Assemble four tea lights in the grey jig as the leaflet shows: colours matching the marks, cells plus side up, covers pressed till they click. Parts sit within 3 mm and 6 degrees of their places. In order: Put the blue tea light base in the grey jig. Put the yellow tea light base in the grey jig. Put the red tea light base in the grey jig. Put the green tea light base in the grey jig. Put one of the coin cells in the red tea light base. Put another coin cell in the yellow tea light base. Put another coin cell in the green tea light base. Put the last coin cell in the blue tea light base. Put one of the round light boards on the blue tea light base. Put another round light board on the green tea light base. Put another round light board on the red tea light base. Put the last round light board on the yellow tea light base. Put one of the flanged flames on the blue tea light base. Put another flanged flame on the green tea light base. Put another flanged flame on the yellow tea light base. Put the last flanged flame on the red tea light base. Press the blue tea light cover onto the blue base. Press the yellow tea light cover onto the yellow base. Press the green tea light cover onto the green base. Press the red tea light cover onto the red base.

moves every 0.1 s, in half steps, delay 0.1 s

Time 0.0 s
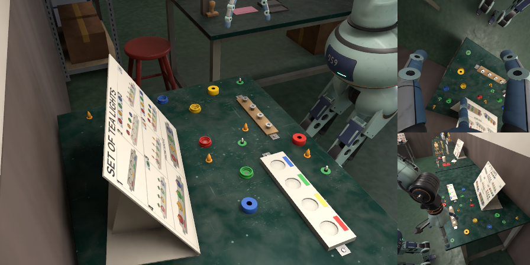C539 R533607534500600500538500408142t500418647i571541647m429541647e601491538

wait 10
R500504500
R501516502e500516500
R503528500e503532500
R503538500e504544499
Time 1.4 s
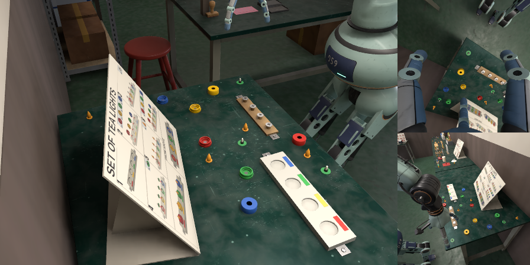C539 R533610534501600500538500408142t500418647i571541647m429541647e601492538

R501544502500500500500e500546500
R500550500e497548500
R497546500e499546498
R499542498e502542499
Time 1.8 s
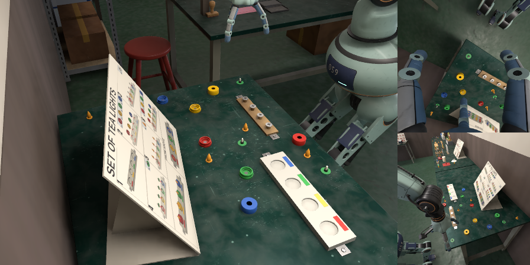C539 R533619534501600500538500408142t500418647i571541647m429541647e601502538

R500540500e502540499
R499540498e500540500
R497540500e499540498
R500540500e499540498
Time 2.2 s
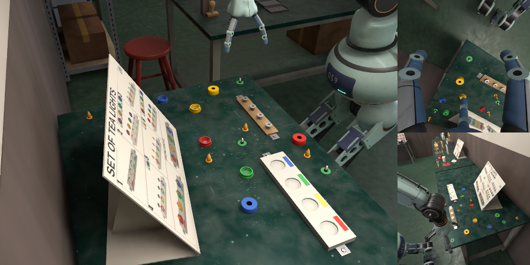C539 R533628534501600500538500408142t500418647i571541647m429541647e601511538

R500540500e500538500
R500540500e499538498
R497540500e499538498
R500538500e500538497
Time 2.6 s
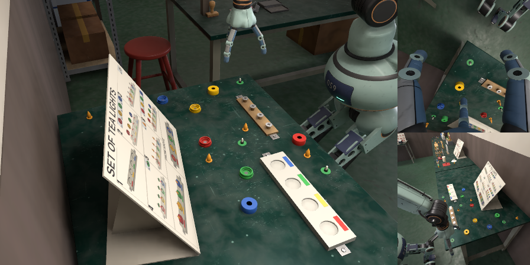C539 R533637534501600500538500408142t500418647i571541647m429541647e600520538

R500536500e502538499
R500536500e503538498
R500530500e508538497
R500516500e509524498
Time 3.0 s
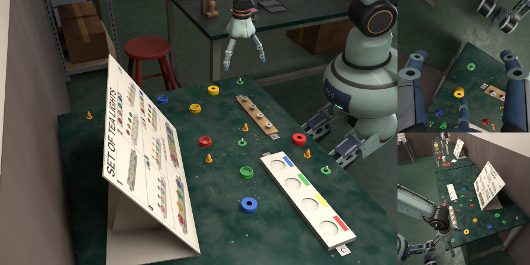C539 R533645534501600500538500408142t500418647i571541647m429541647e600528537

hold
hold
hold
hold
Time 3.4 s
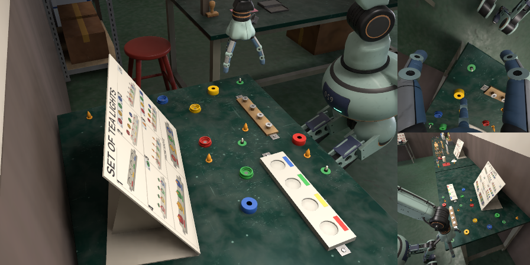C539 R533646534501600500538500408142t500418647i571541647m429541647e602531537

hold
B501501500
B506506499
B513513498
B520520498
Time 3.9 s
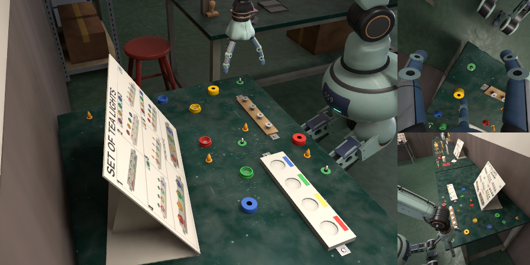C539 R532646533501600500538500408142t500418647i571541647m429541647e601531536

B526526497
B530530496
B532532496
B534534496
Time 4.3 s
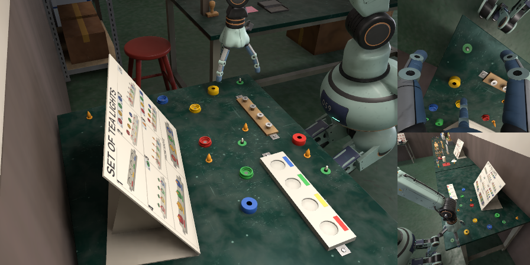C539 R526646518501600500537500407142t500418647i571541647m429541647e595531523

B533533496
B530530497
B526526497
B520520497
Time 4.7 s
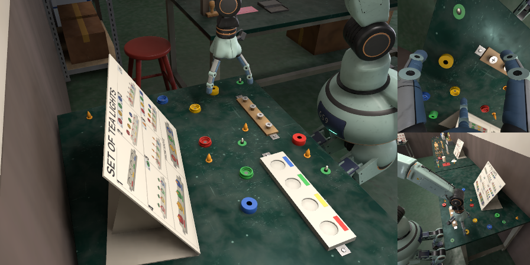C539 R518646501501600500536500407142t500418647i571541647m429541647e587531504

B514514498
B507508499
hold
hold
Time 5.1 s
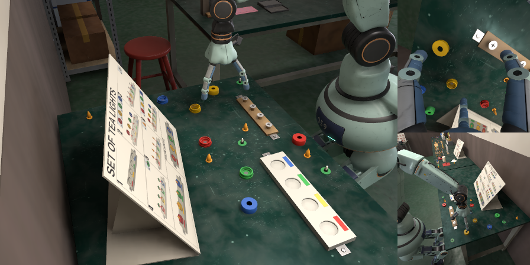C539 R515646494501600501536500407142t500418647i571541647m429541647e584531496

hold
hold
hold
hold
R486502501500504500500t500507500i494497500m506497500
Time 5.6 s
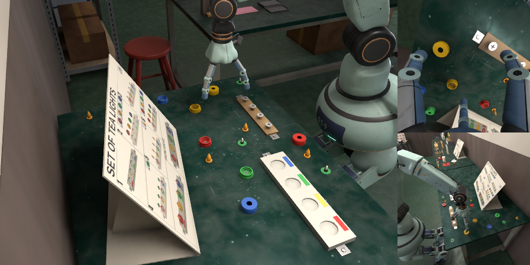C539 R515646495501600500536500407142t500418647i571541647m429541647e584531496

R468504502500510500500t500512500i490494500m510494500
R451508502500516500500t500511500i490494500m510494500
R438510502500520500500t500509499i491495499m509495499
R422512505500524500500t500506500i491495500m509495500
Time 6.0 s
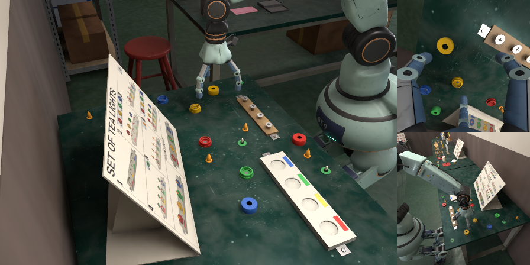C539 R509647495501600500529500404126t500429647i562535647m438535647e579534496

R407514507500528500500t500505500i490495500m510495500
R401516506501530502500t500505500i490494500m510494500
R402516505500530503500t500507500i490494500m510494500
R410514504500528503500t500508500i490494500m510494500
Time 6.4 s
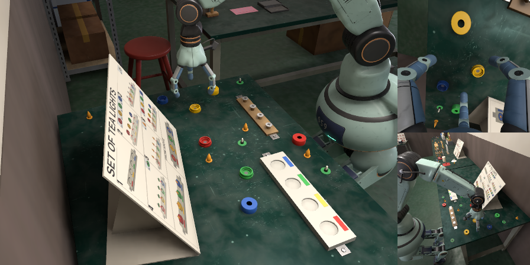C539 R490650496502600501510500400105t500436647i551529647m449529647e565544496

R418514505500526503500t500508500i490494499m510494499
R434516503500520503500t500508500i490494495m510494495
R448514502500516503500t500508500i490494491m510494491
R468512502500510503500t500509500i489494487m511494487
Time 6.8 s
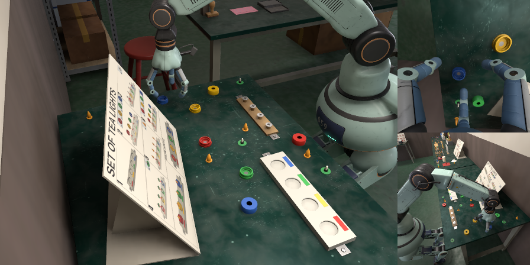C539 R473653497501600500491500400079t500446647i538522645m462522645e552557497

R483510501500506503500t500511496i496498494m504498494
R493504501t500512492i496498494m504498494
Rt500512489
Rt500511492i497498499m503498499
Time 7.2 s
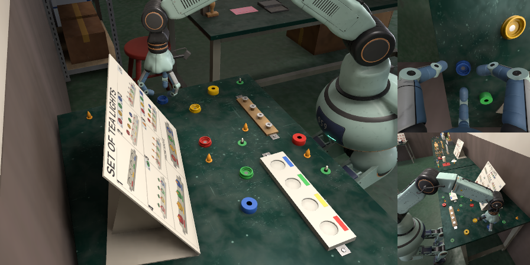C539 R468655498500600500485500401056t500459643i529517635m471517635e549561498

Rt500512497i489493494m511493494
Rt500499500i500500499m500500499
Rt500499497i501501500m499501500
Rt500497497i506503502m494503502
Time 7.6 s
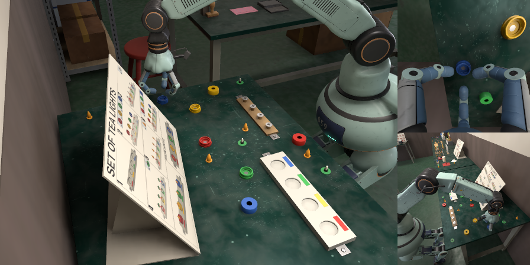C539 R468655498500600500485500401037t500471636i522512630m478512630e549561498

hold
R500504500t500502499i499500501m501500501
R500516500t500503499i494497498m506497498
R500530500i498499500m502499500
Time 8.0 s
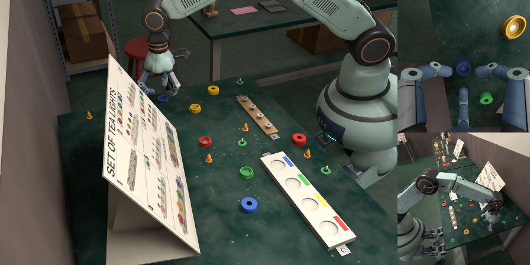C539 R468655498500600500485500401046t500469633i527515632m473515632e549561498

R498536501
R498534501
R500526500
R500516500
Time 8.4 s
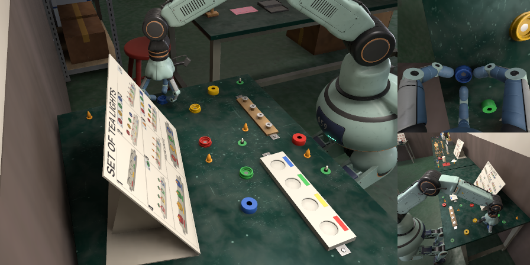C539 R468662498500600500485500401041t500471632i524514632m476514632e547564498

R500506500
hold
hold
Rt500506500i496498500m504498500
hold
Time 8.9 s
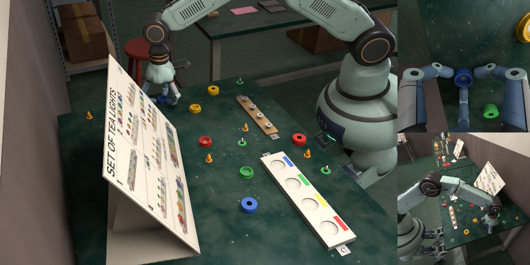C539 R468664498500600500485500401041t500471632i525514632m475514632e546564498

hold
Rt500503500i496498500m504498500
Rt500499500i496498500m504498500
Ri499499499m501499499
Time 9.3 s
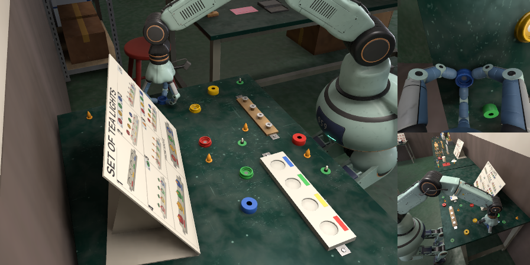C539 R468664498500600500485500401032t500477633i521512632m479512632e546564498

Rt500501498i496498497m504498497
Rm504498497
Rt500503499i496498498m505498498
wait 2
R500492500
R503482498
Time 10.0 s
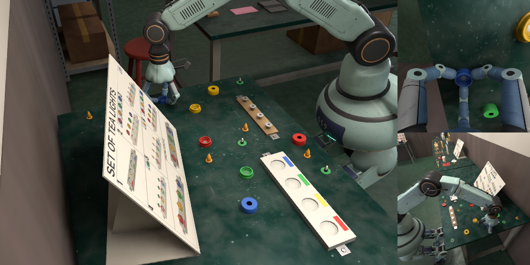C539 R468664498500600500485500401031t500476632i520512632m480512632e546564498

R516476485
R532478470
R549482452
R562486439
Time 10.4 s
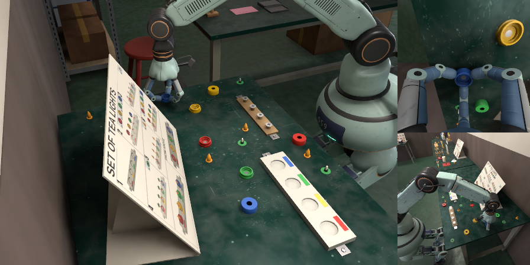C539 R472659493499600500485500401031t500476632i520511632m480512632e550560496

R570488430
R576490425
R578492424
R576492425
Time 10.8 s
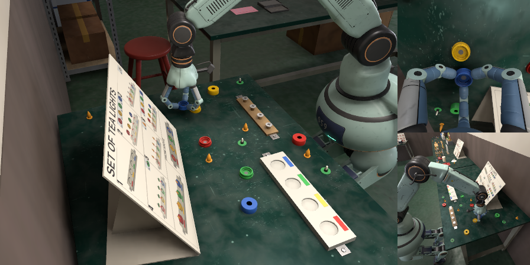C539 R488657478499600500485500401031t500476632i520511632m480512632e560549490

R576490425
R578490424
R577492427
R575492427
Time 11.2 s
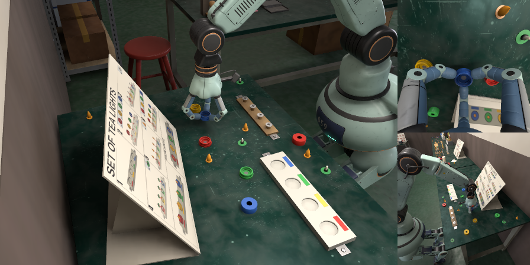C539 R505655462499600500485500401031t500476632i520511632m480512632e570541485

R576492425
R578492424
R578492424
R576492425
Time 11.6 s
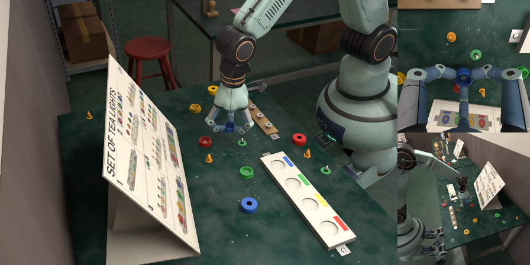C539 R521653446499600501485500401031t500476632i520511632m480512632e579537481

R576492425
R575492427498500497500
R571494432t500503498m503497498
R563496438
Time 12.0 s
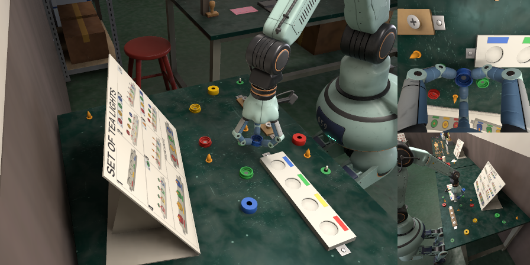C539 R538652429499600500485500401031t500476632i520511632m480512632e585534478

R552498449
R540502461
R524506476
R513506487
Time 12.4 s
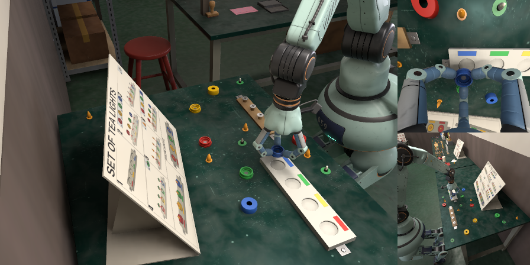C539 R548652419500600500485500401031t500476632i520512632m480511632e588534474

R505504494
hold
R500500500
hold
hold
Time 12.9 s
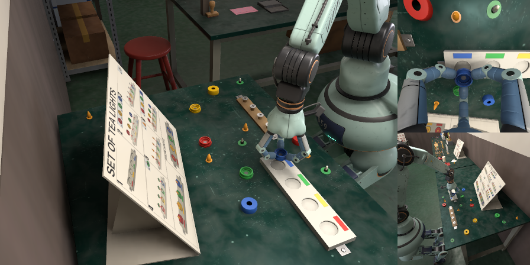C539 R549652418500600500485500401031t500476632i520512632m480511632e588535473

R498514501
R497526502
R497530502
R500528503
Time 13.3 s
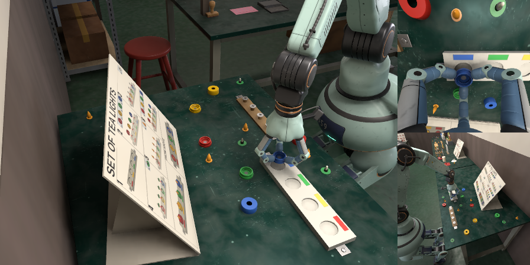C539 R549656419500600500485500401031t500476632i520512632m480511632e587536472

R500522500
R500516500
R500510500
R500506500
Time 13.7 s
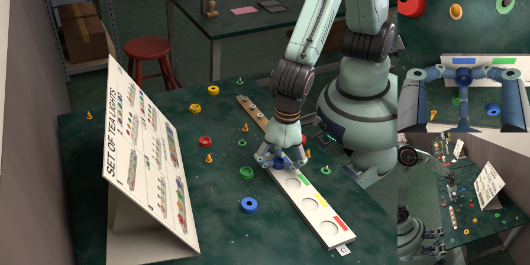C539 R549660419500600500485500401031t500476632i520512632m480511632e585537470

R500504500
hold
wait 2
R500498500t500502499i498499499m502499499
Rt500499500i499500500m501500500
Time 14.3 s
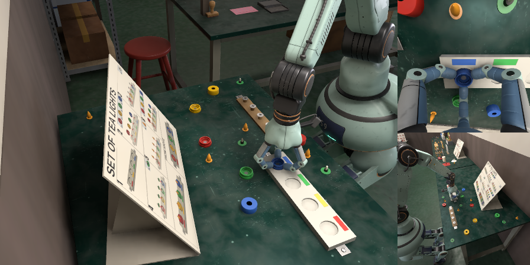C539 R549661419500600500485500401031t500476632i520512632m480511632e585538470

R500496500t500498500i502501500m498501500
R500496500t500495500i504502500m496502500
R500492500t500493500i507504500m493504500
R498486501
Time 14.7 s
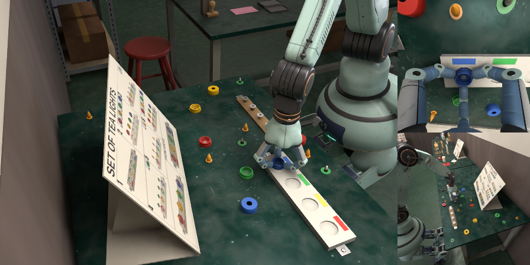C539 R549660419500600500485500401034t500474632i521512632m478512632e585537470

R491476512
R480472526
R463478547
R448488563
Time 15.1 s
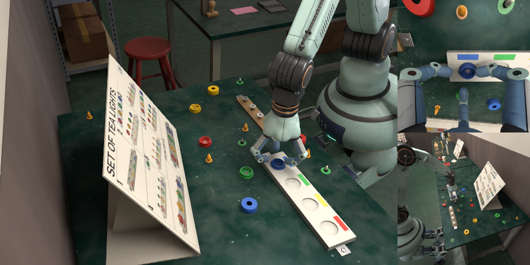C539 R547656421500600500485500401047t500468632i527516632m473515632e586535473

R438494574
R436498578
R433498580
R433498580
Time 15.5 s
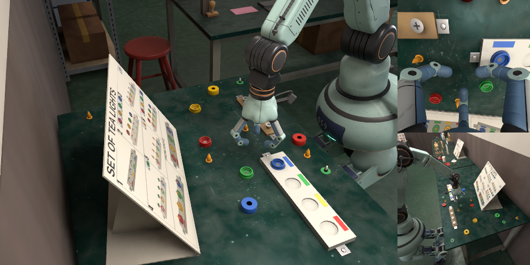C539 R535654436501600499485499401047t500468632i527516632m473515632e584534479

R435498579
R436498580
R434498582
R433500580
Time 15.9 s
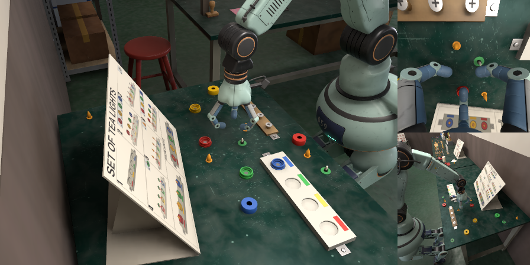C539 R520654454501600499485499401047t500468632i527516632m473515632e580535484

R433500580
R436500578
R441500574
R444502569
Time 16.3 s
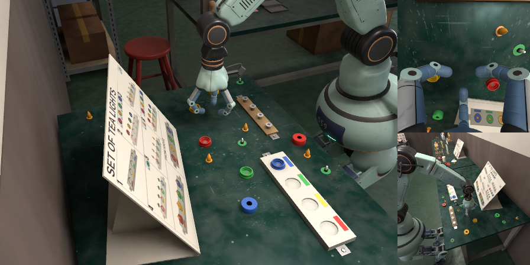C539 R506653471501600499485499401047t500468632i527516632m473515632e573539488

R455504553
R466506541
R478506527
R488506514
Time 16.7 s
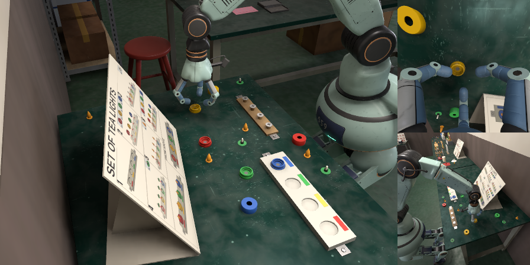C539 R496654483501600499485499401047t500468632i527516632m473515632e567542492

R494504505501500502500
hold
hold
hold
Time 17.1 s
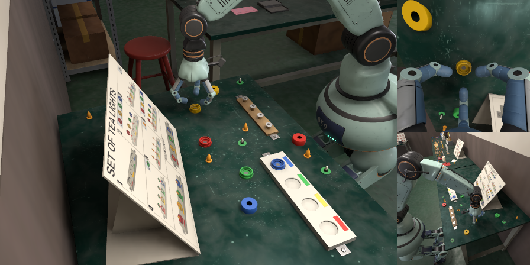C539 R495655485500600500485500401047t500468632i527516632m473515632e566543492

hold
R503514500t500501501i499499500m502500500
R503530500t500503500i496498499m505498499
R500536500t500500501i499499500m501500500
R500534500t500502499i497498499m503498499
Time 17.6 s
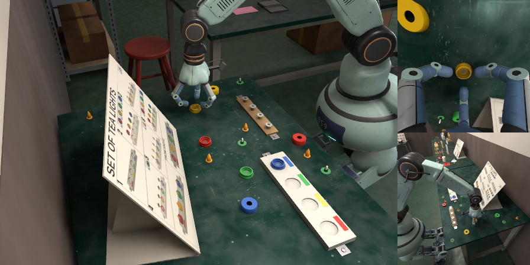C539 R495659485500600500485500401043t500470633i525515632m475515632e565544492

R502524499t500501500i500500501m499500501
R502516499m500500501
hold
hold
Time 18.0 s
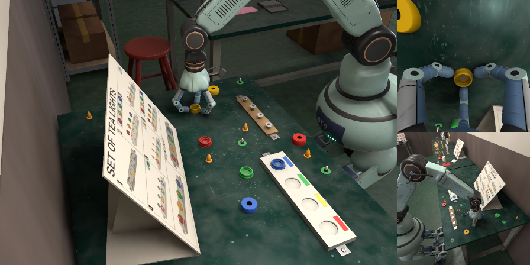C539 R495664485500600500485500401042t500471632i525514632m475514633e562547492

hold
Rt500505500i496498500m504497500
hold
Rt500505500i496498500m505497500
Rt500503500i496498500m505498500
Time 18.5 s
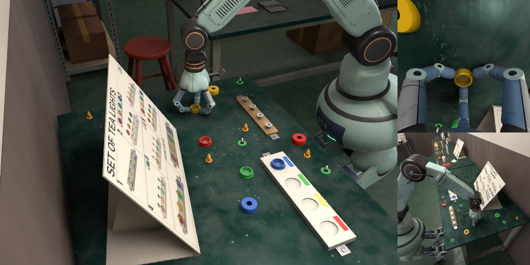C539 R495664485500600500485500401034t500475632i522513633m478512633e562547492

Rt500499500i496498500m505498500
Rt500498500i496497500m500500499
Rt500500499i499499499m502498498
Rt500503498i496498497m505497496
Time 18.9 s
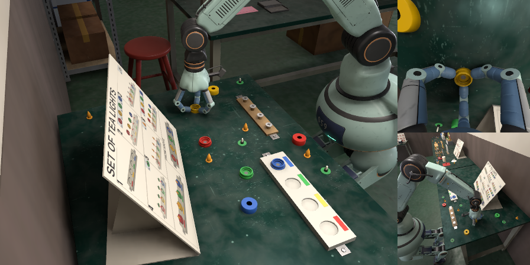C539 R495664485500600500485500401031t500475633i519511633m480512633e562546492

Rt500503499m505497498
Rt500502499i497499498m504498498
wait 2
R500492500
R502482499
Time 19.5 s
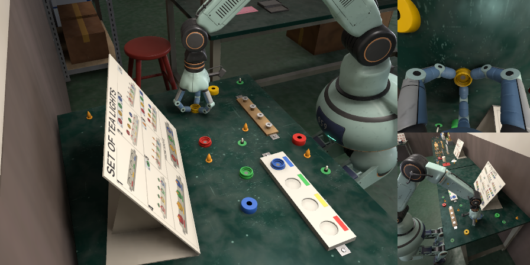C539 R495664485500600500485500401031t500475632i519511632m480511632e562547492

R511478484
R521478466
R535482445
R547486430
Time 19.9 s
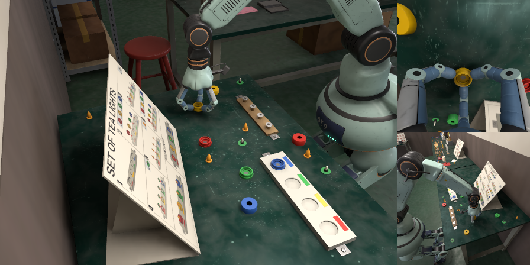C539 R498659480500600500485500401031t500475632i519511632m480511632e566544491

R555490421
R556492419
R558492415
R558492415
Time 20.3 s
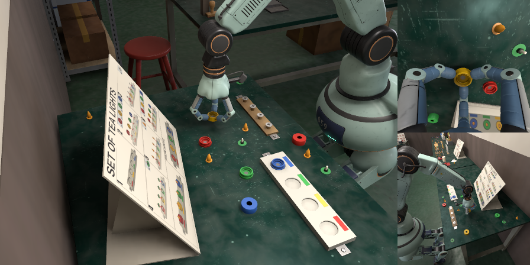C539 R510657463500600500485500401031t500475632i519511632m480511632e573539486

R556492416t500503499m505497498
R557494417
R556494416
R556492416i496498498m505497497
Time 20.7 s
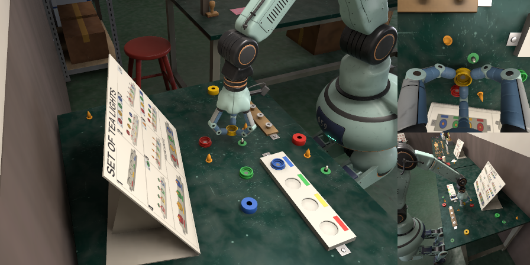C539 R522655444499600500485500401031t500475632i520511632m480511633e579537481

R559492416
R559492416
R559494413
R556494416
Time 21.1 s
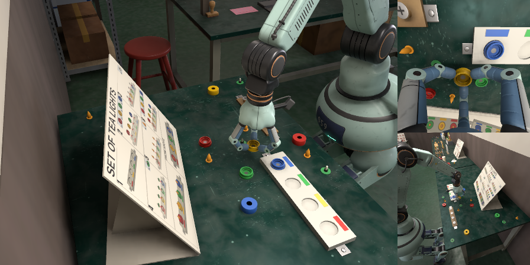C539 R535654426499600500485500401031t500475632i520511632m480511633e583537475

R558492415
R559492416
R559494416i497499499
R554494417t500503498
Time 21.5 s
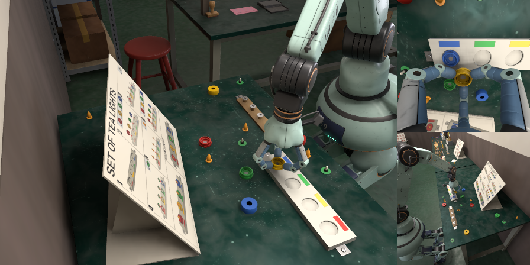C539 R547652408499600500485500401031t500475632i520511632m480511633e586538468

R553496421
R549496429i496498498
R541500442
R531502455
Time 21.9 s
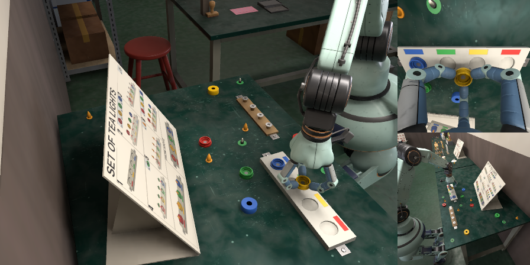C539 R559651391499600500485500401031t500475632i520511632m481511632e588542459

R519504472
R511506484
hold
hold
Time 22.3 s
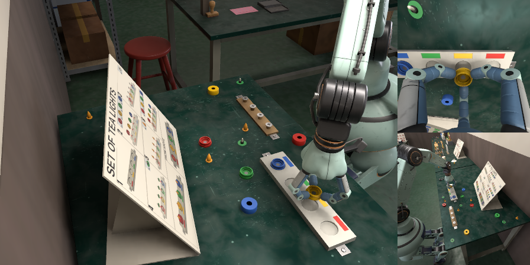C539 R562652386500600500485500401031t500475632i520511632m481511632e589544455

hold
hold
hold
R498514501
R496528501
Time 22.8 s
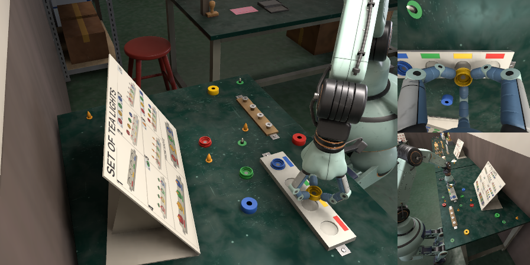C539 R562652386500600500485500401031t500475632i520511632m481511632e589544455

R497532500
R499530498
R500522500
R498514501
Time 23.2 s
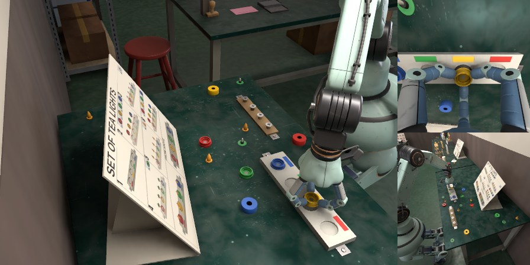C539 R562658386500600500485500401031t500475632i520511632m481511632e588546452

R498510501
R500508500
hold
hold
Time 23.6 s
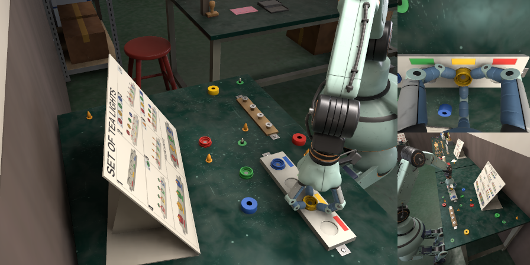C539 R562661386500600500485500401031t500475632i520511632m481511632e587547452

hold
R500498500t500502499i498499499m502498499
Rt500501500i499500500m501500500
R500496500t500498500i502501500m498501500
R500496500t500495500i504502500m496502500
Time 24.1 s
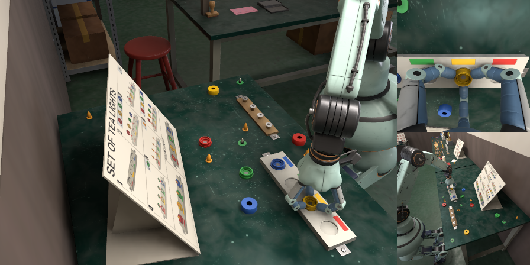C539 R562661386500600500485500401031t500475632i520511633m480512633e587547452

R500492500t500491501i508505500m492505500
R498486501t500494500m493504500
R490478510502498499500t500497500
R479472522
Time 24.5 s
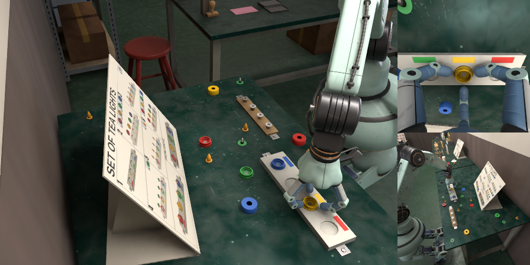C539 R561658386500600500486500401047t500468633i527515633m473516633e588546452

R460478539500496500500
R443488554500492500500t500501500
R432494566500490500500
R429496568500492500500
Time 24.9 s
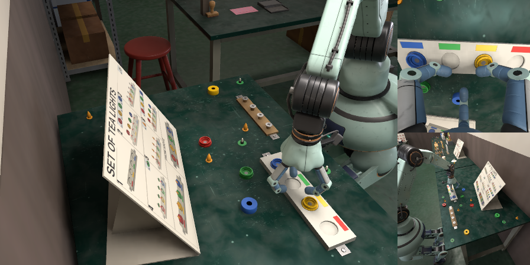C539 R552654396500600500490500401048t500468632i528516633m472516633e586543458

R427498569501492502500
R430500570501490502500
R429498568501490502500
R427496569501492502500
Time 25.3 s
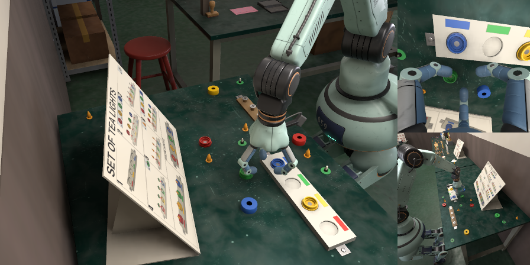C539 R536654411500600500497500400048t500468632i528516633m472516633e581542466

R428498571501492502500
R430500570500492500500
R429500568500492500500
R427500569501490502500
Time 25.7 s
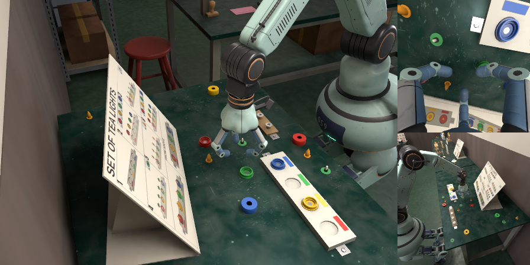C539 R520654426501600499503499400048t500468632i528516633m472516633e576542471

R434500564501490502500
R440502560503492500500
R451504548503494500500
R464506535501496502500
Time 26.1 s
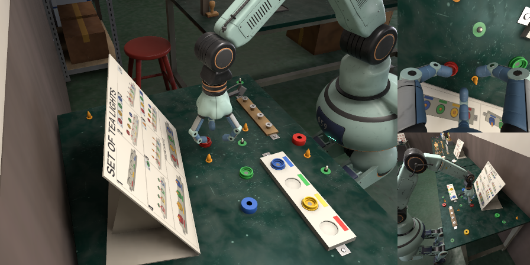C539 R507654440501600500510500400048t500468632i528516633m472516633e571544476

R477506523
R487506513
R494504505
hold
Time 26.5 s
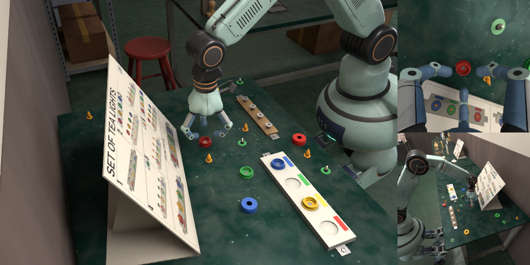C539 R502655444500600500511500401048t500468632i528516633m472516633e568546477

hold
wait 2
R502516499i498499499m502499499
R503532500t500503500i495497498m505497498
R500536500t500500501i498499500m501499500
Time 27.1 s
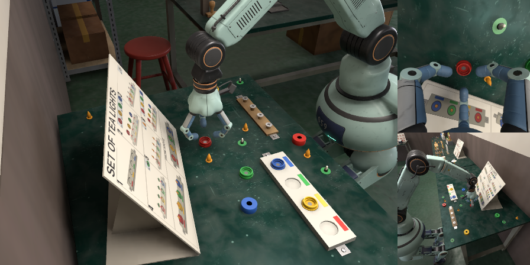C539 R502656444500600500511500401048t500468632i528516632m472516632e567547477

R500532500t500502499i497498499m503498499
R500524500t500499500i500500501m500500501
R500514500t500501499i497498499m503498499
R500508500t500499500i500500501m500500501
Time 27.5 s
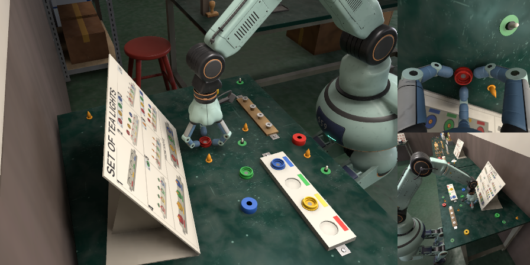C539 R502663444500600501511500401042t500470632i524514632m476514632e565549476

Rt500501499i497498499m503498499
R500500500t500501500i502501501m498501501
hold
Rt500506501i497498501m503498501
hold
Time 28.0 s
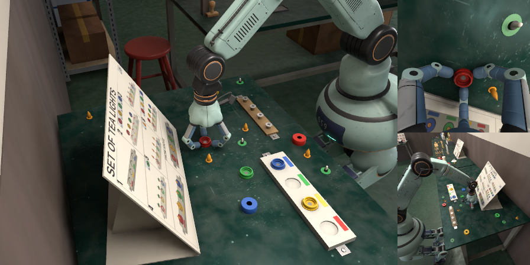C539 R502664444500600500511500401041t500471632i524514632m476514632e564550475

Ri496498500
Rt500504500i495498500m504498500
Rt500498500i499500500m501500500
Rt500500499i497498498m503498498
Rt500502498i495497497m505497497
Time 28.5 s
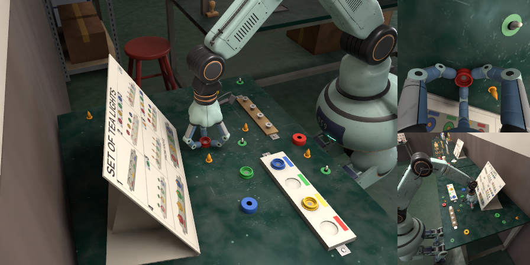C539 R502664444500600500511500401032t500476633i520512633m479512633e564549475

Rt500502498i496498497
Ri497498499m504498499
Rt500502500
Rt500502500
R500500500t500503499i496498498m504498498
R500492500i495498498
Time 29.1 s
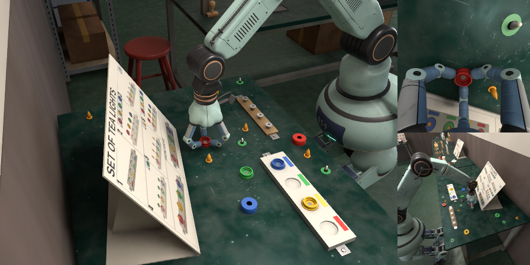C539 R502664444500600500511500401031t500475632i520511632m480511633e564549475

R502482499
R508468491
R520462480
R536468459500504500500m505497497
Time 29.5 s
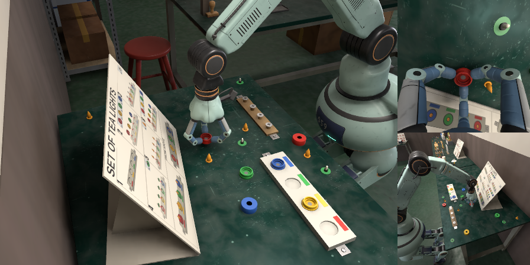C539 R503659443500600500511500401031t500475632i519511633m480511633e566548476

R553476438500506500500
R565486427499508498500
R569492423499508498500
R571494422500508500500
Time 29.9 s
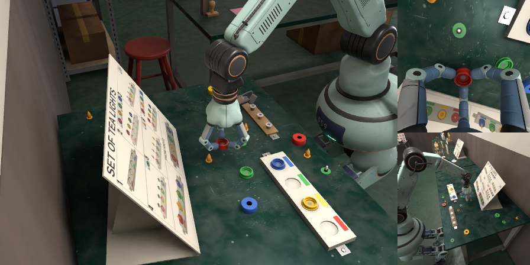C539 R515654429500600500506500400030t500475632i519511633m480511633e573544473

R573494421500508500500
R571494419499508498500
R570494420499508498500
R570496420499508498500
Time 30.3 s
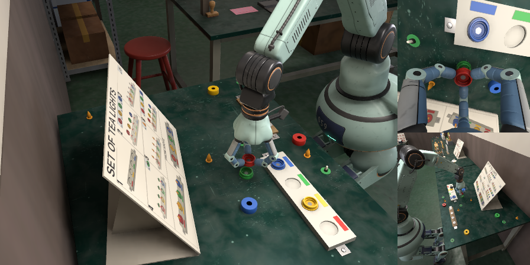C539 R531653412499600501500501400031t500475632i519511633m480511633e578543467

R571496422499508498500
R571494419499508498500
R571494419499508498500
R573496421499508498500
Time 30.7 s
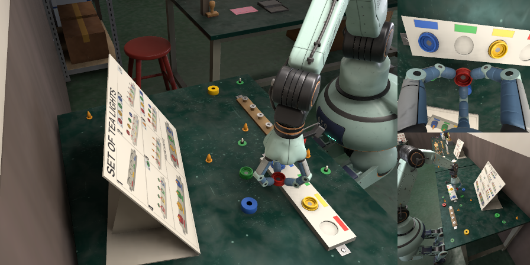C539 R546652395500600501494501400031t500475632i519511633m480511633e583544460

R571496422499508498500
R565496427499506498500
R560498433500506500500
R549502446500506500500
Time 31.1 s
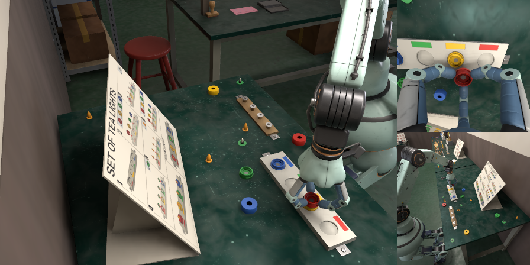C539 R561651378500600501488501401031t500475632i519511633m480511633e588548451

R538504458
R523504472497502500500
R513506485
hold
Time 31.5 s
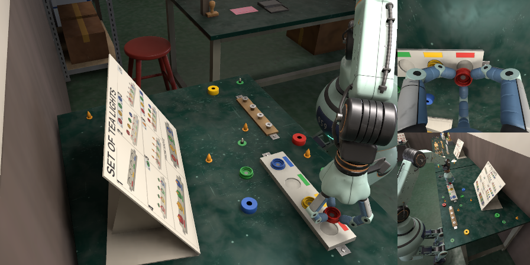C539 R568652370500600500486500401031t500475632i519511633m480511633e591551445

hold
R500500500
Ri496497497
hold
hold
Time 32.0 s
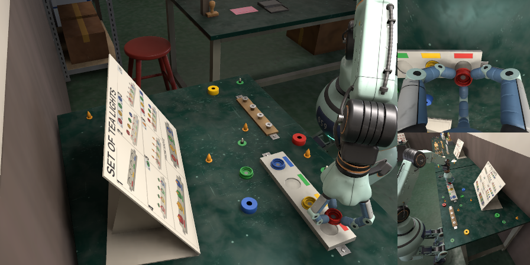C539 R568652370500600500486500401031t500475632i519511632m480511633e591551444

R499514498
R499526498t500502499i497498498m503499498
R499532498
R500530500
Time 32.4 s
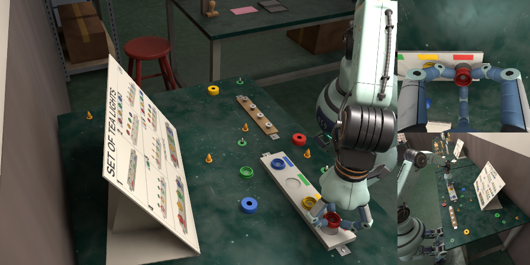C539 R568656370500600500486500401031t500475632i520511632m480511632e591552443

R498522501
R498514501
R500510500
R500508500
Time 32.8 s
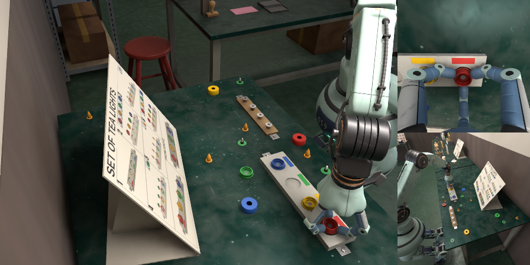C539 R568660370500600500486500401031t500475632i520511632m480511632e590554442

R500504500
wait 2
Rt500501499i498499499m502499499
R500498500t500501500i499500500m501500500
R500496500t500498500i502501500m498501500
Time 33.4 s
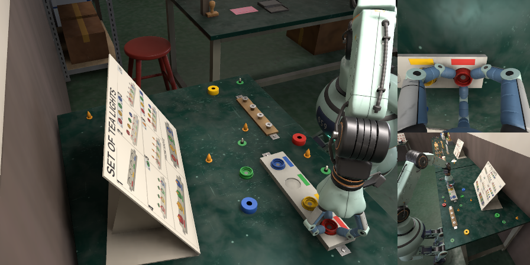C539 R568661370500600500486500401031t500475632i520511632m480511632e590555442

R500496500t500495500i504502500m496502500
R500492500t500492500i508505500m492504500
R498486501t500495500
R492478509
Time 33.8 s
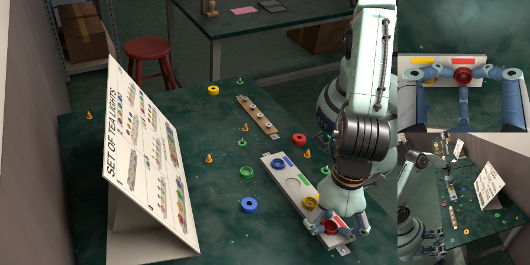C539 R568660370500600500486500401039t500471633i523513632m477513632e590554442

R480472520
R464476541
R449486558
R438494566
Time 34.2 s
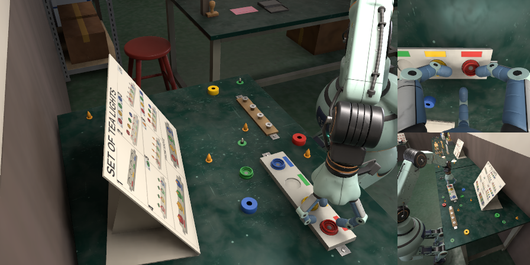C539 R564655374500600500486500401048t500468632i528516632m472515632e589551446

R434496569
R434496572
R434498574
R434498572
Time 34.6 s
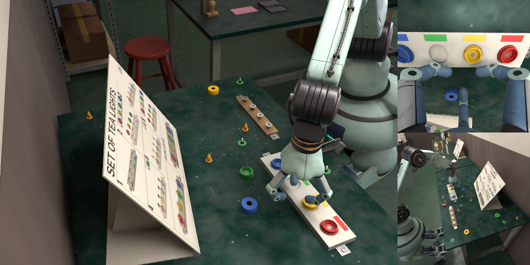C539 R550654389500600500486500401048t500468632i528516633m472515632e584546455

R436498570
R439500565
R447502559
R456502547
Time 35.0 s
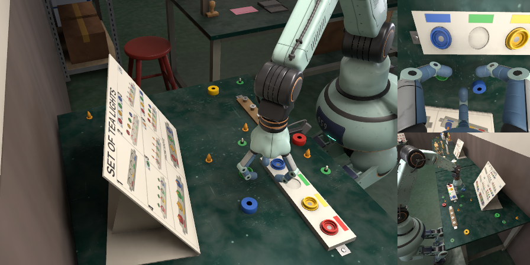C539 R536654405500600499486500401048t500468632i528516632m472515632e580544463

R465504537
R477506526
R488506514
R496504505
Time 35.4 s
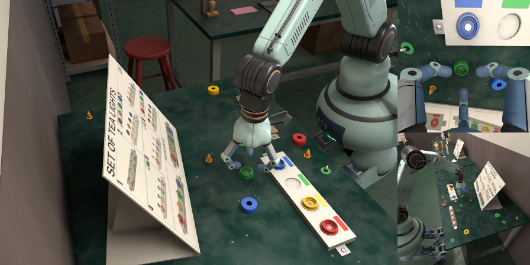C539 R529654413500600500486500401048t500468632i528516632m472515632e578544466

hold
hold
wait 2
R500516500t500501500i498499499m502499499
R500532500t500503499i495497498m505498498
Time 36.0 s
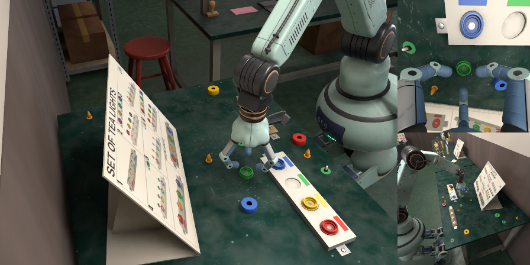C539 R528655414500600500486500401048t500468632i528516632m472515632e577544466

R499538498t500500501i499499500m501500500
R500534500t500502499i497498499m503499499
R500526500t500501500i500500501m500500501
R500516500t500501500i498499500m502499500
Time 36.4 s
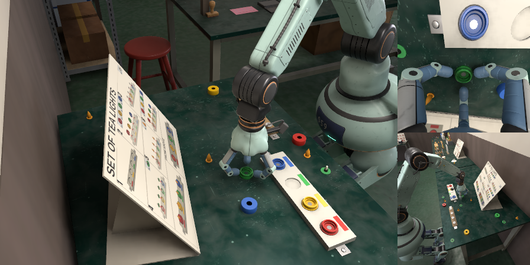C539 R528662414500600500486500401043t500470633i525514632m475514632e575547464

R500508500i501501501m499500501
hold
hold
Rt500506500i496498500m504498500
hold
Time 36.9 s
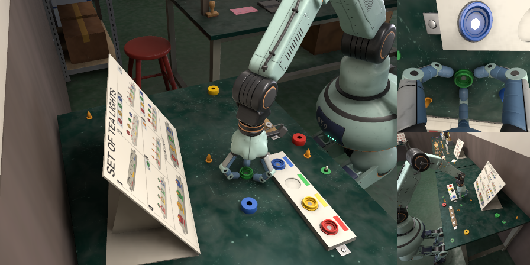C539 R528664414500600500486500401042t500470633i525515632m475514632e574548463

Rm504498500
Rt500503500i496498500m504498500
Rt500503500i496498500m504498500
Rt500499500i499499500m501499500
Rt500500498i497498497m504498497
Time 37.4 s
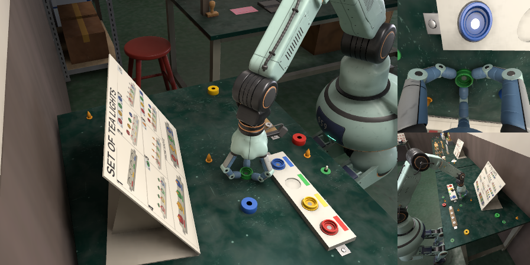C539 R528664414500600500486500401032t500477633i521512633m479512633e574547463

Rt500501498i496497497
Rt500504498i495497497m505497497
Ri496498499m504498499
hold
Rt500503499
Rm504497498
R500500500i496497498
R500492500
R503482498
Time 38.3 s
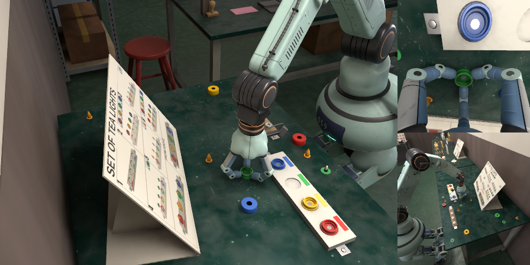C539 R528664414500600500486500401031t500476632i520511632m480511632e574547464

R517474492
R535470486
R556468477
R572472472
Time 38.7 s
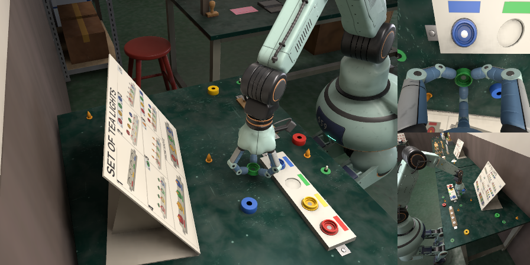C539 R533658411500600500486500401031t500476632i520511632m480511632e578544465

R577474468
R573478471
R563484474
R548490480
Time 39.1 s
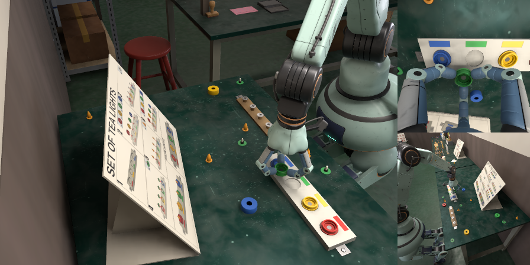C539 R549653405499600500486500401031t500476632i520511632m480511632e585540465

R533498487
R518502494
hold
R502502499
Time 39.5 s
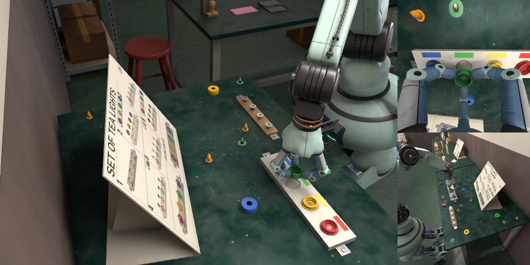C539 R555652403500600500486500401031t500476632i520511632m480511632e588538465

hold
hold
hold
R500514500500502500500
R499526498
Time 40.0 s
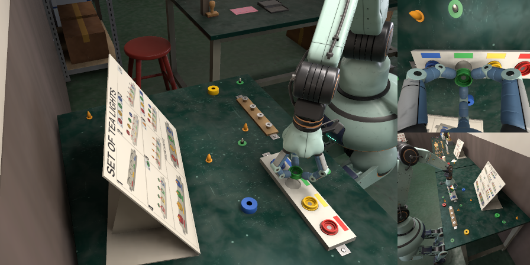C539 R555653402500600500486500401031t500476632i520511632m480511632e588539464

R499532498
R500528500
R501522502
R500516500
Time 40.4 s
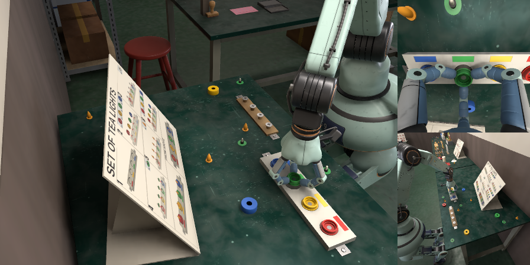C539 R555659402500600500485500401031t500476632i520511632m480511632e586541462

R500510500
R500506500i496497498m503496499
hold
hold
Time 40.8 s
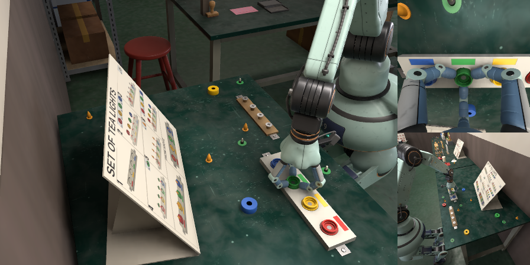C539 R555661402500600500485500401031t500476632i520511632m480511632e586542461

hold
Rt500502499i498498499m502499499
Rt500501500i501500500m501500500
R500498500t500498500i502501500m498501500
R500496500
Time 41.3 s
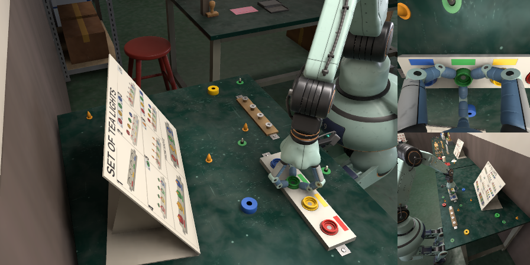C539 R555661402500600500485500401031t500476633i520511632m480511633e586542461

R500492500t500498500m498501500
R500486503i501501500m499501500
R497476512m499501500
R495470526m500501500
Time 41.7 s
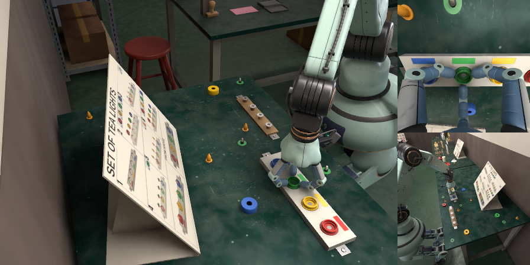C539 R555659403500600500485500401035t500474633i522512632m478512633e586541462

R492474552
R488482573
R485488588
R484490594
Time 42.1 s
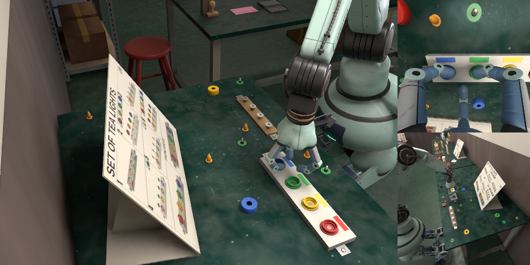C539 R554654413500600500485500401036t500474633i522513632m478512633e588536470

R485492595
R484492594
R485492595
R485492595
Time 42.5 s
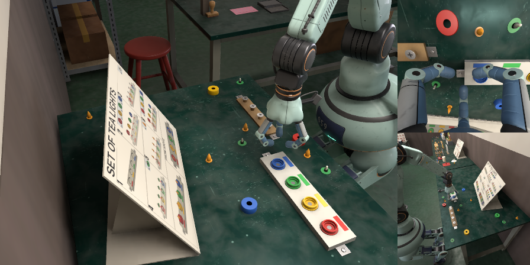C539 R550652434500600499485499401036t500474633i522513632m478513633e592530482

R484492596
R484494594
R486496587
R487496578503500500500
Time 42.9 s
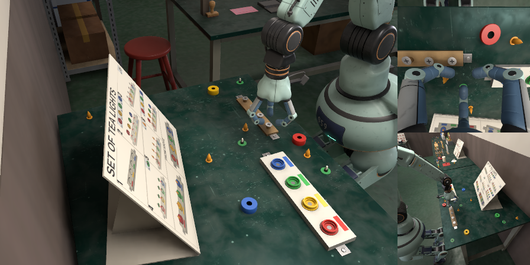C539 R547651454500600499485499401036t500474633i522513632m478513633e597527491

R489498564
R491502550
R495506532
R496506518
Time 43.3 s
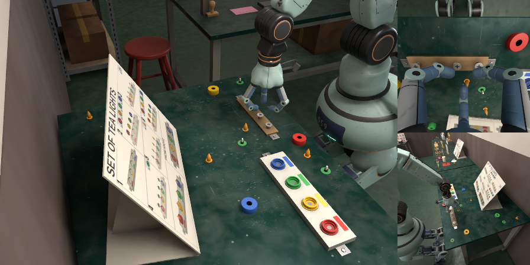C539 R545650468500600499485499401036t500474633i522513632m478513633e600525494

hold
hold
R500500500
hold
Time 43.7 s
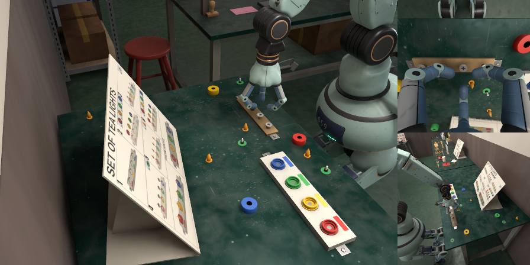C539 R545651471500600500485500401036t500474633i522513632m478513633e600525494

hold
R500516500t500502500i499500500m502499499
R501530502t500504498i496498498m505498497
R498536501t500501500i499500500m502499499
R500532500t500502499i497498499m503498499
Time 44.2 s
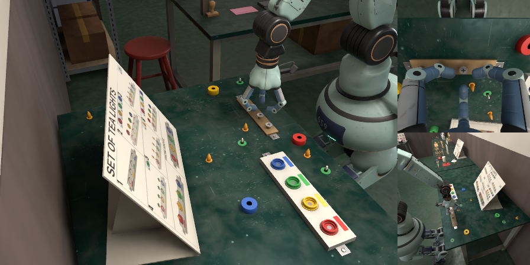C539 R545654471500600500485500401033t500475632i521512632m479512632e597526493

R500524500t500499501i500500501m499500501
R500516500t500502499i497498499m502499499
Rt500500501i500500501m500500501
Rt500503499i497498499m503498499
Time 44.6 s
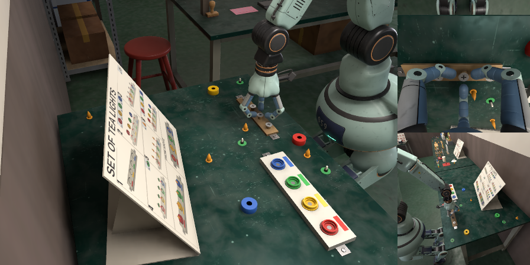C539 R545660471500600500485500401029t500476632i519511632m481511631e593528491

Rt500501500i500500501m500500501
Rt500503499i496498499m503498499
Rt500500501i499500500m500500501
Rt500504501i497498501m503499501
Rt500504501i497498501m503499501
Rt500505500m504498501
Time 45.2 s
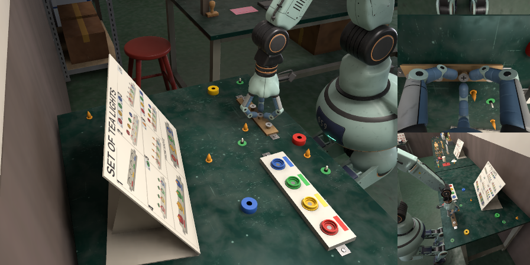C539 R545660471500600500485500401023t500479632i516510632m483509632e593528491

Rt500504500i496497500m504498500
Rt500504500i496497500m504497500
Rt500504500i496498500m504497500
Rt500501499i498499498m502499498
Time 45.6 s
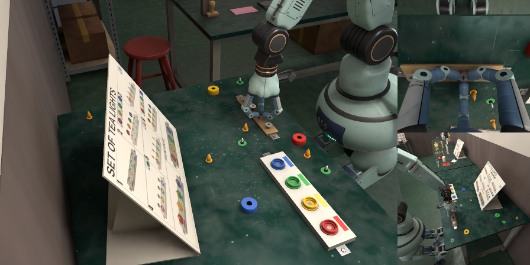C539 R545660471500600500485500401014t500484633i513507633m487508633e593528491

Rt500503497i495497496m505497496
hold
Rt500501499i497498498m503498498
Rt500502499
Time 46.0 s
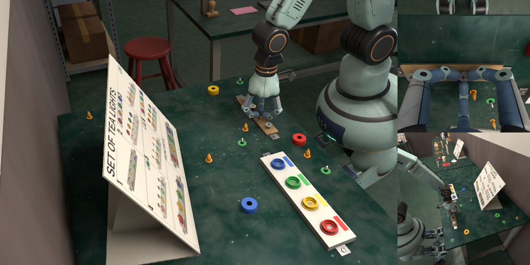C539 R545660471500600500485500401014t500484633i513507633m487507633e593528491

hold
Rt500502498
Ri496498497m504498497
R500500500i497499498m503499498
R500492500t500502499
R500482497
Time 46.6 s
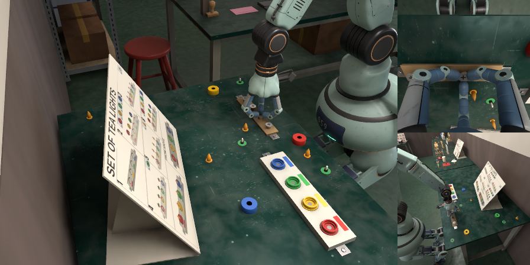C539 R545660471500600500485500401014t500484632i513507632m487507633e593528491

R504478479
R511478456
R516482429
R521488413
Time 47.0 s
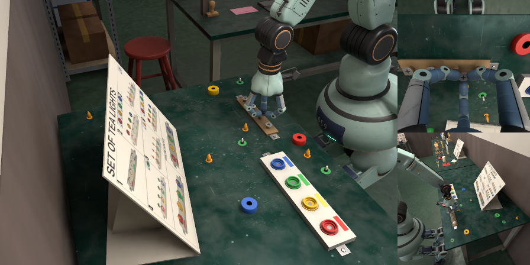C539 R546655465500600500485500401014t500484632i513507632m487507633e596527492

R522492402
R524494395i496498498m504498498
R524494395t500503498i496498497
R524494395m504498497
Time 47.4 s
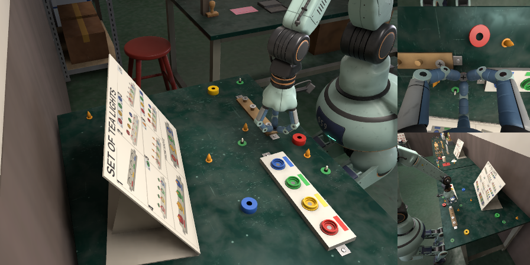C539 R551653443500600501485501401014t500484632i513507633m487507633e595528487

R526494394
R525494392
R525494392i496497497
R524494395
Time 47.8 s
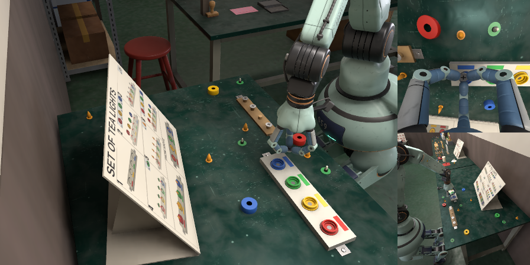C539 R556652420500600501485501401014t500484632i513507632m487507632e592532477

R526494394
R524494395
R524494395
R524494395
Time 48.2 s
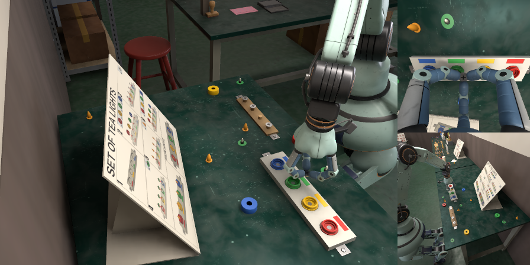C539 R561650397500600501485501401014t500484632i513507632m487507632e590538464

R522496402
R520498411
R516500429
R513504445
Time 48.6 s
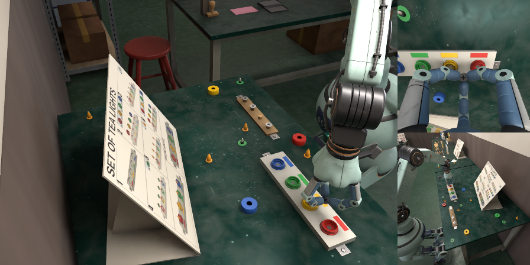C539 R566649376500600501485501401014t500484632i513507632m487507632e591546451

R507506464
R505506481
R502504493
hold
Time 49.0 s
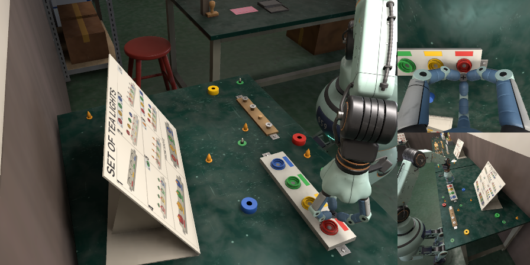C539 R568650370500600501485501401014t500484632i513507632m487507632e591551445

hold
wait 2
R500512500
R503526500
R503532500
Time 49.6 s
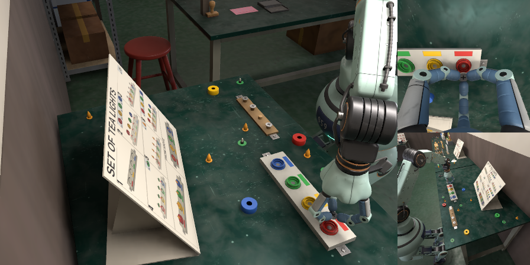C539 R568651370500600500485500401014t500484632i513507632m487507632e591551444

R500530500
R500522500
R500514500
R500508500
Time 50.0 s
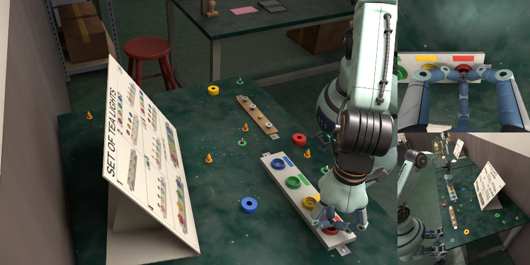C539 R568657370500600500485500401014t500484632i513507632m487507632e590554443

hold
R500502500
hold
hold
hold
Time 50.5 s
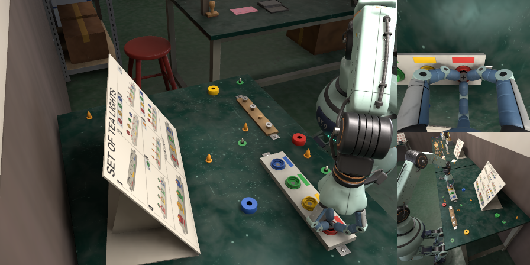C539 R568659370500600500485500401014t500484632i513507632m487507632e590554442

Rt500501499i498499499m502499499
R500498500t500499500i499500500m501500500
R500496500t500498500i502501500m498501500
R500496500t500495500i504502500m496502500
R500492500t500491500i510506500m490505500
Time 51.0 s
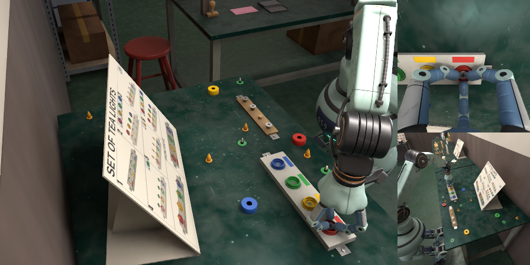C539 R568658370500600500485500401016t500483632i513507632m487508632e590554442

R498486501
R497478512m494504500
R494472528
R489476554
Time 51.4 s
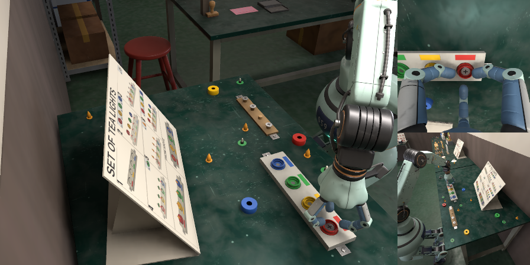C539 R568655371500600500485500401035t500475632i522513632m478512632e591552444

R484486574
R482492588
R481494593
R480496594
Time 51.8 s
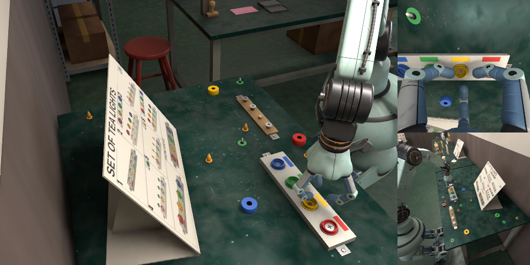C539 R564652388500600500485500401036t500474632i523513632m478513632e590543455

R478496596
R480496594
R480496594
R480496594
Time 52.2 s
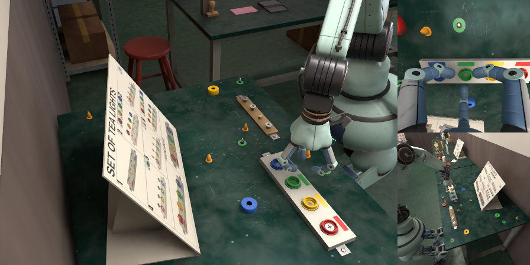C539 R560651409500600500485500401036t500474632i523513632m478513632e591535468

R480496594
R480496594
R480496594
R480498594
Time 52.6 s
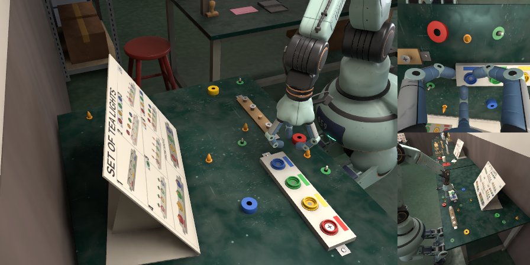C539 R556650429500600499485499401036t500474632i523513632m478513632e594530480

R481498596
R482498588
R482500578
R485502565
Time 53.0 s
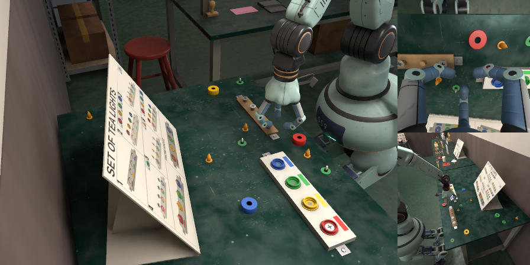C539 R552649449500600499485499401036t500474632i523513632m478513632e598526490

R489504551
R493506531
R497506515
R498504507
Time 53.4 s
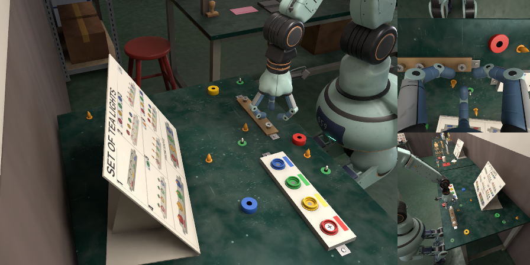C539 R550650458500600500485500401036t500474632i523513632m478513632e600525493

hold
hold
hold
hold
R500516500t500502500i499499500m501499500
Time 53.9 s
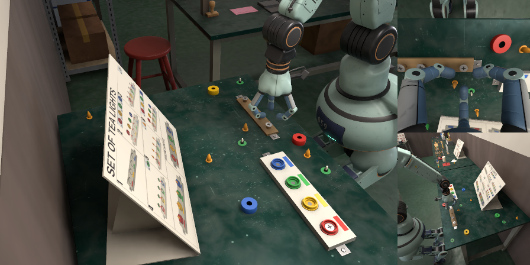C539 R549651459500600500485500401036t500474632i523513632m478513632e599526492

R500532500t500504499i496498498m504497498
R499536498t500502500i499500500m501499500
R500534500t500503499i497498498m503498498
R500526500t500501501i498499501m502499501
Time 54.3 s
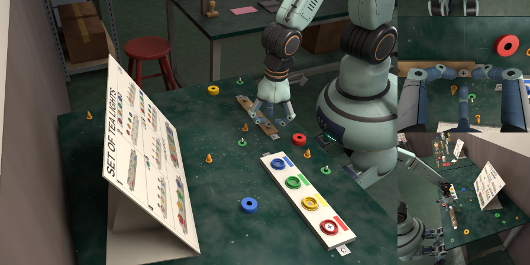C539 R549657459500600500485500401031t500477632i521512632m480511632e596527490

R500516500t500501500i498499500m502499500
Rt500500501i499499501m501500501
Rt500501499i498499499m502499499
Rt500499501i501500501m500500501
Rt500500501i500500501
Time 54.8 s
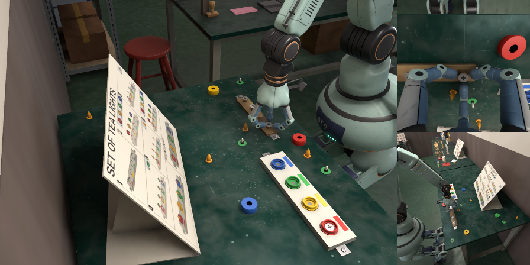C539 R549660459500600500485500401027t500478632i519511632m482510632e593528488

Rt500504501i497498501m503498501
Rt500505500i496498500m504498500
Rt500505500i495498500m504497500
Rt500504500i495498500m505497500
Rt500504500i496497500
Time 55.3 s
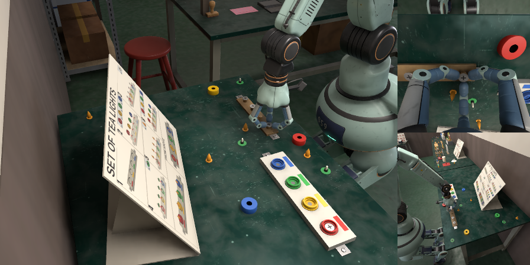C539 R549660459500600500485500401018t500483633i515509633m485508633e593528488

Rt500504500i496497500m505498500
Rt500500499i498499499m502499499
Rt500502497i495497496m505497496
hold
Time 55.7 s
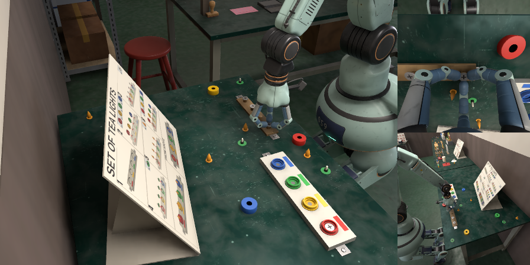C539 R549660459500600500485500401014t500485633i513507633m487507633e593528489

hold
Ri496498497
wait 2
R500492500
R500484497
R504478482
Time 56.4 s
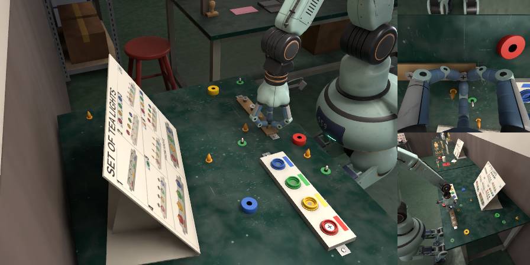C539 R549659459500600500485500401014t500484632i513507632m487507633e594528489

R508476461
R511480436
R513486419
R516490409
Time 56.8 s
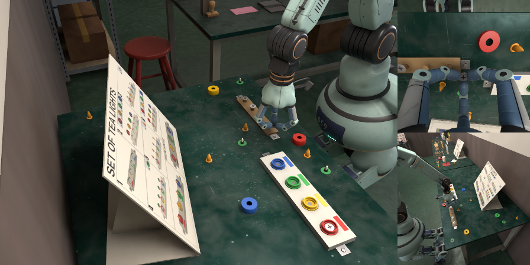C539 R551654449500600501485501401014t500484632i513507632m487507633e595527488

R516490404
R517490401
R517490401
R518490400
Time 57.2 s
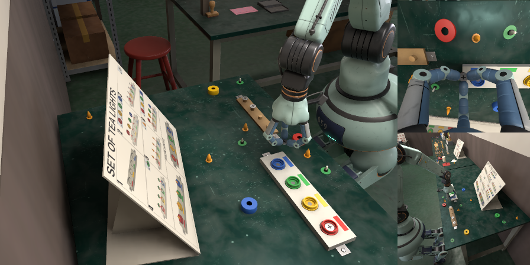C539 R554652428500600501485501401014t500484632i513507632m487507633e593530481

R517492398
R517492401
R516492404
R516494409
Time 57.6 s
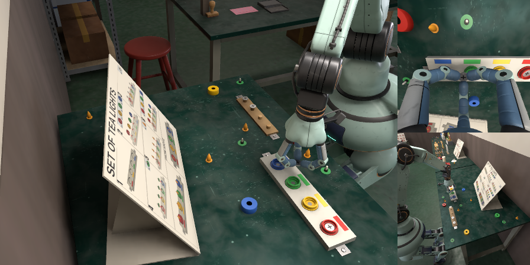C539 R558650406500600501485501401014t500484632i513507632m487507633e590535469

R514496418
R511498433
R508502448
R504504466
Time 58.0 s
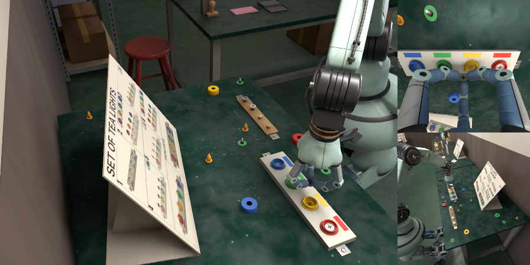C539 R561649390500600501485501401014t500484632i513507632m487507633e590541459

R502504483
R502504493
hold
hold
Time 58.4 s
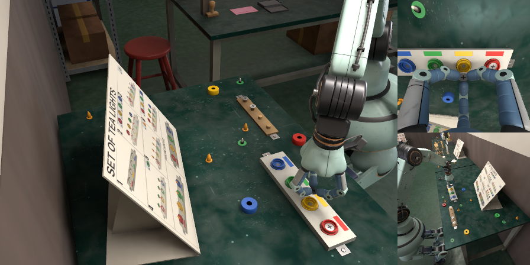C539 R561650386500600501485501401014t500484632i513507632m487507633e589544455

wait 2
R500514500
R500530500
R499534498
R500528500
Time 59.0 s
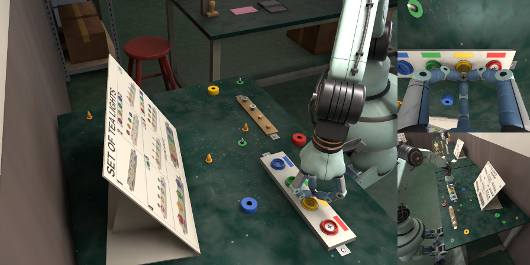C539 R561653386500600500485500401014t500484632i513507632m487507633e589545454

R500522500t500503499i495499497m504496497
R500514500
R500508500
R500504500
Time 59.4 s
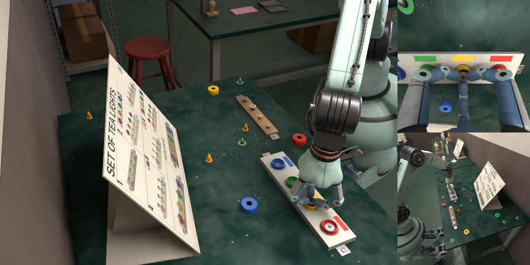C539 R561658386500600500485500401014t500484633i512507632m487506633e588546452

R500502500t500502499i498499499m503498498
hold
hold
Ri499499499m503499498
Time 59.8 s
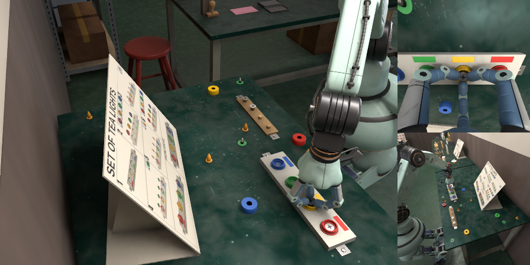C539 R561659386500600500485500401014t500484633i512508632m487506633e588547452

R500498500t500501500i499500500m501500500
Rt500499500i501501500m499500500
R500496500t500496500i503502500m497501500
R500490500t500494500i505503500m495503500
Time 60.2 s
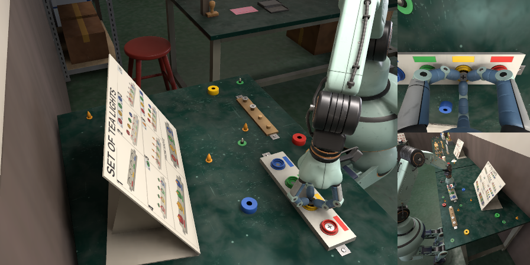C539 R561658386500600500485500401014t500484633i512508632m487506633e588546452

R500484503t500491500i509505500m491506500
R497478515
R493472533t500496499m495504500
R487478558
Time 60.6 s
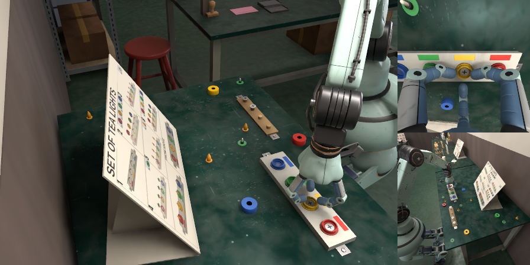C539 R561655387500600500485500401031t500475633i520512632m480511633e588545454

R481486580
R478492593
R477496601i501500500
R477496601
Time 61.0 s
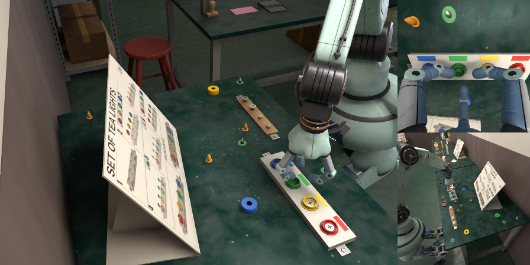C539 R558652403500600500485500401036t500474632i522513632m478513633e589537466

R477496604
R477496601
R476498602
R477498601
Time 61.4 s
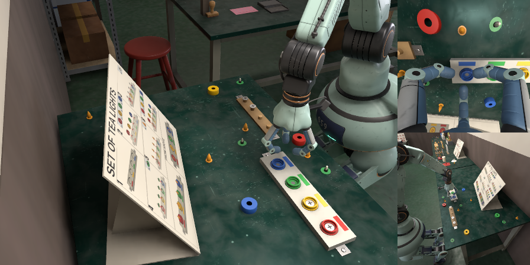C539 R553651425500600499485499401036t500474632i523513632m478513633e592531479

R479496603
R479496603
R477496604
R476496602
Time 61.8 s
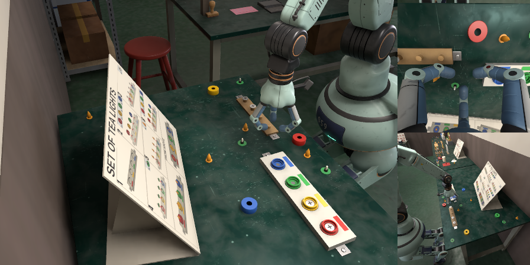C539 R548650448500600499485499401036t500474632i523513632m478513633e596527489

R476498602
R478500596
R479500587
R483502569
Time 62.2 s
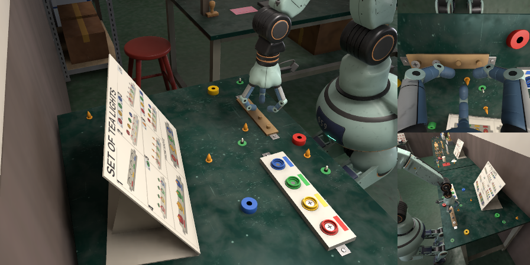C539 R543650469500600499485499401036t500474632i523513632m478513633e600525494

R486504554
R491506535
R495506519
hold
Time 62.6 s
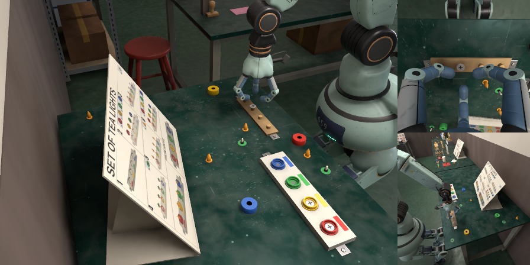C539 R541651481500600499485499401036t500474632i523513632m478513633e599525495

R498502501
hold
hold
hold
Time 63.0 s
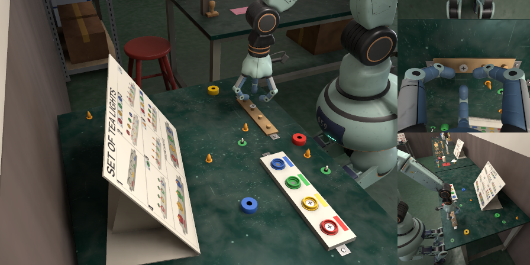C539 R540651482500600500485500401036t500474632i523513632m478513633e599525495

R500516500t500501500i499499500m502499499
R502530499t500503499i496498498m504498498
R500536500t500501500i500499500m501500500
R501532502t500502499i497498499m503499499
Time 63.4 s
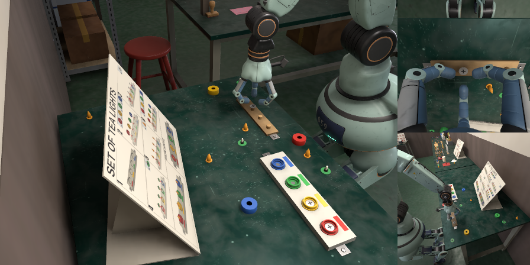C539 R540655482500600500485500401032t500475632i521512632m480511632e596526494

R501524502t500503501i498499501m501499501
R500516500t500501500i498499500m502499500
Rt500502501i499499501m501499501
Rt500501499i498499499m503499499
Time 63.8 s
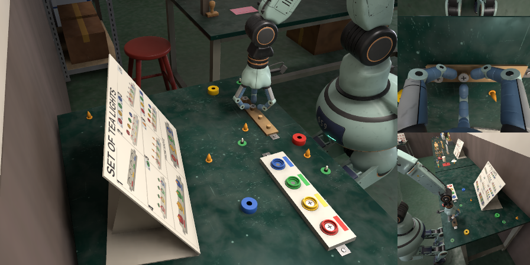C539 R541660482500600500485500401028t500477632i519511632m481511632e592528493

Rt500499500i500500501m500500501
Rt500501500
Rt500504501i497498501m504498501
Ri496498500
Rt500505501i495497500m505497500
Rt500504500i495497500m505497500
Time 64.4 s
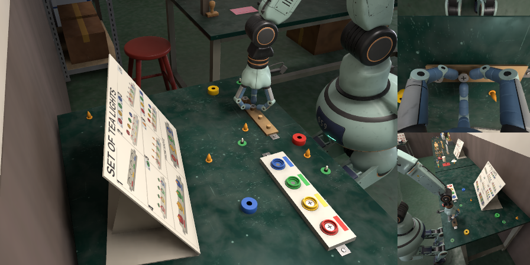C539 R541660482500600500485500401021t500481633i517510633m485509633e592528493

Rt500504500i496497500m505497500
Rt500502500i499500500m502498500
Rt500501498i497498497m503498497
Rt500503497i495497496m505497495
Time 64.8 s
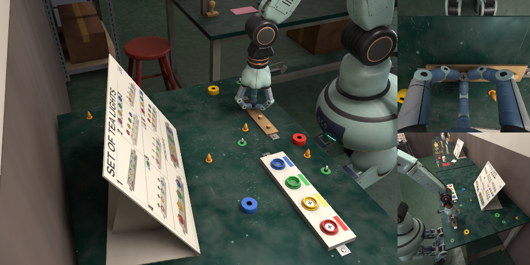C539 R541660482500600500485500401015t500484633i514508633m488507634e592528493

hold
Rt500503498m504498497
hold
hold
R500492500
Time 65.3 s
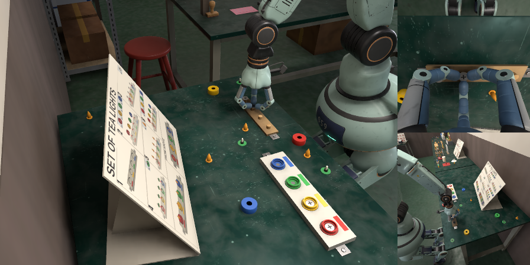C539 R541660482500600500485500401014t500484632i514507632m488507632e592528493

R500484497
R504478482
R508478461
R512482440
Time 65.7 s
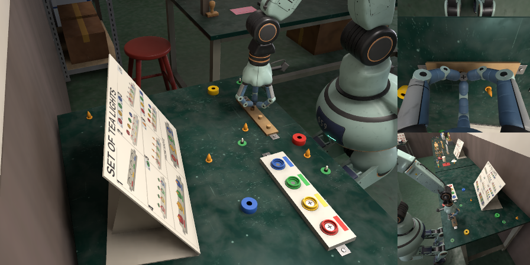C539 R541656480500600500485500401014t500484632i514507632m488507632e594527494

R514486423
R515488412
R517492408
R519492404
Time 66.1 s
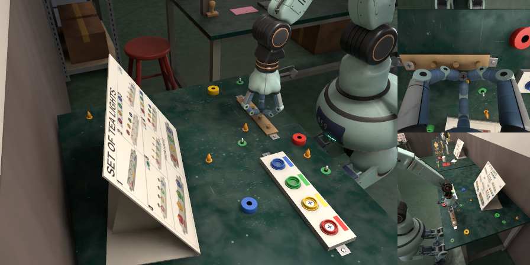C539 R544653463500600501485501401014t500484632i514507632m488507632e596527492

R517492405
R517492405
R518492402
R518494402
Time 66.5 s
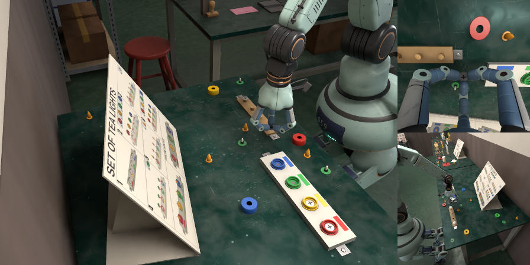C539 R548651442500600501485501401014t500484632i514507632m488507632e594528486

R517494405
R517492405
R517494405
R517496411
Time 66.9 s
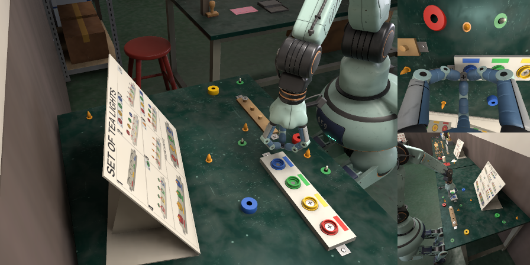C539 R552650422500600501485501401014t500484632i514507632m488507632e591532478

R514498421
R512500435
R511502449
R505504468
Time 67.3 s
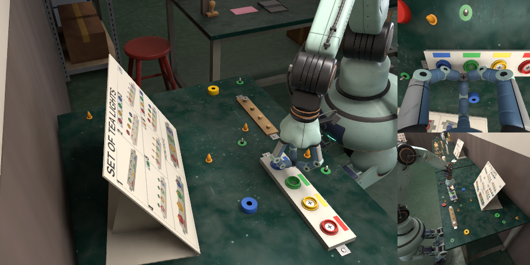C539 R555649406500600501485501401014t500484632i514507632m488507632e589536468

R504504482
R501502494
hold
hold
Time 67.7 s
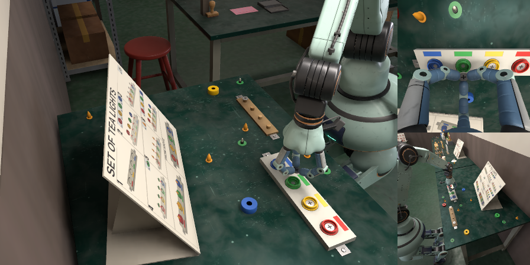C539 R555650402500600501485501401014t500484632i514507632m488507632e589538465

hold
hold
R500516500
R498532501
R498534501
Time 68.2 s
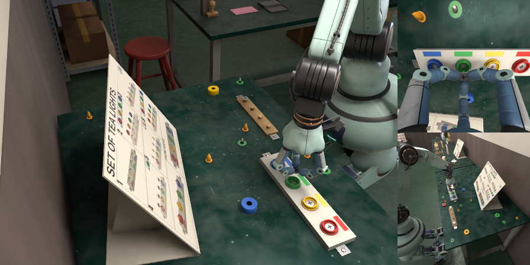C539 R555651402500600500485500401014t500484632i514507632m488507632e588538465

R500528500i495497497m504499498
R500520500
R500514500
R500508500
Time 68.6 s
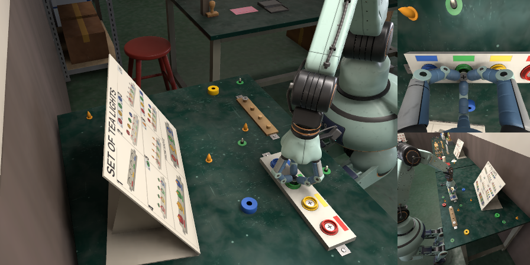C539 R555658402500600500485500401014t500484632i514507633m488507633e586541462

R500506500
hold
hold
R500500500t500502499i496497497m503499498
R500498500t500501499i499499499m501500499
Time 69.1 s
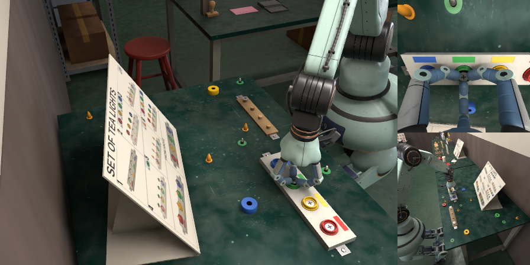C539 R555659402500600500485500401014t500484632i514507632m488507633e586541462

Rt500499500i501501500m499501500
R500496500t500497500i503502500m497502500
R500490500t500494500i505503500m495503500
R500486503t500491500i508505500m490505500
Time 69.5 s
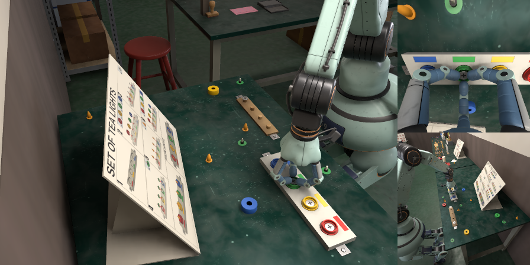C539 R555658402500600500485500401016t500483632i514508632m487507632e586541462

R497478512
R494472528m494503500
R489476554
R483486576
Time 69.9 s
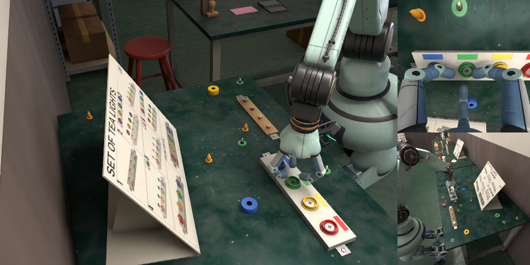C539 R554654405500600500485500401034t500475632i522513632m478512632e588538466

R479494590
R478496596
R479496597
R479496597
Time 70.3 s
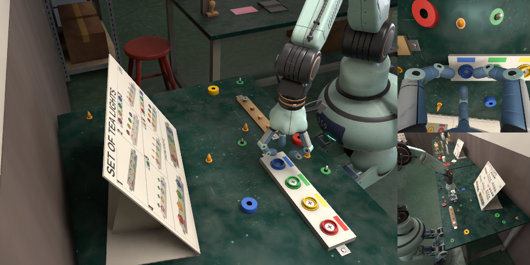C539 R550652424500600500485500401036t500474632i522513632m478513632e590533477

R478496598
R478498598
R479498597
R479496597
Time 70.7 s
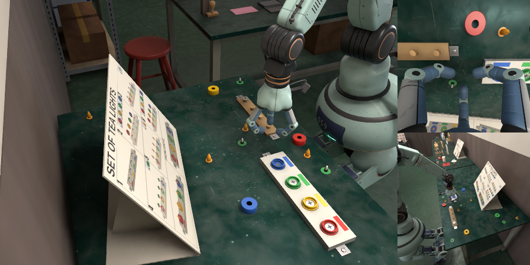C539 R546651445500600499485499401036t500474632i522513632m477513632e593529486

R479496597
R478498596
R478498596
R477498597
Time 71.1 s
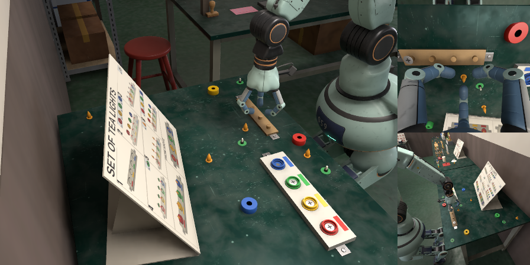C539 R541650466500600499485499401036t500474632i522513632m477513632e597526493

R478498593
R481500580
R485502565
R488504553
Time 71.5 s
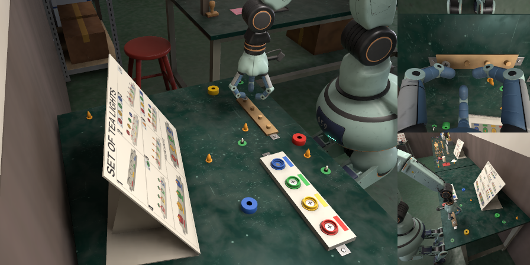C539 R537650485500600499485499401036t500474632i522513632m477513632e598526495

R491506535
R495506516
R498504507
hold
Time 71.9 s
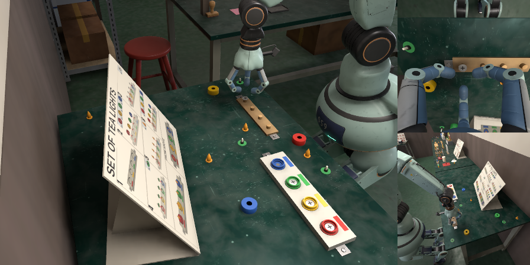C539 R536651493500600500485500401036t500474632i522513632m477513632e596526496

hold
hold
hold
R502516499t500502500i499499500m501500500
R502530499t500504499i496498498m504498498
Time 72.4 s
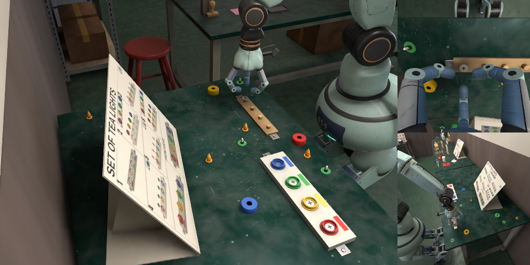C539 R535651494500600500485500401036t500474632i522513632m477513632e596526496

R502536499t500502500i499499500m501500500
R501532502t500503499i497498498m503498498
R501524502t500502501i499499501m502499501
R500514500t500501500i498499500m502499500
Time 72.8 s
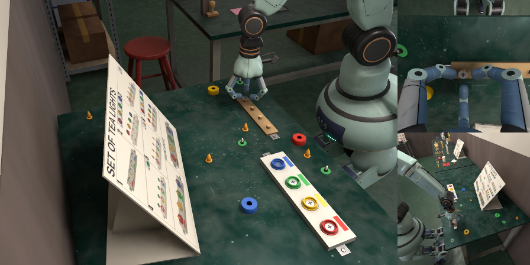C539 R536658493500600500485500401031t500477632i520512632m480512632e591528495

Rt500500501i499500502m501500502
R500502500t500501499i498499499m502499499
Rt500499500i500500501m500500501
Rt500500501
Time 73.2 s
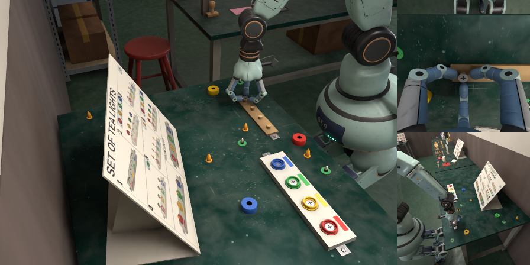C539 R536660494500600500485500401026t500479632i518511632m482511632e589529495

Rt500504501i496498501m503498501
Rm504497500
Rt500505500i495497500m505497500
Rt500504500i495497500m505497500
Rt500504500i495497500m505498500
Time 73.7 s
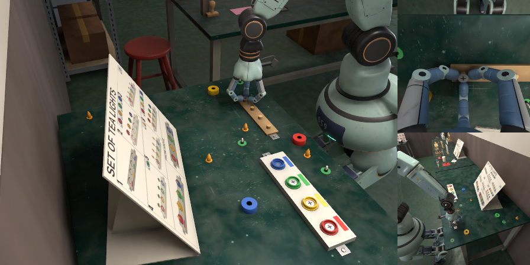C539 R536660494500600500485500401018t500483633i515509633m485508633e589529495

Rt500500499i499499499m501500499
Rt500501498i497498497m503498497
Rt500502497i495497495m505497495
Ri496498497m504497497
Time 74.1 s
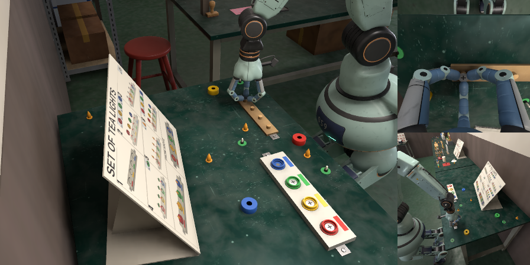C539 R536660494500600500485500401015t500484632i513507633m487508633e589529495

Rt500503499i496498498
hold
hold
R500492500
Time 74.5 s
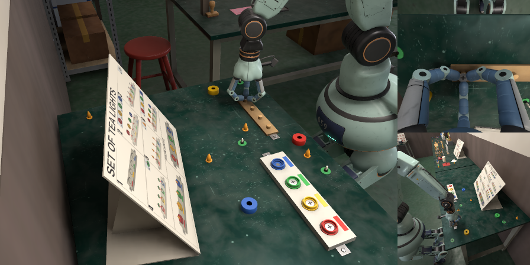C539 R536660494500600500485500401014t500484632i512507632m487507632e589529495

R500482497
R504478479
R508478458
R512480435
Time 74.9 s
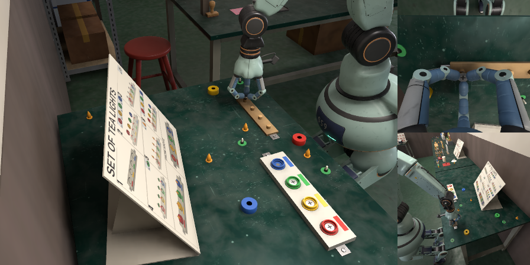C539 R536657492500600500485500401014t500484633i512507632m487507632e592528495

R514486418
R517490405
R518490400
R519490397
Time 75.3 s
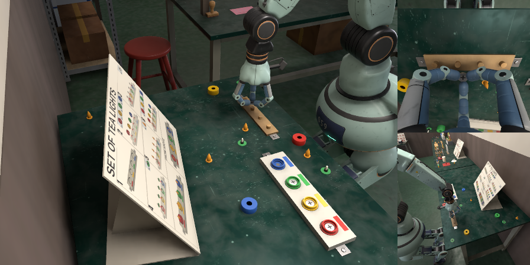C539 R539653475500600501485501401014t500484633i512507632m487507632e595527493

R519490397
R519492397
R520492396
R520492396
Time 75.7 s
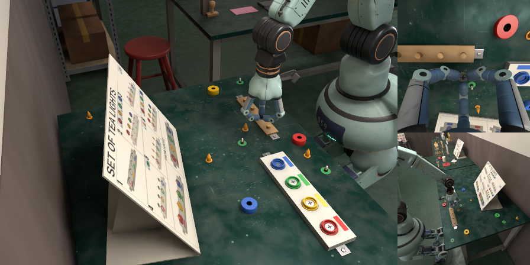C539 R543651453500600501485501401014t500484633i512507632m487507632e594528488

R519492397
R518494402
R516496414
R513500432
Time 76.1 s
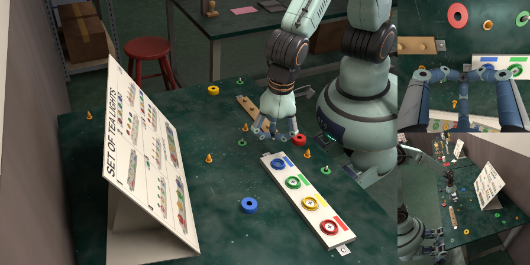C539 R547649431500600501485501401014t500484633i512507632m487507632e591531481

R511502446
R506504465t500504498m504497498
R502506480497498500500
hold
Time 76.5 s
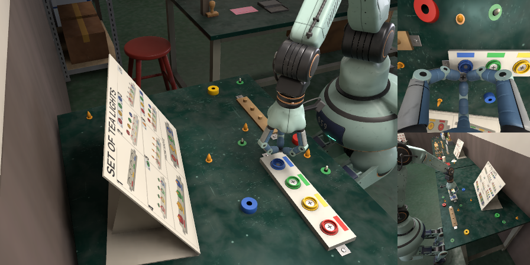C539 R549650419500600501485501401014t500484633i512507632m487507632e589534474

hold
R500500500
hold
hold
hold
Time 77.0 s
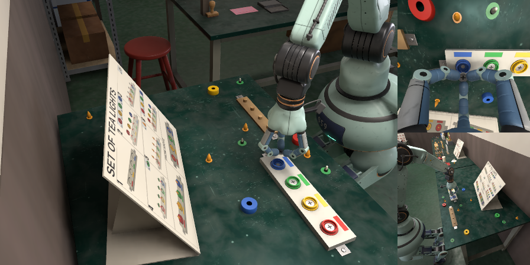C539 R549650418500600500486500401014t500484633i512507632m487507633e589534474

R500516500
R498530501
R497532500
R499528498
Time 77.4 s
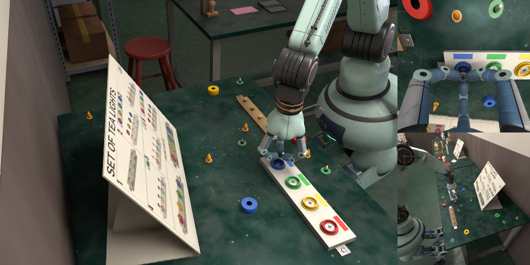C539 R549654418500600500486500401014t500484633i512507632m487507633e588535473

R500520500
R500514500
R500508500
R501506502
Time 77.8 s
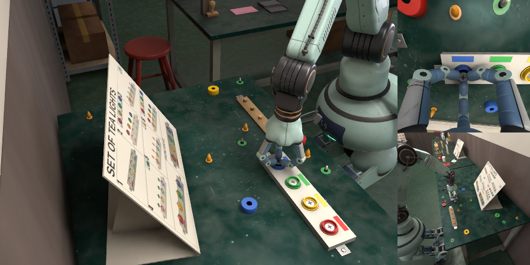C539 R549658418500600500486500401014t500484633i512507632m487507633e586537471

hold
Rt500504497i497497498m504496497
hold
hold
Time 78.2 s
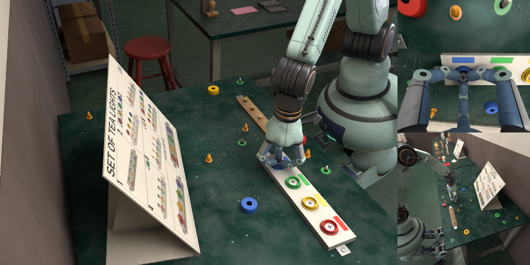C539 R549659418500600500486500401014t500484633i512507633m487507633e586537470

Rt500502499i499499499m502498499
R500498500t500500501i499500500m501500500
Rt500498500i502501500m498501500
R500496500t500495500i504502500m496502500
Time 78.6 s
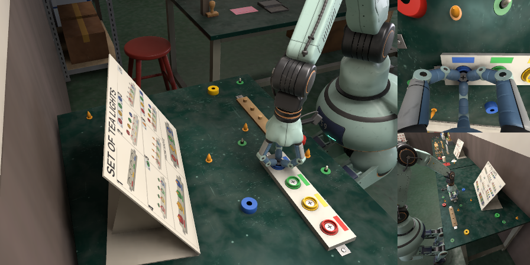C539 R549659418500600500486500401014t500484633i512507633m487507633e586537470

R500490500t500494500i507504500m494504500
R500484500t500496500
R498478514
R495474532
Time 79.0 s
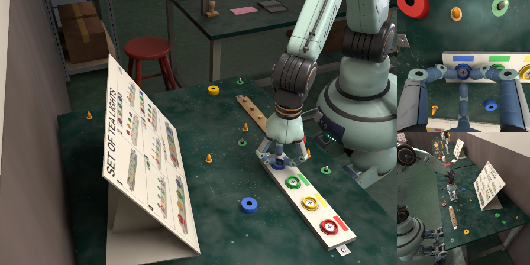C539 R549656419500600500486500401027t500478633i518511633m482511633e587536471

R491480560
R488488583
R487496594
R486498599
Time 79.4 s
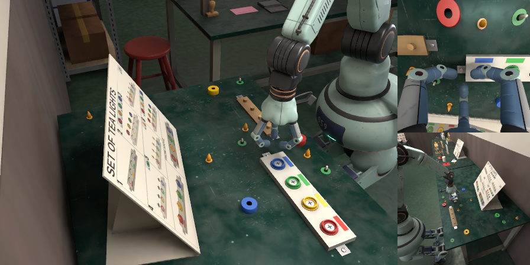C539 R547652433500600499486499401028t500478633i519511633m481511633e590532479

R486500602
R486500602
R486500605
R484500604
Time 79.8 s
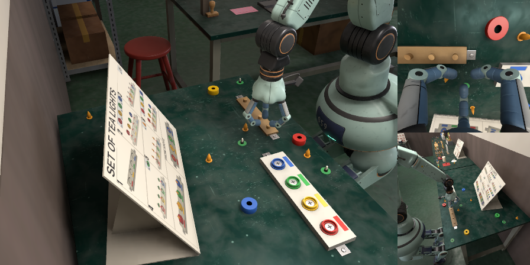C539 R544652455500600499486499401028t500478633i519511633m481511633e594528489

R486500602
R486500605
R486500605
R484500604
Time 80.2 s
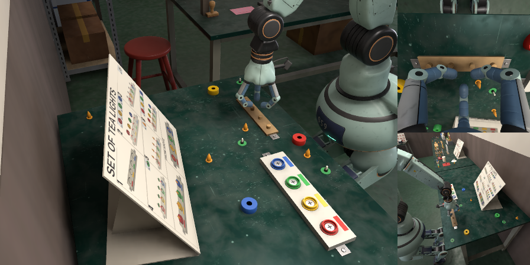C539 R541652478500600498486498401028t500478633i519511633m481511633e598526494

R484500604
R486502602
R486502602
R484500604
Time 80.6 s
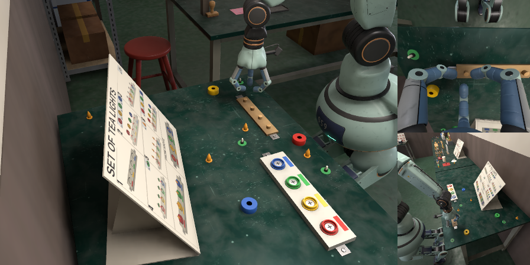C539 R538652500500600498486498401028t500478633i519511633m481511633e597526497

R485502595
R486504587
R490506571
R492508555
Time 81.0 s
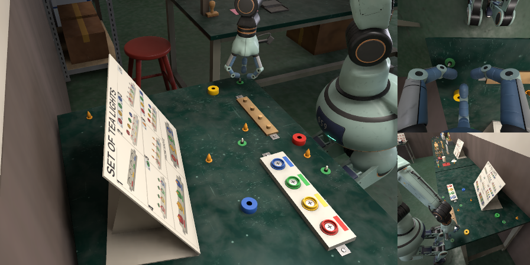C539 R536653519500600498486498401028t500478633i519511633m481511633e593527500

R494508535
R496506518503500500500
R499504508
R500502503
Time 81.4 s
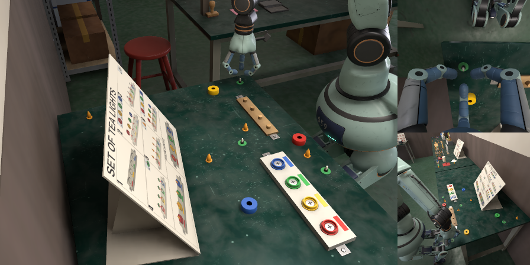C539 R534654526500600499486499401028t500478633i519511633m481511633e589528502

hold
hold
hold
R500514497t500506500i496497500m505497500
R500530497
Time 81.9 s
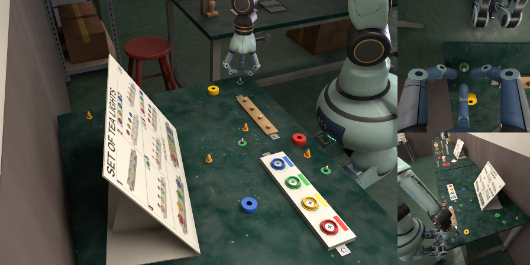C539 R534655526500600500486500401028t500478633i519511633m481511633e589528503

R499536498t500506500i496497500
R500530500t500500499i499499499m502499499
R502522499t500502498i496498497m504498497
R500514500t500500499i498499499m502499499
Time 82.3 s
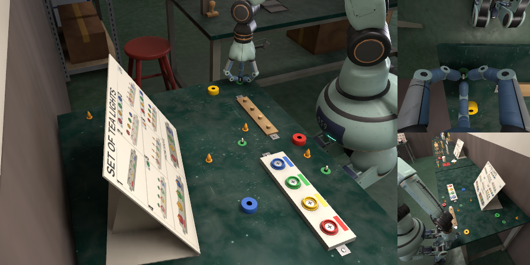C539 R535662526500600500486500401017t500484632i515508632m486508633e584531504

R500508500t500502499i496498498m504498498
Rm503498499
Rt500502499i497499498
Rt500499501i501501501m499500501
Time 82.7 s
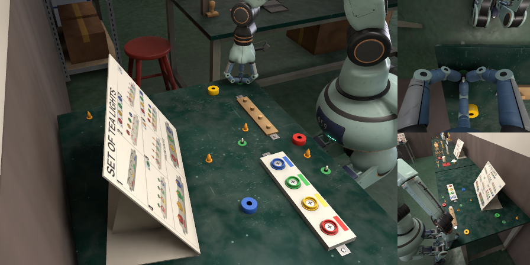C539 R535663526500600500486500401011t500486631i512506630m490506631e583531504

Rt500503502i498499503m502499502
hold
Rt500504500m503498501
Rt500505500i496497500m504498500
Rt500505500i495497500m504498500
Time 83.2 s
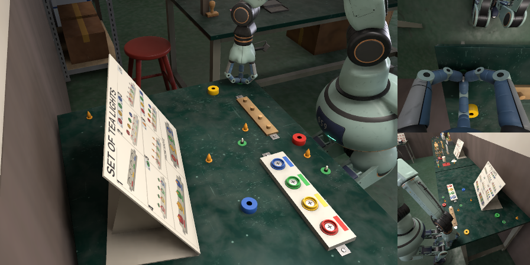C539 R535663526500600500486500401005t500489632i510506633m492505633e583531504

Rt500500499i499499499m501499499
Rt500502497i496498496m504498496
hold
hold
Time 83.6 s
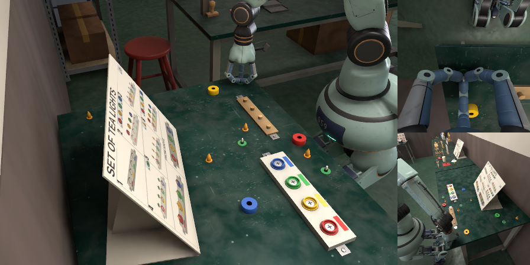C539 R535663526500600500486500401004t500489633i509505633m492504633e583531504

hold
R500490500
R500480497
R502476480
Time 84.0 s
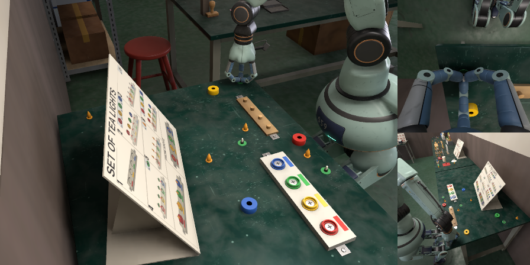C539 R535662526500600500486500401004t500489632i509505633m492505633e583531504

R504478459
R508480435
R512484417
R513488406
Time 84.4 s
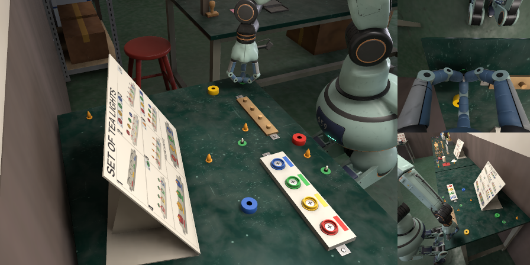C539 R536657515500600500486500401004t500489632i509505633m492505633e589528500

R514488401
R513488399
R514490398
R513490396
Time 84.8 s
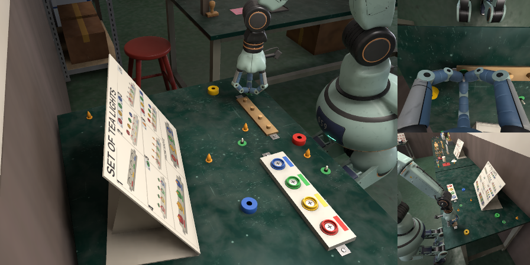C539 R539654494500600501486501401004t500489632i509505633m492505633e595526496

R513490396
R513490399
R514490398
R514490395
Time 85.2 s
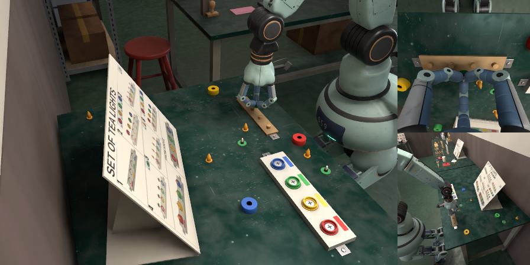C539 R541652472500600501486501401004t500489632i509505633m492505633e597526494

R514490395
R513490396
R513490396
R513490399
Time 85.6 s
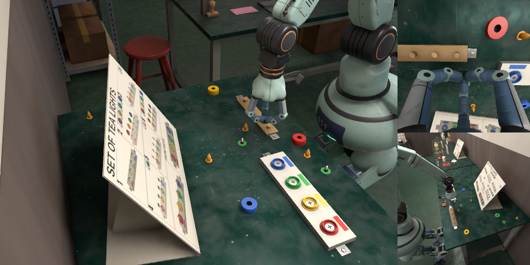C539 R544650450499600501486501401004t500489632i509505633m492505633e595527489

R512490402
R513494406
R512496415499502498500
R509498430
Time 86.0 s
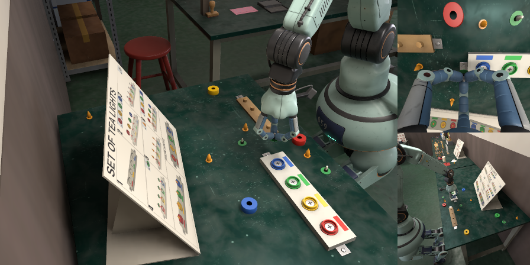C539 R547648429500600501486501401004t500489632i509505633m492505633e592530481

R507500447497500500500
R504504466
R502506480
R501504492
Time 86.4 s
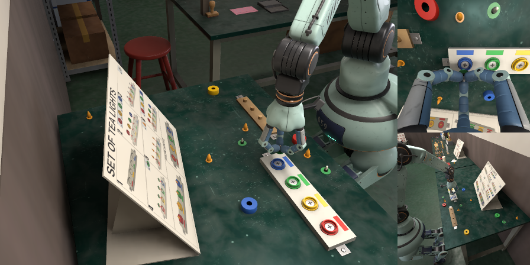C539 R548648419500600500485500401004t500489632i509505633m492505633e589533475

hold
hold
hold
hold
R501516502
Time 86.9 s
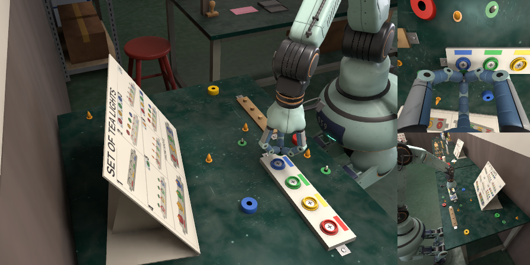C539 R548649418500600500485500401004t500489632i509505633m492505633e589534474

R500530503
R500534503
R501532502
R500524500
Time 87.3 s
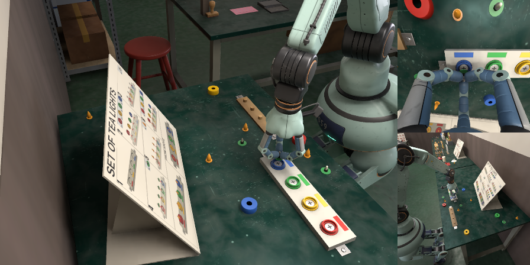C539 R548654419500600500485500401004t500489632i509505633m492505633e587535473

R500516500
R500512500
R500508500
R500504500
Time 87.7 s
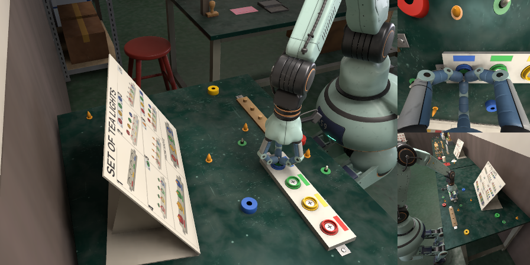C539 R548658419500600500485500401004t500489632i509505633m492505633e586537471

hold
hold
Rt500501499i498499499m502499498
R500498500t500501500i499500500m501500500
Rt500498500i502501500m498501500
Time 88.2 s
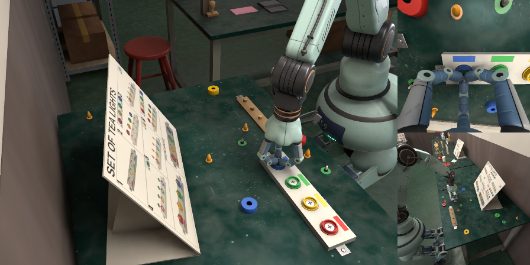C539 R548658419500600500485500401004t500489632i509505633m492505633e586537471

R500496500t500495500i504502500m496502500
R500492500t500489500i510505500m490506500
R500486500i509505500m490506500
R498476504
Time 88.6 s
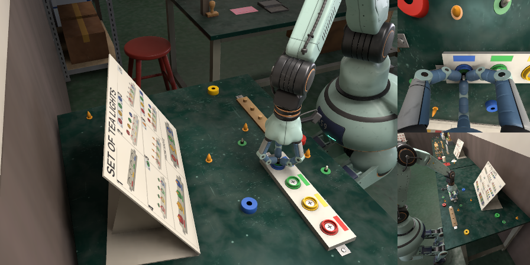C539 R548657419500600500485500401013t500484632i513507633m488507632e586536471

R491468512500498500500
R475472532500492500500i501501500
R458484550500488500500
R450496562500484500500
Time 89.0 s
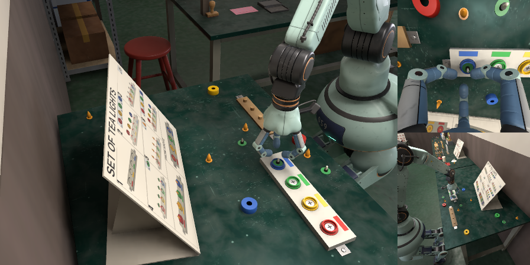C539 R546652422500600500488500401028t500478632i519511633m481511633e588534475

R448502566500484500500
R449506565503486500500
R454508558503486500500
R463510544501488502500
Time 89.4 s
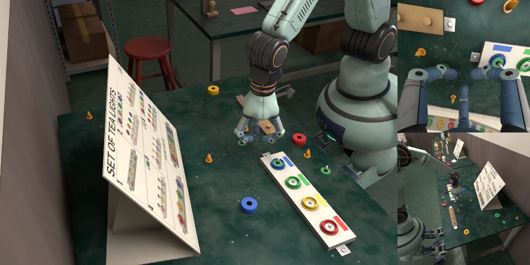C539 R535652436500600500499500400028t500478632i519511633m481511633e586534480

R471510535501492502500
R483510521
R491508512500498500500
hold
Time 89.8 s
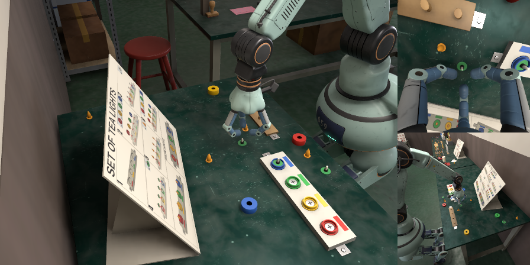C539 R529654444500600500505500400028t500478632i519511633m481511633e583534481

hold
hold
hold
hold
R500516500t500505500i495497500m504497500
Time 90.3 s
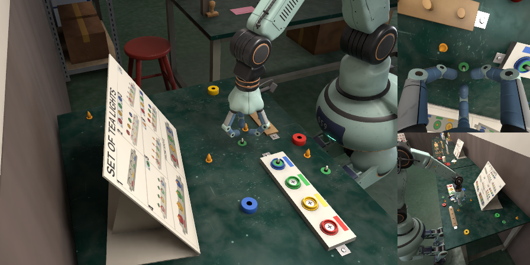C539 R528654444500600500506500400028t500478632i519511633m481511633e583535481

R502532499
R500538497t500505500m504498500
R499532498t500499500i499499499m501500500
R500524500t500501499i496498498m504498498
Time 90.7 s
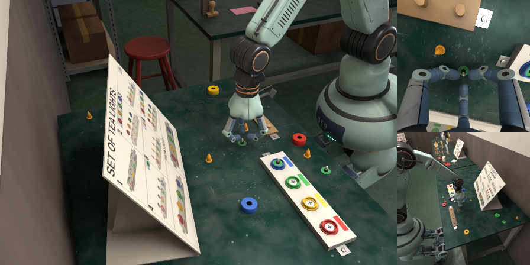C539 R529660444500600500506500400019t500483632i515509633m484509633e580537479

R501516502t500502500i498499500m502499500
Rt500501499i497499499m502499499
Rt500502499i497498499m503498499
Rt500501500i499499500m501499500
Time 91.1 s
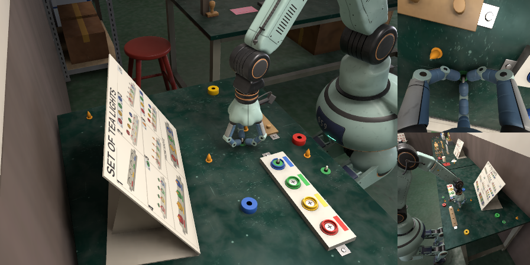C539 R529663444500600500506500400015t500484632i512507632m487508632e578538478

Rt500502500i498498499m503498499
Rt500504501i497498501m503498501
Rt500504501
Rt500504501i497499501m503498501
Rt500504500i496498500m504498500
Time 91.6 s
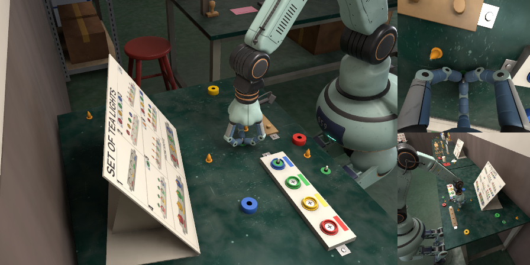C539 R529663444500600500506500400006t500488632i509505632m490506632e578538478

Rt500500499i499500500m501500500
Rt500502498i497498497m503498497
Ri496498497m504498497
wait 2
R500492500
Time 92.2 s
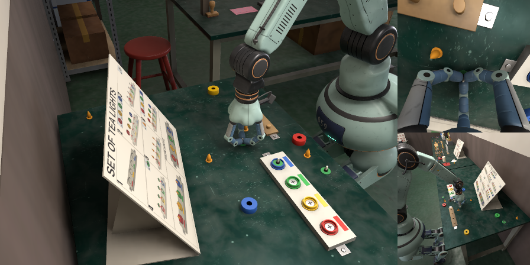C539 R529663444500600500506500400004t500489632i508504633m491505633e578538478

R499482498
R504468492
R512460480500502500500
R528462458500506500500
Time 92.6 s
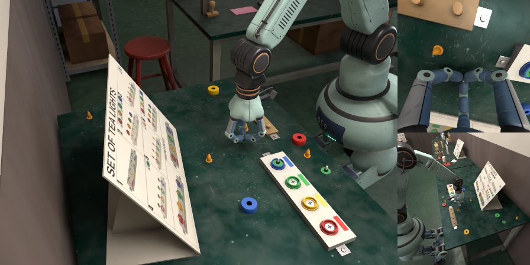C539 R529658443500600500506500400004t500489632i508504633m491505633e580537479

R540470438500510500500
R548478425500510500500
R554482417500512500500
R555484414499512498500
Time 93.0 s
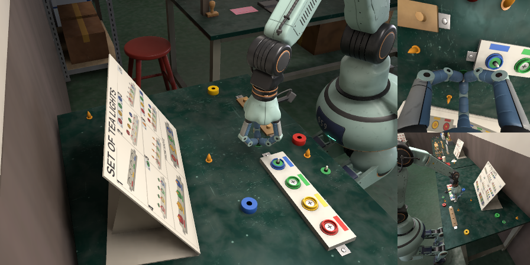C539 R538652429500600500499500400004t500489632i508504633m491505633e585534477

R554484417499512498500
R549488423499512498500
R546490429499510498500
R537494441499508498500
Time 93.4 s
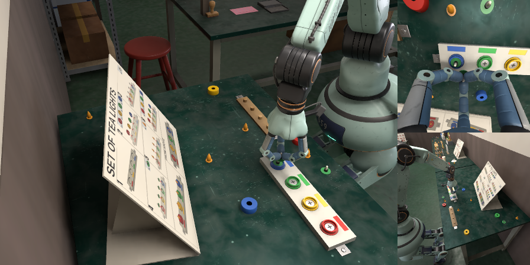C539 R549649412500600500489500401004t500489632i508504633m491505633e588535471

R528498455499506498500
R518502471
R511504484500502500500
hold
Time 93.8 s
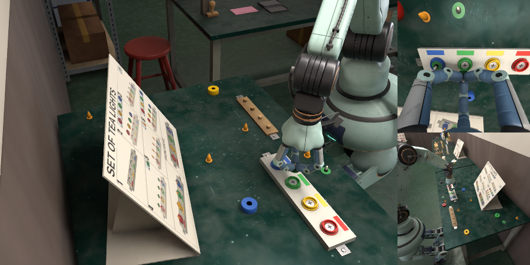C539 R555649403500600500486500401004t500489632i508504633m491505633e589537466

R502500499
R500500500
hold
hold
R500514500
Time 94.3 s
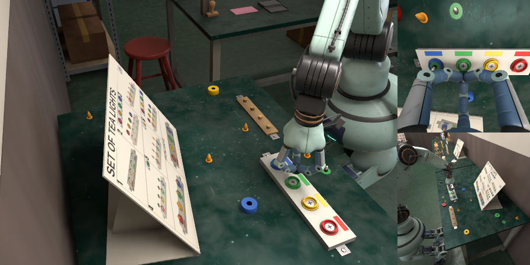C539 R555649402500600501485501401004t500489632i508504633m491505633e589538466

R500530500
R500534500
R500532500
R500524500
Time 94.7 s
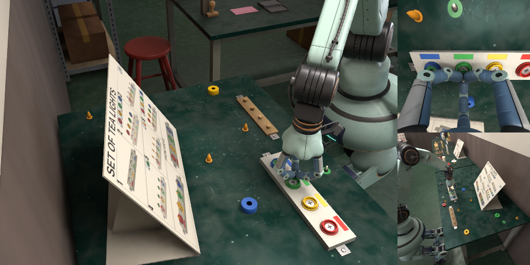C539 R555655402500600501485501401004t500489632i508504633m491505633e588539464

R500516500
R500512500
R500510500
hold
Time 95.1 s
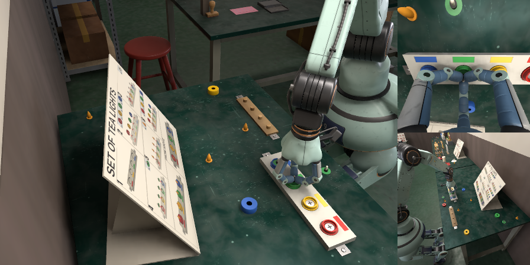C539 R555658402500600501485501401004t500489632i508504633m491505633e586541462

Rt500501500i496498497m504498497
hold
hold
R500498500i498499498m502499498
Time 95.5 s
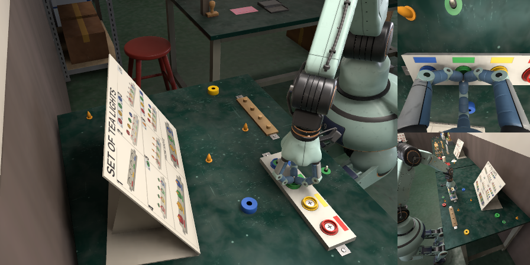C539 R555659402500600501485501401004t500489633i508504633m491505633e586541462

Rt500500499i500500501m500500501
R500498500t500498500i502501500m498501500
R500496500t500495500i504502500m496502500
R500490500t500490500i510506500m491505500
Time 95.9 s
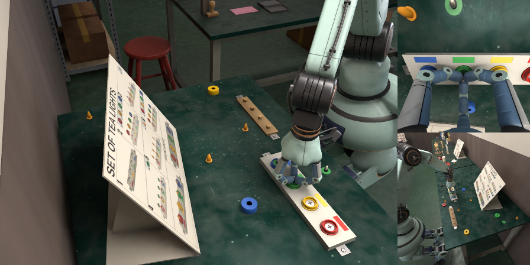C539 R555658402500600501485501401006t500488632i509505633m490505633e586541462

R501484502t500491500i510506500m491505500
R508474504
R521466511m497502500
R545474526i501501500
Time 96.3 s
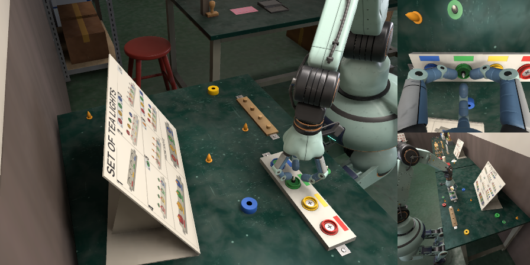C539 R557654403500600500485500401027t500478633i519510633m482510633e588539464

R567490537
R576500542
R573506542
R561510536499500498500
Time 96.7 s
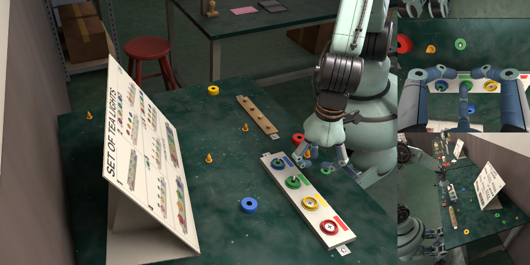C539 R571652411499600500485500401028t500478633i519511633m481511633e594533471

R547512527
R528510516
R515510506
R505506504
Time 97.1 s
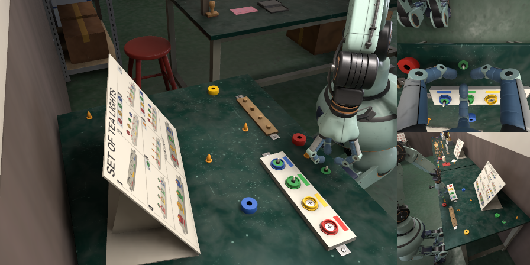C539 R579654416500600500485499401028t500478633i519511633m481511633e597530475

hold
hold
hold
hold
R502516499t500505500i496498500m504498500
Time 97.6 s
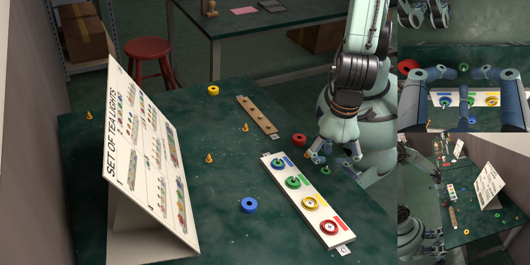C539 R580654416500600500485500401028t500478633i519511633m481511633e597530475

R502530499
R500536500t500505500i496498500m504498500
R500530500t500500499i499499500m501500500
R500524500t500502499i496498498m504498498
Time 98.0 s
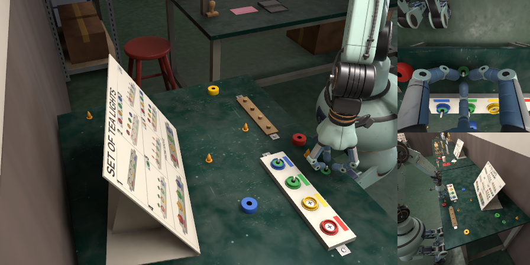C539 R580660416500600500485500401019t500483633i515509633m485509633e596532472

R500516500t500502500i498499500m502499500
Rt500501500i498499499m503498499
Rt500501501i500500501m500500501
Rt500501500i498499499m502499499
Rt500499500i500500501m499500500
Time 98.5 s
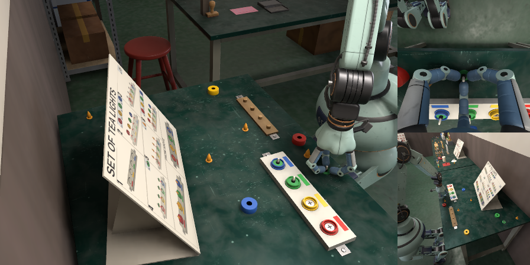C539 R580663416500600500485500401013t500485632i513507632m488507632e595533469

Rt500505500i496498500m504498500
hold
Ri496497500
Rt500504500i496497500m504498500
Rt500504500i496497500m504497500
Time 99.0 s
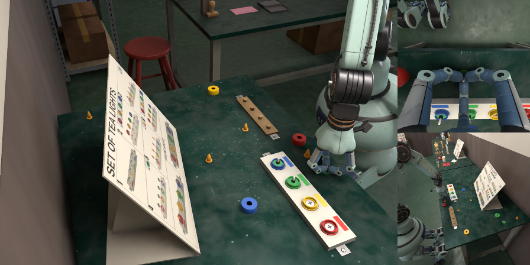C539 R580663416500600500485500401005t500489632i509505632m491506632e595533469

Rt500501500i499500500m500499500
Rt500502498i497498497m503498497
Rt500502497i496498496
hold
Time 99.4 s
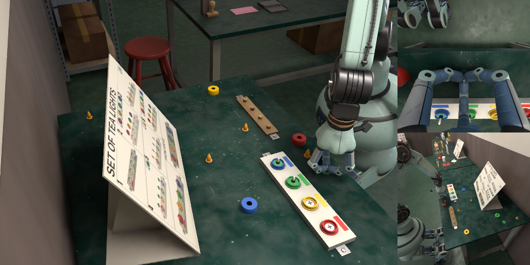C539 R580663416500600500485500401004t500490633i509505633m491505633e595533469

hold
Rm504498497
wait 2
R500492500
R500482500
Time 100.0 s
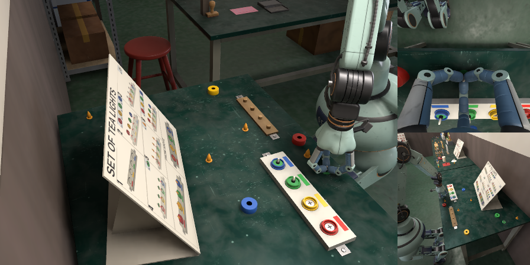C539 R580663416500600500485500401004t500490632i509505633m491505633e595533469

R500468500
R500456500
R500452500
R500456500
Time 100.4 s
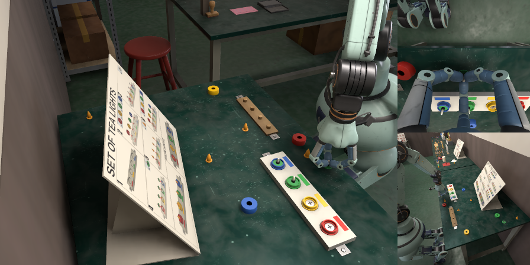C539 R580657416500600500485500401004t500490632i509505633m491505633e597531474

R500470500
R500484500
R500492500
hold
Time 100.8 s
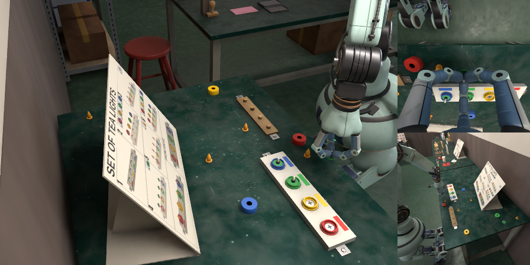C539 R580650416500600500485500401004t500490632i509505633m491505633e599529478

hold
hold
B503501500
B512505500
B524512500
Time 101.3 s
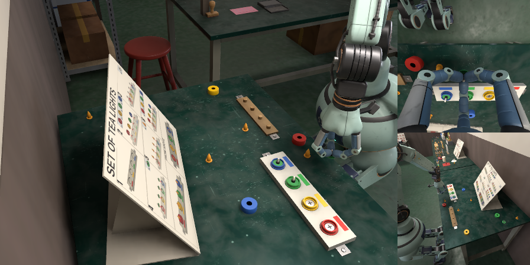C539 R580649416500600500485500401004t500490632i509505633m491505633e599529478

B537518500
B547523500
B553526500
B554527500
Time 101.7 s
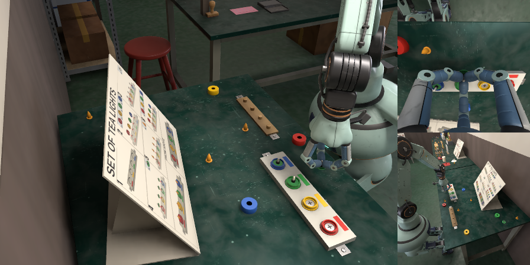C539 R569649404500600500485500401004t500490632i509505633m491505633e588529466

B553526500
R500500500 B548523500
B539519500
B528514500
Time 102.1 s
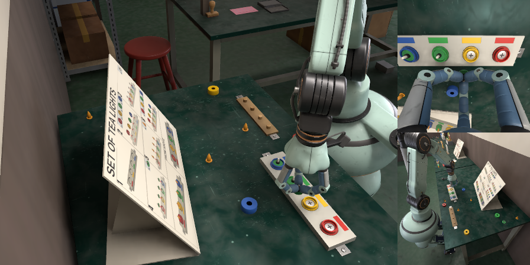C539 R551650385500600500485500401004t500490632i509505633m491505633e571529447

B515507500
hold
hold
hold
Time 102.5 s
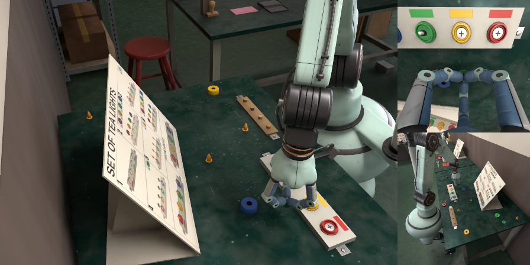C539 R545650379500600500485500401004t500490632i509505633m491505633e564529441

hold
hold
hold
hold
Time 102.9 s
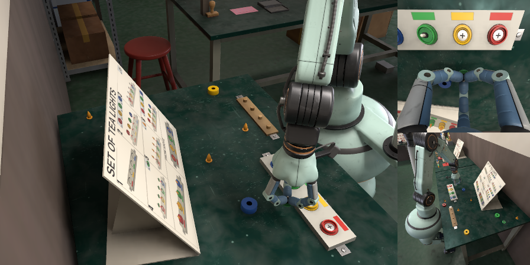C539 R546649379500600500485500401004t500490632i509505633m491505633e565529441

R508500497
R519498492
R535496486
R548494480t500502499m505499497
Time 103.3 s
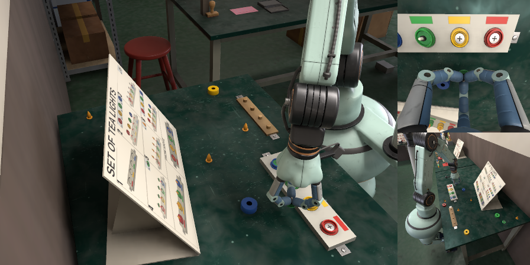C539 R549649378500600500485500401004t500490632i509505633m491505633e565529441

R562492475
R571492470
R563496474
R550502479
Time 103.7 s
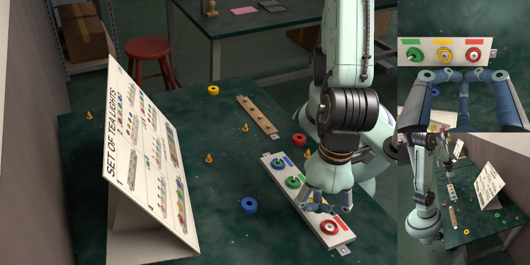C539 R562648372499600500485500401004t500490633i509505633m491505633e568529439

R532506485
R517506492
hold
R502502499
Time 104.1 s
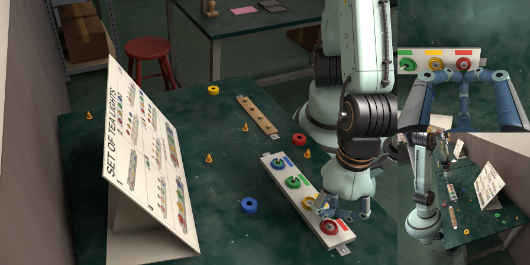C539 R568649370500600500485500401004t500490633i509505633m491506633e569529436

hold
R500500500
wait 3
R500516500
R500530503
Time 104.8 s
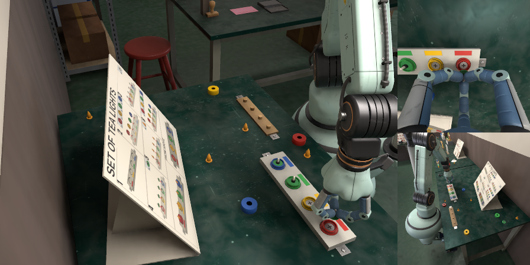C539 R568649370500600500485500401004t500490633i509505633m491506633e569529436

R498534501
R500530500
R500524500
R500518500
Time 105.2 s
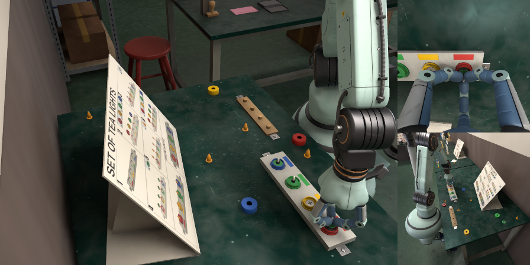C539 R568656370500600500485500401004t500490633i509505633m491506633e569531431

R500512500
R500508500
R500504500
hold
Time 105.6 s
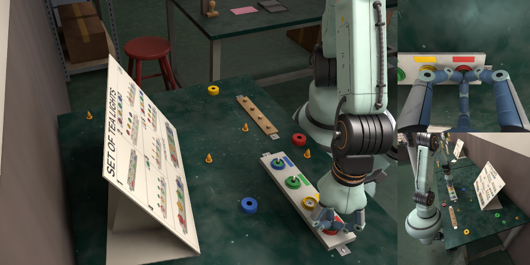C539 R568658370500600500485500401004t500490633i509505633m491506633e568532429

hold
Ri497498498m503498497
R500498500t500501500i499499499m501499499
Rt500499500i501501500m499501500
R500496500t500497500i503502500m497502500
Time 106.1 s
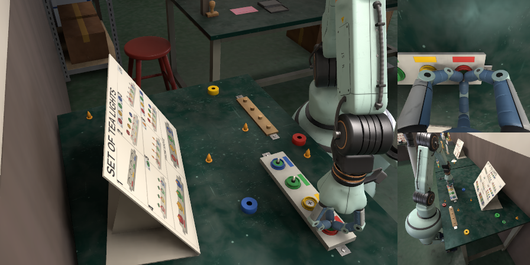C539 R568658370500600500485500401004t500490633i509505633m491505632e568532429

R500490500t500494500i505503500m495503500
R500484503t500489500i510506500m490505500
R493472511i508505500
R483464521
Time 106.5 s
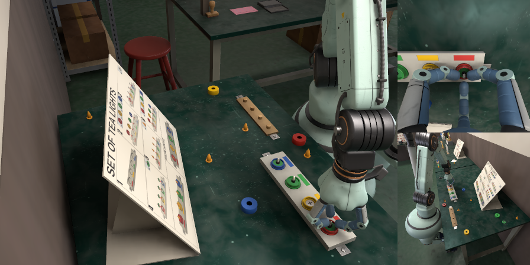C539 R568656370500600500485500401020t500481633i515509632m485509632e568531431

R466472544
R450486567
R440496580
R438500584501498502500
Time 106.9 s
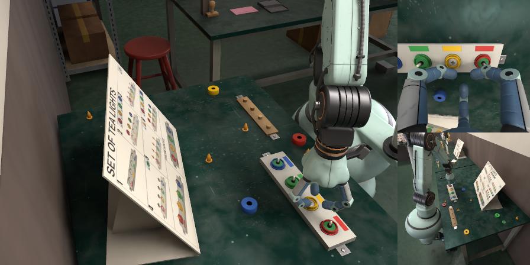C539 R559651381500600499485499401028t500478633i519511633m481511632e568528442

R435500586
R433500590
R436502588
R435502586
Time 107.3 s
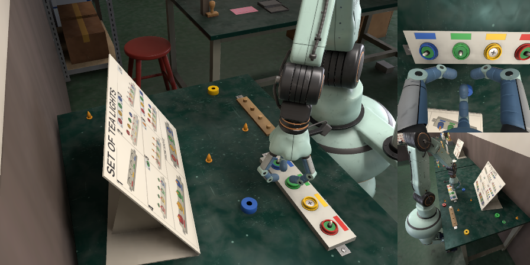C539 R546651400500600499486499401028t500478633i519511633m481511632e569525454

R434502587503498500500
R433502590
R434502587
R432502588
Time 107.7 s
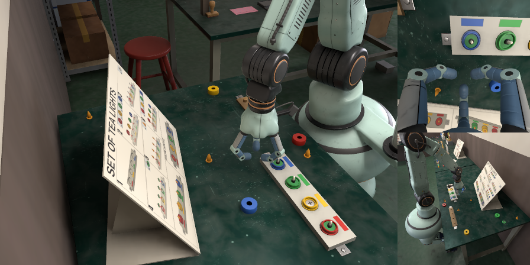C539 R532651419501600499487499401028t500478633i519511633m481511632e572523460

R434502587502498503500
R435502589
R436500588
R434500587
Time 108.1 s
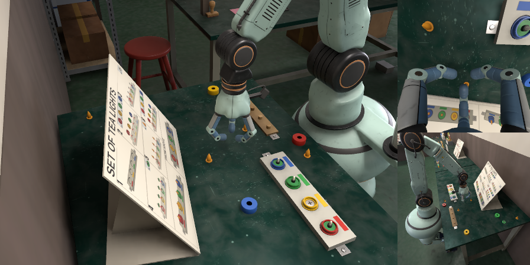C539 R518651437501600499488499401028t500478633i519511633m481511632e572524460

R432502588
R434502587
R432500588503498500500
R432500586
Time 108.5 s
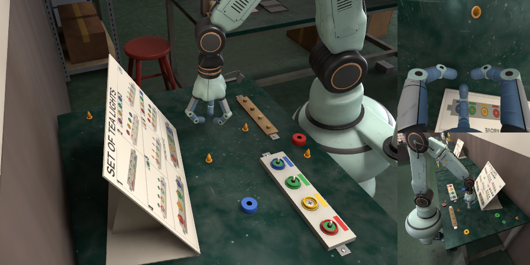C539 R504651456501600499488499401028t500478633i519511633m481511632e565525459

R426498581
R419498575
R410498563
R403502548
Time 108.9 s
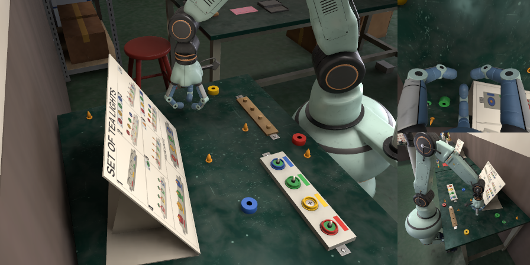C539 R488650473501600499489499401028t500478633i519511633m481511632e553529462

R397504534502498503500
R395504528
R394506524
R395508521
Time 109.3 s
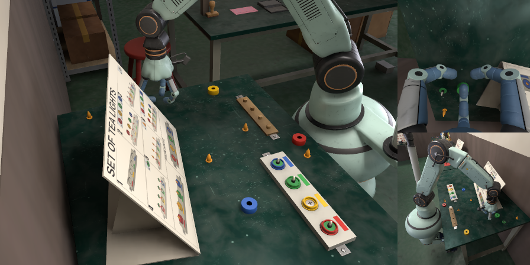C539 R466651480500600500490500401028t500478633i519511633m481511632e538538466

R402508518
R411508516501498502500
R427508514
R445510510
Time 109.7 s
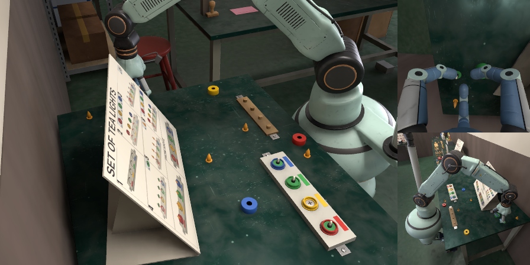C539 R445652484501600500491500400028t500478633i519511633m481511632e523550469

R465510507
R480508503
R491504502
hold
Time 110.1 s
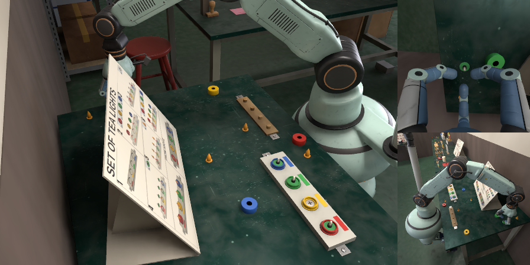C539 R439654486500600500491500400028t500478633i519511633m481511632e517557471

hold
hold
hold
R503516498t500506500i496497500m504498500
R504530495
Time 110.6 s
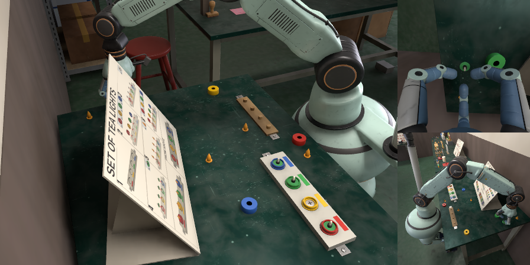C539 R439655486500600500490500400028t500478633i519511633m481511632e517557471

R502536496i496497500m504498500
R502532499t500501500i498499500m502499500
R500524500t500501499i497499498m503498498
R500516500t500501500i498499500m502499500
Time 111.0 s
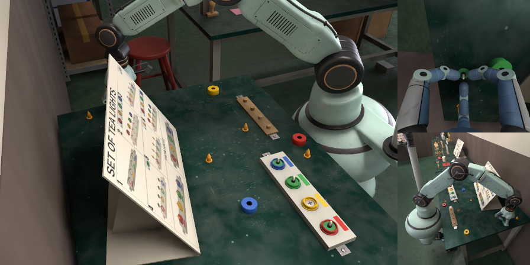C539 R439662485500600500490500400018t500483633i515508633m485509632e516559471

Rt500501499i497499499m502499499
Rt500502499i497498499m503498499
Rt500501500i499500500m501499500
Rt500502500i498499499m502498499
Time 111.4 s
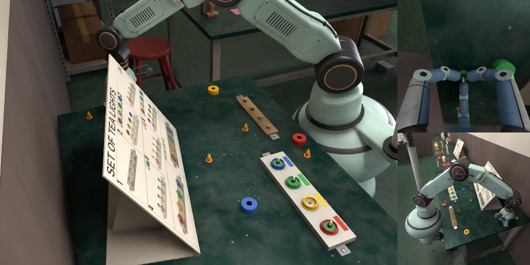C539 R439663485500600500491500400013t500485632i512507631m488507631e515560471

Rt500504501i497498501m503498501
hold
Rt500504500i497498501m503499501
Rt500504500i496498500m504498500
Rt500504500i496498500m504498500
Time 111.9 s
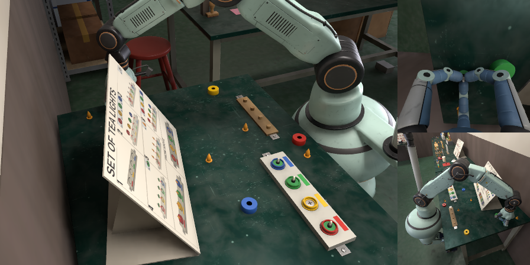C539 R439663485500600500490500400005t500489632i509505632m491505632e515560471

Rt500501499i498499499m501499499
Rt500502497i496498496m504498496
hold
Rt500502498
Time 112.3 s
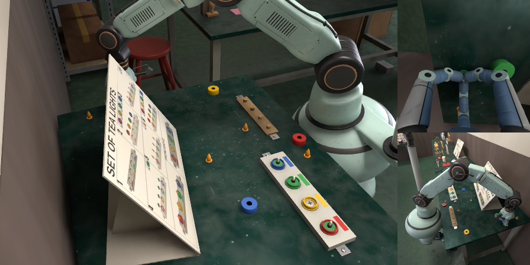C539 R439663485500600500490500400004t500490633i508505633m491505633e515560471

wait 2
R500492500
R503482500i497498498m503499498
R518474496
R538472493
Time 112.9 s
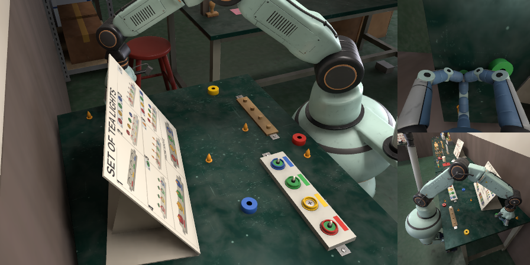C539 R439661485500600500490500400004t500490632i509505633m491505632e516559471

R560468489
R579470487
R590474483499502498500m503498498
R596476481
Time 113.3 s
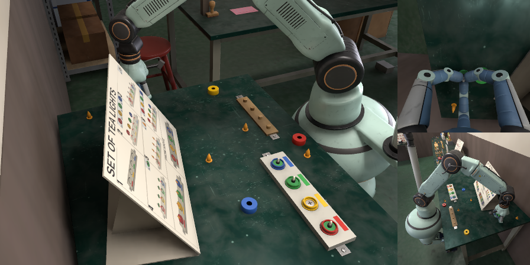C539 R451655483499600500490500400004t500490632i509505633m491505632e525548469

R597478475
R598480469
R596482463
R592486459500502497500
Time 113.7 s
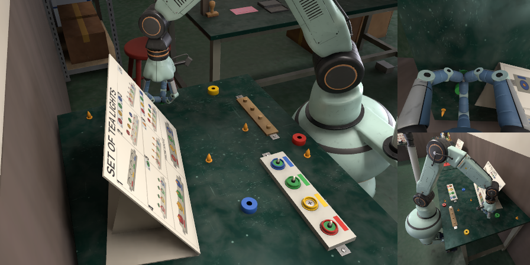C539 R472650478499600500490500401004t500490632i509505633m491505632e541536465

R589492451
R587494445
R583496440
R581498435
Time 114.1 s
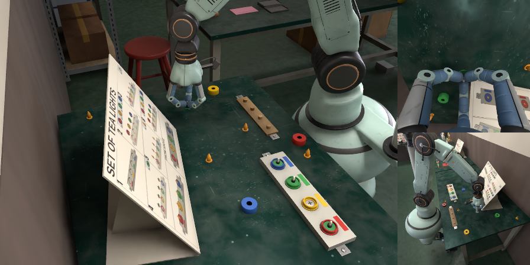C539 R492648467500600500489500401004t500490632i509505633m491505632e557528461

R577498433499502498500
R573498428
R571498425
R571498422
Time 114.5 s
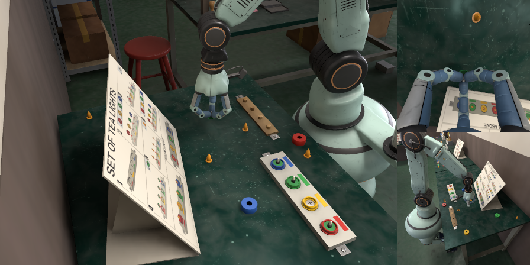C539 R509648453499600501488501401004t500490632i509505633m491505632e570524460

R568498422
R566498418
R563498418498502497500
R562498416
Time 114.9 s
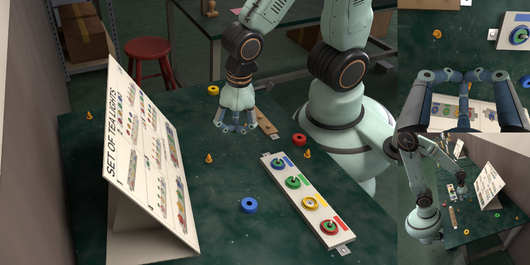C539 R524647436499600501488501401004t500490632i509505633m491505632e578522463

R563498415
R563498415
R560500415
R560500415497502500500
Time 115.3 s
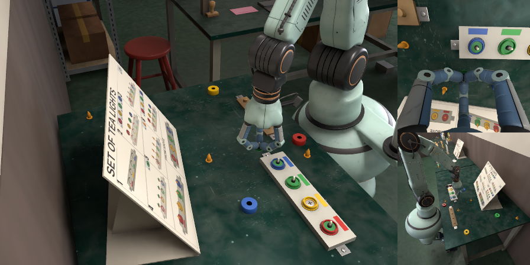C539 R538647419500600501487501401004t500490632i509505633m491505632e577522465

R562498414
R562500416
R557502420498500497500
R552502427
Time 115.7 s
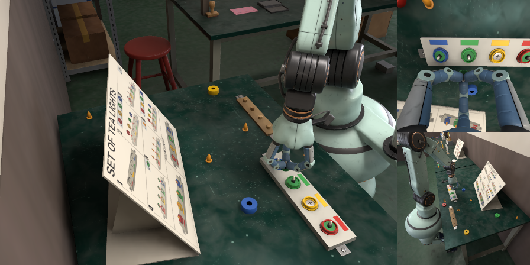C539 R551647401499600501486501401004t500490632i509505633m491505632e572524459

R545504440
R533506454499502498500
R519506470
R511506481
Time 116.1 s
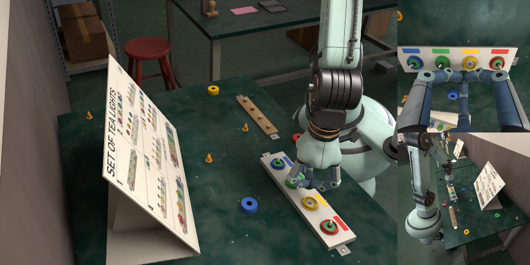C539 R560648388499600501485501401004t500490632i509505633m491505632e570525450

hold
hold
hold
hold
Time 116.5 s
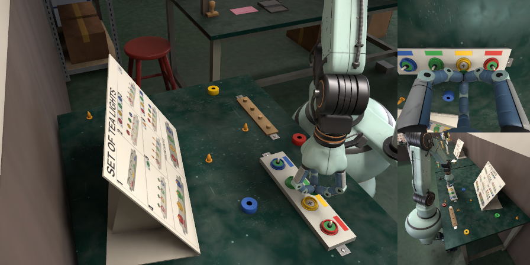C539 R562649386500600500485500401004t500490632i509505633m491505632e569526448

hold
R500516500
R502532499
R502536499
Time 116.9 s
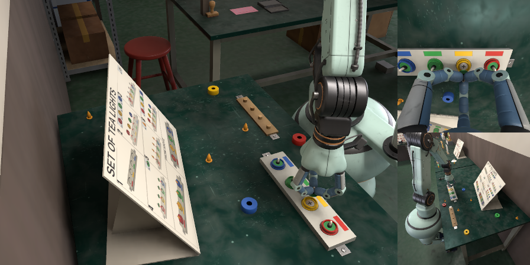C539 R562651386500600500485500401004t500490632i509505633m491505632e569526447

R500530500
R500524500
R500516500
R500512500
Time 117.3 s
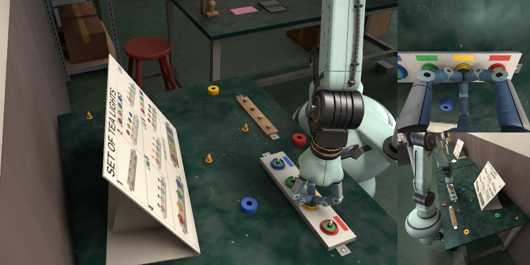C539 R562657386500600500485500401004t500490632i509505633m491505632e568528442

R500510500
hold
hold
hold
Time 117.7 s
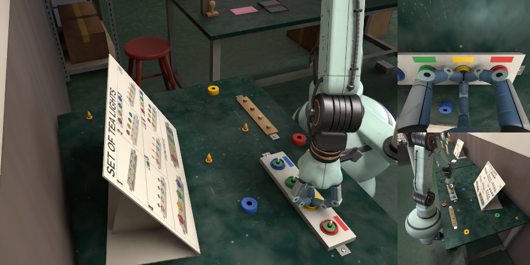C539 R562659386500600500485500401004t500490632i509505633m491505632e567528440

R500498500t500502499i497499498
Rt500501499i499500499m501499499
R500498500t500499500i501501500m499501500
R500496500t500496500i503502500m497502500
R500490500t500494500i505503500m495503500
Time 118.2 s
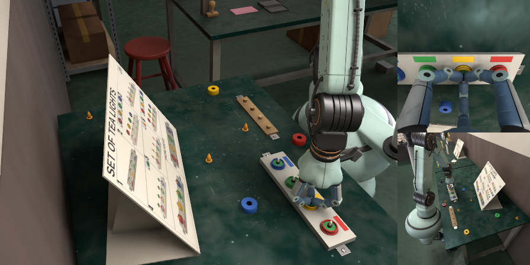C539 R562658386500600500485500401005t500489632i509505632m491505632e567528441

R500484503t500487500i512507500m488507500
R493472511t500489501i511506500
R483466521t500492500
R468472543t500497500
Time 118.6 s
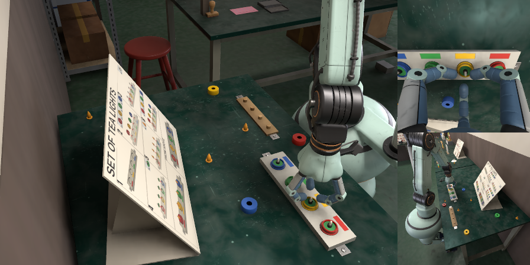C539 R561653387500600500485500401030t500477633i519511632m480511632e568527444

R452486565500502500500
R440494580500504500500
R437498582
R435500586501502502500
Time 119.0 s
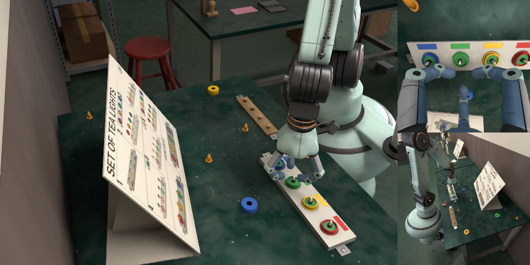C539 R550650402501600499483499401034t500475632i522512632m478513632e570524456

R435502586
R435502586503502500500
R434502587503504500500
R434502587502504503500
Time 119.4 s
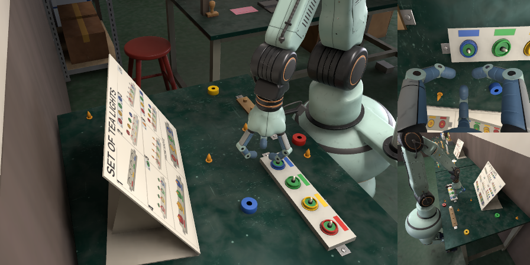C539 R536651420501600499482499402034t500475632i522512632m478513632e575523462

R435502586
R434502584504502502500
R431500584503504500500
R428498584
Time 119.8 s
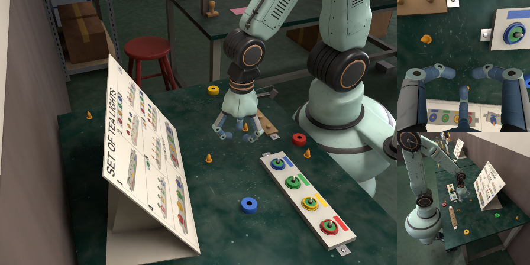C539 R522651438501600499480499402034t500475632i522512632m478513632e575523461

R429498581502502503500
R425498579502502503500
R422496576503502500500
R420492573503504500500
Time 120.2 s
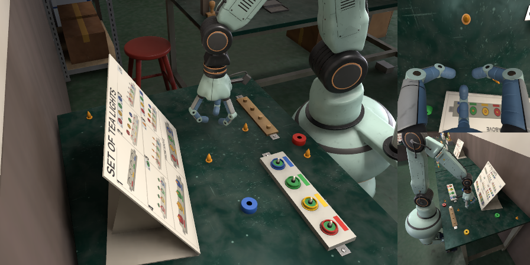C539 R507650455500600499478499402034t500475632i522512632m478513632e568524459

R417490570
R414490562
R409490558503502500500
R404490549503504500500
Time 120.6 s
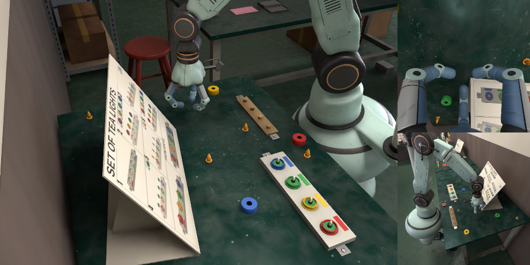C539 R489648469501600499477499403034t500475632i522512632m478513632e556528461

R403494538
R398498529501502502500
R395502521500502503500
R394506514500504503500
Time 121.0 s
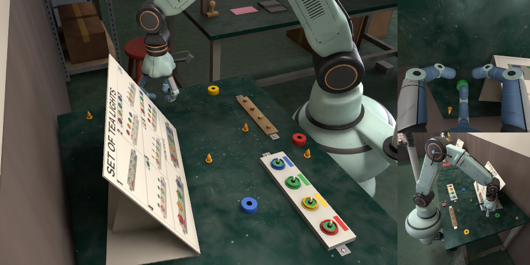C539 R467647477501600500475500403034t500475632i522512632m478513632e541536464

R397508507
R396510500501502504500
R394512494502502506500
R394514491501502507500
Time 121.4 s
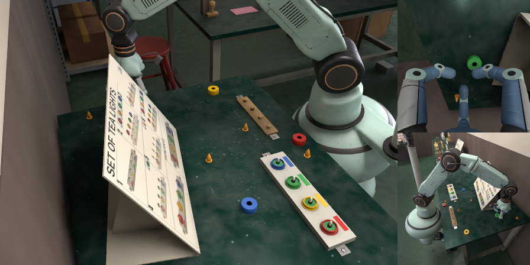C539 R445648479500600500473500404034t500475632i522512632m478513632e525548467

R396516490500504510500
R404516491500504510500
R415516492499502508500
R429514494
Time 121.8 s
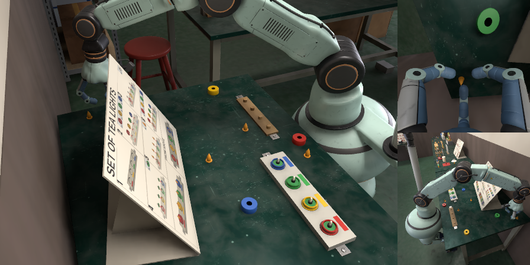C539 R423651477495600500471499404034t500475632i522512632m478513632e511565468

R444514493
R465512494
R480510498
R493506501
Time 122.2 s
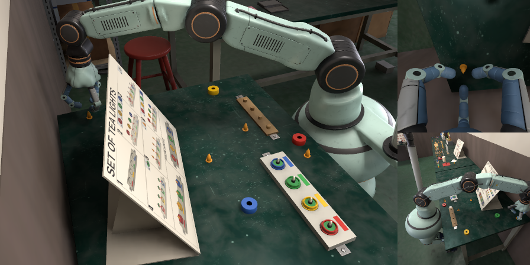C539 R413654476494600500470498404034t500475632i522512632m478513632e503582469

hold
hold
hold
hold
R497516500t500506500i496498500m504498500
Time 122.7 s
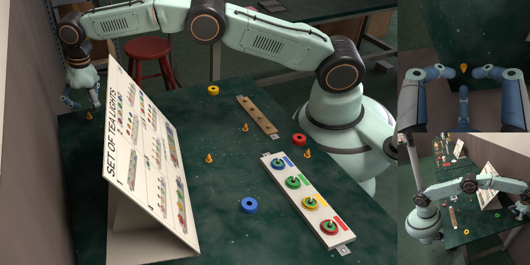C539 R412655476493600500470498404034t500475632i522512632m478513632e503583469

R497532500
R497538500i496498500m504498500
R500532500t500499500i499500500m501500500
R500524500t500501499i497498498m503498498
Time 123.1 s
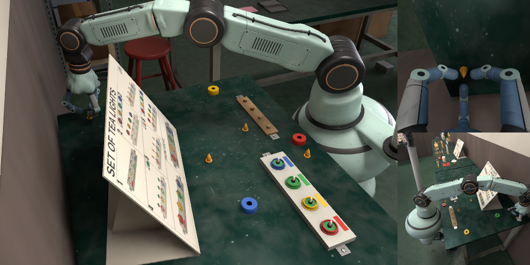C539 R412660476494600500470498404025t500480632i518511632m482511632e502586469

R500516500t500501500i498499500m502499500
Rt500501499i498498499m502498499
R500502500t500501499i497498499m503498499
Rt500501500i499500500m500499500
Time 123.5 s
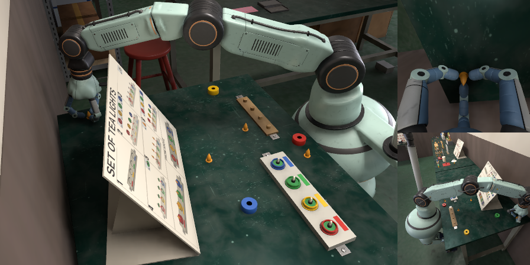C539 R412664476494600500470498404022t500481632i516509632m484510632e501587469

Rt500502500i498499499m502499499
Rt500500501i500500501m500500501
Rt500503501i497498501m503499501
Rt500504501
Ri497498501m503498501
Rt500505500i496498500m504498500
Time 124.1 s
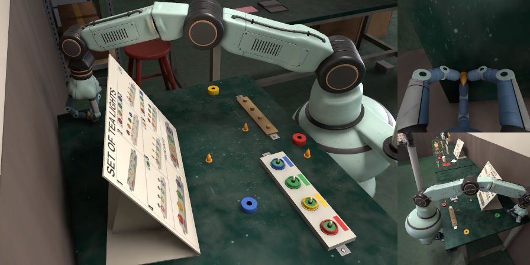C539 R412664476493600500470498404015t500484633i513508632m487508632e501587469

Rt500505500i496498500m504498500
Rt500505500i496497500m504497500
Rt500501498i498499498m502499498
Rt500501497i496498496m503498496
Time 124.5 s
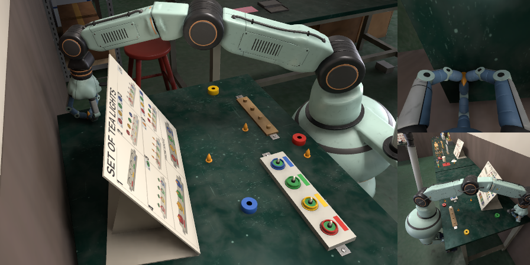C539 R412664476493600500470498404008t500489634i510506633m489507633e501587469

hold
Ri497498498m503498498
Rt500502499
hold
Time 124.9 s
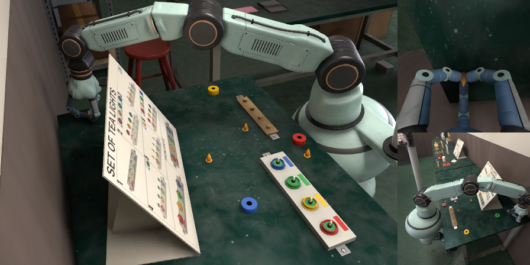C539 R412664476493600500470498404008t500488632i510506632m489506631e501587469

hold
R500490500
R503482500
R520478500
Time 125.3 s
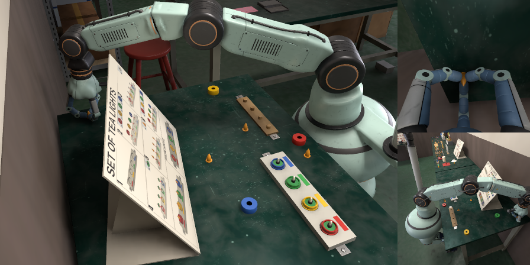C539 R412663476493600500470498404008t500488632i510506632m490506632e502587469

R543478500
R570480499502498499500
R588486500502498496500
R598490499499498493500
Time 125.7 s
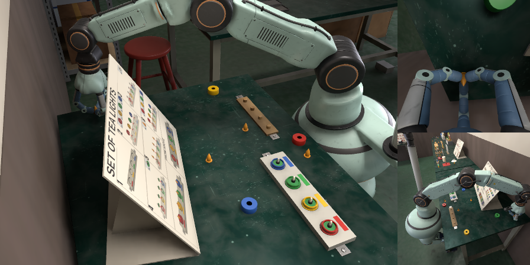C539 R421659476493600500471498404008t500488632i510506632m490506632e508571468

R606492499500498490500
R610492498500496490500
R609492496499496493500
R606492496
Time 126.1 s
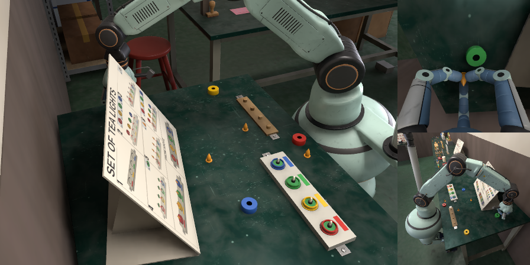C539 R443657475498600500473499404008t500488632i510506632m490506632e521553466

R606492493500498497500
R607492490500496497500
R605492484
R602492474500496497500
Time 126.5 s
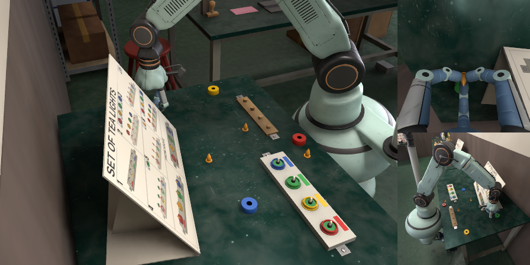C539 R467655474499600500475500403008t500488632i510506632m490506632e536539464

R599492461
R586492441500498497500
R571492422499496498500
R557492410
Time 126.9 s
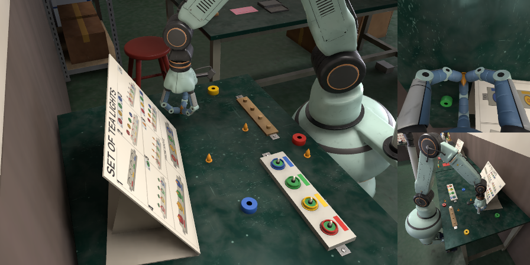C539 R487653466499600500477500403008t500488632i510506632m490506632e551531460

R547492405499498498500
R541492397499498498500
R539492396499496498500
R536492396
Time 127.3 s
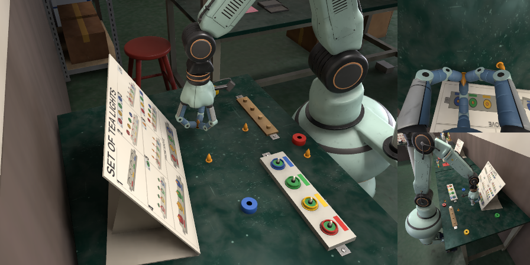C539 R499652445499600501479500402008t500488632i510506632m490506632e559527457

R534492395498496497500
R531492397
R532492394499498498500
R530492393497496500500
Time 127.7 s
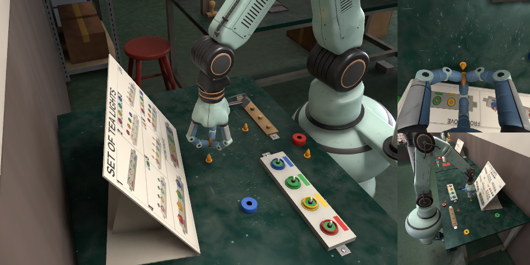C539 R507650423500600501482501402008t500488632i510506632m490506632e561527454

R532494394
R529496401499498498500
R525498412499498498500i497497497
R522500427
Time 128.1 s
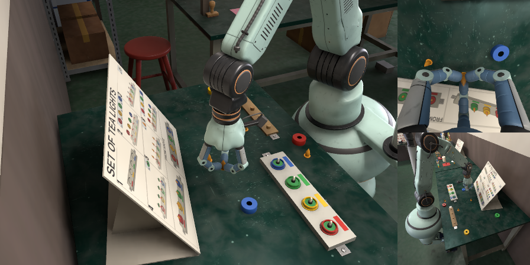C539 R513649402500600501484501401008t500488632i510506632m490506632e559529448

R517502444497498500500
R510504464
R505506481
R501504492
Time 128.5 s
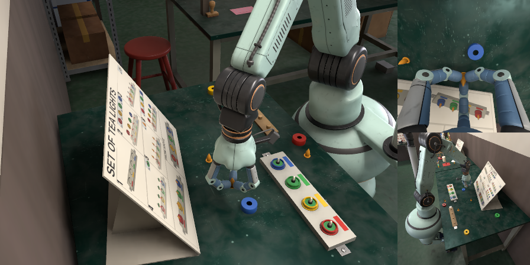C539 R517649389500600500485500401008t500488632i510505632m490506632e558531442

hold
R500500500
hold
B499499500
Ri498498498m502498498 B492496500
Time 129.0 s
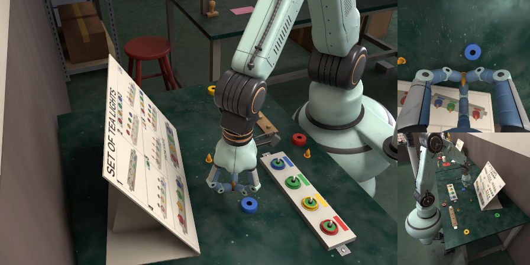C539 R517649388500600500485500401008t500488632i510505632m490506632e558531442

B481489500
B468481500
B458475500
B451472500
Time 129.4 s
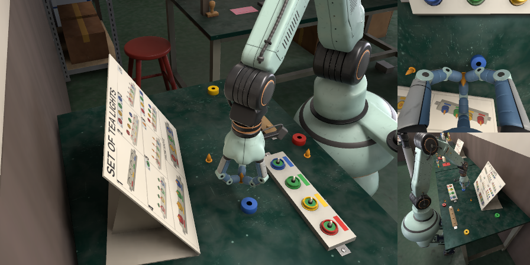C539 R524650397500600500485500401008t500488632i510505632m489506632e563531448

B450471499
B452472499
B458475500
B468481500
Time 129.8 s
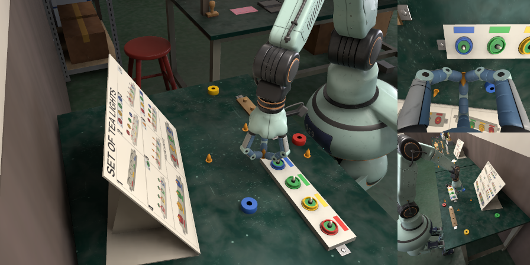C539 R539649417500600500485500401008t500488632i510505632m489506631e578531468

B481489500
hold
hold
hold
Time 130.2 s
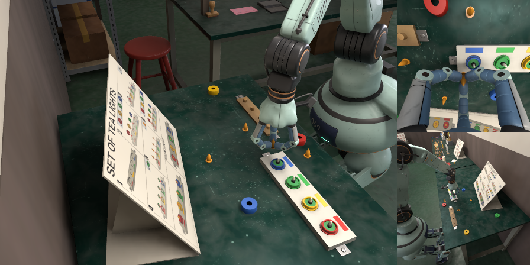C539 R545649423500600500485500401008t500488632i510505632m489506631e585531477

hold
hold
hold
hold
R505496496
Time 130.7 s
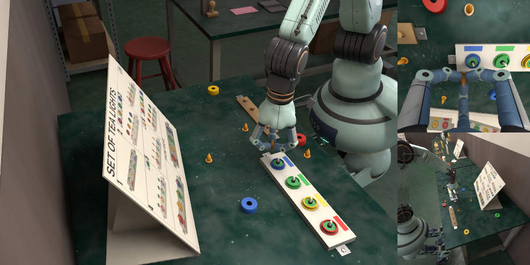C539 R544649423500600500485500401008t500488632i510505632m489506631e585531476

R511490491
R521484484498500507500i497499499m502498499
R525482480496498511500
R520490487496498508500
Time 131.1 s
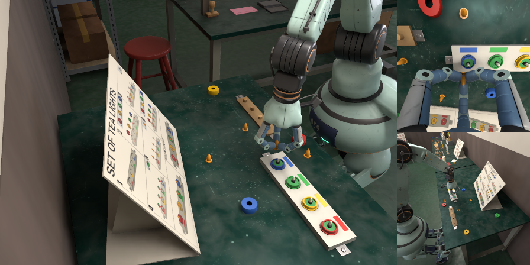C539 R547647420497600499485498401008t500488632i510505632m489506632e586530477

R509502493500500503500
hold
R502502499
hold
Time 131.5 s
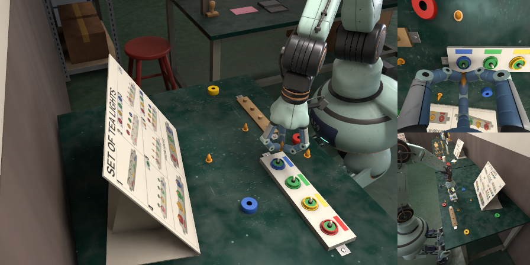C539 R549647419494600498485497401008t500488632i510506632m489505632e588530478

hold
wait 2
R497514500
R496526498
R496532498
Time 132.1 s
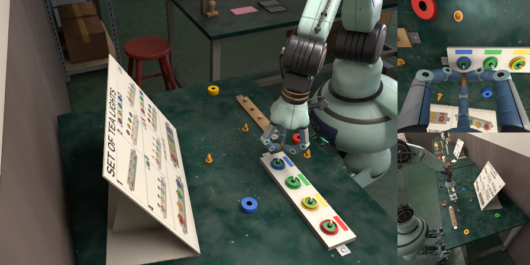C539 R549648419494600498485497401008t500488632i510506632m489505632e588530477

R499528498
R500522500
R500520500
R500516500
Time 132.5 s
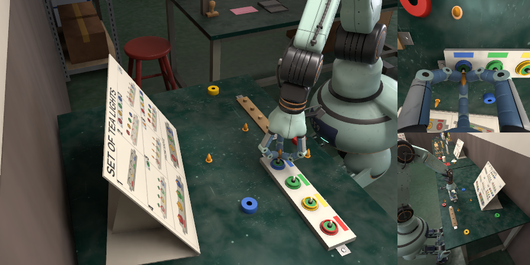C539 R549654419494600498485497401008t500488632i510506632m489505632e585532474

R500514500
R500510500
R500508500
Ri498498498m503499499
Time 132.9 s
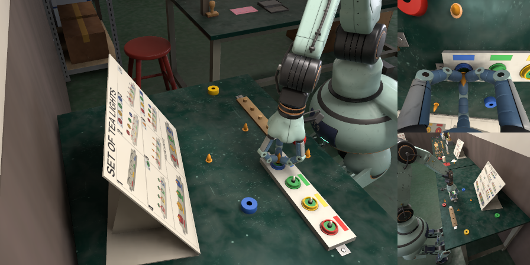C539 R549657419494600498485497401008t500488632i510506632m489505632e584533472

hold
hold
R500498500t500501499i499499499m501499499
Rt500500499i499500500m500499500
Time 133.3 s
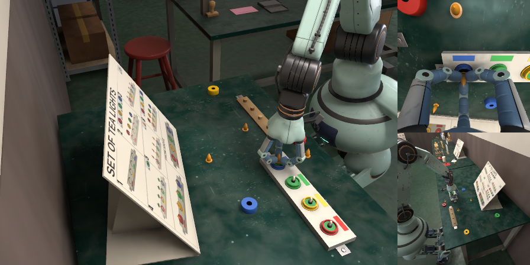C539 R549657419494600498485497401008t500488632i510505632m489506632e584533472

R500498500t500498500i502501500m498501500
R500496500t500496500i504502500m496502500
R500492500t500489502i510506500m490506500
R500484500t500489500i510506500m490506500
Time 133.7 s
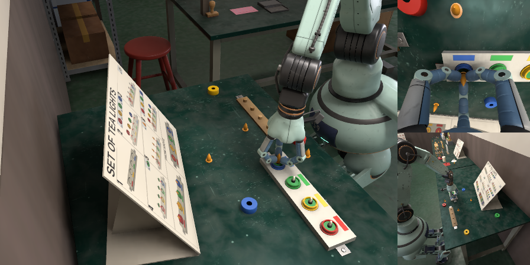C539 R549657419494600498485497401012t500485632i512506632m488506632e584533472

R500470500m493505500
R498458507
R486464531
R475480560
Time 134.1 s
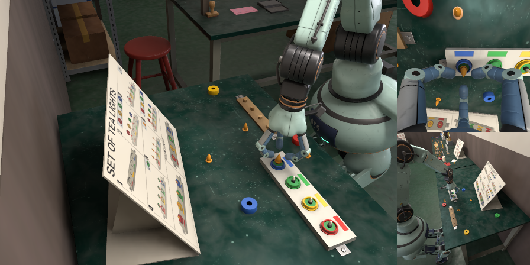C539 R548651419494600498485497401033t500475632i521512632m479512632e586531476

R466494580500500497500
R462504588502500496500
R464512587504500495500
R465514585505500494500
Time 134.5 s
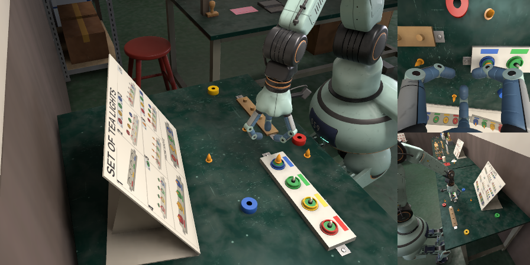C539 R542649435496600498485497401034t500474632i522512632m478513632e588528483

R467514584504500495500
R469514575
R475514560502500499500
R482512545
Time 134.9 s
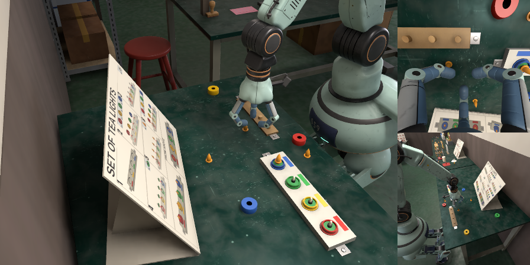C539 R535652452500600499485499401034t500474632i522512632m478513632e587528487

R487512528
R494510515
hold
hold
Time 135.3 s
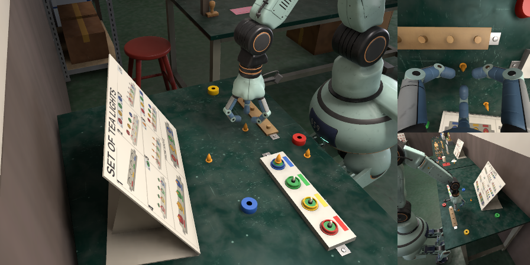C539 R532654459500600499485499401034t500474632i522512632m478513632e585528487

hold
hold
hold
R502516499t500506500i496498500m504498500
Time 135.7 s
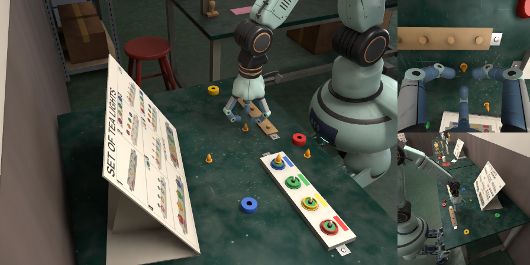C539 R532654459500600500485500401034t500474632i522512632m478513632e585529487

R502534499
R500538500m504497500
R501534502t500499500i499500500m500499500
R503526500t500500499i497498498m503498498
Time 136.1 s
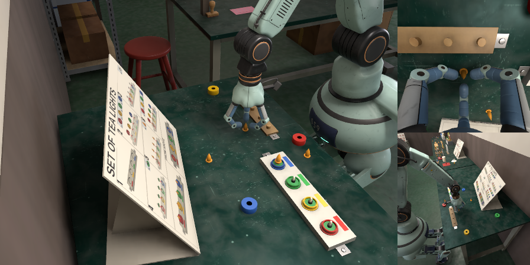C539 R532661459500600500485500401025t500480632i518510632m482510632e581530485

R500518500t500502500i498499500m502499500
Rt500501500i498499499m502499499
Rt500501500i498499499m503498499
Ri500500501m501500500
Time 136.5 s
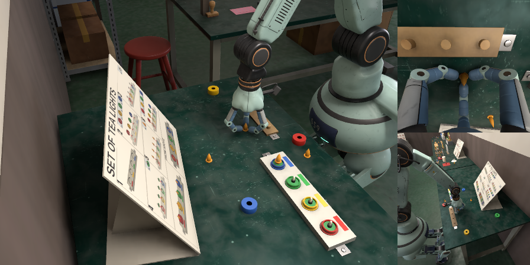C539 R532664459500600500485500401022t500480632i516509631m484509631e579532484

Rt500502499i498499499m503499499
Rt500500501i500500501m500500501
Rt500504501i497498501m502498501
Rm503498501
Rt500505501i497498501m503498501
Rt500504500i496498500m504498500
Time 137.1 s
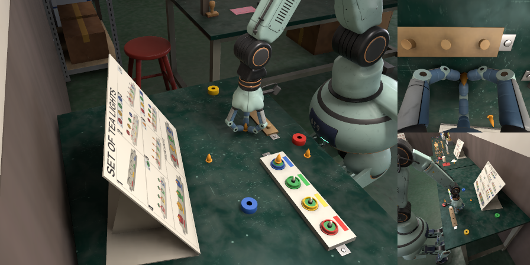C539 R532664459500600500485500401015t500484632i514508633m487507632e579532484

Rt500504500i496498500m504498500
Rt500505500i496497500m504498500
Rt500500499i499499499m501500499
Rt500502498i496498497m503498497
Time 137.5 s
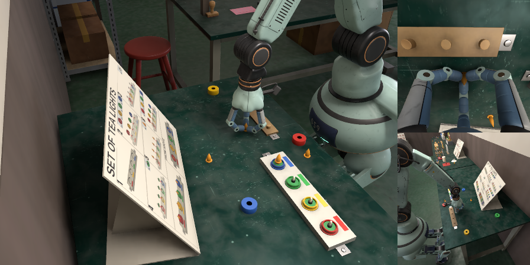C539 R532664459500600500485500401008t500488633i511506634m490506633e579532484

Ri496498496
hold
Ri497498498
Rm503499498
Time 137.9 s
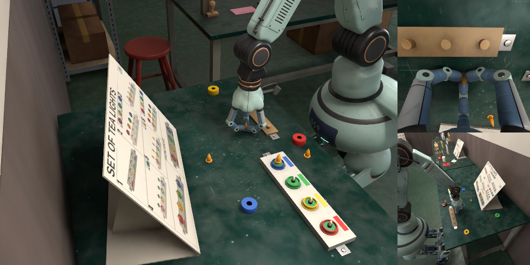C539 R532664459500600500485500401008t500488632i510506632m490505632e579532484

hold
hold
R500492500
R502480499
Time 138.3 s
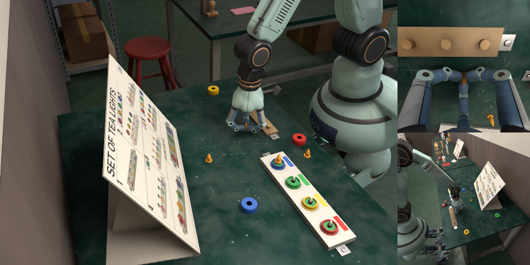C539 R532664459500600500485500401008t500488632i511506632m490505632e579532484

R502464493
R508454484
R516454459
R528462432
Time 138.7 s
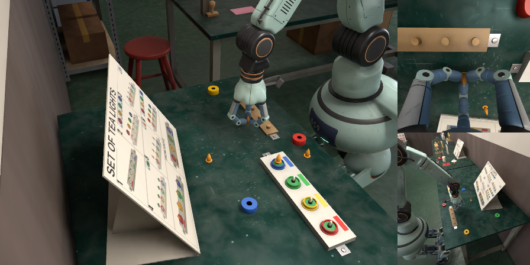C539 R534655457500600500485500401008t500488632i511506632m490505632e584529486

R534472413
R537478405
R539482404
R541482402
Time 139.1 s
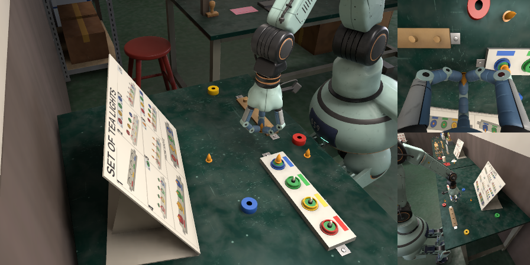C539 R541649438500600500485500401008t500488632i511506632m490505632e587528484

R539484401
R539486404
R538488409
R534492417
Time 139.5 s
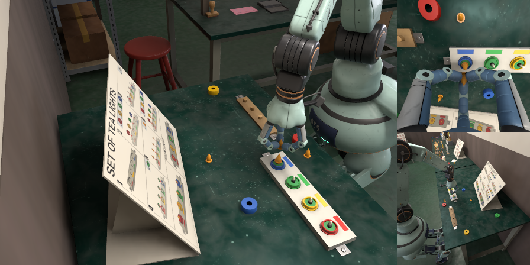C539 R549646417500600501485501401008t500488632i511506632m490505632e587530477

R526498432
R521506448
R512510470
R506510485
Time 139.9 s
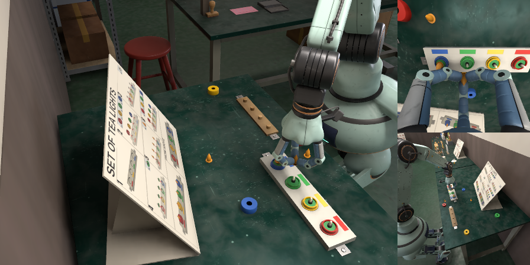C539 R555646404500600500485500401008t500488632i511506632m490505632e586533469

R501506494
hold
R500500500
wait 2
R500512500
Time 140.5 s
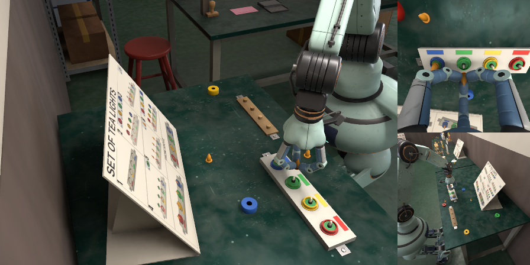C539 R555647403500600500485500401008t500488632i511506632m490505632e585534467

R501526502m503500499
R501532502
R498528501
R498524501
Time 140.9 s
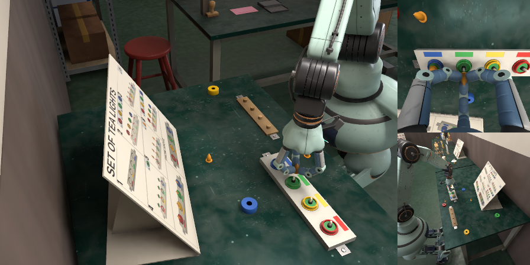C539 R555651403500600500486500401008t500488632i511506632m490506632e584536465

R500520500
R500516500
R500512500
R500510500
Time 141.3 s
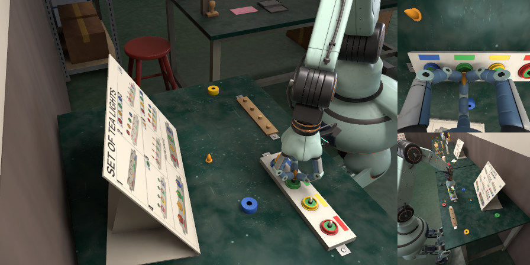C539 R555656403500600500486500401008t500488632i511506632m490506632e583537463

R500506500
hold
hold
Rt500501499i498499498m502499499
Ri499500500m501500500
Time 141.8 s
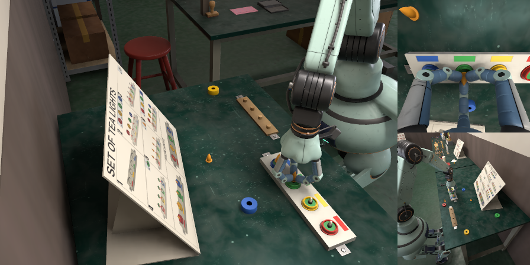C539 R555657403500600500485500401008t500488632i511506632m490506632e583538462

R500498500t500499500i501500500m499501500
R500496500t500497500i503501500m497502500
R500490500t500494500i504502500m495503500
R500484500t500487501i511506500m489506500
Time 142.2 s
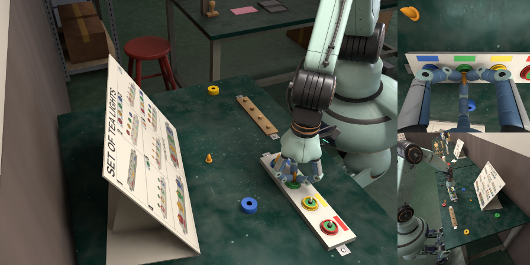C539 R555657403500600500485500401011t500487632i512507633m489506632e583537463

R500468500t500490500i509505500
R494458502i506504500
R468462515
R439478530
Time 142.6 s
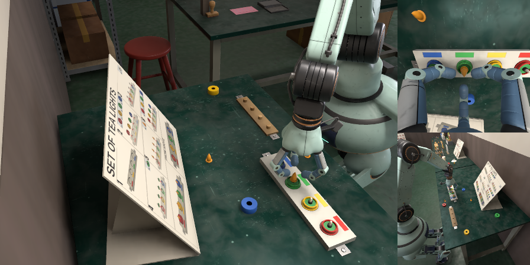C539 R555650403500600500485500401033t500475633i521512633m479512632e584535466

R420494537500498500500
R412504540500496500500
R409510543
R414510542501498502500
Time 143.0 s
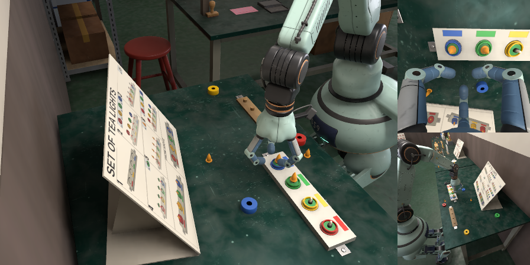C539 R539648410501600499487499401034t500475632i522512633m478513632e580536469

R414510542501498502500
R412512543501496502500
R418512538
R426512535
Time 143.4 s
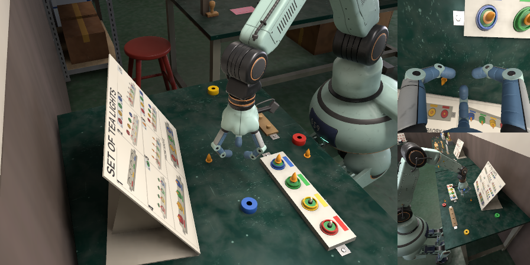C539 R520650420501600500489500401034t500475632i522512633m478513632e572540469

R439512530501498502500
R456512522
R471510512
R485508507
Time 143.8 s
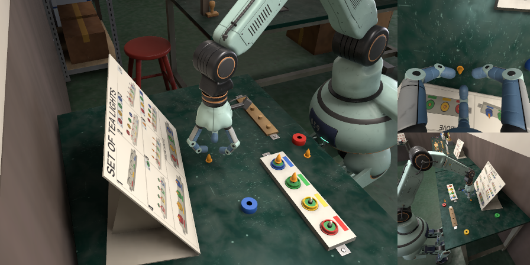C539 R507653426501600500490500400034t500475632i522512633m478513632e566544469

hold
R498502501
hold
hold
hold
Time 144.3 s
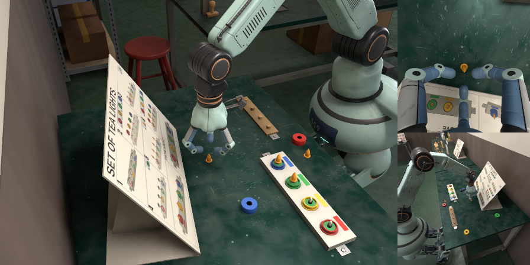C539 R504654427500600500490500400034t500475632i522512633m478513632e564545469

R502518499t500506500i496497500m504498500
R500534497
R500540497i496498500m504498500
R500536500t500499500i499500500m501499500
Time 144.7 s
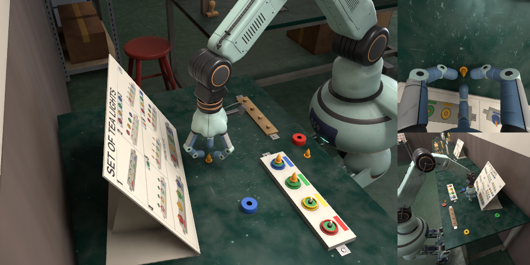C539 R505659427500600500490500400026t500480632i519510633m481511633e563547468

R500526500t500501499i496498498m503498498
R500516500t500499500i498499499m501499499
R500508500t500502499i496498498m504498498
Rt500501501i500500501m501500501
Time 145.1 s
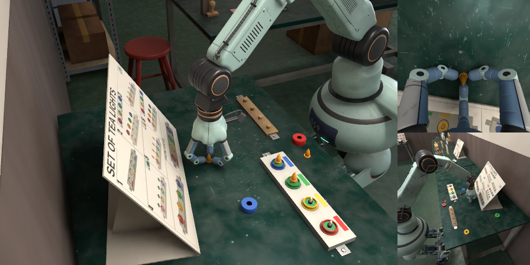C539 R505664427500600500490500400022t500480632i516509632m483510631e561549467

Rt500501500i498499500m501499500
Rt500499501i501501501m499501501
Rt500504501i496498501m503498501
hold
Rt500505500m504498501
Rt500505500i495497500m504497500
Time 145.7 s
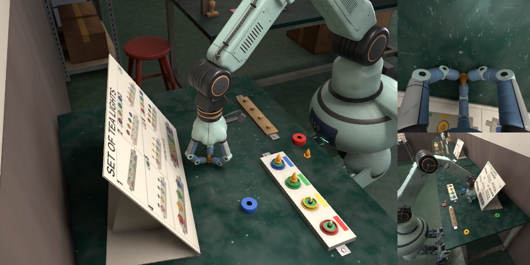C539 R505664427500600500490500400016t500483633i513508633m486508633e561549467

Rt500505500i495497500m505497500
Rt500505500m505497500
Rt500501498i497498497m502499498
Rt500502497i495497495m504498496
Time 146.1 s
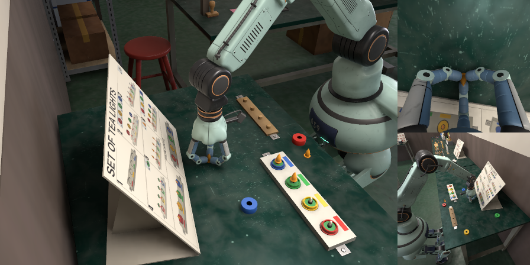C539 R505664427500600500490500400009t500488634i510506635m489506634e561549467

hold
Rt500501499i496498497m503499498
hold
hold
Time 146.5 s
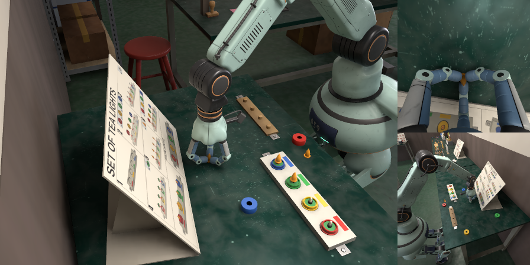C539 R505664427500600500490500400009t500487632i510506633m489506632e561549467

R500492500
R502482499
R514476489
R530472479
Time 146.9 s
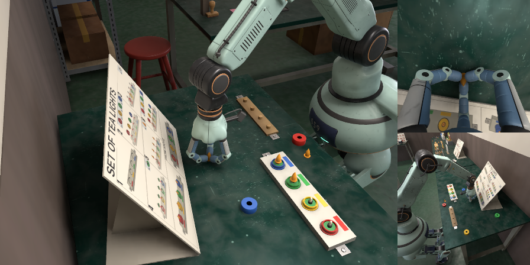C539 R505662427500600500490500400008t500487632i509506633m489506632e562548467

R550474466500502500500
R564478455
R572480449
R577480445499502498500
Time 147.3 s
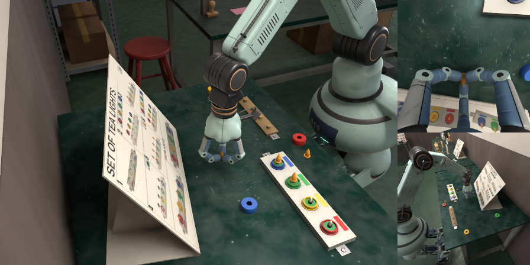C539 R514657420500600500489500401008t500487632i509506633m489506632e568544467

R578480444
R578480444500502500500
R579482446500502500500
R578482447499502498500
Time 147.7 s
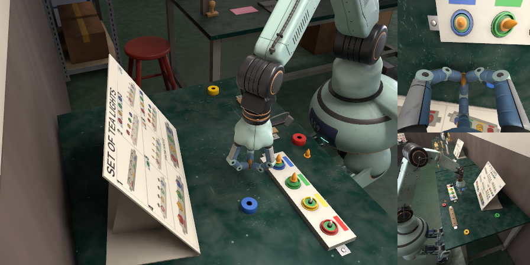C539 R531652408499600500488500401008t500487632i509506633m489506632e575540464

R578482444499502498500
R577482445
R573484448500502497500
R566488454
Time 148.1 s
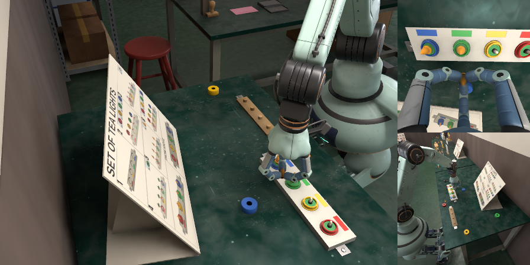C539 R548649396499600500487500401008t500487632i509506633m489506632e582539461

R555492463499502498500
R543496471
R526500482
R514504489
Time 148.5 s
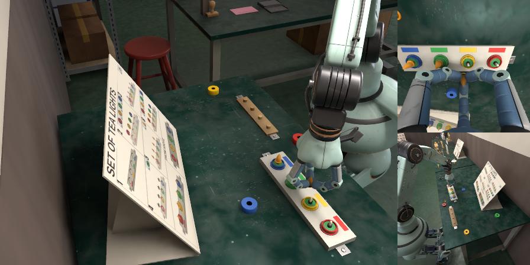C539 R560647388500600500485500401008t500487632i509506633m489506632e585539458

hold
hold
R500500500i498498498m502498499
hold
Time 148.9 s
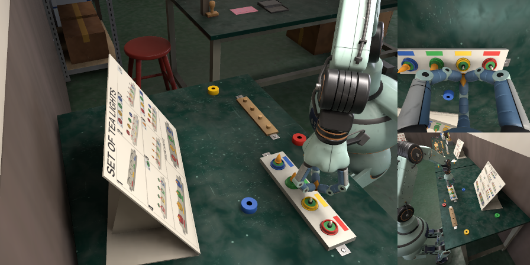C539 R562647386500600500485500401008t500487632i509506633m489506632e586539457

hold
R497514500
R497526500
R497532500
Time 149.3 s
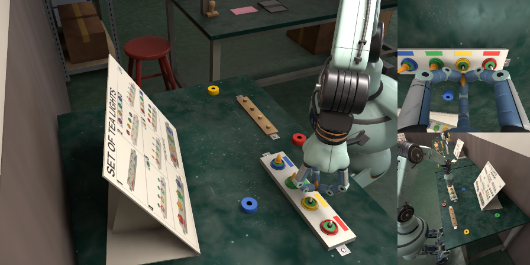C539 R562648386500600500485500401008t500487632i510505632m489506633e586540456

R499528498
R500524500
R500520500
R500514500
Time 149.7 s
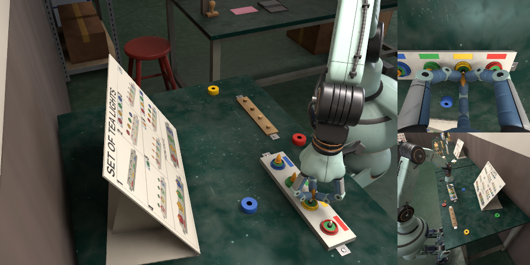C539 R562654386500600500485500401008t500487632i510505632m489506633e584542454

R500512500
R500510500
R500508500
hold
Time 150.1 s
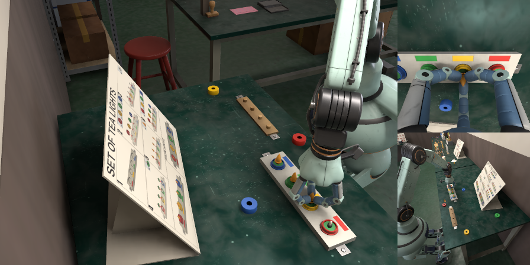C539 R562657386500600500485500401008t500487632i510505632m489506633e584543452

hold
hold
Ri499500499m501499499
R500498500t500501500i499500500m501500500
R500496500t500498500i502501500m498501500
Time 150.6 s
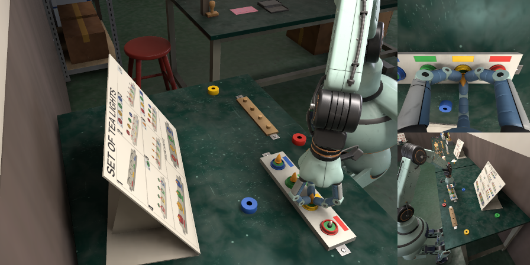C539 R562658386500600500485500401009t500487632i510505633m489506633e584543452

R500496500t500495500i504502500m496502500
R500492500t500489500i511506499m490505499
R500484500t500489500i511507500m490506500
R500468500t500493500i508505500m493505500
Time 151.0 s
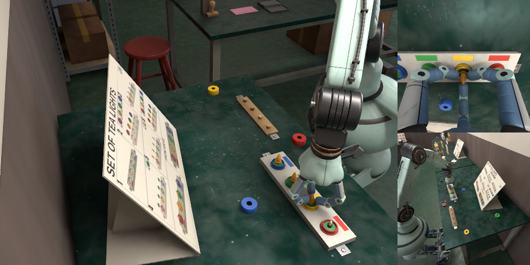C539 R562656386500600500485500401023t500479633i516509632m483509632e584543453

R502454506
R507456532500506500500m499501500
R514472563500512500500
R517492583500514500500
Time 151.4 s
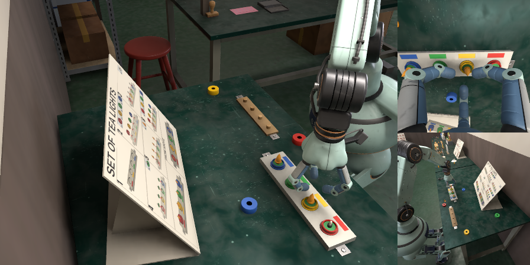C539 R563648390500600499483499402034t500475633i522512632m478513632e586538458

R519506596502516499500
R521514598502516499500
R519516596503516500500
R520516591503516500500
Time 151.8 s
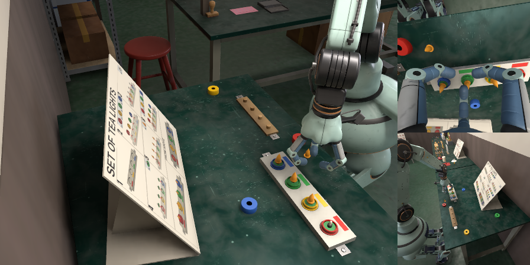C539 R567649411500600499471499404034t500475633i522512632m478513632e590531472

R518516582502514499500
R513516566500510500500
R509516551500508500500
R506512531502506499500
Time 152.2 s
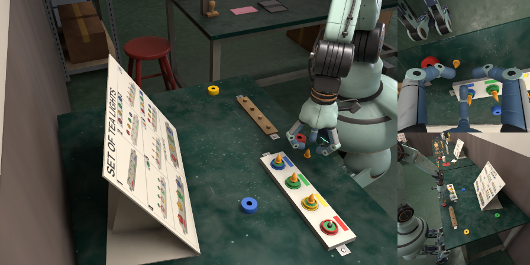C539 R571653427500600499462499407034t500475633i522512632m478513632e593527482

R504508515
R502504506
hold
hold
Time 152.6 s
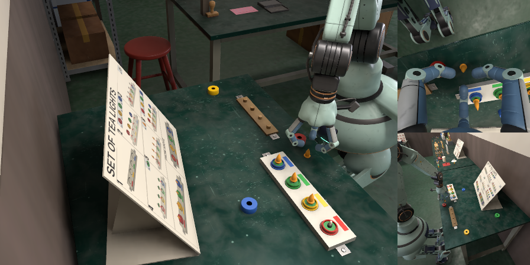C539 R571654431500600500460500408034t500475633i522512632m478513632e594526484

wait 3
R498518501t500506500i496498500m504498500
R497534500
R499540498i496498500m504498500
R500536500t500499500i499500500m501499500
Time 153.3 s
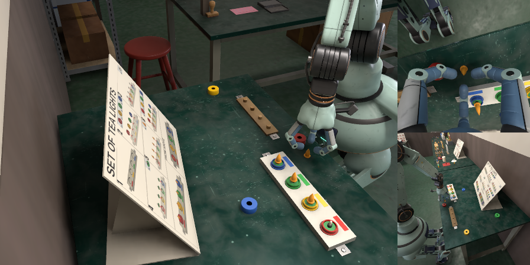C539 R571658431500600500460500408028t500479633i519511632m481511633e592527481

R500526500t500501499i497498498m503498498
R500516500t500499499i499499499m501499499
Rt500502499i496498498m504498498
R500502500t500501501i499500501m501500501
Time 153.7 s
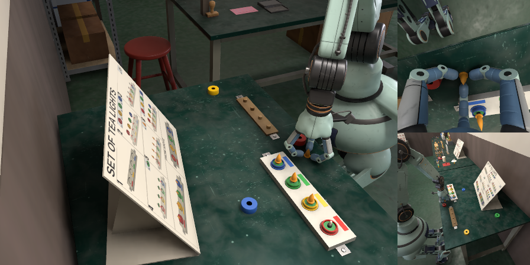C539 R571664431500600500460500408023t500480632i517510631m483510631e589529476

Rt500501500i499499500m501499500
Rt500499501i502501502m498501502
Rt500502499i498499499m502499499
Rt500504501i497498501m503498501
Rt500505500
Rt500504501i497498501m503498501
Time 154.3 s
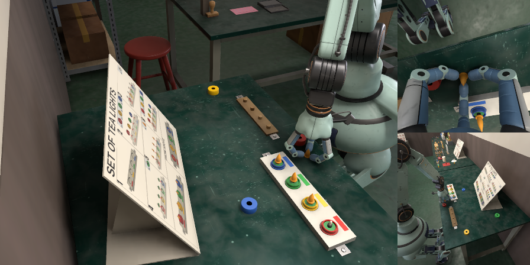C539 R571664431500600500460500408018t500482632i515508632m485509632e589530476

Rt500504500i496498500m504498500
Rt500504500i495498500m505497500
Rt500504500i495498500
Rt500500499i499499499m501499499
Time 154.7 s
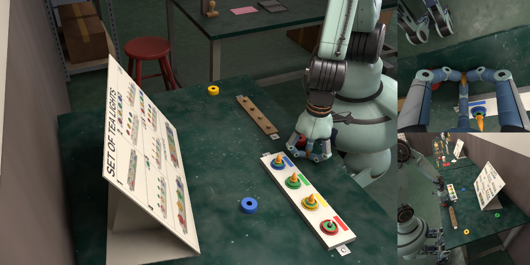C539 R571664431500600500460500408009t500487633i511506633m489506633e589530476

Rt500502498i497498497m503498497
Ri497498496
hold
Ri497498498m503499498
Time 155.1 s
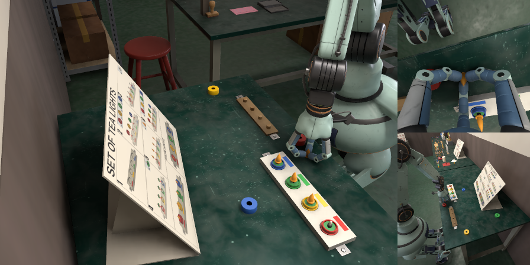C539 R571664430500600500460500408008t500488632i510506632m490506632e589530476

hold
hold
R500492500
R500480500
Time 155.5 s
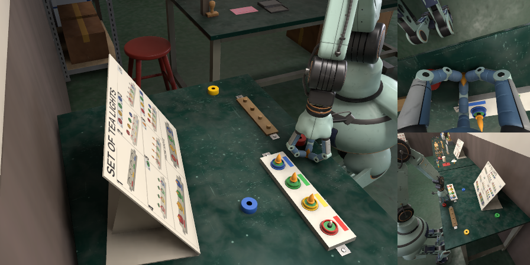C539 R571664431500600500460500408008t500488632i510506632m490506632e589530476

R500466490
R499460476500498500500
R498464451500494500500
R495470425500490500500
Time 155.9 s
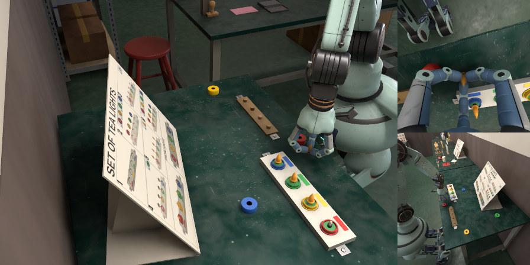C539 R571658428500600500461500408008t500488632i510506632m490506632e591528480

R496476407500488500500
R497480401500488500500
R495482400500488500500
R494484401500488500500
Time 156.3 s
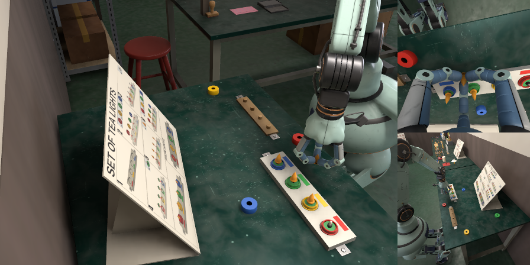C539 R570652410500600500469500405008t500488632i510506632m490506632e590531471

R495484400497488500500
R495484400497488500500
R496486407498488501500
R495490415500490500500
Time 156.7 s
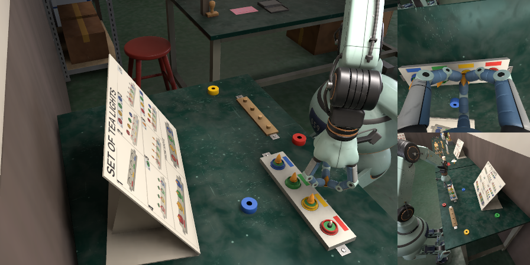C539 R569648388500600500477500403008t500488632i510506632m490506632e588538458

R496494430500492500500
R497498447498494501500
R499502466497494500500
R500504480
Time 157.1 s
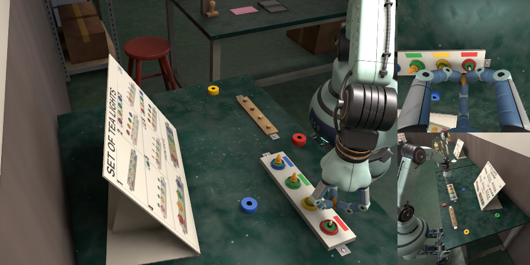C539 R568647373500600501484501401008t500488632i510506632m490506632e587545447

hold
R500500497498500501500
hold
hold
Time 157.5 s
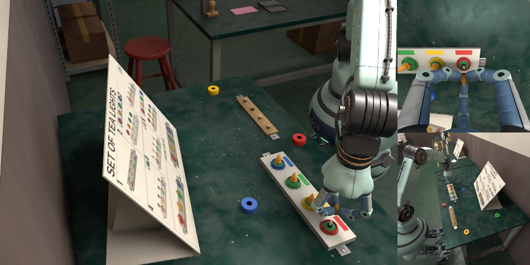C539 R568647370500600500485500401008t500488632i510506632m490506632e587547446

hold
R498514501
R497526500
R499530498
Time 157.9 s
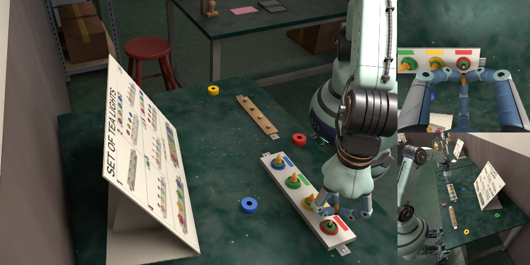C539 R568648370500600500485500401008t500488632i510506632m490506632e587547445

R500528500
R501524502
R500520500
R500516500
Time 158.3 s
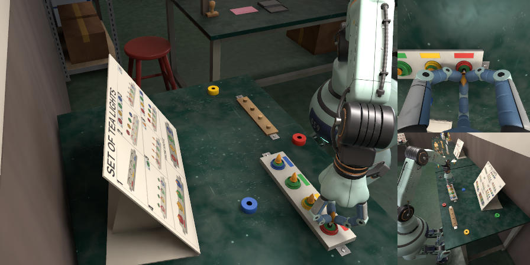C539 R568654370500600500485500401008t500488632i510506632m490506632e586549443

R500512500
R500510500
hold
R500504500
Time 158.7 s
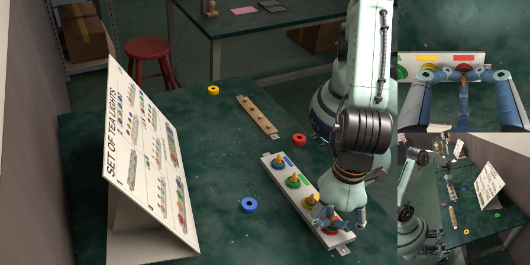C539 R568657370500600500485500401008t500488632i510506632m490506632e586550442

hold
hold
hold
R500498500t500501499i499499499m501499499
Rt500499500i499500500m501500500
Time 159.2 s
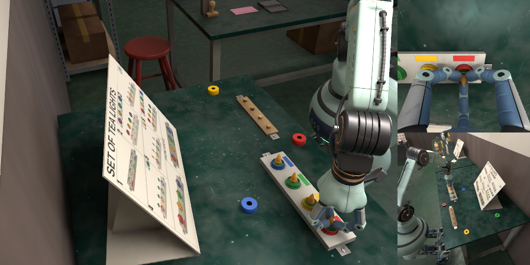C539 R568658370500600500485500401008t500488632i510506632m490506632e586550442

R500496500t500498500i502501500m498501500
R500496500t500496500i504502500m496502500
R500492500t500489501i510506500m490506500
R500484500t500482500i516510500m484510500
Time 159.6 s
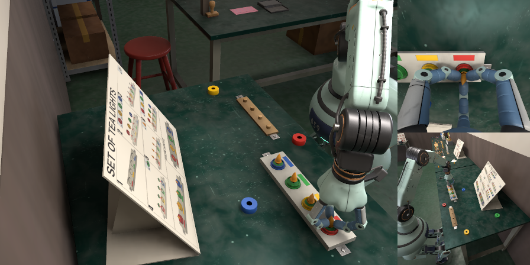C539 R568657370500600500485500401014t500485633i513507632m487507632e586550442

R500468500i513508500m486508500
R494458502t500492499m491505500
R469464512
R440482527t500499500
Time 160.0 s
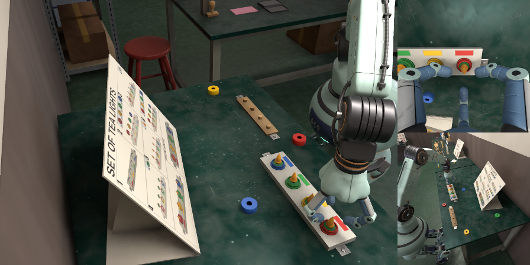C539 R566650370500600499485499401047t500468632i527515632m473516632e587548445

R417496534
R411506536
R411512536
R411512536
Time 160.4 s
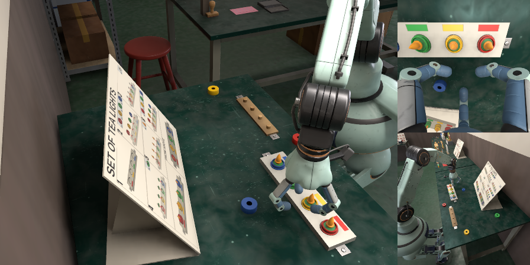C539 R549649378500600500485500401048t500468633i527516632m472516633e581547449

R417514534
R428514531501500502500
R441514525
R455514520
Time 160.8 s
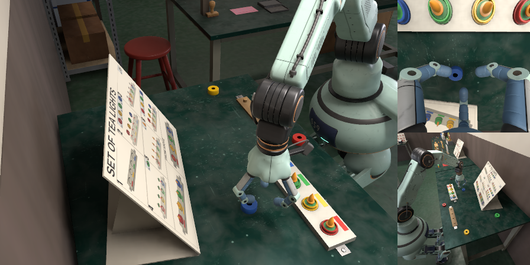C539 R532652385500600500485500401048t500468633i527516632m472516633e574550450

R470512511
R485508507
R494504502
hold
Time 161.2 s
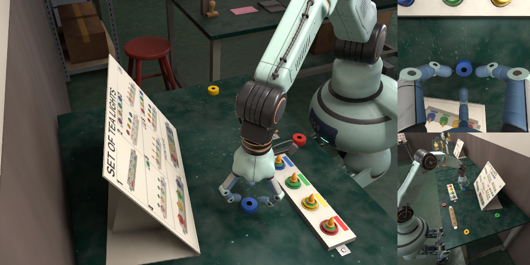C539 R527654387500600500485500401048t500468633i527516632m472516633e571552451

hold
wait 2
R503518500t500502500i498499499m502499499
R504534499t500503500i496498499m504498499
R503540498t500501500i499499499m502499499
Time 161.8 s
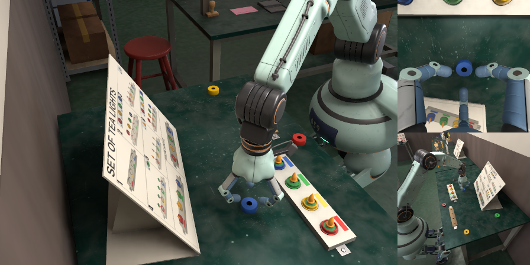C539 R527656387500600500485500401048t500468633i527516632m472516632e570553450

R500534497t500502499i497498499m503498499
R500526500t500501500i501500501m499500501
R500516500t500500501i498499500m502499500
R500508500t500502499i497499499m503499499
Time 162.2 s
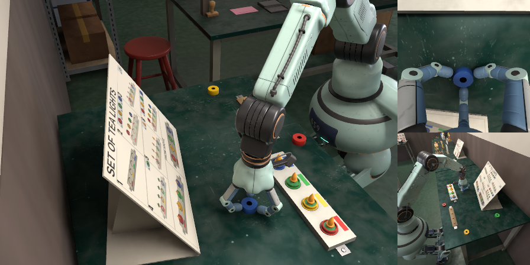C539 R527663387500600500485500401042t500470632i524514631m475514631e569556448

Rt500499500i501501501m499501501
Rm498501501
hold
Rt500506500i496498500m504498500
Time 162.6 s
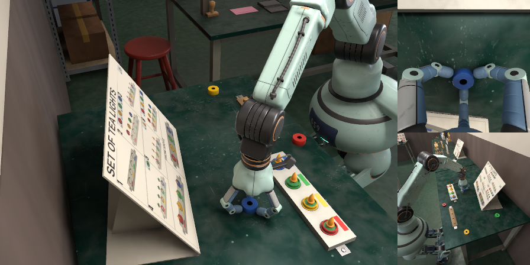C539 R527664387500600500485500401042t500470632i524514632m475514632e569556448

Rt500503500
Rt500506500i496497500
Rt500504500i499499500m501499500
Rt500501499i498499499m502499499
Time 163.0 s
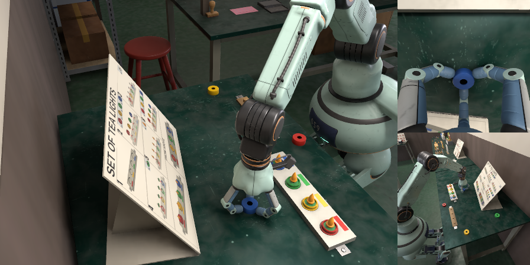C539 R527664387500600500485500401036t500474632i522513633m478513633e569556448

Rt500502498i495497497m505497497
Rt500501498
Rt500503499i495497498m505497498
hold
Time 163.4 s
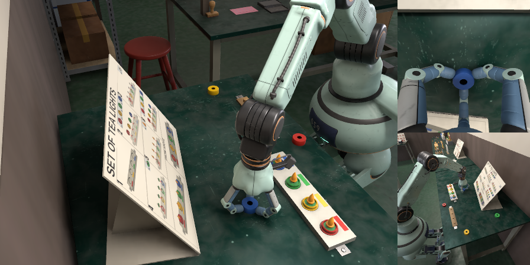C539 R527664387500600500485500401034t500474632i521512632m479512632e569556448

hold
R500492500
R500482500
R501468502
R505458506
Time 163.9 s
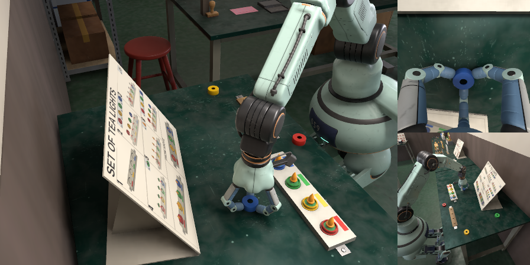C539 R527662387500600500485500401034t500474632i521512632m479512632e569555448

R517456525
R529456543
R538462559
R544468567
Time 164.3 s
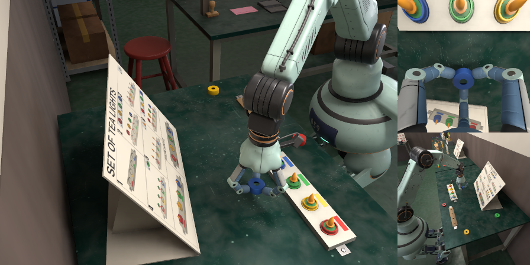C539 R532652393499600500485500401034t500474632i521512632m479512632e573548455

R547474570
R550478570
R546482566
R541486559
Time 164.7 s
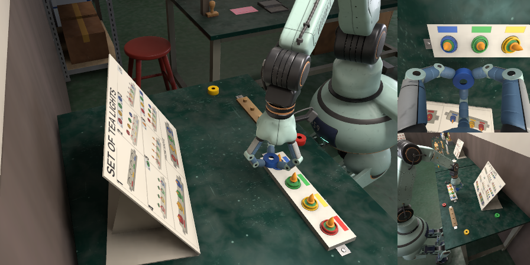C539 R542647408499600499485499401034t500474632i521512632m479512632e581536467

R532494548
R524502537
R514508522
R507510509
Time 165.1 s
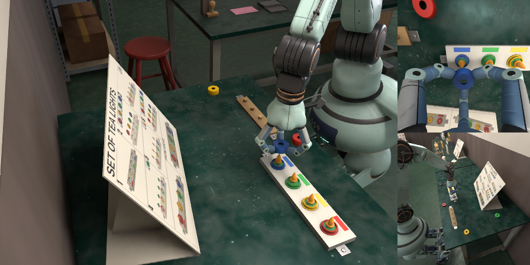C539 R548646418499600500485500401034t500474632i521512632m479512632e586531476

R501506502
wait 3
R500500500
hold
hold
R498512501
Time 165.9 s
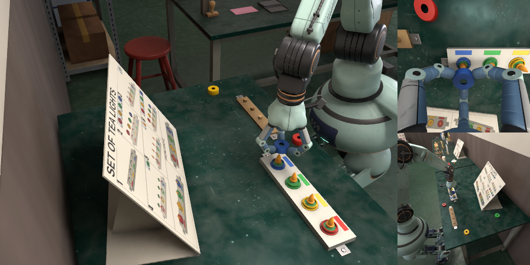C539 R549647419500600500485500401034t500474632i521512632m479512632e586531476

R498524501
R498530501
R500530500
R500530500
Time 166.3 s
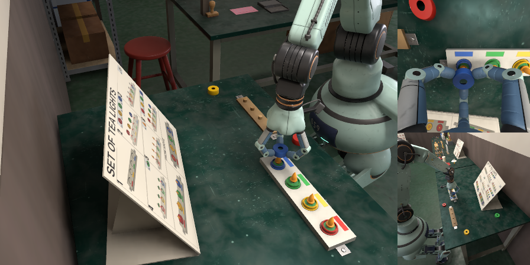C539 R549651419500600500485500401034t500474632i521512632m479512632e585532474

R500528500
R500524500
R500520500
R500516500
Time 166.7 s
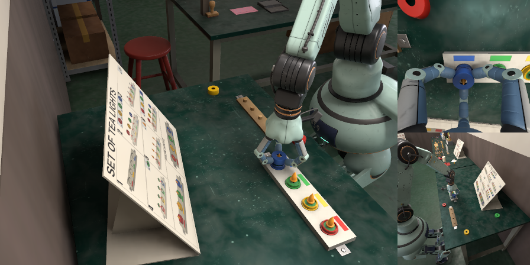C539 R549657419500600500485500401034t500474632i521512632m479512632e582534471

R500512500
R500508500
R500504500
R500502500
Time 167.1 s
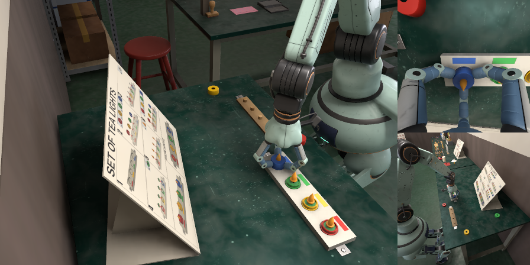C539 R549660419500600500485500401034t500474632i521512632m479512632e581535470

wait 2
Rt500507496i490494494m509495495
R500502500t500513493i483490488m516490490
R500504500t500516491i479487484m520488486
R500506500t500516491
R500510500
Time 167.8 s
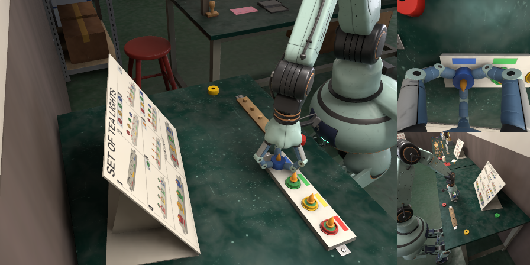C539 R549661419500600500485500401032t500475632i521512632m479512632e581535469

R500514500
R500518500
R500522500
Ri479488486m520488486
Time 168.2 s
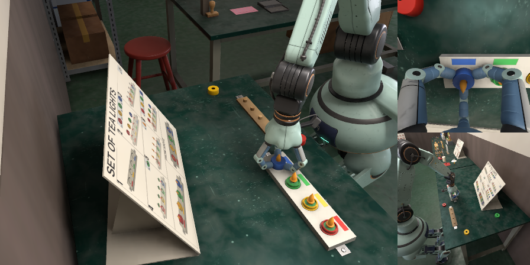C539 R549661419500600500485500401033t500475631i521512631m479512631e581535469

hold
R500512500
R500504500
R500496500
R500490500
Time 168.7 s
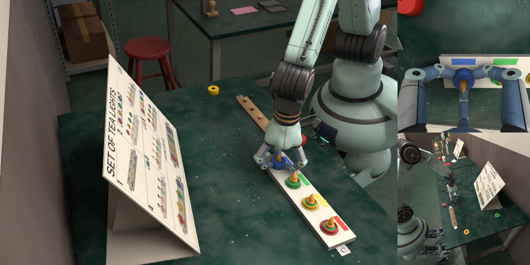C539 R549661419500600500485500401032t500475631i521512631m480511631e581535469

hold
R500496500
hold
hold
R500504500t500512494i484491490m516491490
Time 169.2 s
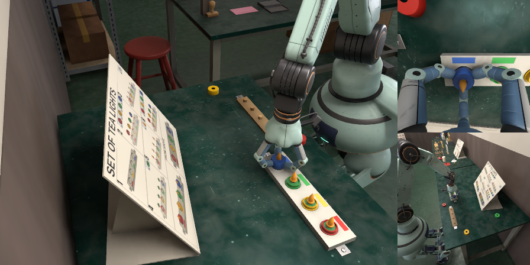C539 R549660419500600500485500401032t500475632i521512631m479511631e582535470

R498508501t500504498i494496497m506497497
Rt500499500i501500500m499500500
Rt500497500i502502500m497501500
R500498500t500495500i504503500m496502500
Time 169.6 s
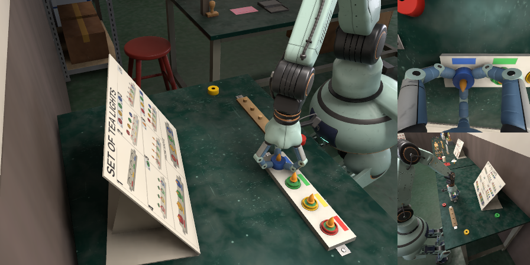C539 R549661419500600500485500401034t500474632i522512632m479512632e581535469

R500496500t500493501i506504500m494504500
R500486500t500496500
R500476500t500498500i503501500
R500462500m499501501
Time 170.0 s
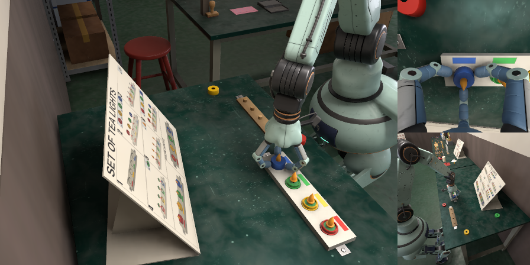C539 R549659419500600500485500401047t500468633i527516632m474515632e582535470

R499452506
R490452526
R478462550
R468480573
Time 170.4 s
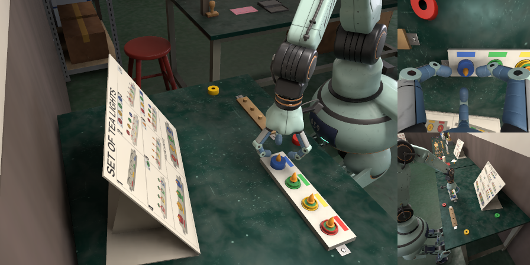C539 R548650421500600500485500401048t500468632i528516632m472516633e585531476

R462496588
R460504595
R461506594
R460506595
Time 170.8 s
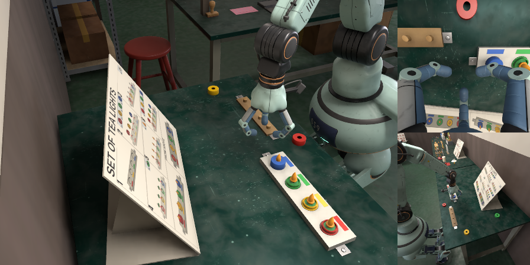C539 R540648439500600499485499401048t500468632i528516632m473516633e588528484

R460506592
R461506596
R461506594
R461508594
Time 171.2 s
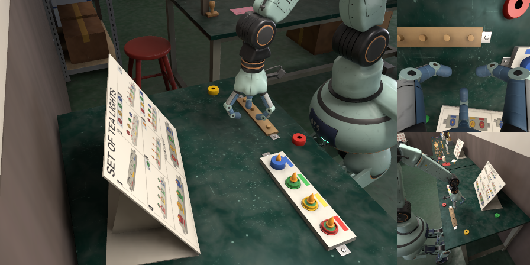C539 R532649459500600499485499401048t500468632i528516632m473516633e588527489

R460508595
R458508596
R460508595
R460506595
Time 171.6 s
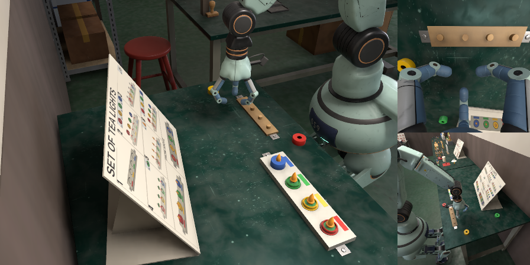C539 R523650479500600499485499401048t500468632i528516632m473516633e585528491

R461506594
R464508587
R467510579
R474510564
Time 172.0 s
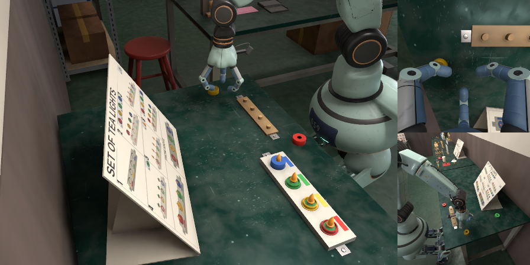C539 R515652499500600499485499401048t500468632i528516632m473516633e579530495

R480512549
R486510531
R492508516
R495504506
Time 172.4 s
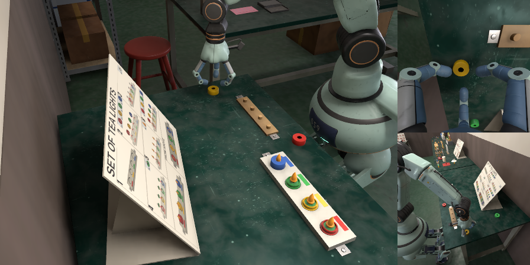C539 R511654510500600499485499401048t500468632i528516632m473516633e574533498

hold
hold
hold
hold
R502516499t500502501i497499500m503498499
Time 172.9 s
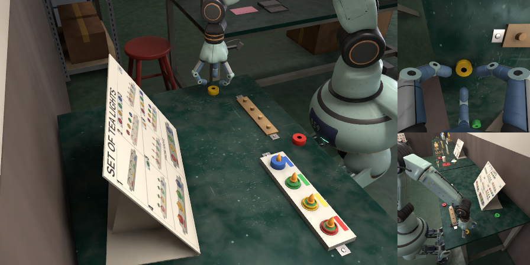C539 R510654511500600500485500401048t500468632i528516632m473516633e573533498

R502534499t500506499i491496497m508495496
R500540500t500503500i496498499m504498498
R500534500t500507497i491495496m508495496
R500526500t500498500i504502502m496502502
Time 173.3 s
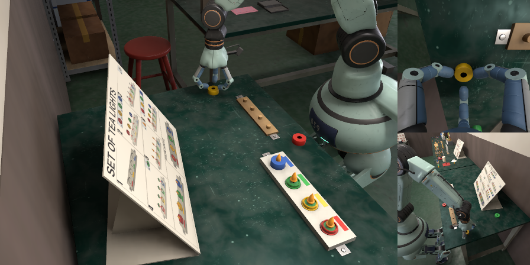C539 R510660511500600500485500401037t500472632i522513631m478513630e569535499

R502516499t500498501
R501512502t500496502m494504504
Rm497502502
R500500500
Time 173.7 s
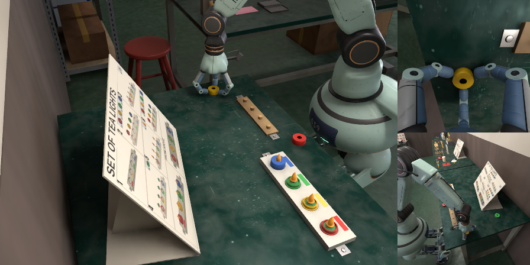C539 R510664511500600500485500401043t500471632i525515632m475515632e567536499

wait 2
Rm501500500
Rt500503500i496498500m505497500
hold
Rt500506500i496498500m505497500
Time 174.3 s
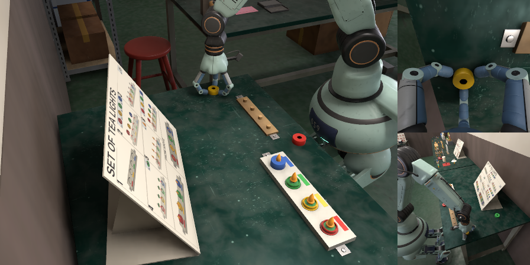C539 R510664511500600500485500401041t500471633i525514632m476514633e567536499

Rt500505500i496498500m505497500
Rt500502500i496498500m505497500
Rt500500499i498498499m503498498
Rt500502497i495497497m505497496
hold
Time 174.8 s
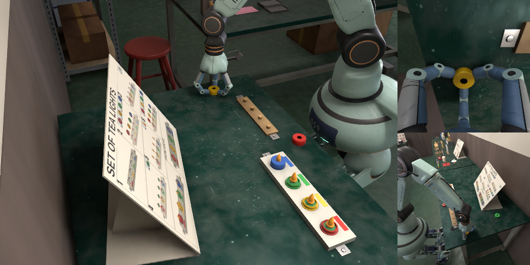C539 R510664511500600500485500401035t500474633i522513633m479512634e567536499

Rt500503498i496498497m504498497
Ri496498498
hold
hold
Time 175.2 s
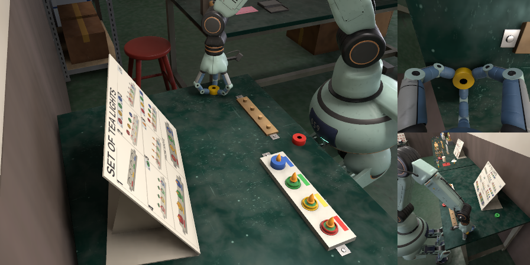C539 R510664511500600500485500401034t500474632i522512632m480512632e567536499

R500490500
R500480500
R502466496
R506456485
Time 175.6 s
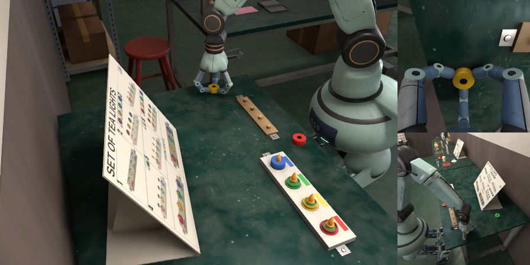C539 R510662511500600500485500401034t500474632i522512632m480512632e568536499

R516458459
R527468433
R533480416
R537488411
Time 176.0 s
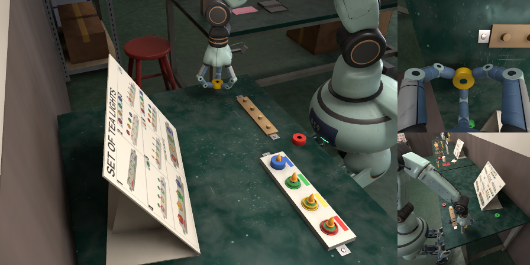C539 R514653503500600500485500401034t500474632i522512632m480512632e577531496

R537490408
R539492406
R539494406
R537494405
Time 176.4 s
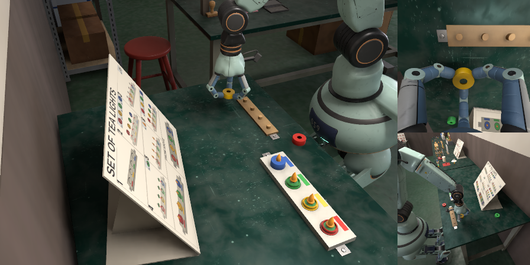C539 R522651483500600501485501401034t500474632i522512632m480512632e584528492

R539492404
R539492406
R540492405
R539494406
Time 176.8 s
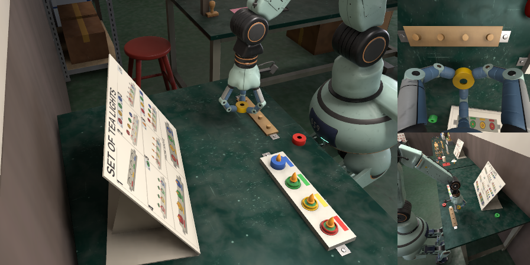C539 R530649463499600501485501401034t500474632i522512632m480512632e588527489

R537494405
R537494405
R539494404m503498499
R537492405
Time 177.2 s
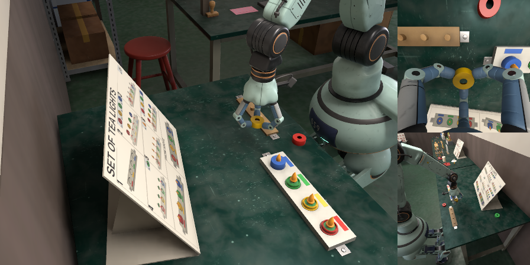C539 R538648442499600501485501401034t500474632i522512632m480512632e588528485

R539494406
R539494406
R537494408
R539492406
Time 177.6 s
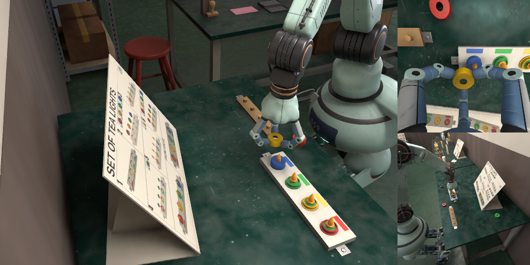C539 R547646422499600501485501401034t500474632i522512632m479512632e587530477

R539494406
R539496406
R534498413
R531502423
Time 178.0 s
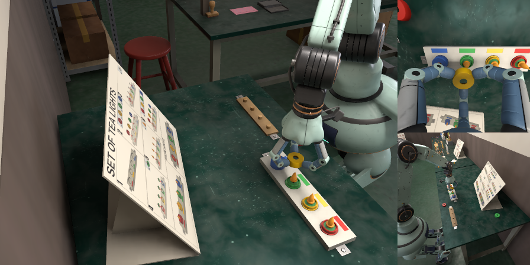C539 R555645402499600501485501401034t500474632i522512632m479512632e586534467

R526506436
R520510451
R512512473
R506510488t500502500i496497498
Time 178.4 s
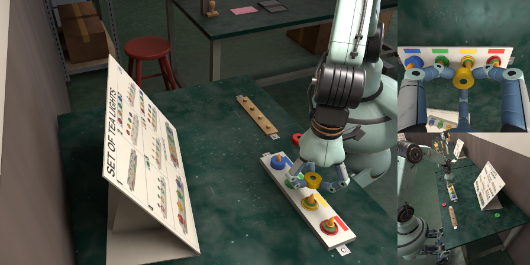C539 R561646388500600501485501401034t500474632i522512632m479512632e586539458

R502506496
hold
hold
Rt500502499i498498498m502499499
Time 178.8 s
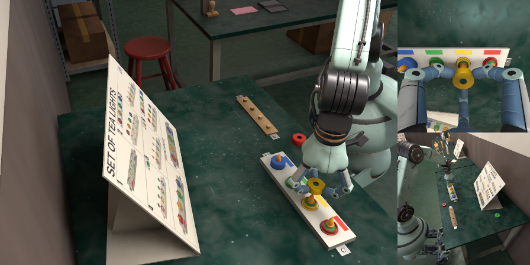C539 R561647386500600500485500401034t500473633i522512632m479512632e586540456

hold
hold
R498510501
R497522500
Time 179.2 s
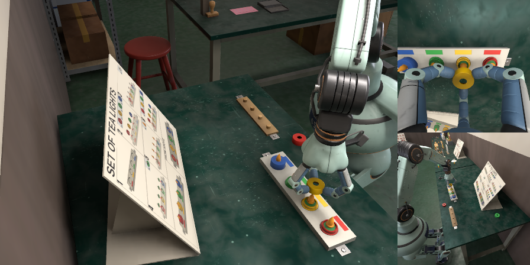C539 R561647386500600500485500401034t500473633i522512631m479512632e586540456

R497530500
R500530500
R500530500
R500528500
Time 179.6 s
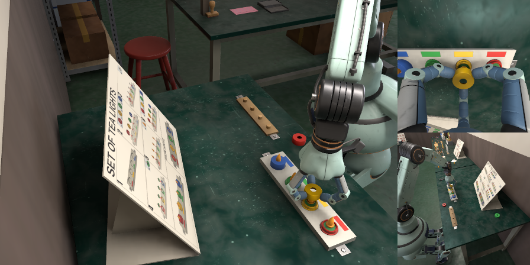C539 R561653386500600500485500401034t500473633i522512631m479512632e584542454

R500524500
R500520500
R500516500
R500512500
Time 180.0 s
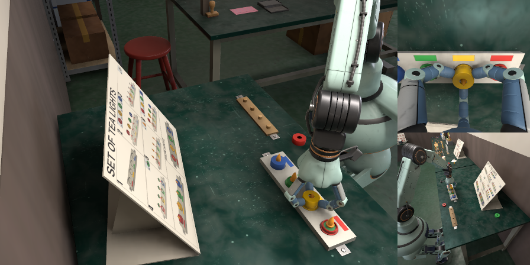C539 R561658386500600500485500401034t500473633i522512631m479512632e583544452

R500508500
hold
R500502500
hold
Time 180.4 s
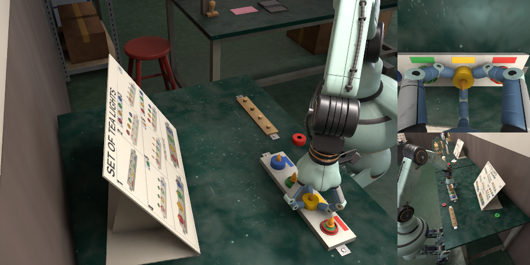C539 R561660386500600500485500401034t500473633i522512631m479512632e583544451

hold
Rt500503499i496498499m504497498
R500502500t500507497i491495496m508494495
R500504500t500511494i486492492m514491491
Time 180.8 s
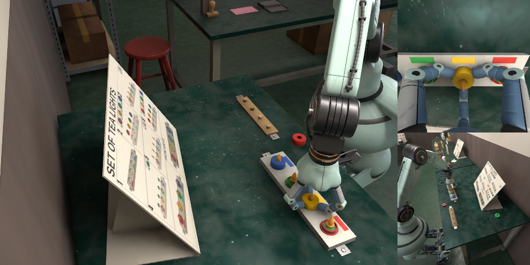C539 R561660386500600500485500401034t500473632i522512631m479512632e583544451

R500506500t500512494i486492491
R500510500t500512494i485491491m515491491
R500514500t500513493i483490489m517490489
R500518500t500515492i481489487m519489487
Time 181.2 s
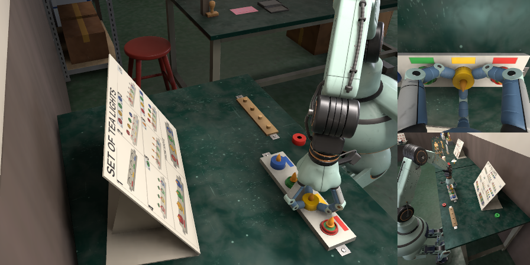C539 R561661386500600500485500401032t500474632i521512631m480511631e583545451

R500522500t500516492i480488487m520489486
Ri480489487
hold
R500512500
R498504501
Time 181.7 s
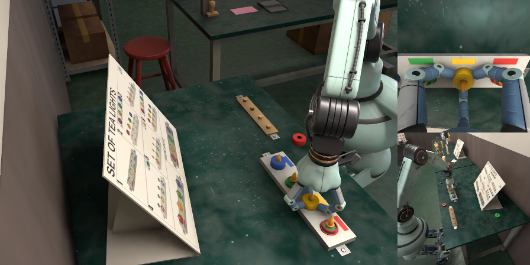C539 R561661386500600500485500401033t500474631i521512630m480511631e583545450

R498496501
R500490500
R499490498
Rt500512493i484491490m516491489
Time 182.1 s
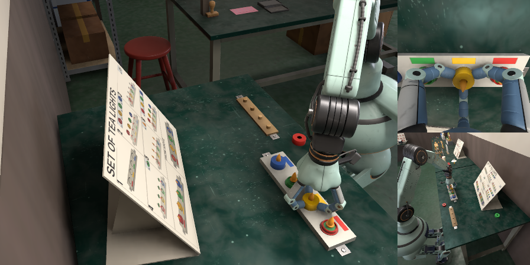C539 R561660386500600500485500401032t500475632i521512631m480511631e583544451

Rt500510494i486491491m515492491
hold
hold
R501504502t500506497i492496496m508496496
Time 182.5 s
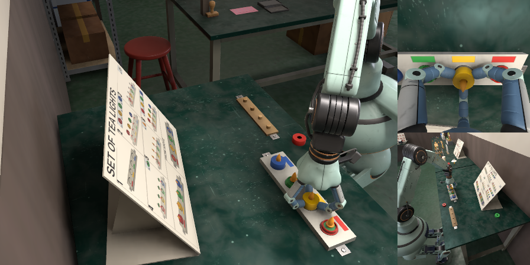C539 R561660386500600500485500401032t500475632i521512631m480511632e583544451

R500508500t500500501i499500500m500499500
R500506500t500498500i502501500m498501500
Rt500496500i503502500m496502500
R500498500t500494500i506503501m493504500
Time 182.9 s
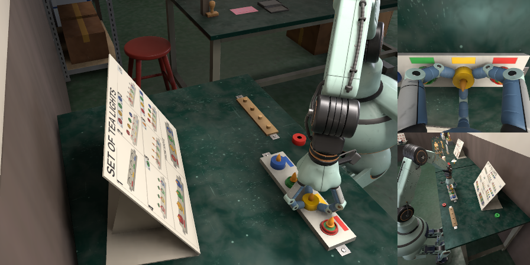C539 R561661386500600500485500401035t500473633i522513632m479511632e583544451

R500496500t500494500i506504502m494504500
R500486500t500497500i503502501
R500474500
R500458500t500501500
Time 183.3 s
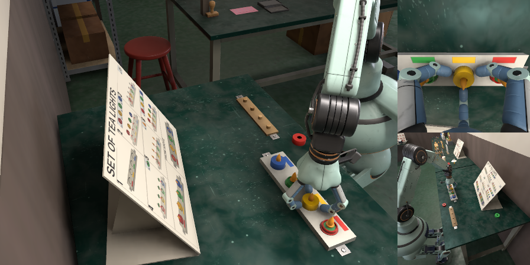C539 R561659386500600500485500401048t500467632i528516633m473515632e583544451

R495448504
R480454526
R458464550500502500500
R443480570500504500500
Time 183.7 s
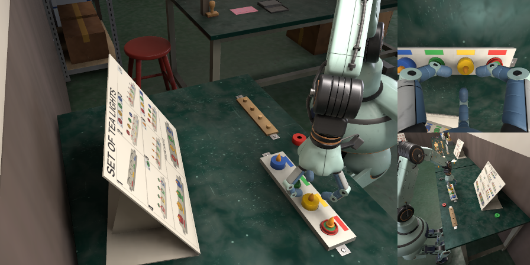C539 R559650388500600500485500401048t500468632i528516633m472516632e585540457

R436494580502506499500
R431502584
R430504585501504502500
R431504584501504502500
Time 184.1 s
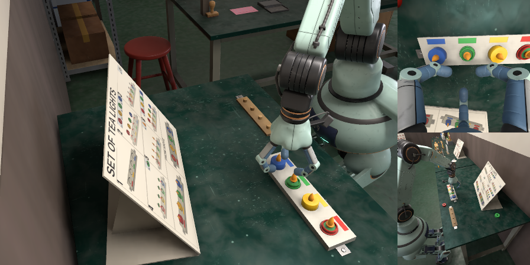C539 R546647405500600500482500402048t500468632i528516633m472516632e582536467

R431506584501504502500
R432506586501504502500
R432504586500504500500
R431504584503504500500
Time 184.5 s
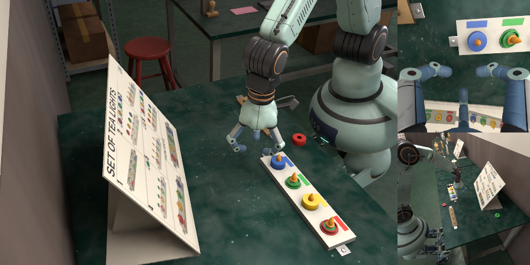C539 R531648423500600500479500402048t500468632i528516633m472516632e579534474

R433504583503506500500
R433504583
R431504584501504502500
R428504584501504502500
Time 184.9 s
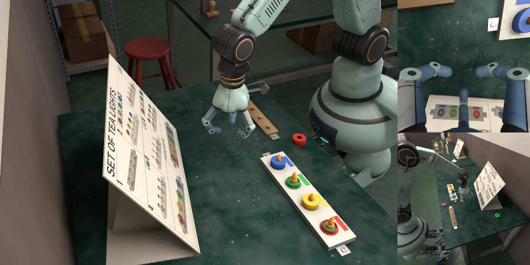C539 R517649441501600500476500403048t500468632i528516633m472516632e575535479

R430506580501504502500
R429504578501504502500
R423504577501506502500
R418504571
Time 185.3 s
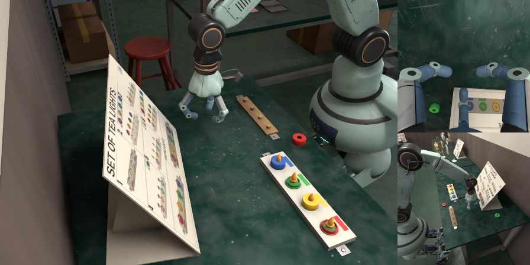C539 R501650459501600499473500404048t500468632i528516633m472516632e568538483

R415506564501504502500
R408506554501504502500
R401506542501504502500
R397506524501504502500
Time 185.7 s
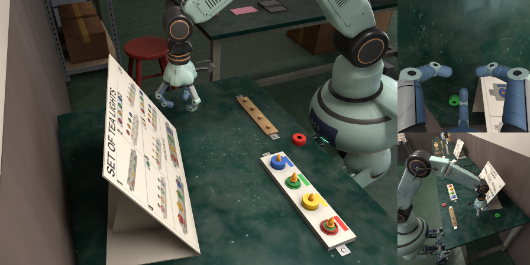C539 R482651473500600500470500405048t500468632i528516633m472516632e557546487

R396506510501506502500
R402504501
R412504495501504502500
R435506482
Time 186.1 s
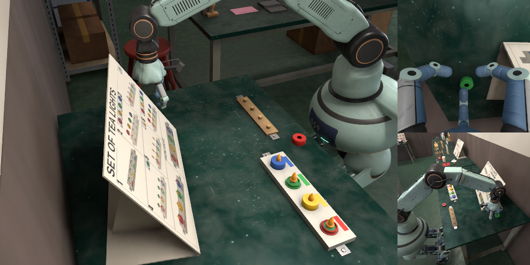C539 R460652477501600500467500406048t500468632i528516633m472516632e542562487

R453508473500502503500
R477510477
R491512489
R496508495
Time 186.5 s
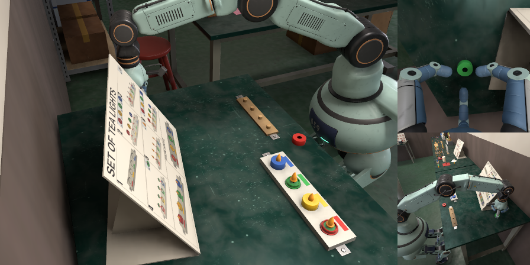C539 R450653473500600500465501406048t500468632i528516633m472516632e534576486

hold
hold
hold
hold
R501516502t500501500i498499499m503499499
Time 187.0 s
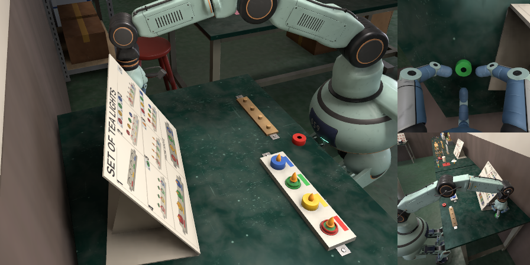C539 R449654472500600500465500406048t500468632i528516633m472516632e534577485

R503532500t500506498i491495496m509495496
R500538500t500502500i496498498m504498499
R500534500t500507497i491495495m509495496
R500526500t500498501i504502502m496502503
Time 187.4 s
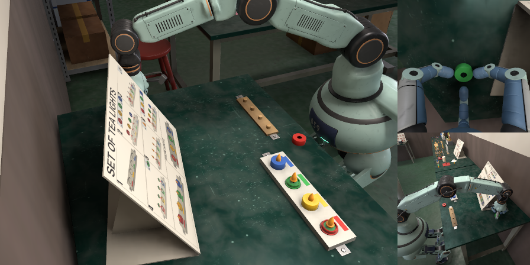C539 R450660472500600500465500406037t500472632i522513630m478513630e533578485

R500516500
R500512500i506504504m494504504
R500510500i503502502
Rm499501501
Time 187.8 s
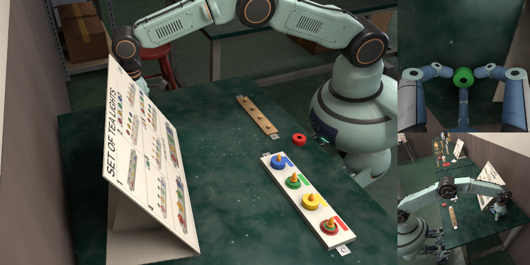C539 R450664472500600500465500406043t500470632i525514632m475514632e533580485

hold
R500500500
hold
Rt500503500i495497500m505497500
hold
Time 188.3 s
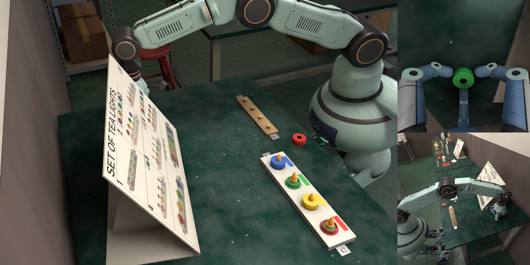C539 R449664472500600500465500406045t500470633i526515633m474515633e533580485

Rt500506500
Rt500505500i495497500m505497500
Rt500499500i499500499m501499499
Rt500501499i496498498m504497498
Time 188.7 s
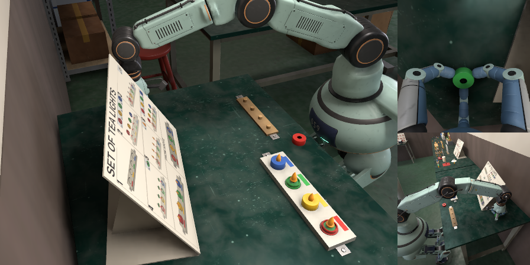C539 R450664472500600500465500406035t500474633i522513633m478513633e533580485

Rt500502498i495497496m505497496
Ri495497497
Rt500504498i495497498m506498497
Rm505498498
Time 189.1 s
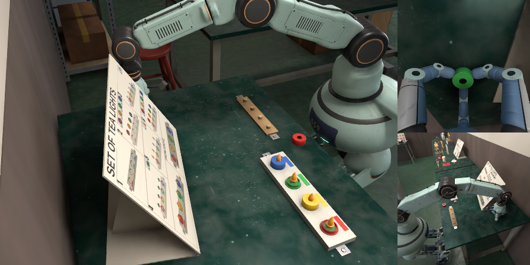C539 R450664472500600500465500406034t500473632i521512632m479512632e533580485

hold
hold
R500492500
R501480502
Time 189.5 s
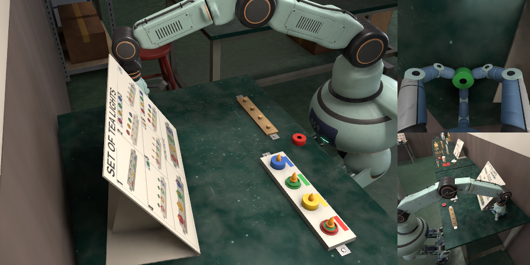C539 R450664472500600500465500406034t500474632i521512632m479512632e533580485

R507470515
R517466528
R540470535499498498500
R566478532499496498500
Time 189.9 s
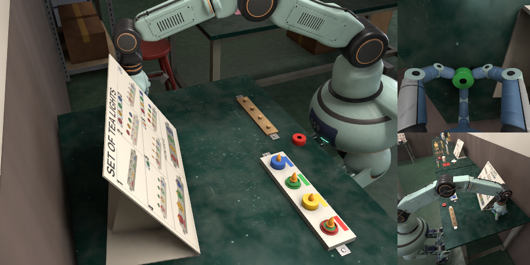C539 R451658475499600500465500406034t500474632i521512632m479512632e535574487

R586486519500496500500
R599492504502496499500
R600496488502496499500
R598496477502496499500
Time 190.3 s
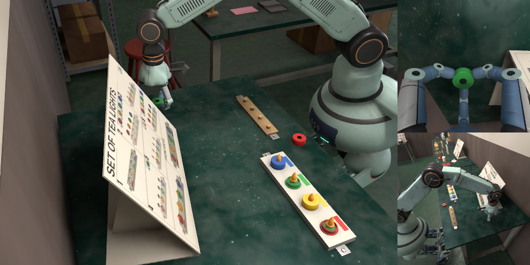C539 R469655479499600500468500405034t500474632i521512632m479512632e547555488

R596494461500494497500
R589492451
R584492442499496498500
R581492435499496498500
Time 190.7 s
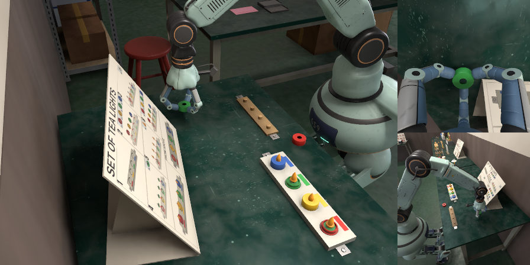C539 R489654472499600500471500404034t500474632i521512632m479512632e560543486

R576490431500496497500
R573490428500496497500
R570490428499494498500
R569490426
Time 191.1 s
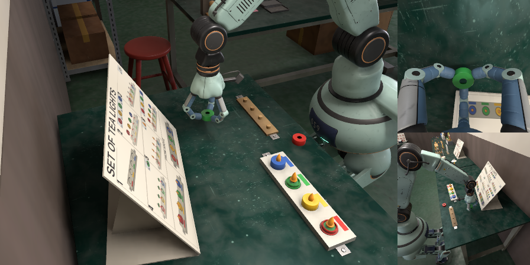C539 R506652457500600500474500403034t500474632i521512632m479512632e570537483

R568490424499496498500
R568490422499496498500
R568490422499496498500
R569490423499496498500
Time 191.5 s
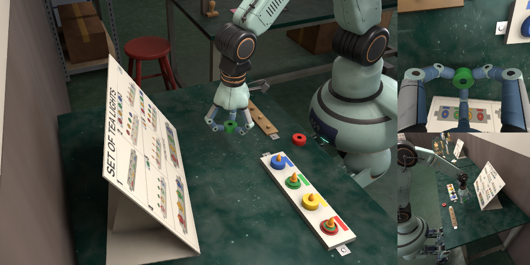C539 R521650441499600500478500403034t500474632i521512632m479512632e578533480

R568490424499494498500
R568490422499494498500
R568490422499496498500
R568492424499496498500
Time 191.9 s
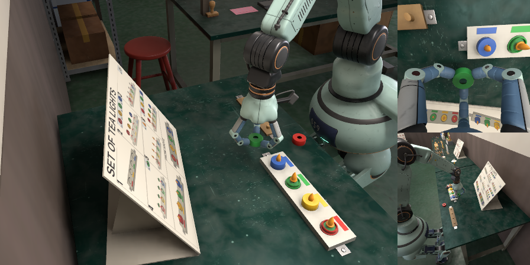C539 R536648424500600500481500402034t500474632i521512632m479512632e582533476

R564492430499496498500
R556496436499496498500
R546498449
R536500459499498498500
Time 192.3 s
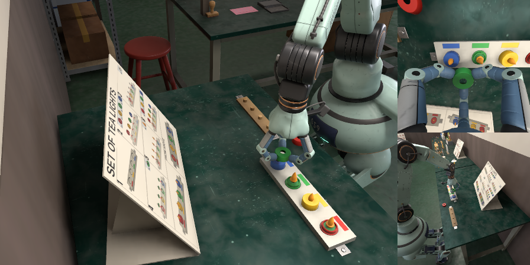C539 R549646409500600500484500401034t500474632i521512632m479512632e585533470

R523504474m504497499
R512506486
R504504495
hold
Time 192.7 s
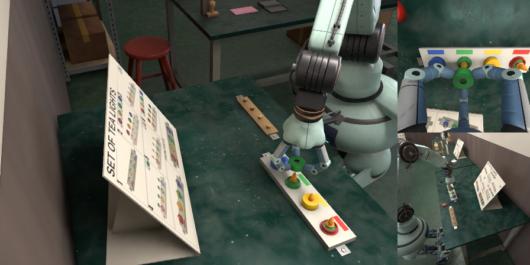C539 R555647403500600500485500401034t500474632i521512632m479512633e585534467

R500500500
hold
hold
R500510500
R500522500
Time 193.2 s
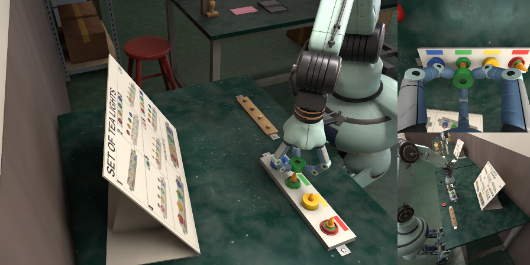C539 R555647402500600500485500401034t500474632i521512632m479512633e585534467

R499530498
R499532498
R500530500
R501528502
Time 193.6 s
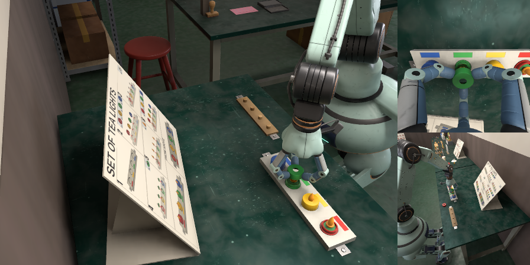C539 R555653402500600500485500401034t500474632i521512632m479512633e584536464

R501526502
R500522500t500503499m505497497
R500516500
R500510500
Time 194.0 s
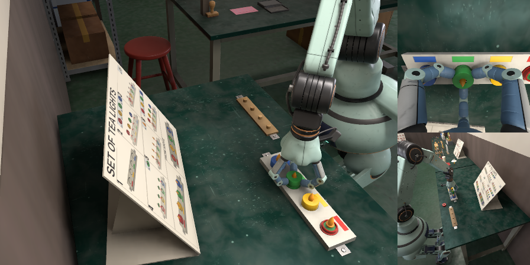C539 R555659402500600500485500401034t500474632i521512632m479512633e582538462

R500506500
R500504500
hold
hold
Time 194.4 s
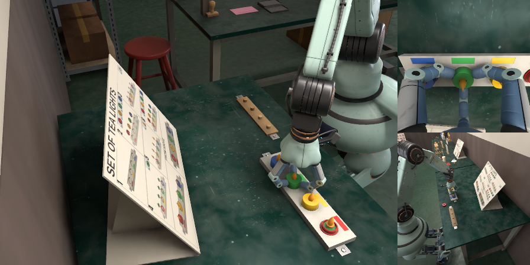C539 R555660402500600500485500401034t500474632i521512632m479512633e582539461

hold
Rt500507497i490494495m510495495
R500502500t500513494i483490489m517490489
R500504500t500517491i479488484m522488484
R500506500
R500510500i480488485
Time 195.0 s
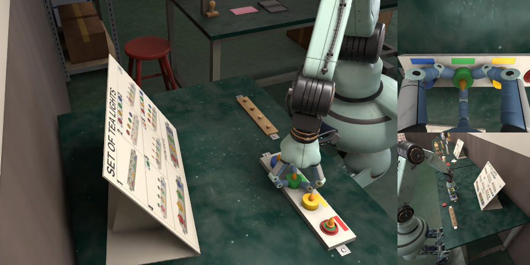C539 R555660402500600500485500401032t500474632i520512632m480512632e582539461

R499514498
R500518500
R500520500
R500520500
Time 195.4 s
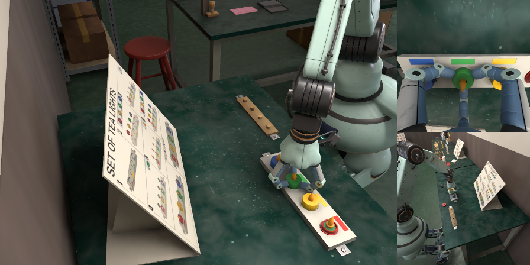C539 R555661402500600500485500401032t500474632i520512631m480512632e581539460

R500518500
R500512500
R500504500
R500496500
R500490500
hold
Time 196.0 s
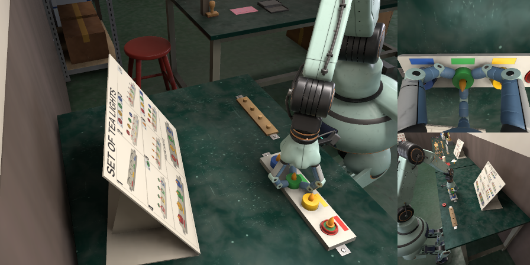C539 R555660402500600500485500401032t500474632i520511632m480512632e582539460

R500496500
hold
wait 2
R500504500t500509495i488494493m512493493
R500508500t500500499i499500500m501500500
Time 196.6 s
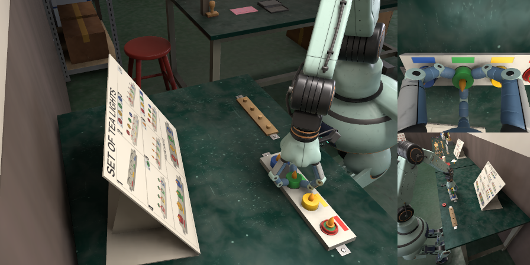C539 R555659402500600500485500401032t500474632i520511632m480512632e582539461

Rt500498500i502501500m498501500
Rt500496500i504502500m497502500
R500498500t500493501i506503500m494504500
R500496500i506504500m493504500
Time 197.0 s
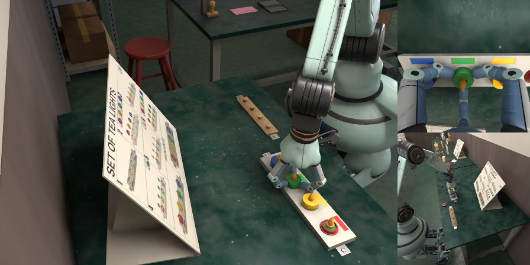C539 R555660402500600500485500401037t500472632i522513632m478513632e582539461

R500486500t500497500i504503500m496503500
R500474500t500501500i502501500m498501500
R500460500t500501500
R502452506
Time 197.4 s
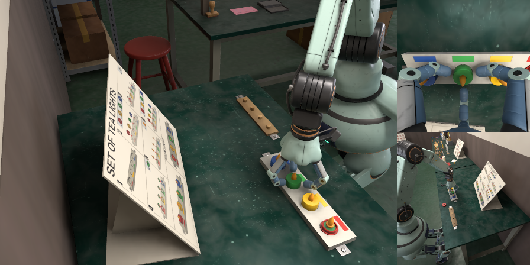C539 R555657402500600500485500401049t500467633i528516632m472516633e583538462

R508456529
R517468558
R524486580
R528504592
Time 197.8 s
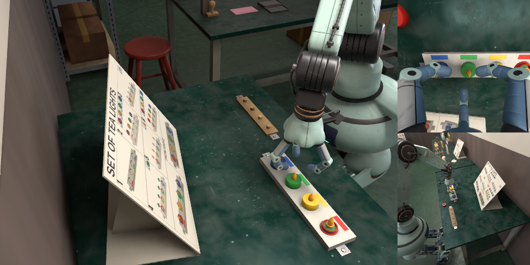C539 R557648408500600500485500401048t500468633i528516632m472516633e587532471

R529512596
R531514598
R530514591
R526516579
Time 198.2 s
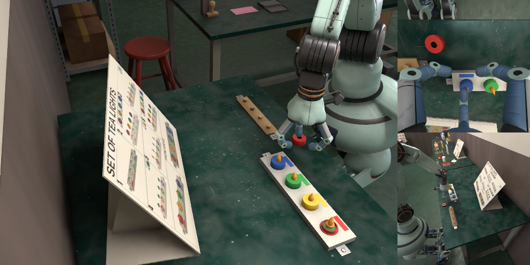C539 R563650429500600499485499401048t500468633i528516632m472516633e593526484

R520516565
R514514550
R509510531
R505508516
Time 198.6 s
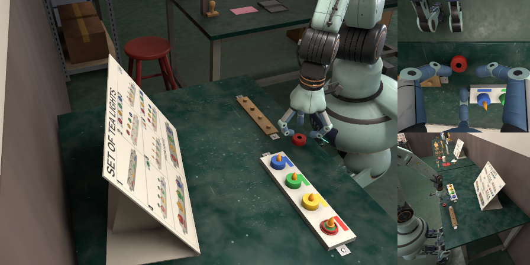C539 R568653443500600499485499401048t500468633i528516632m472516633e597524491

R502506506501498502500
hold
hold
hold
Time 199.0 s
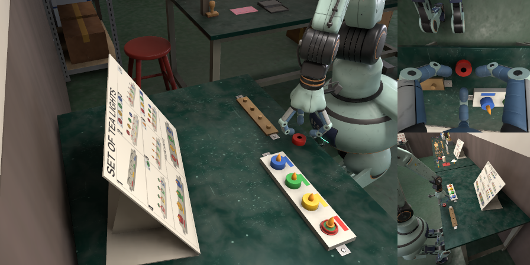C539 R569654446500600500486500401048t500468633i528516632m472516633e598524492

hold
R500516500t500501500i497499499m503498499
R501532502t500506498i491495497m509495496
R501538502t500502500i496498499m504498499
R500534500t500507497i491495496m509495496
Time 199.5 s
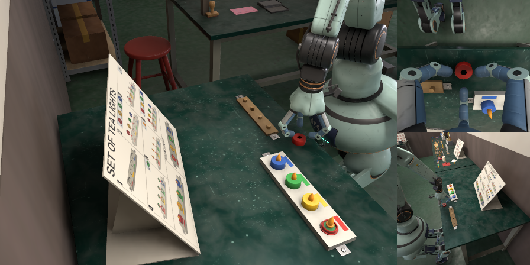C539 R569658446500600500486500401043t500469633i525514631m475515631e596525489

R500526500t500499500i504502502m496502502
R500516500
Rt500496502i506504504m494503504
Rm497502502
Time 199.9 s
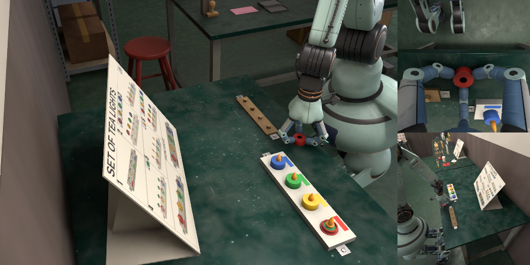C539 R569663446500600500486500401039t500472631i524513631m476514631e592527485

R500500500t500499501i501501501
hold
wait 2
Rt500507500i495497500m505497500
hold
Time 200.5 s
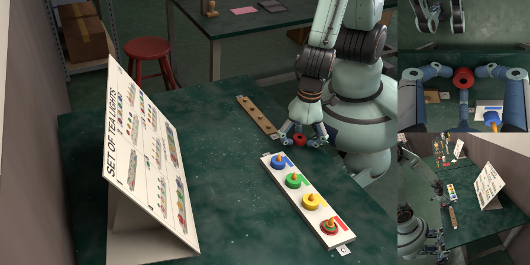C539 R569664446500600500486500401045t500470633i526515633m474515633e592527484

hold
Rt500504499i495497499m505497499
Rt500500499i497498498m503498498
Rt500502498i495497497m505497497
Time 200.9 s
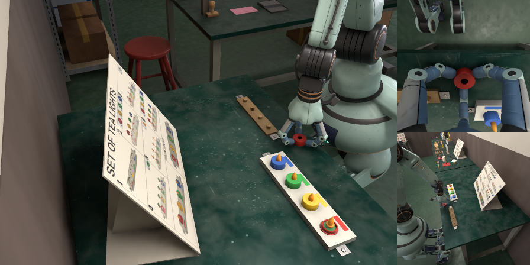C539 R569664446500600500486500401035t500476633i522513634m478513633e592527484

hold
hold
R500492500
R500482500
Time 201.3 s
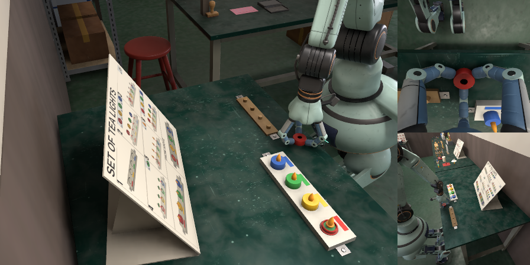C539 R569664446500600500486500401034t500475632i522512633m478513633e592527484

R500466497
R500456487
R499456460
R500464434
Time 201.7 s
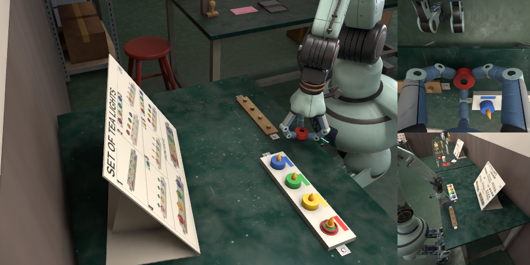C539 R569656443499600500486500401034t500475632i522512633m478512633e596525489

R499474417
R500480409
R499484404
R498486403
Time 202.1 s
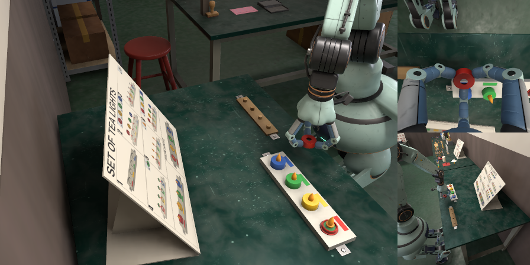C539 R569650425499600501486500401034t500475632i522512633m478512633e594526484

R499488404
R499488404
R499486404
R499486404
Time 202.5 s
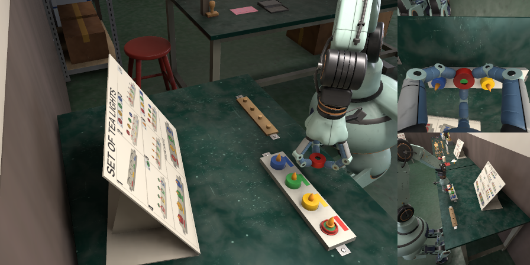C539 R568647405500600501486501401034t500475632i522512633m478512633e590531471

R499488407
R499490404
R500494412
R500496422
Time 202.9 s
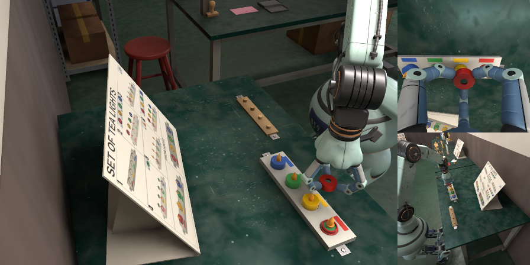C539 R568645384500600501486501401034t500475632i522512633m478512633e588538458

R498500436
R499506450
R499510470
R500510487
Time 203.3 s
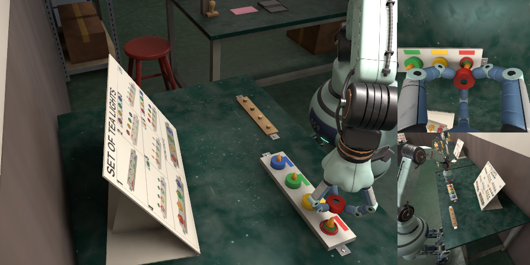C539 R568645371500600501486501401034t500475632i522512633m478512633e588545447

R499506496499502498500
hold
hold
R501500502
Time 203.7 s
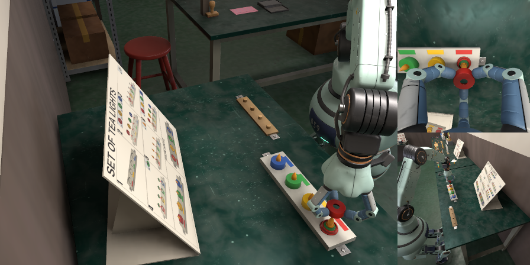C539 R568647370500600500485500401034t500475632i522512633m478512633e587546446

hold
R500500500
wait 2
R500514500
R499526498
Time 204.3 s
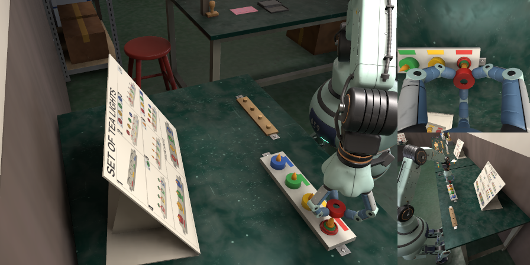C539 R568647370500600500485500401034t500475632i522512633m478512633e587546446

R499532498
R500532500
R500532500
R500528500
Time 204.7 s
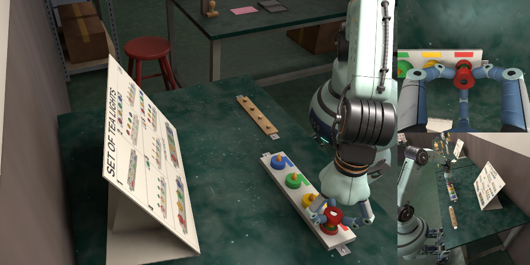C539 R568653370500600500485500401034t500475632i522512633m478512633e586549444

R500524500m504497498
R500520500
R500516500
R500512500
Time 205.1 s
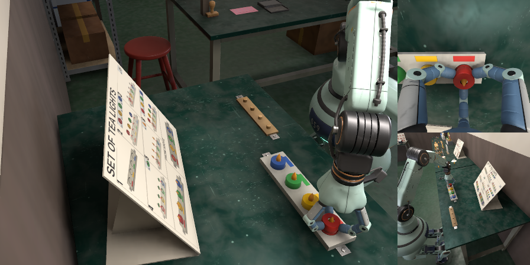C539 R568658370500600500485500401034t500475632i522512633m478512633e586551442

R500508500
R500504500
hold
hold
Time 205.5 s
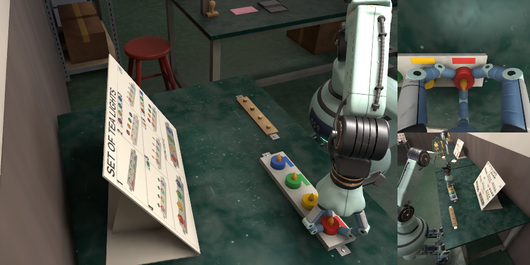C539 R568660370500600500485500401034t500475632i522512633m478512633e586551441

Rt500506497i491494495m509494495
R500502500t500512494i484490489m516490489
R500504500t500516491i479488485m521488485
R500506500
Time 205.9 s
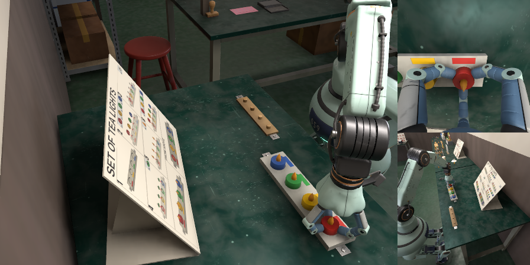C539 R568660370500600500485500401032t500476632i521511632m479511632e586551441

R500510500i480489486
R500514500
R500518500
R500522500
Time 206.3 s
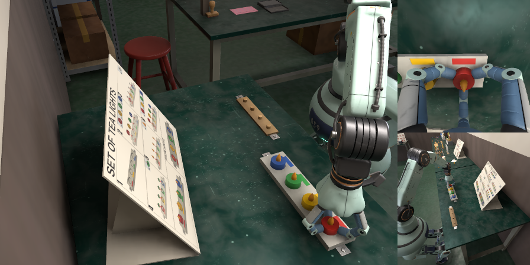C539 R568661370500600500485500401032t500476632i521511631m479512631e585552441

hold
R500518500
R500512500
R500504500
R500496500
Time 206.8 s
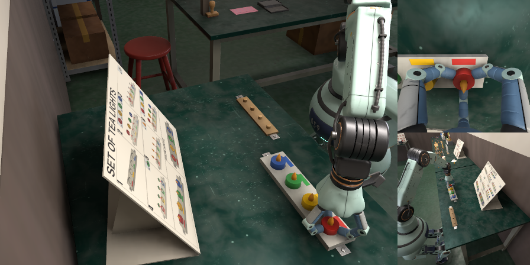C539 R568661370500600500485500401032t500476632i521511631m479512631e585552441

R500490500
R500490500
hold
hold
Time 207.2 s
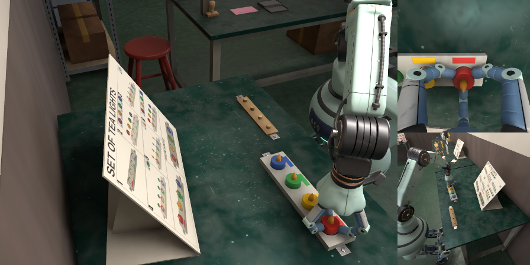C539 R568660370500600500485500401032t500476632i521511631m479511631e586551441

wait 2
R500504500t500512493i484491490m516491490
R500508500t500504498i494497497m506497497
Rt500499500i501500500m499500500
R500500500t500497500i503502500m497501500
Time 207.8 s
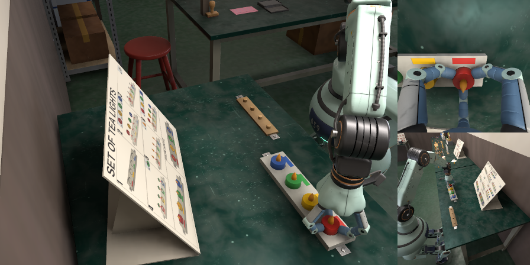C539 R568660370500600500485500401032t500476632i521511632m479511632e586551441

R500498500t500495500i504502500m496502500
R500496500t500493500i506504500m495504500
R500488500i504503500
R500476500t500497500
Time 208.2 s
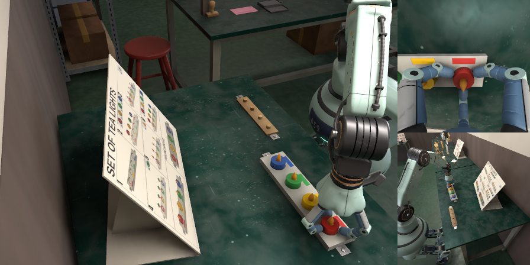C539 R568660370500600500485500401042t500470632i525514632m475514632e586551441

R500464500i501501500
R498452501t500501500
R487440510
R475432520
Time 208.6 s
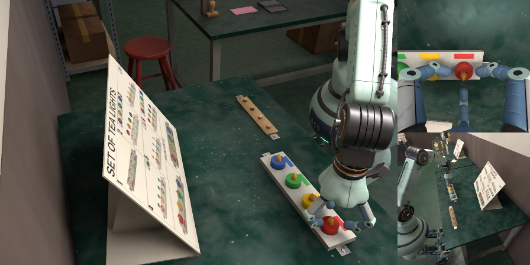C539 R568653370500600500485500401048t500467632i528516632m472516632e586548444

R465436527
R461444531
R465456530
R471466525
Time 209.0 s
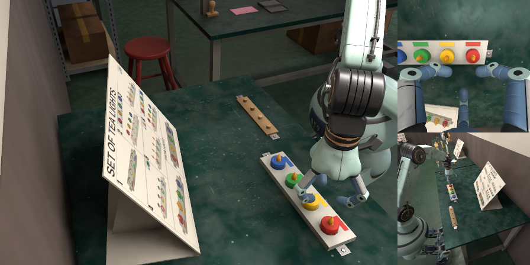C539 R561639375500600500485500401048t500468632i528516632m472516632e586543451

R481482515
R488494507
hold
R498502501
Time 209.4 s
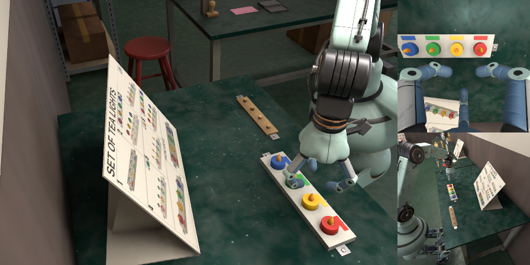C539 R556634379501600500485500401048t500468632i528516632m472516632e585541455

hold
hold
hold
hold
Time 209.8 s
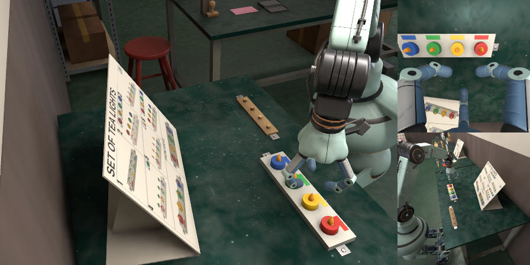C539 R556634379500600500485500401048t500468632i528516632m472516632e585541455

hold
hold
hold
hold
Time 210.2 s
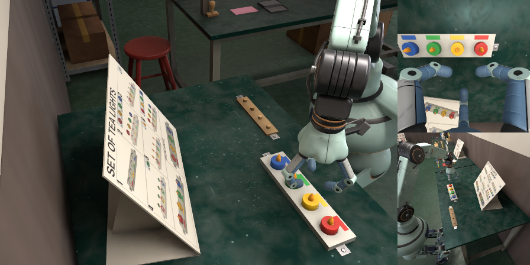C539 R556635379500600500485500401048t500468632i528516632m472516632e585541455

hold
hold
hold
hold
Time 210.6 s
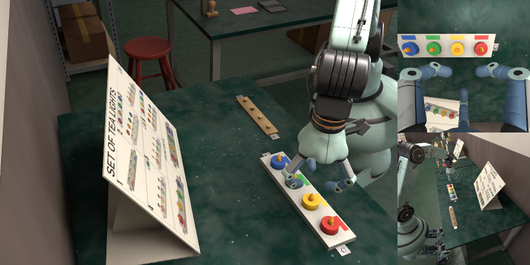C539 R556635379500600500485500401048t500468632i528516632m472516632e585541455

done
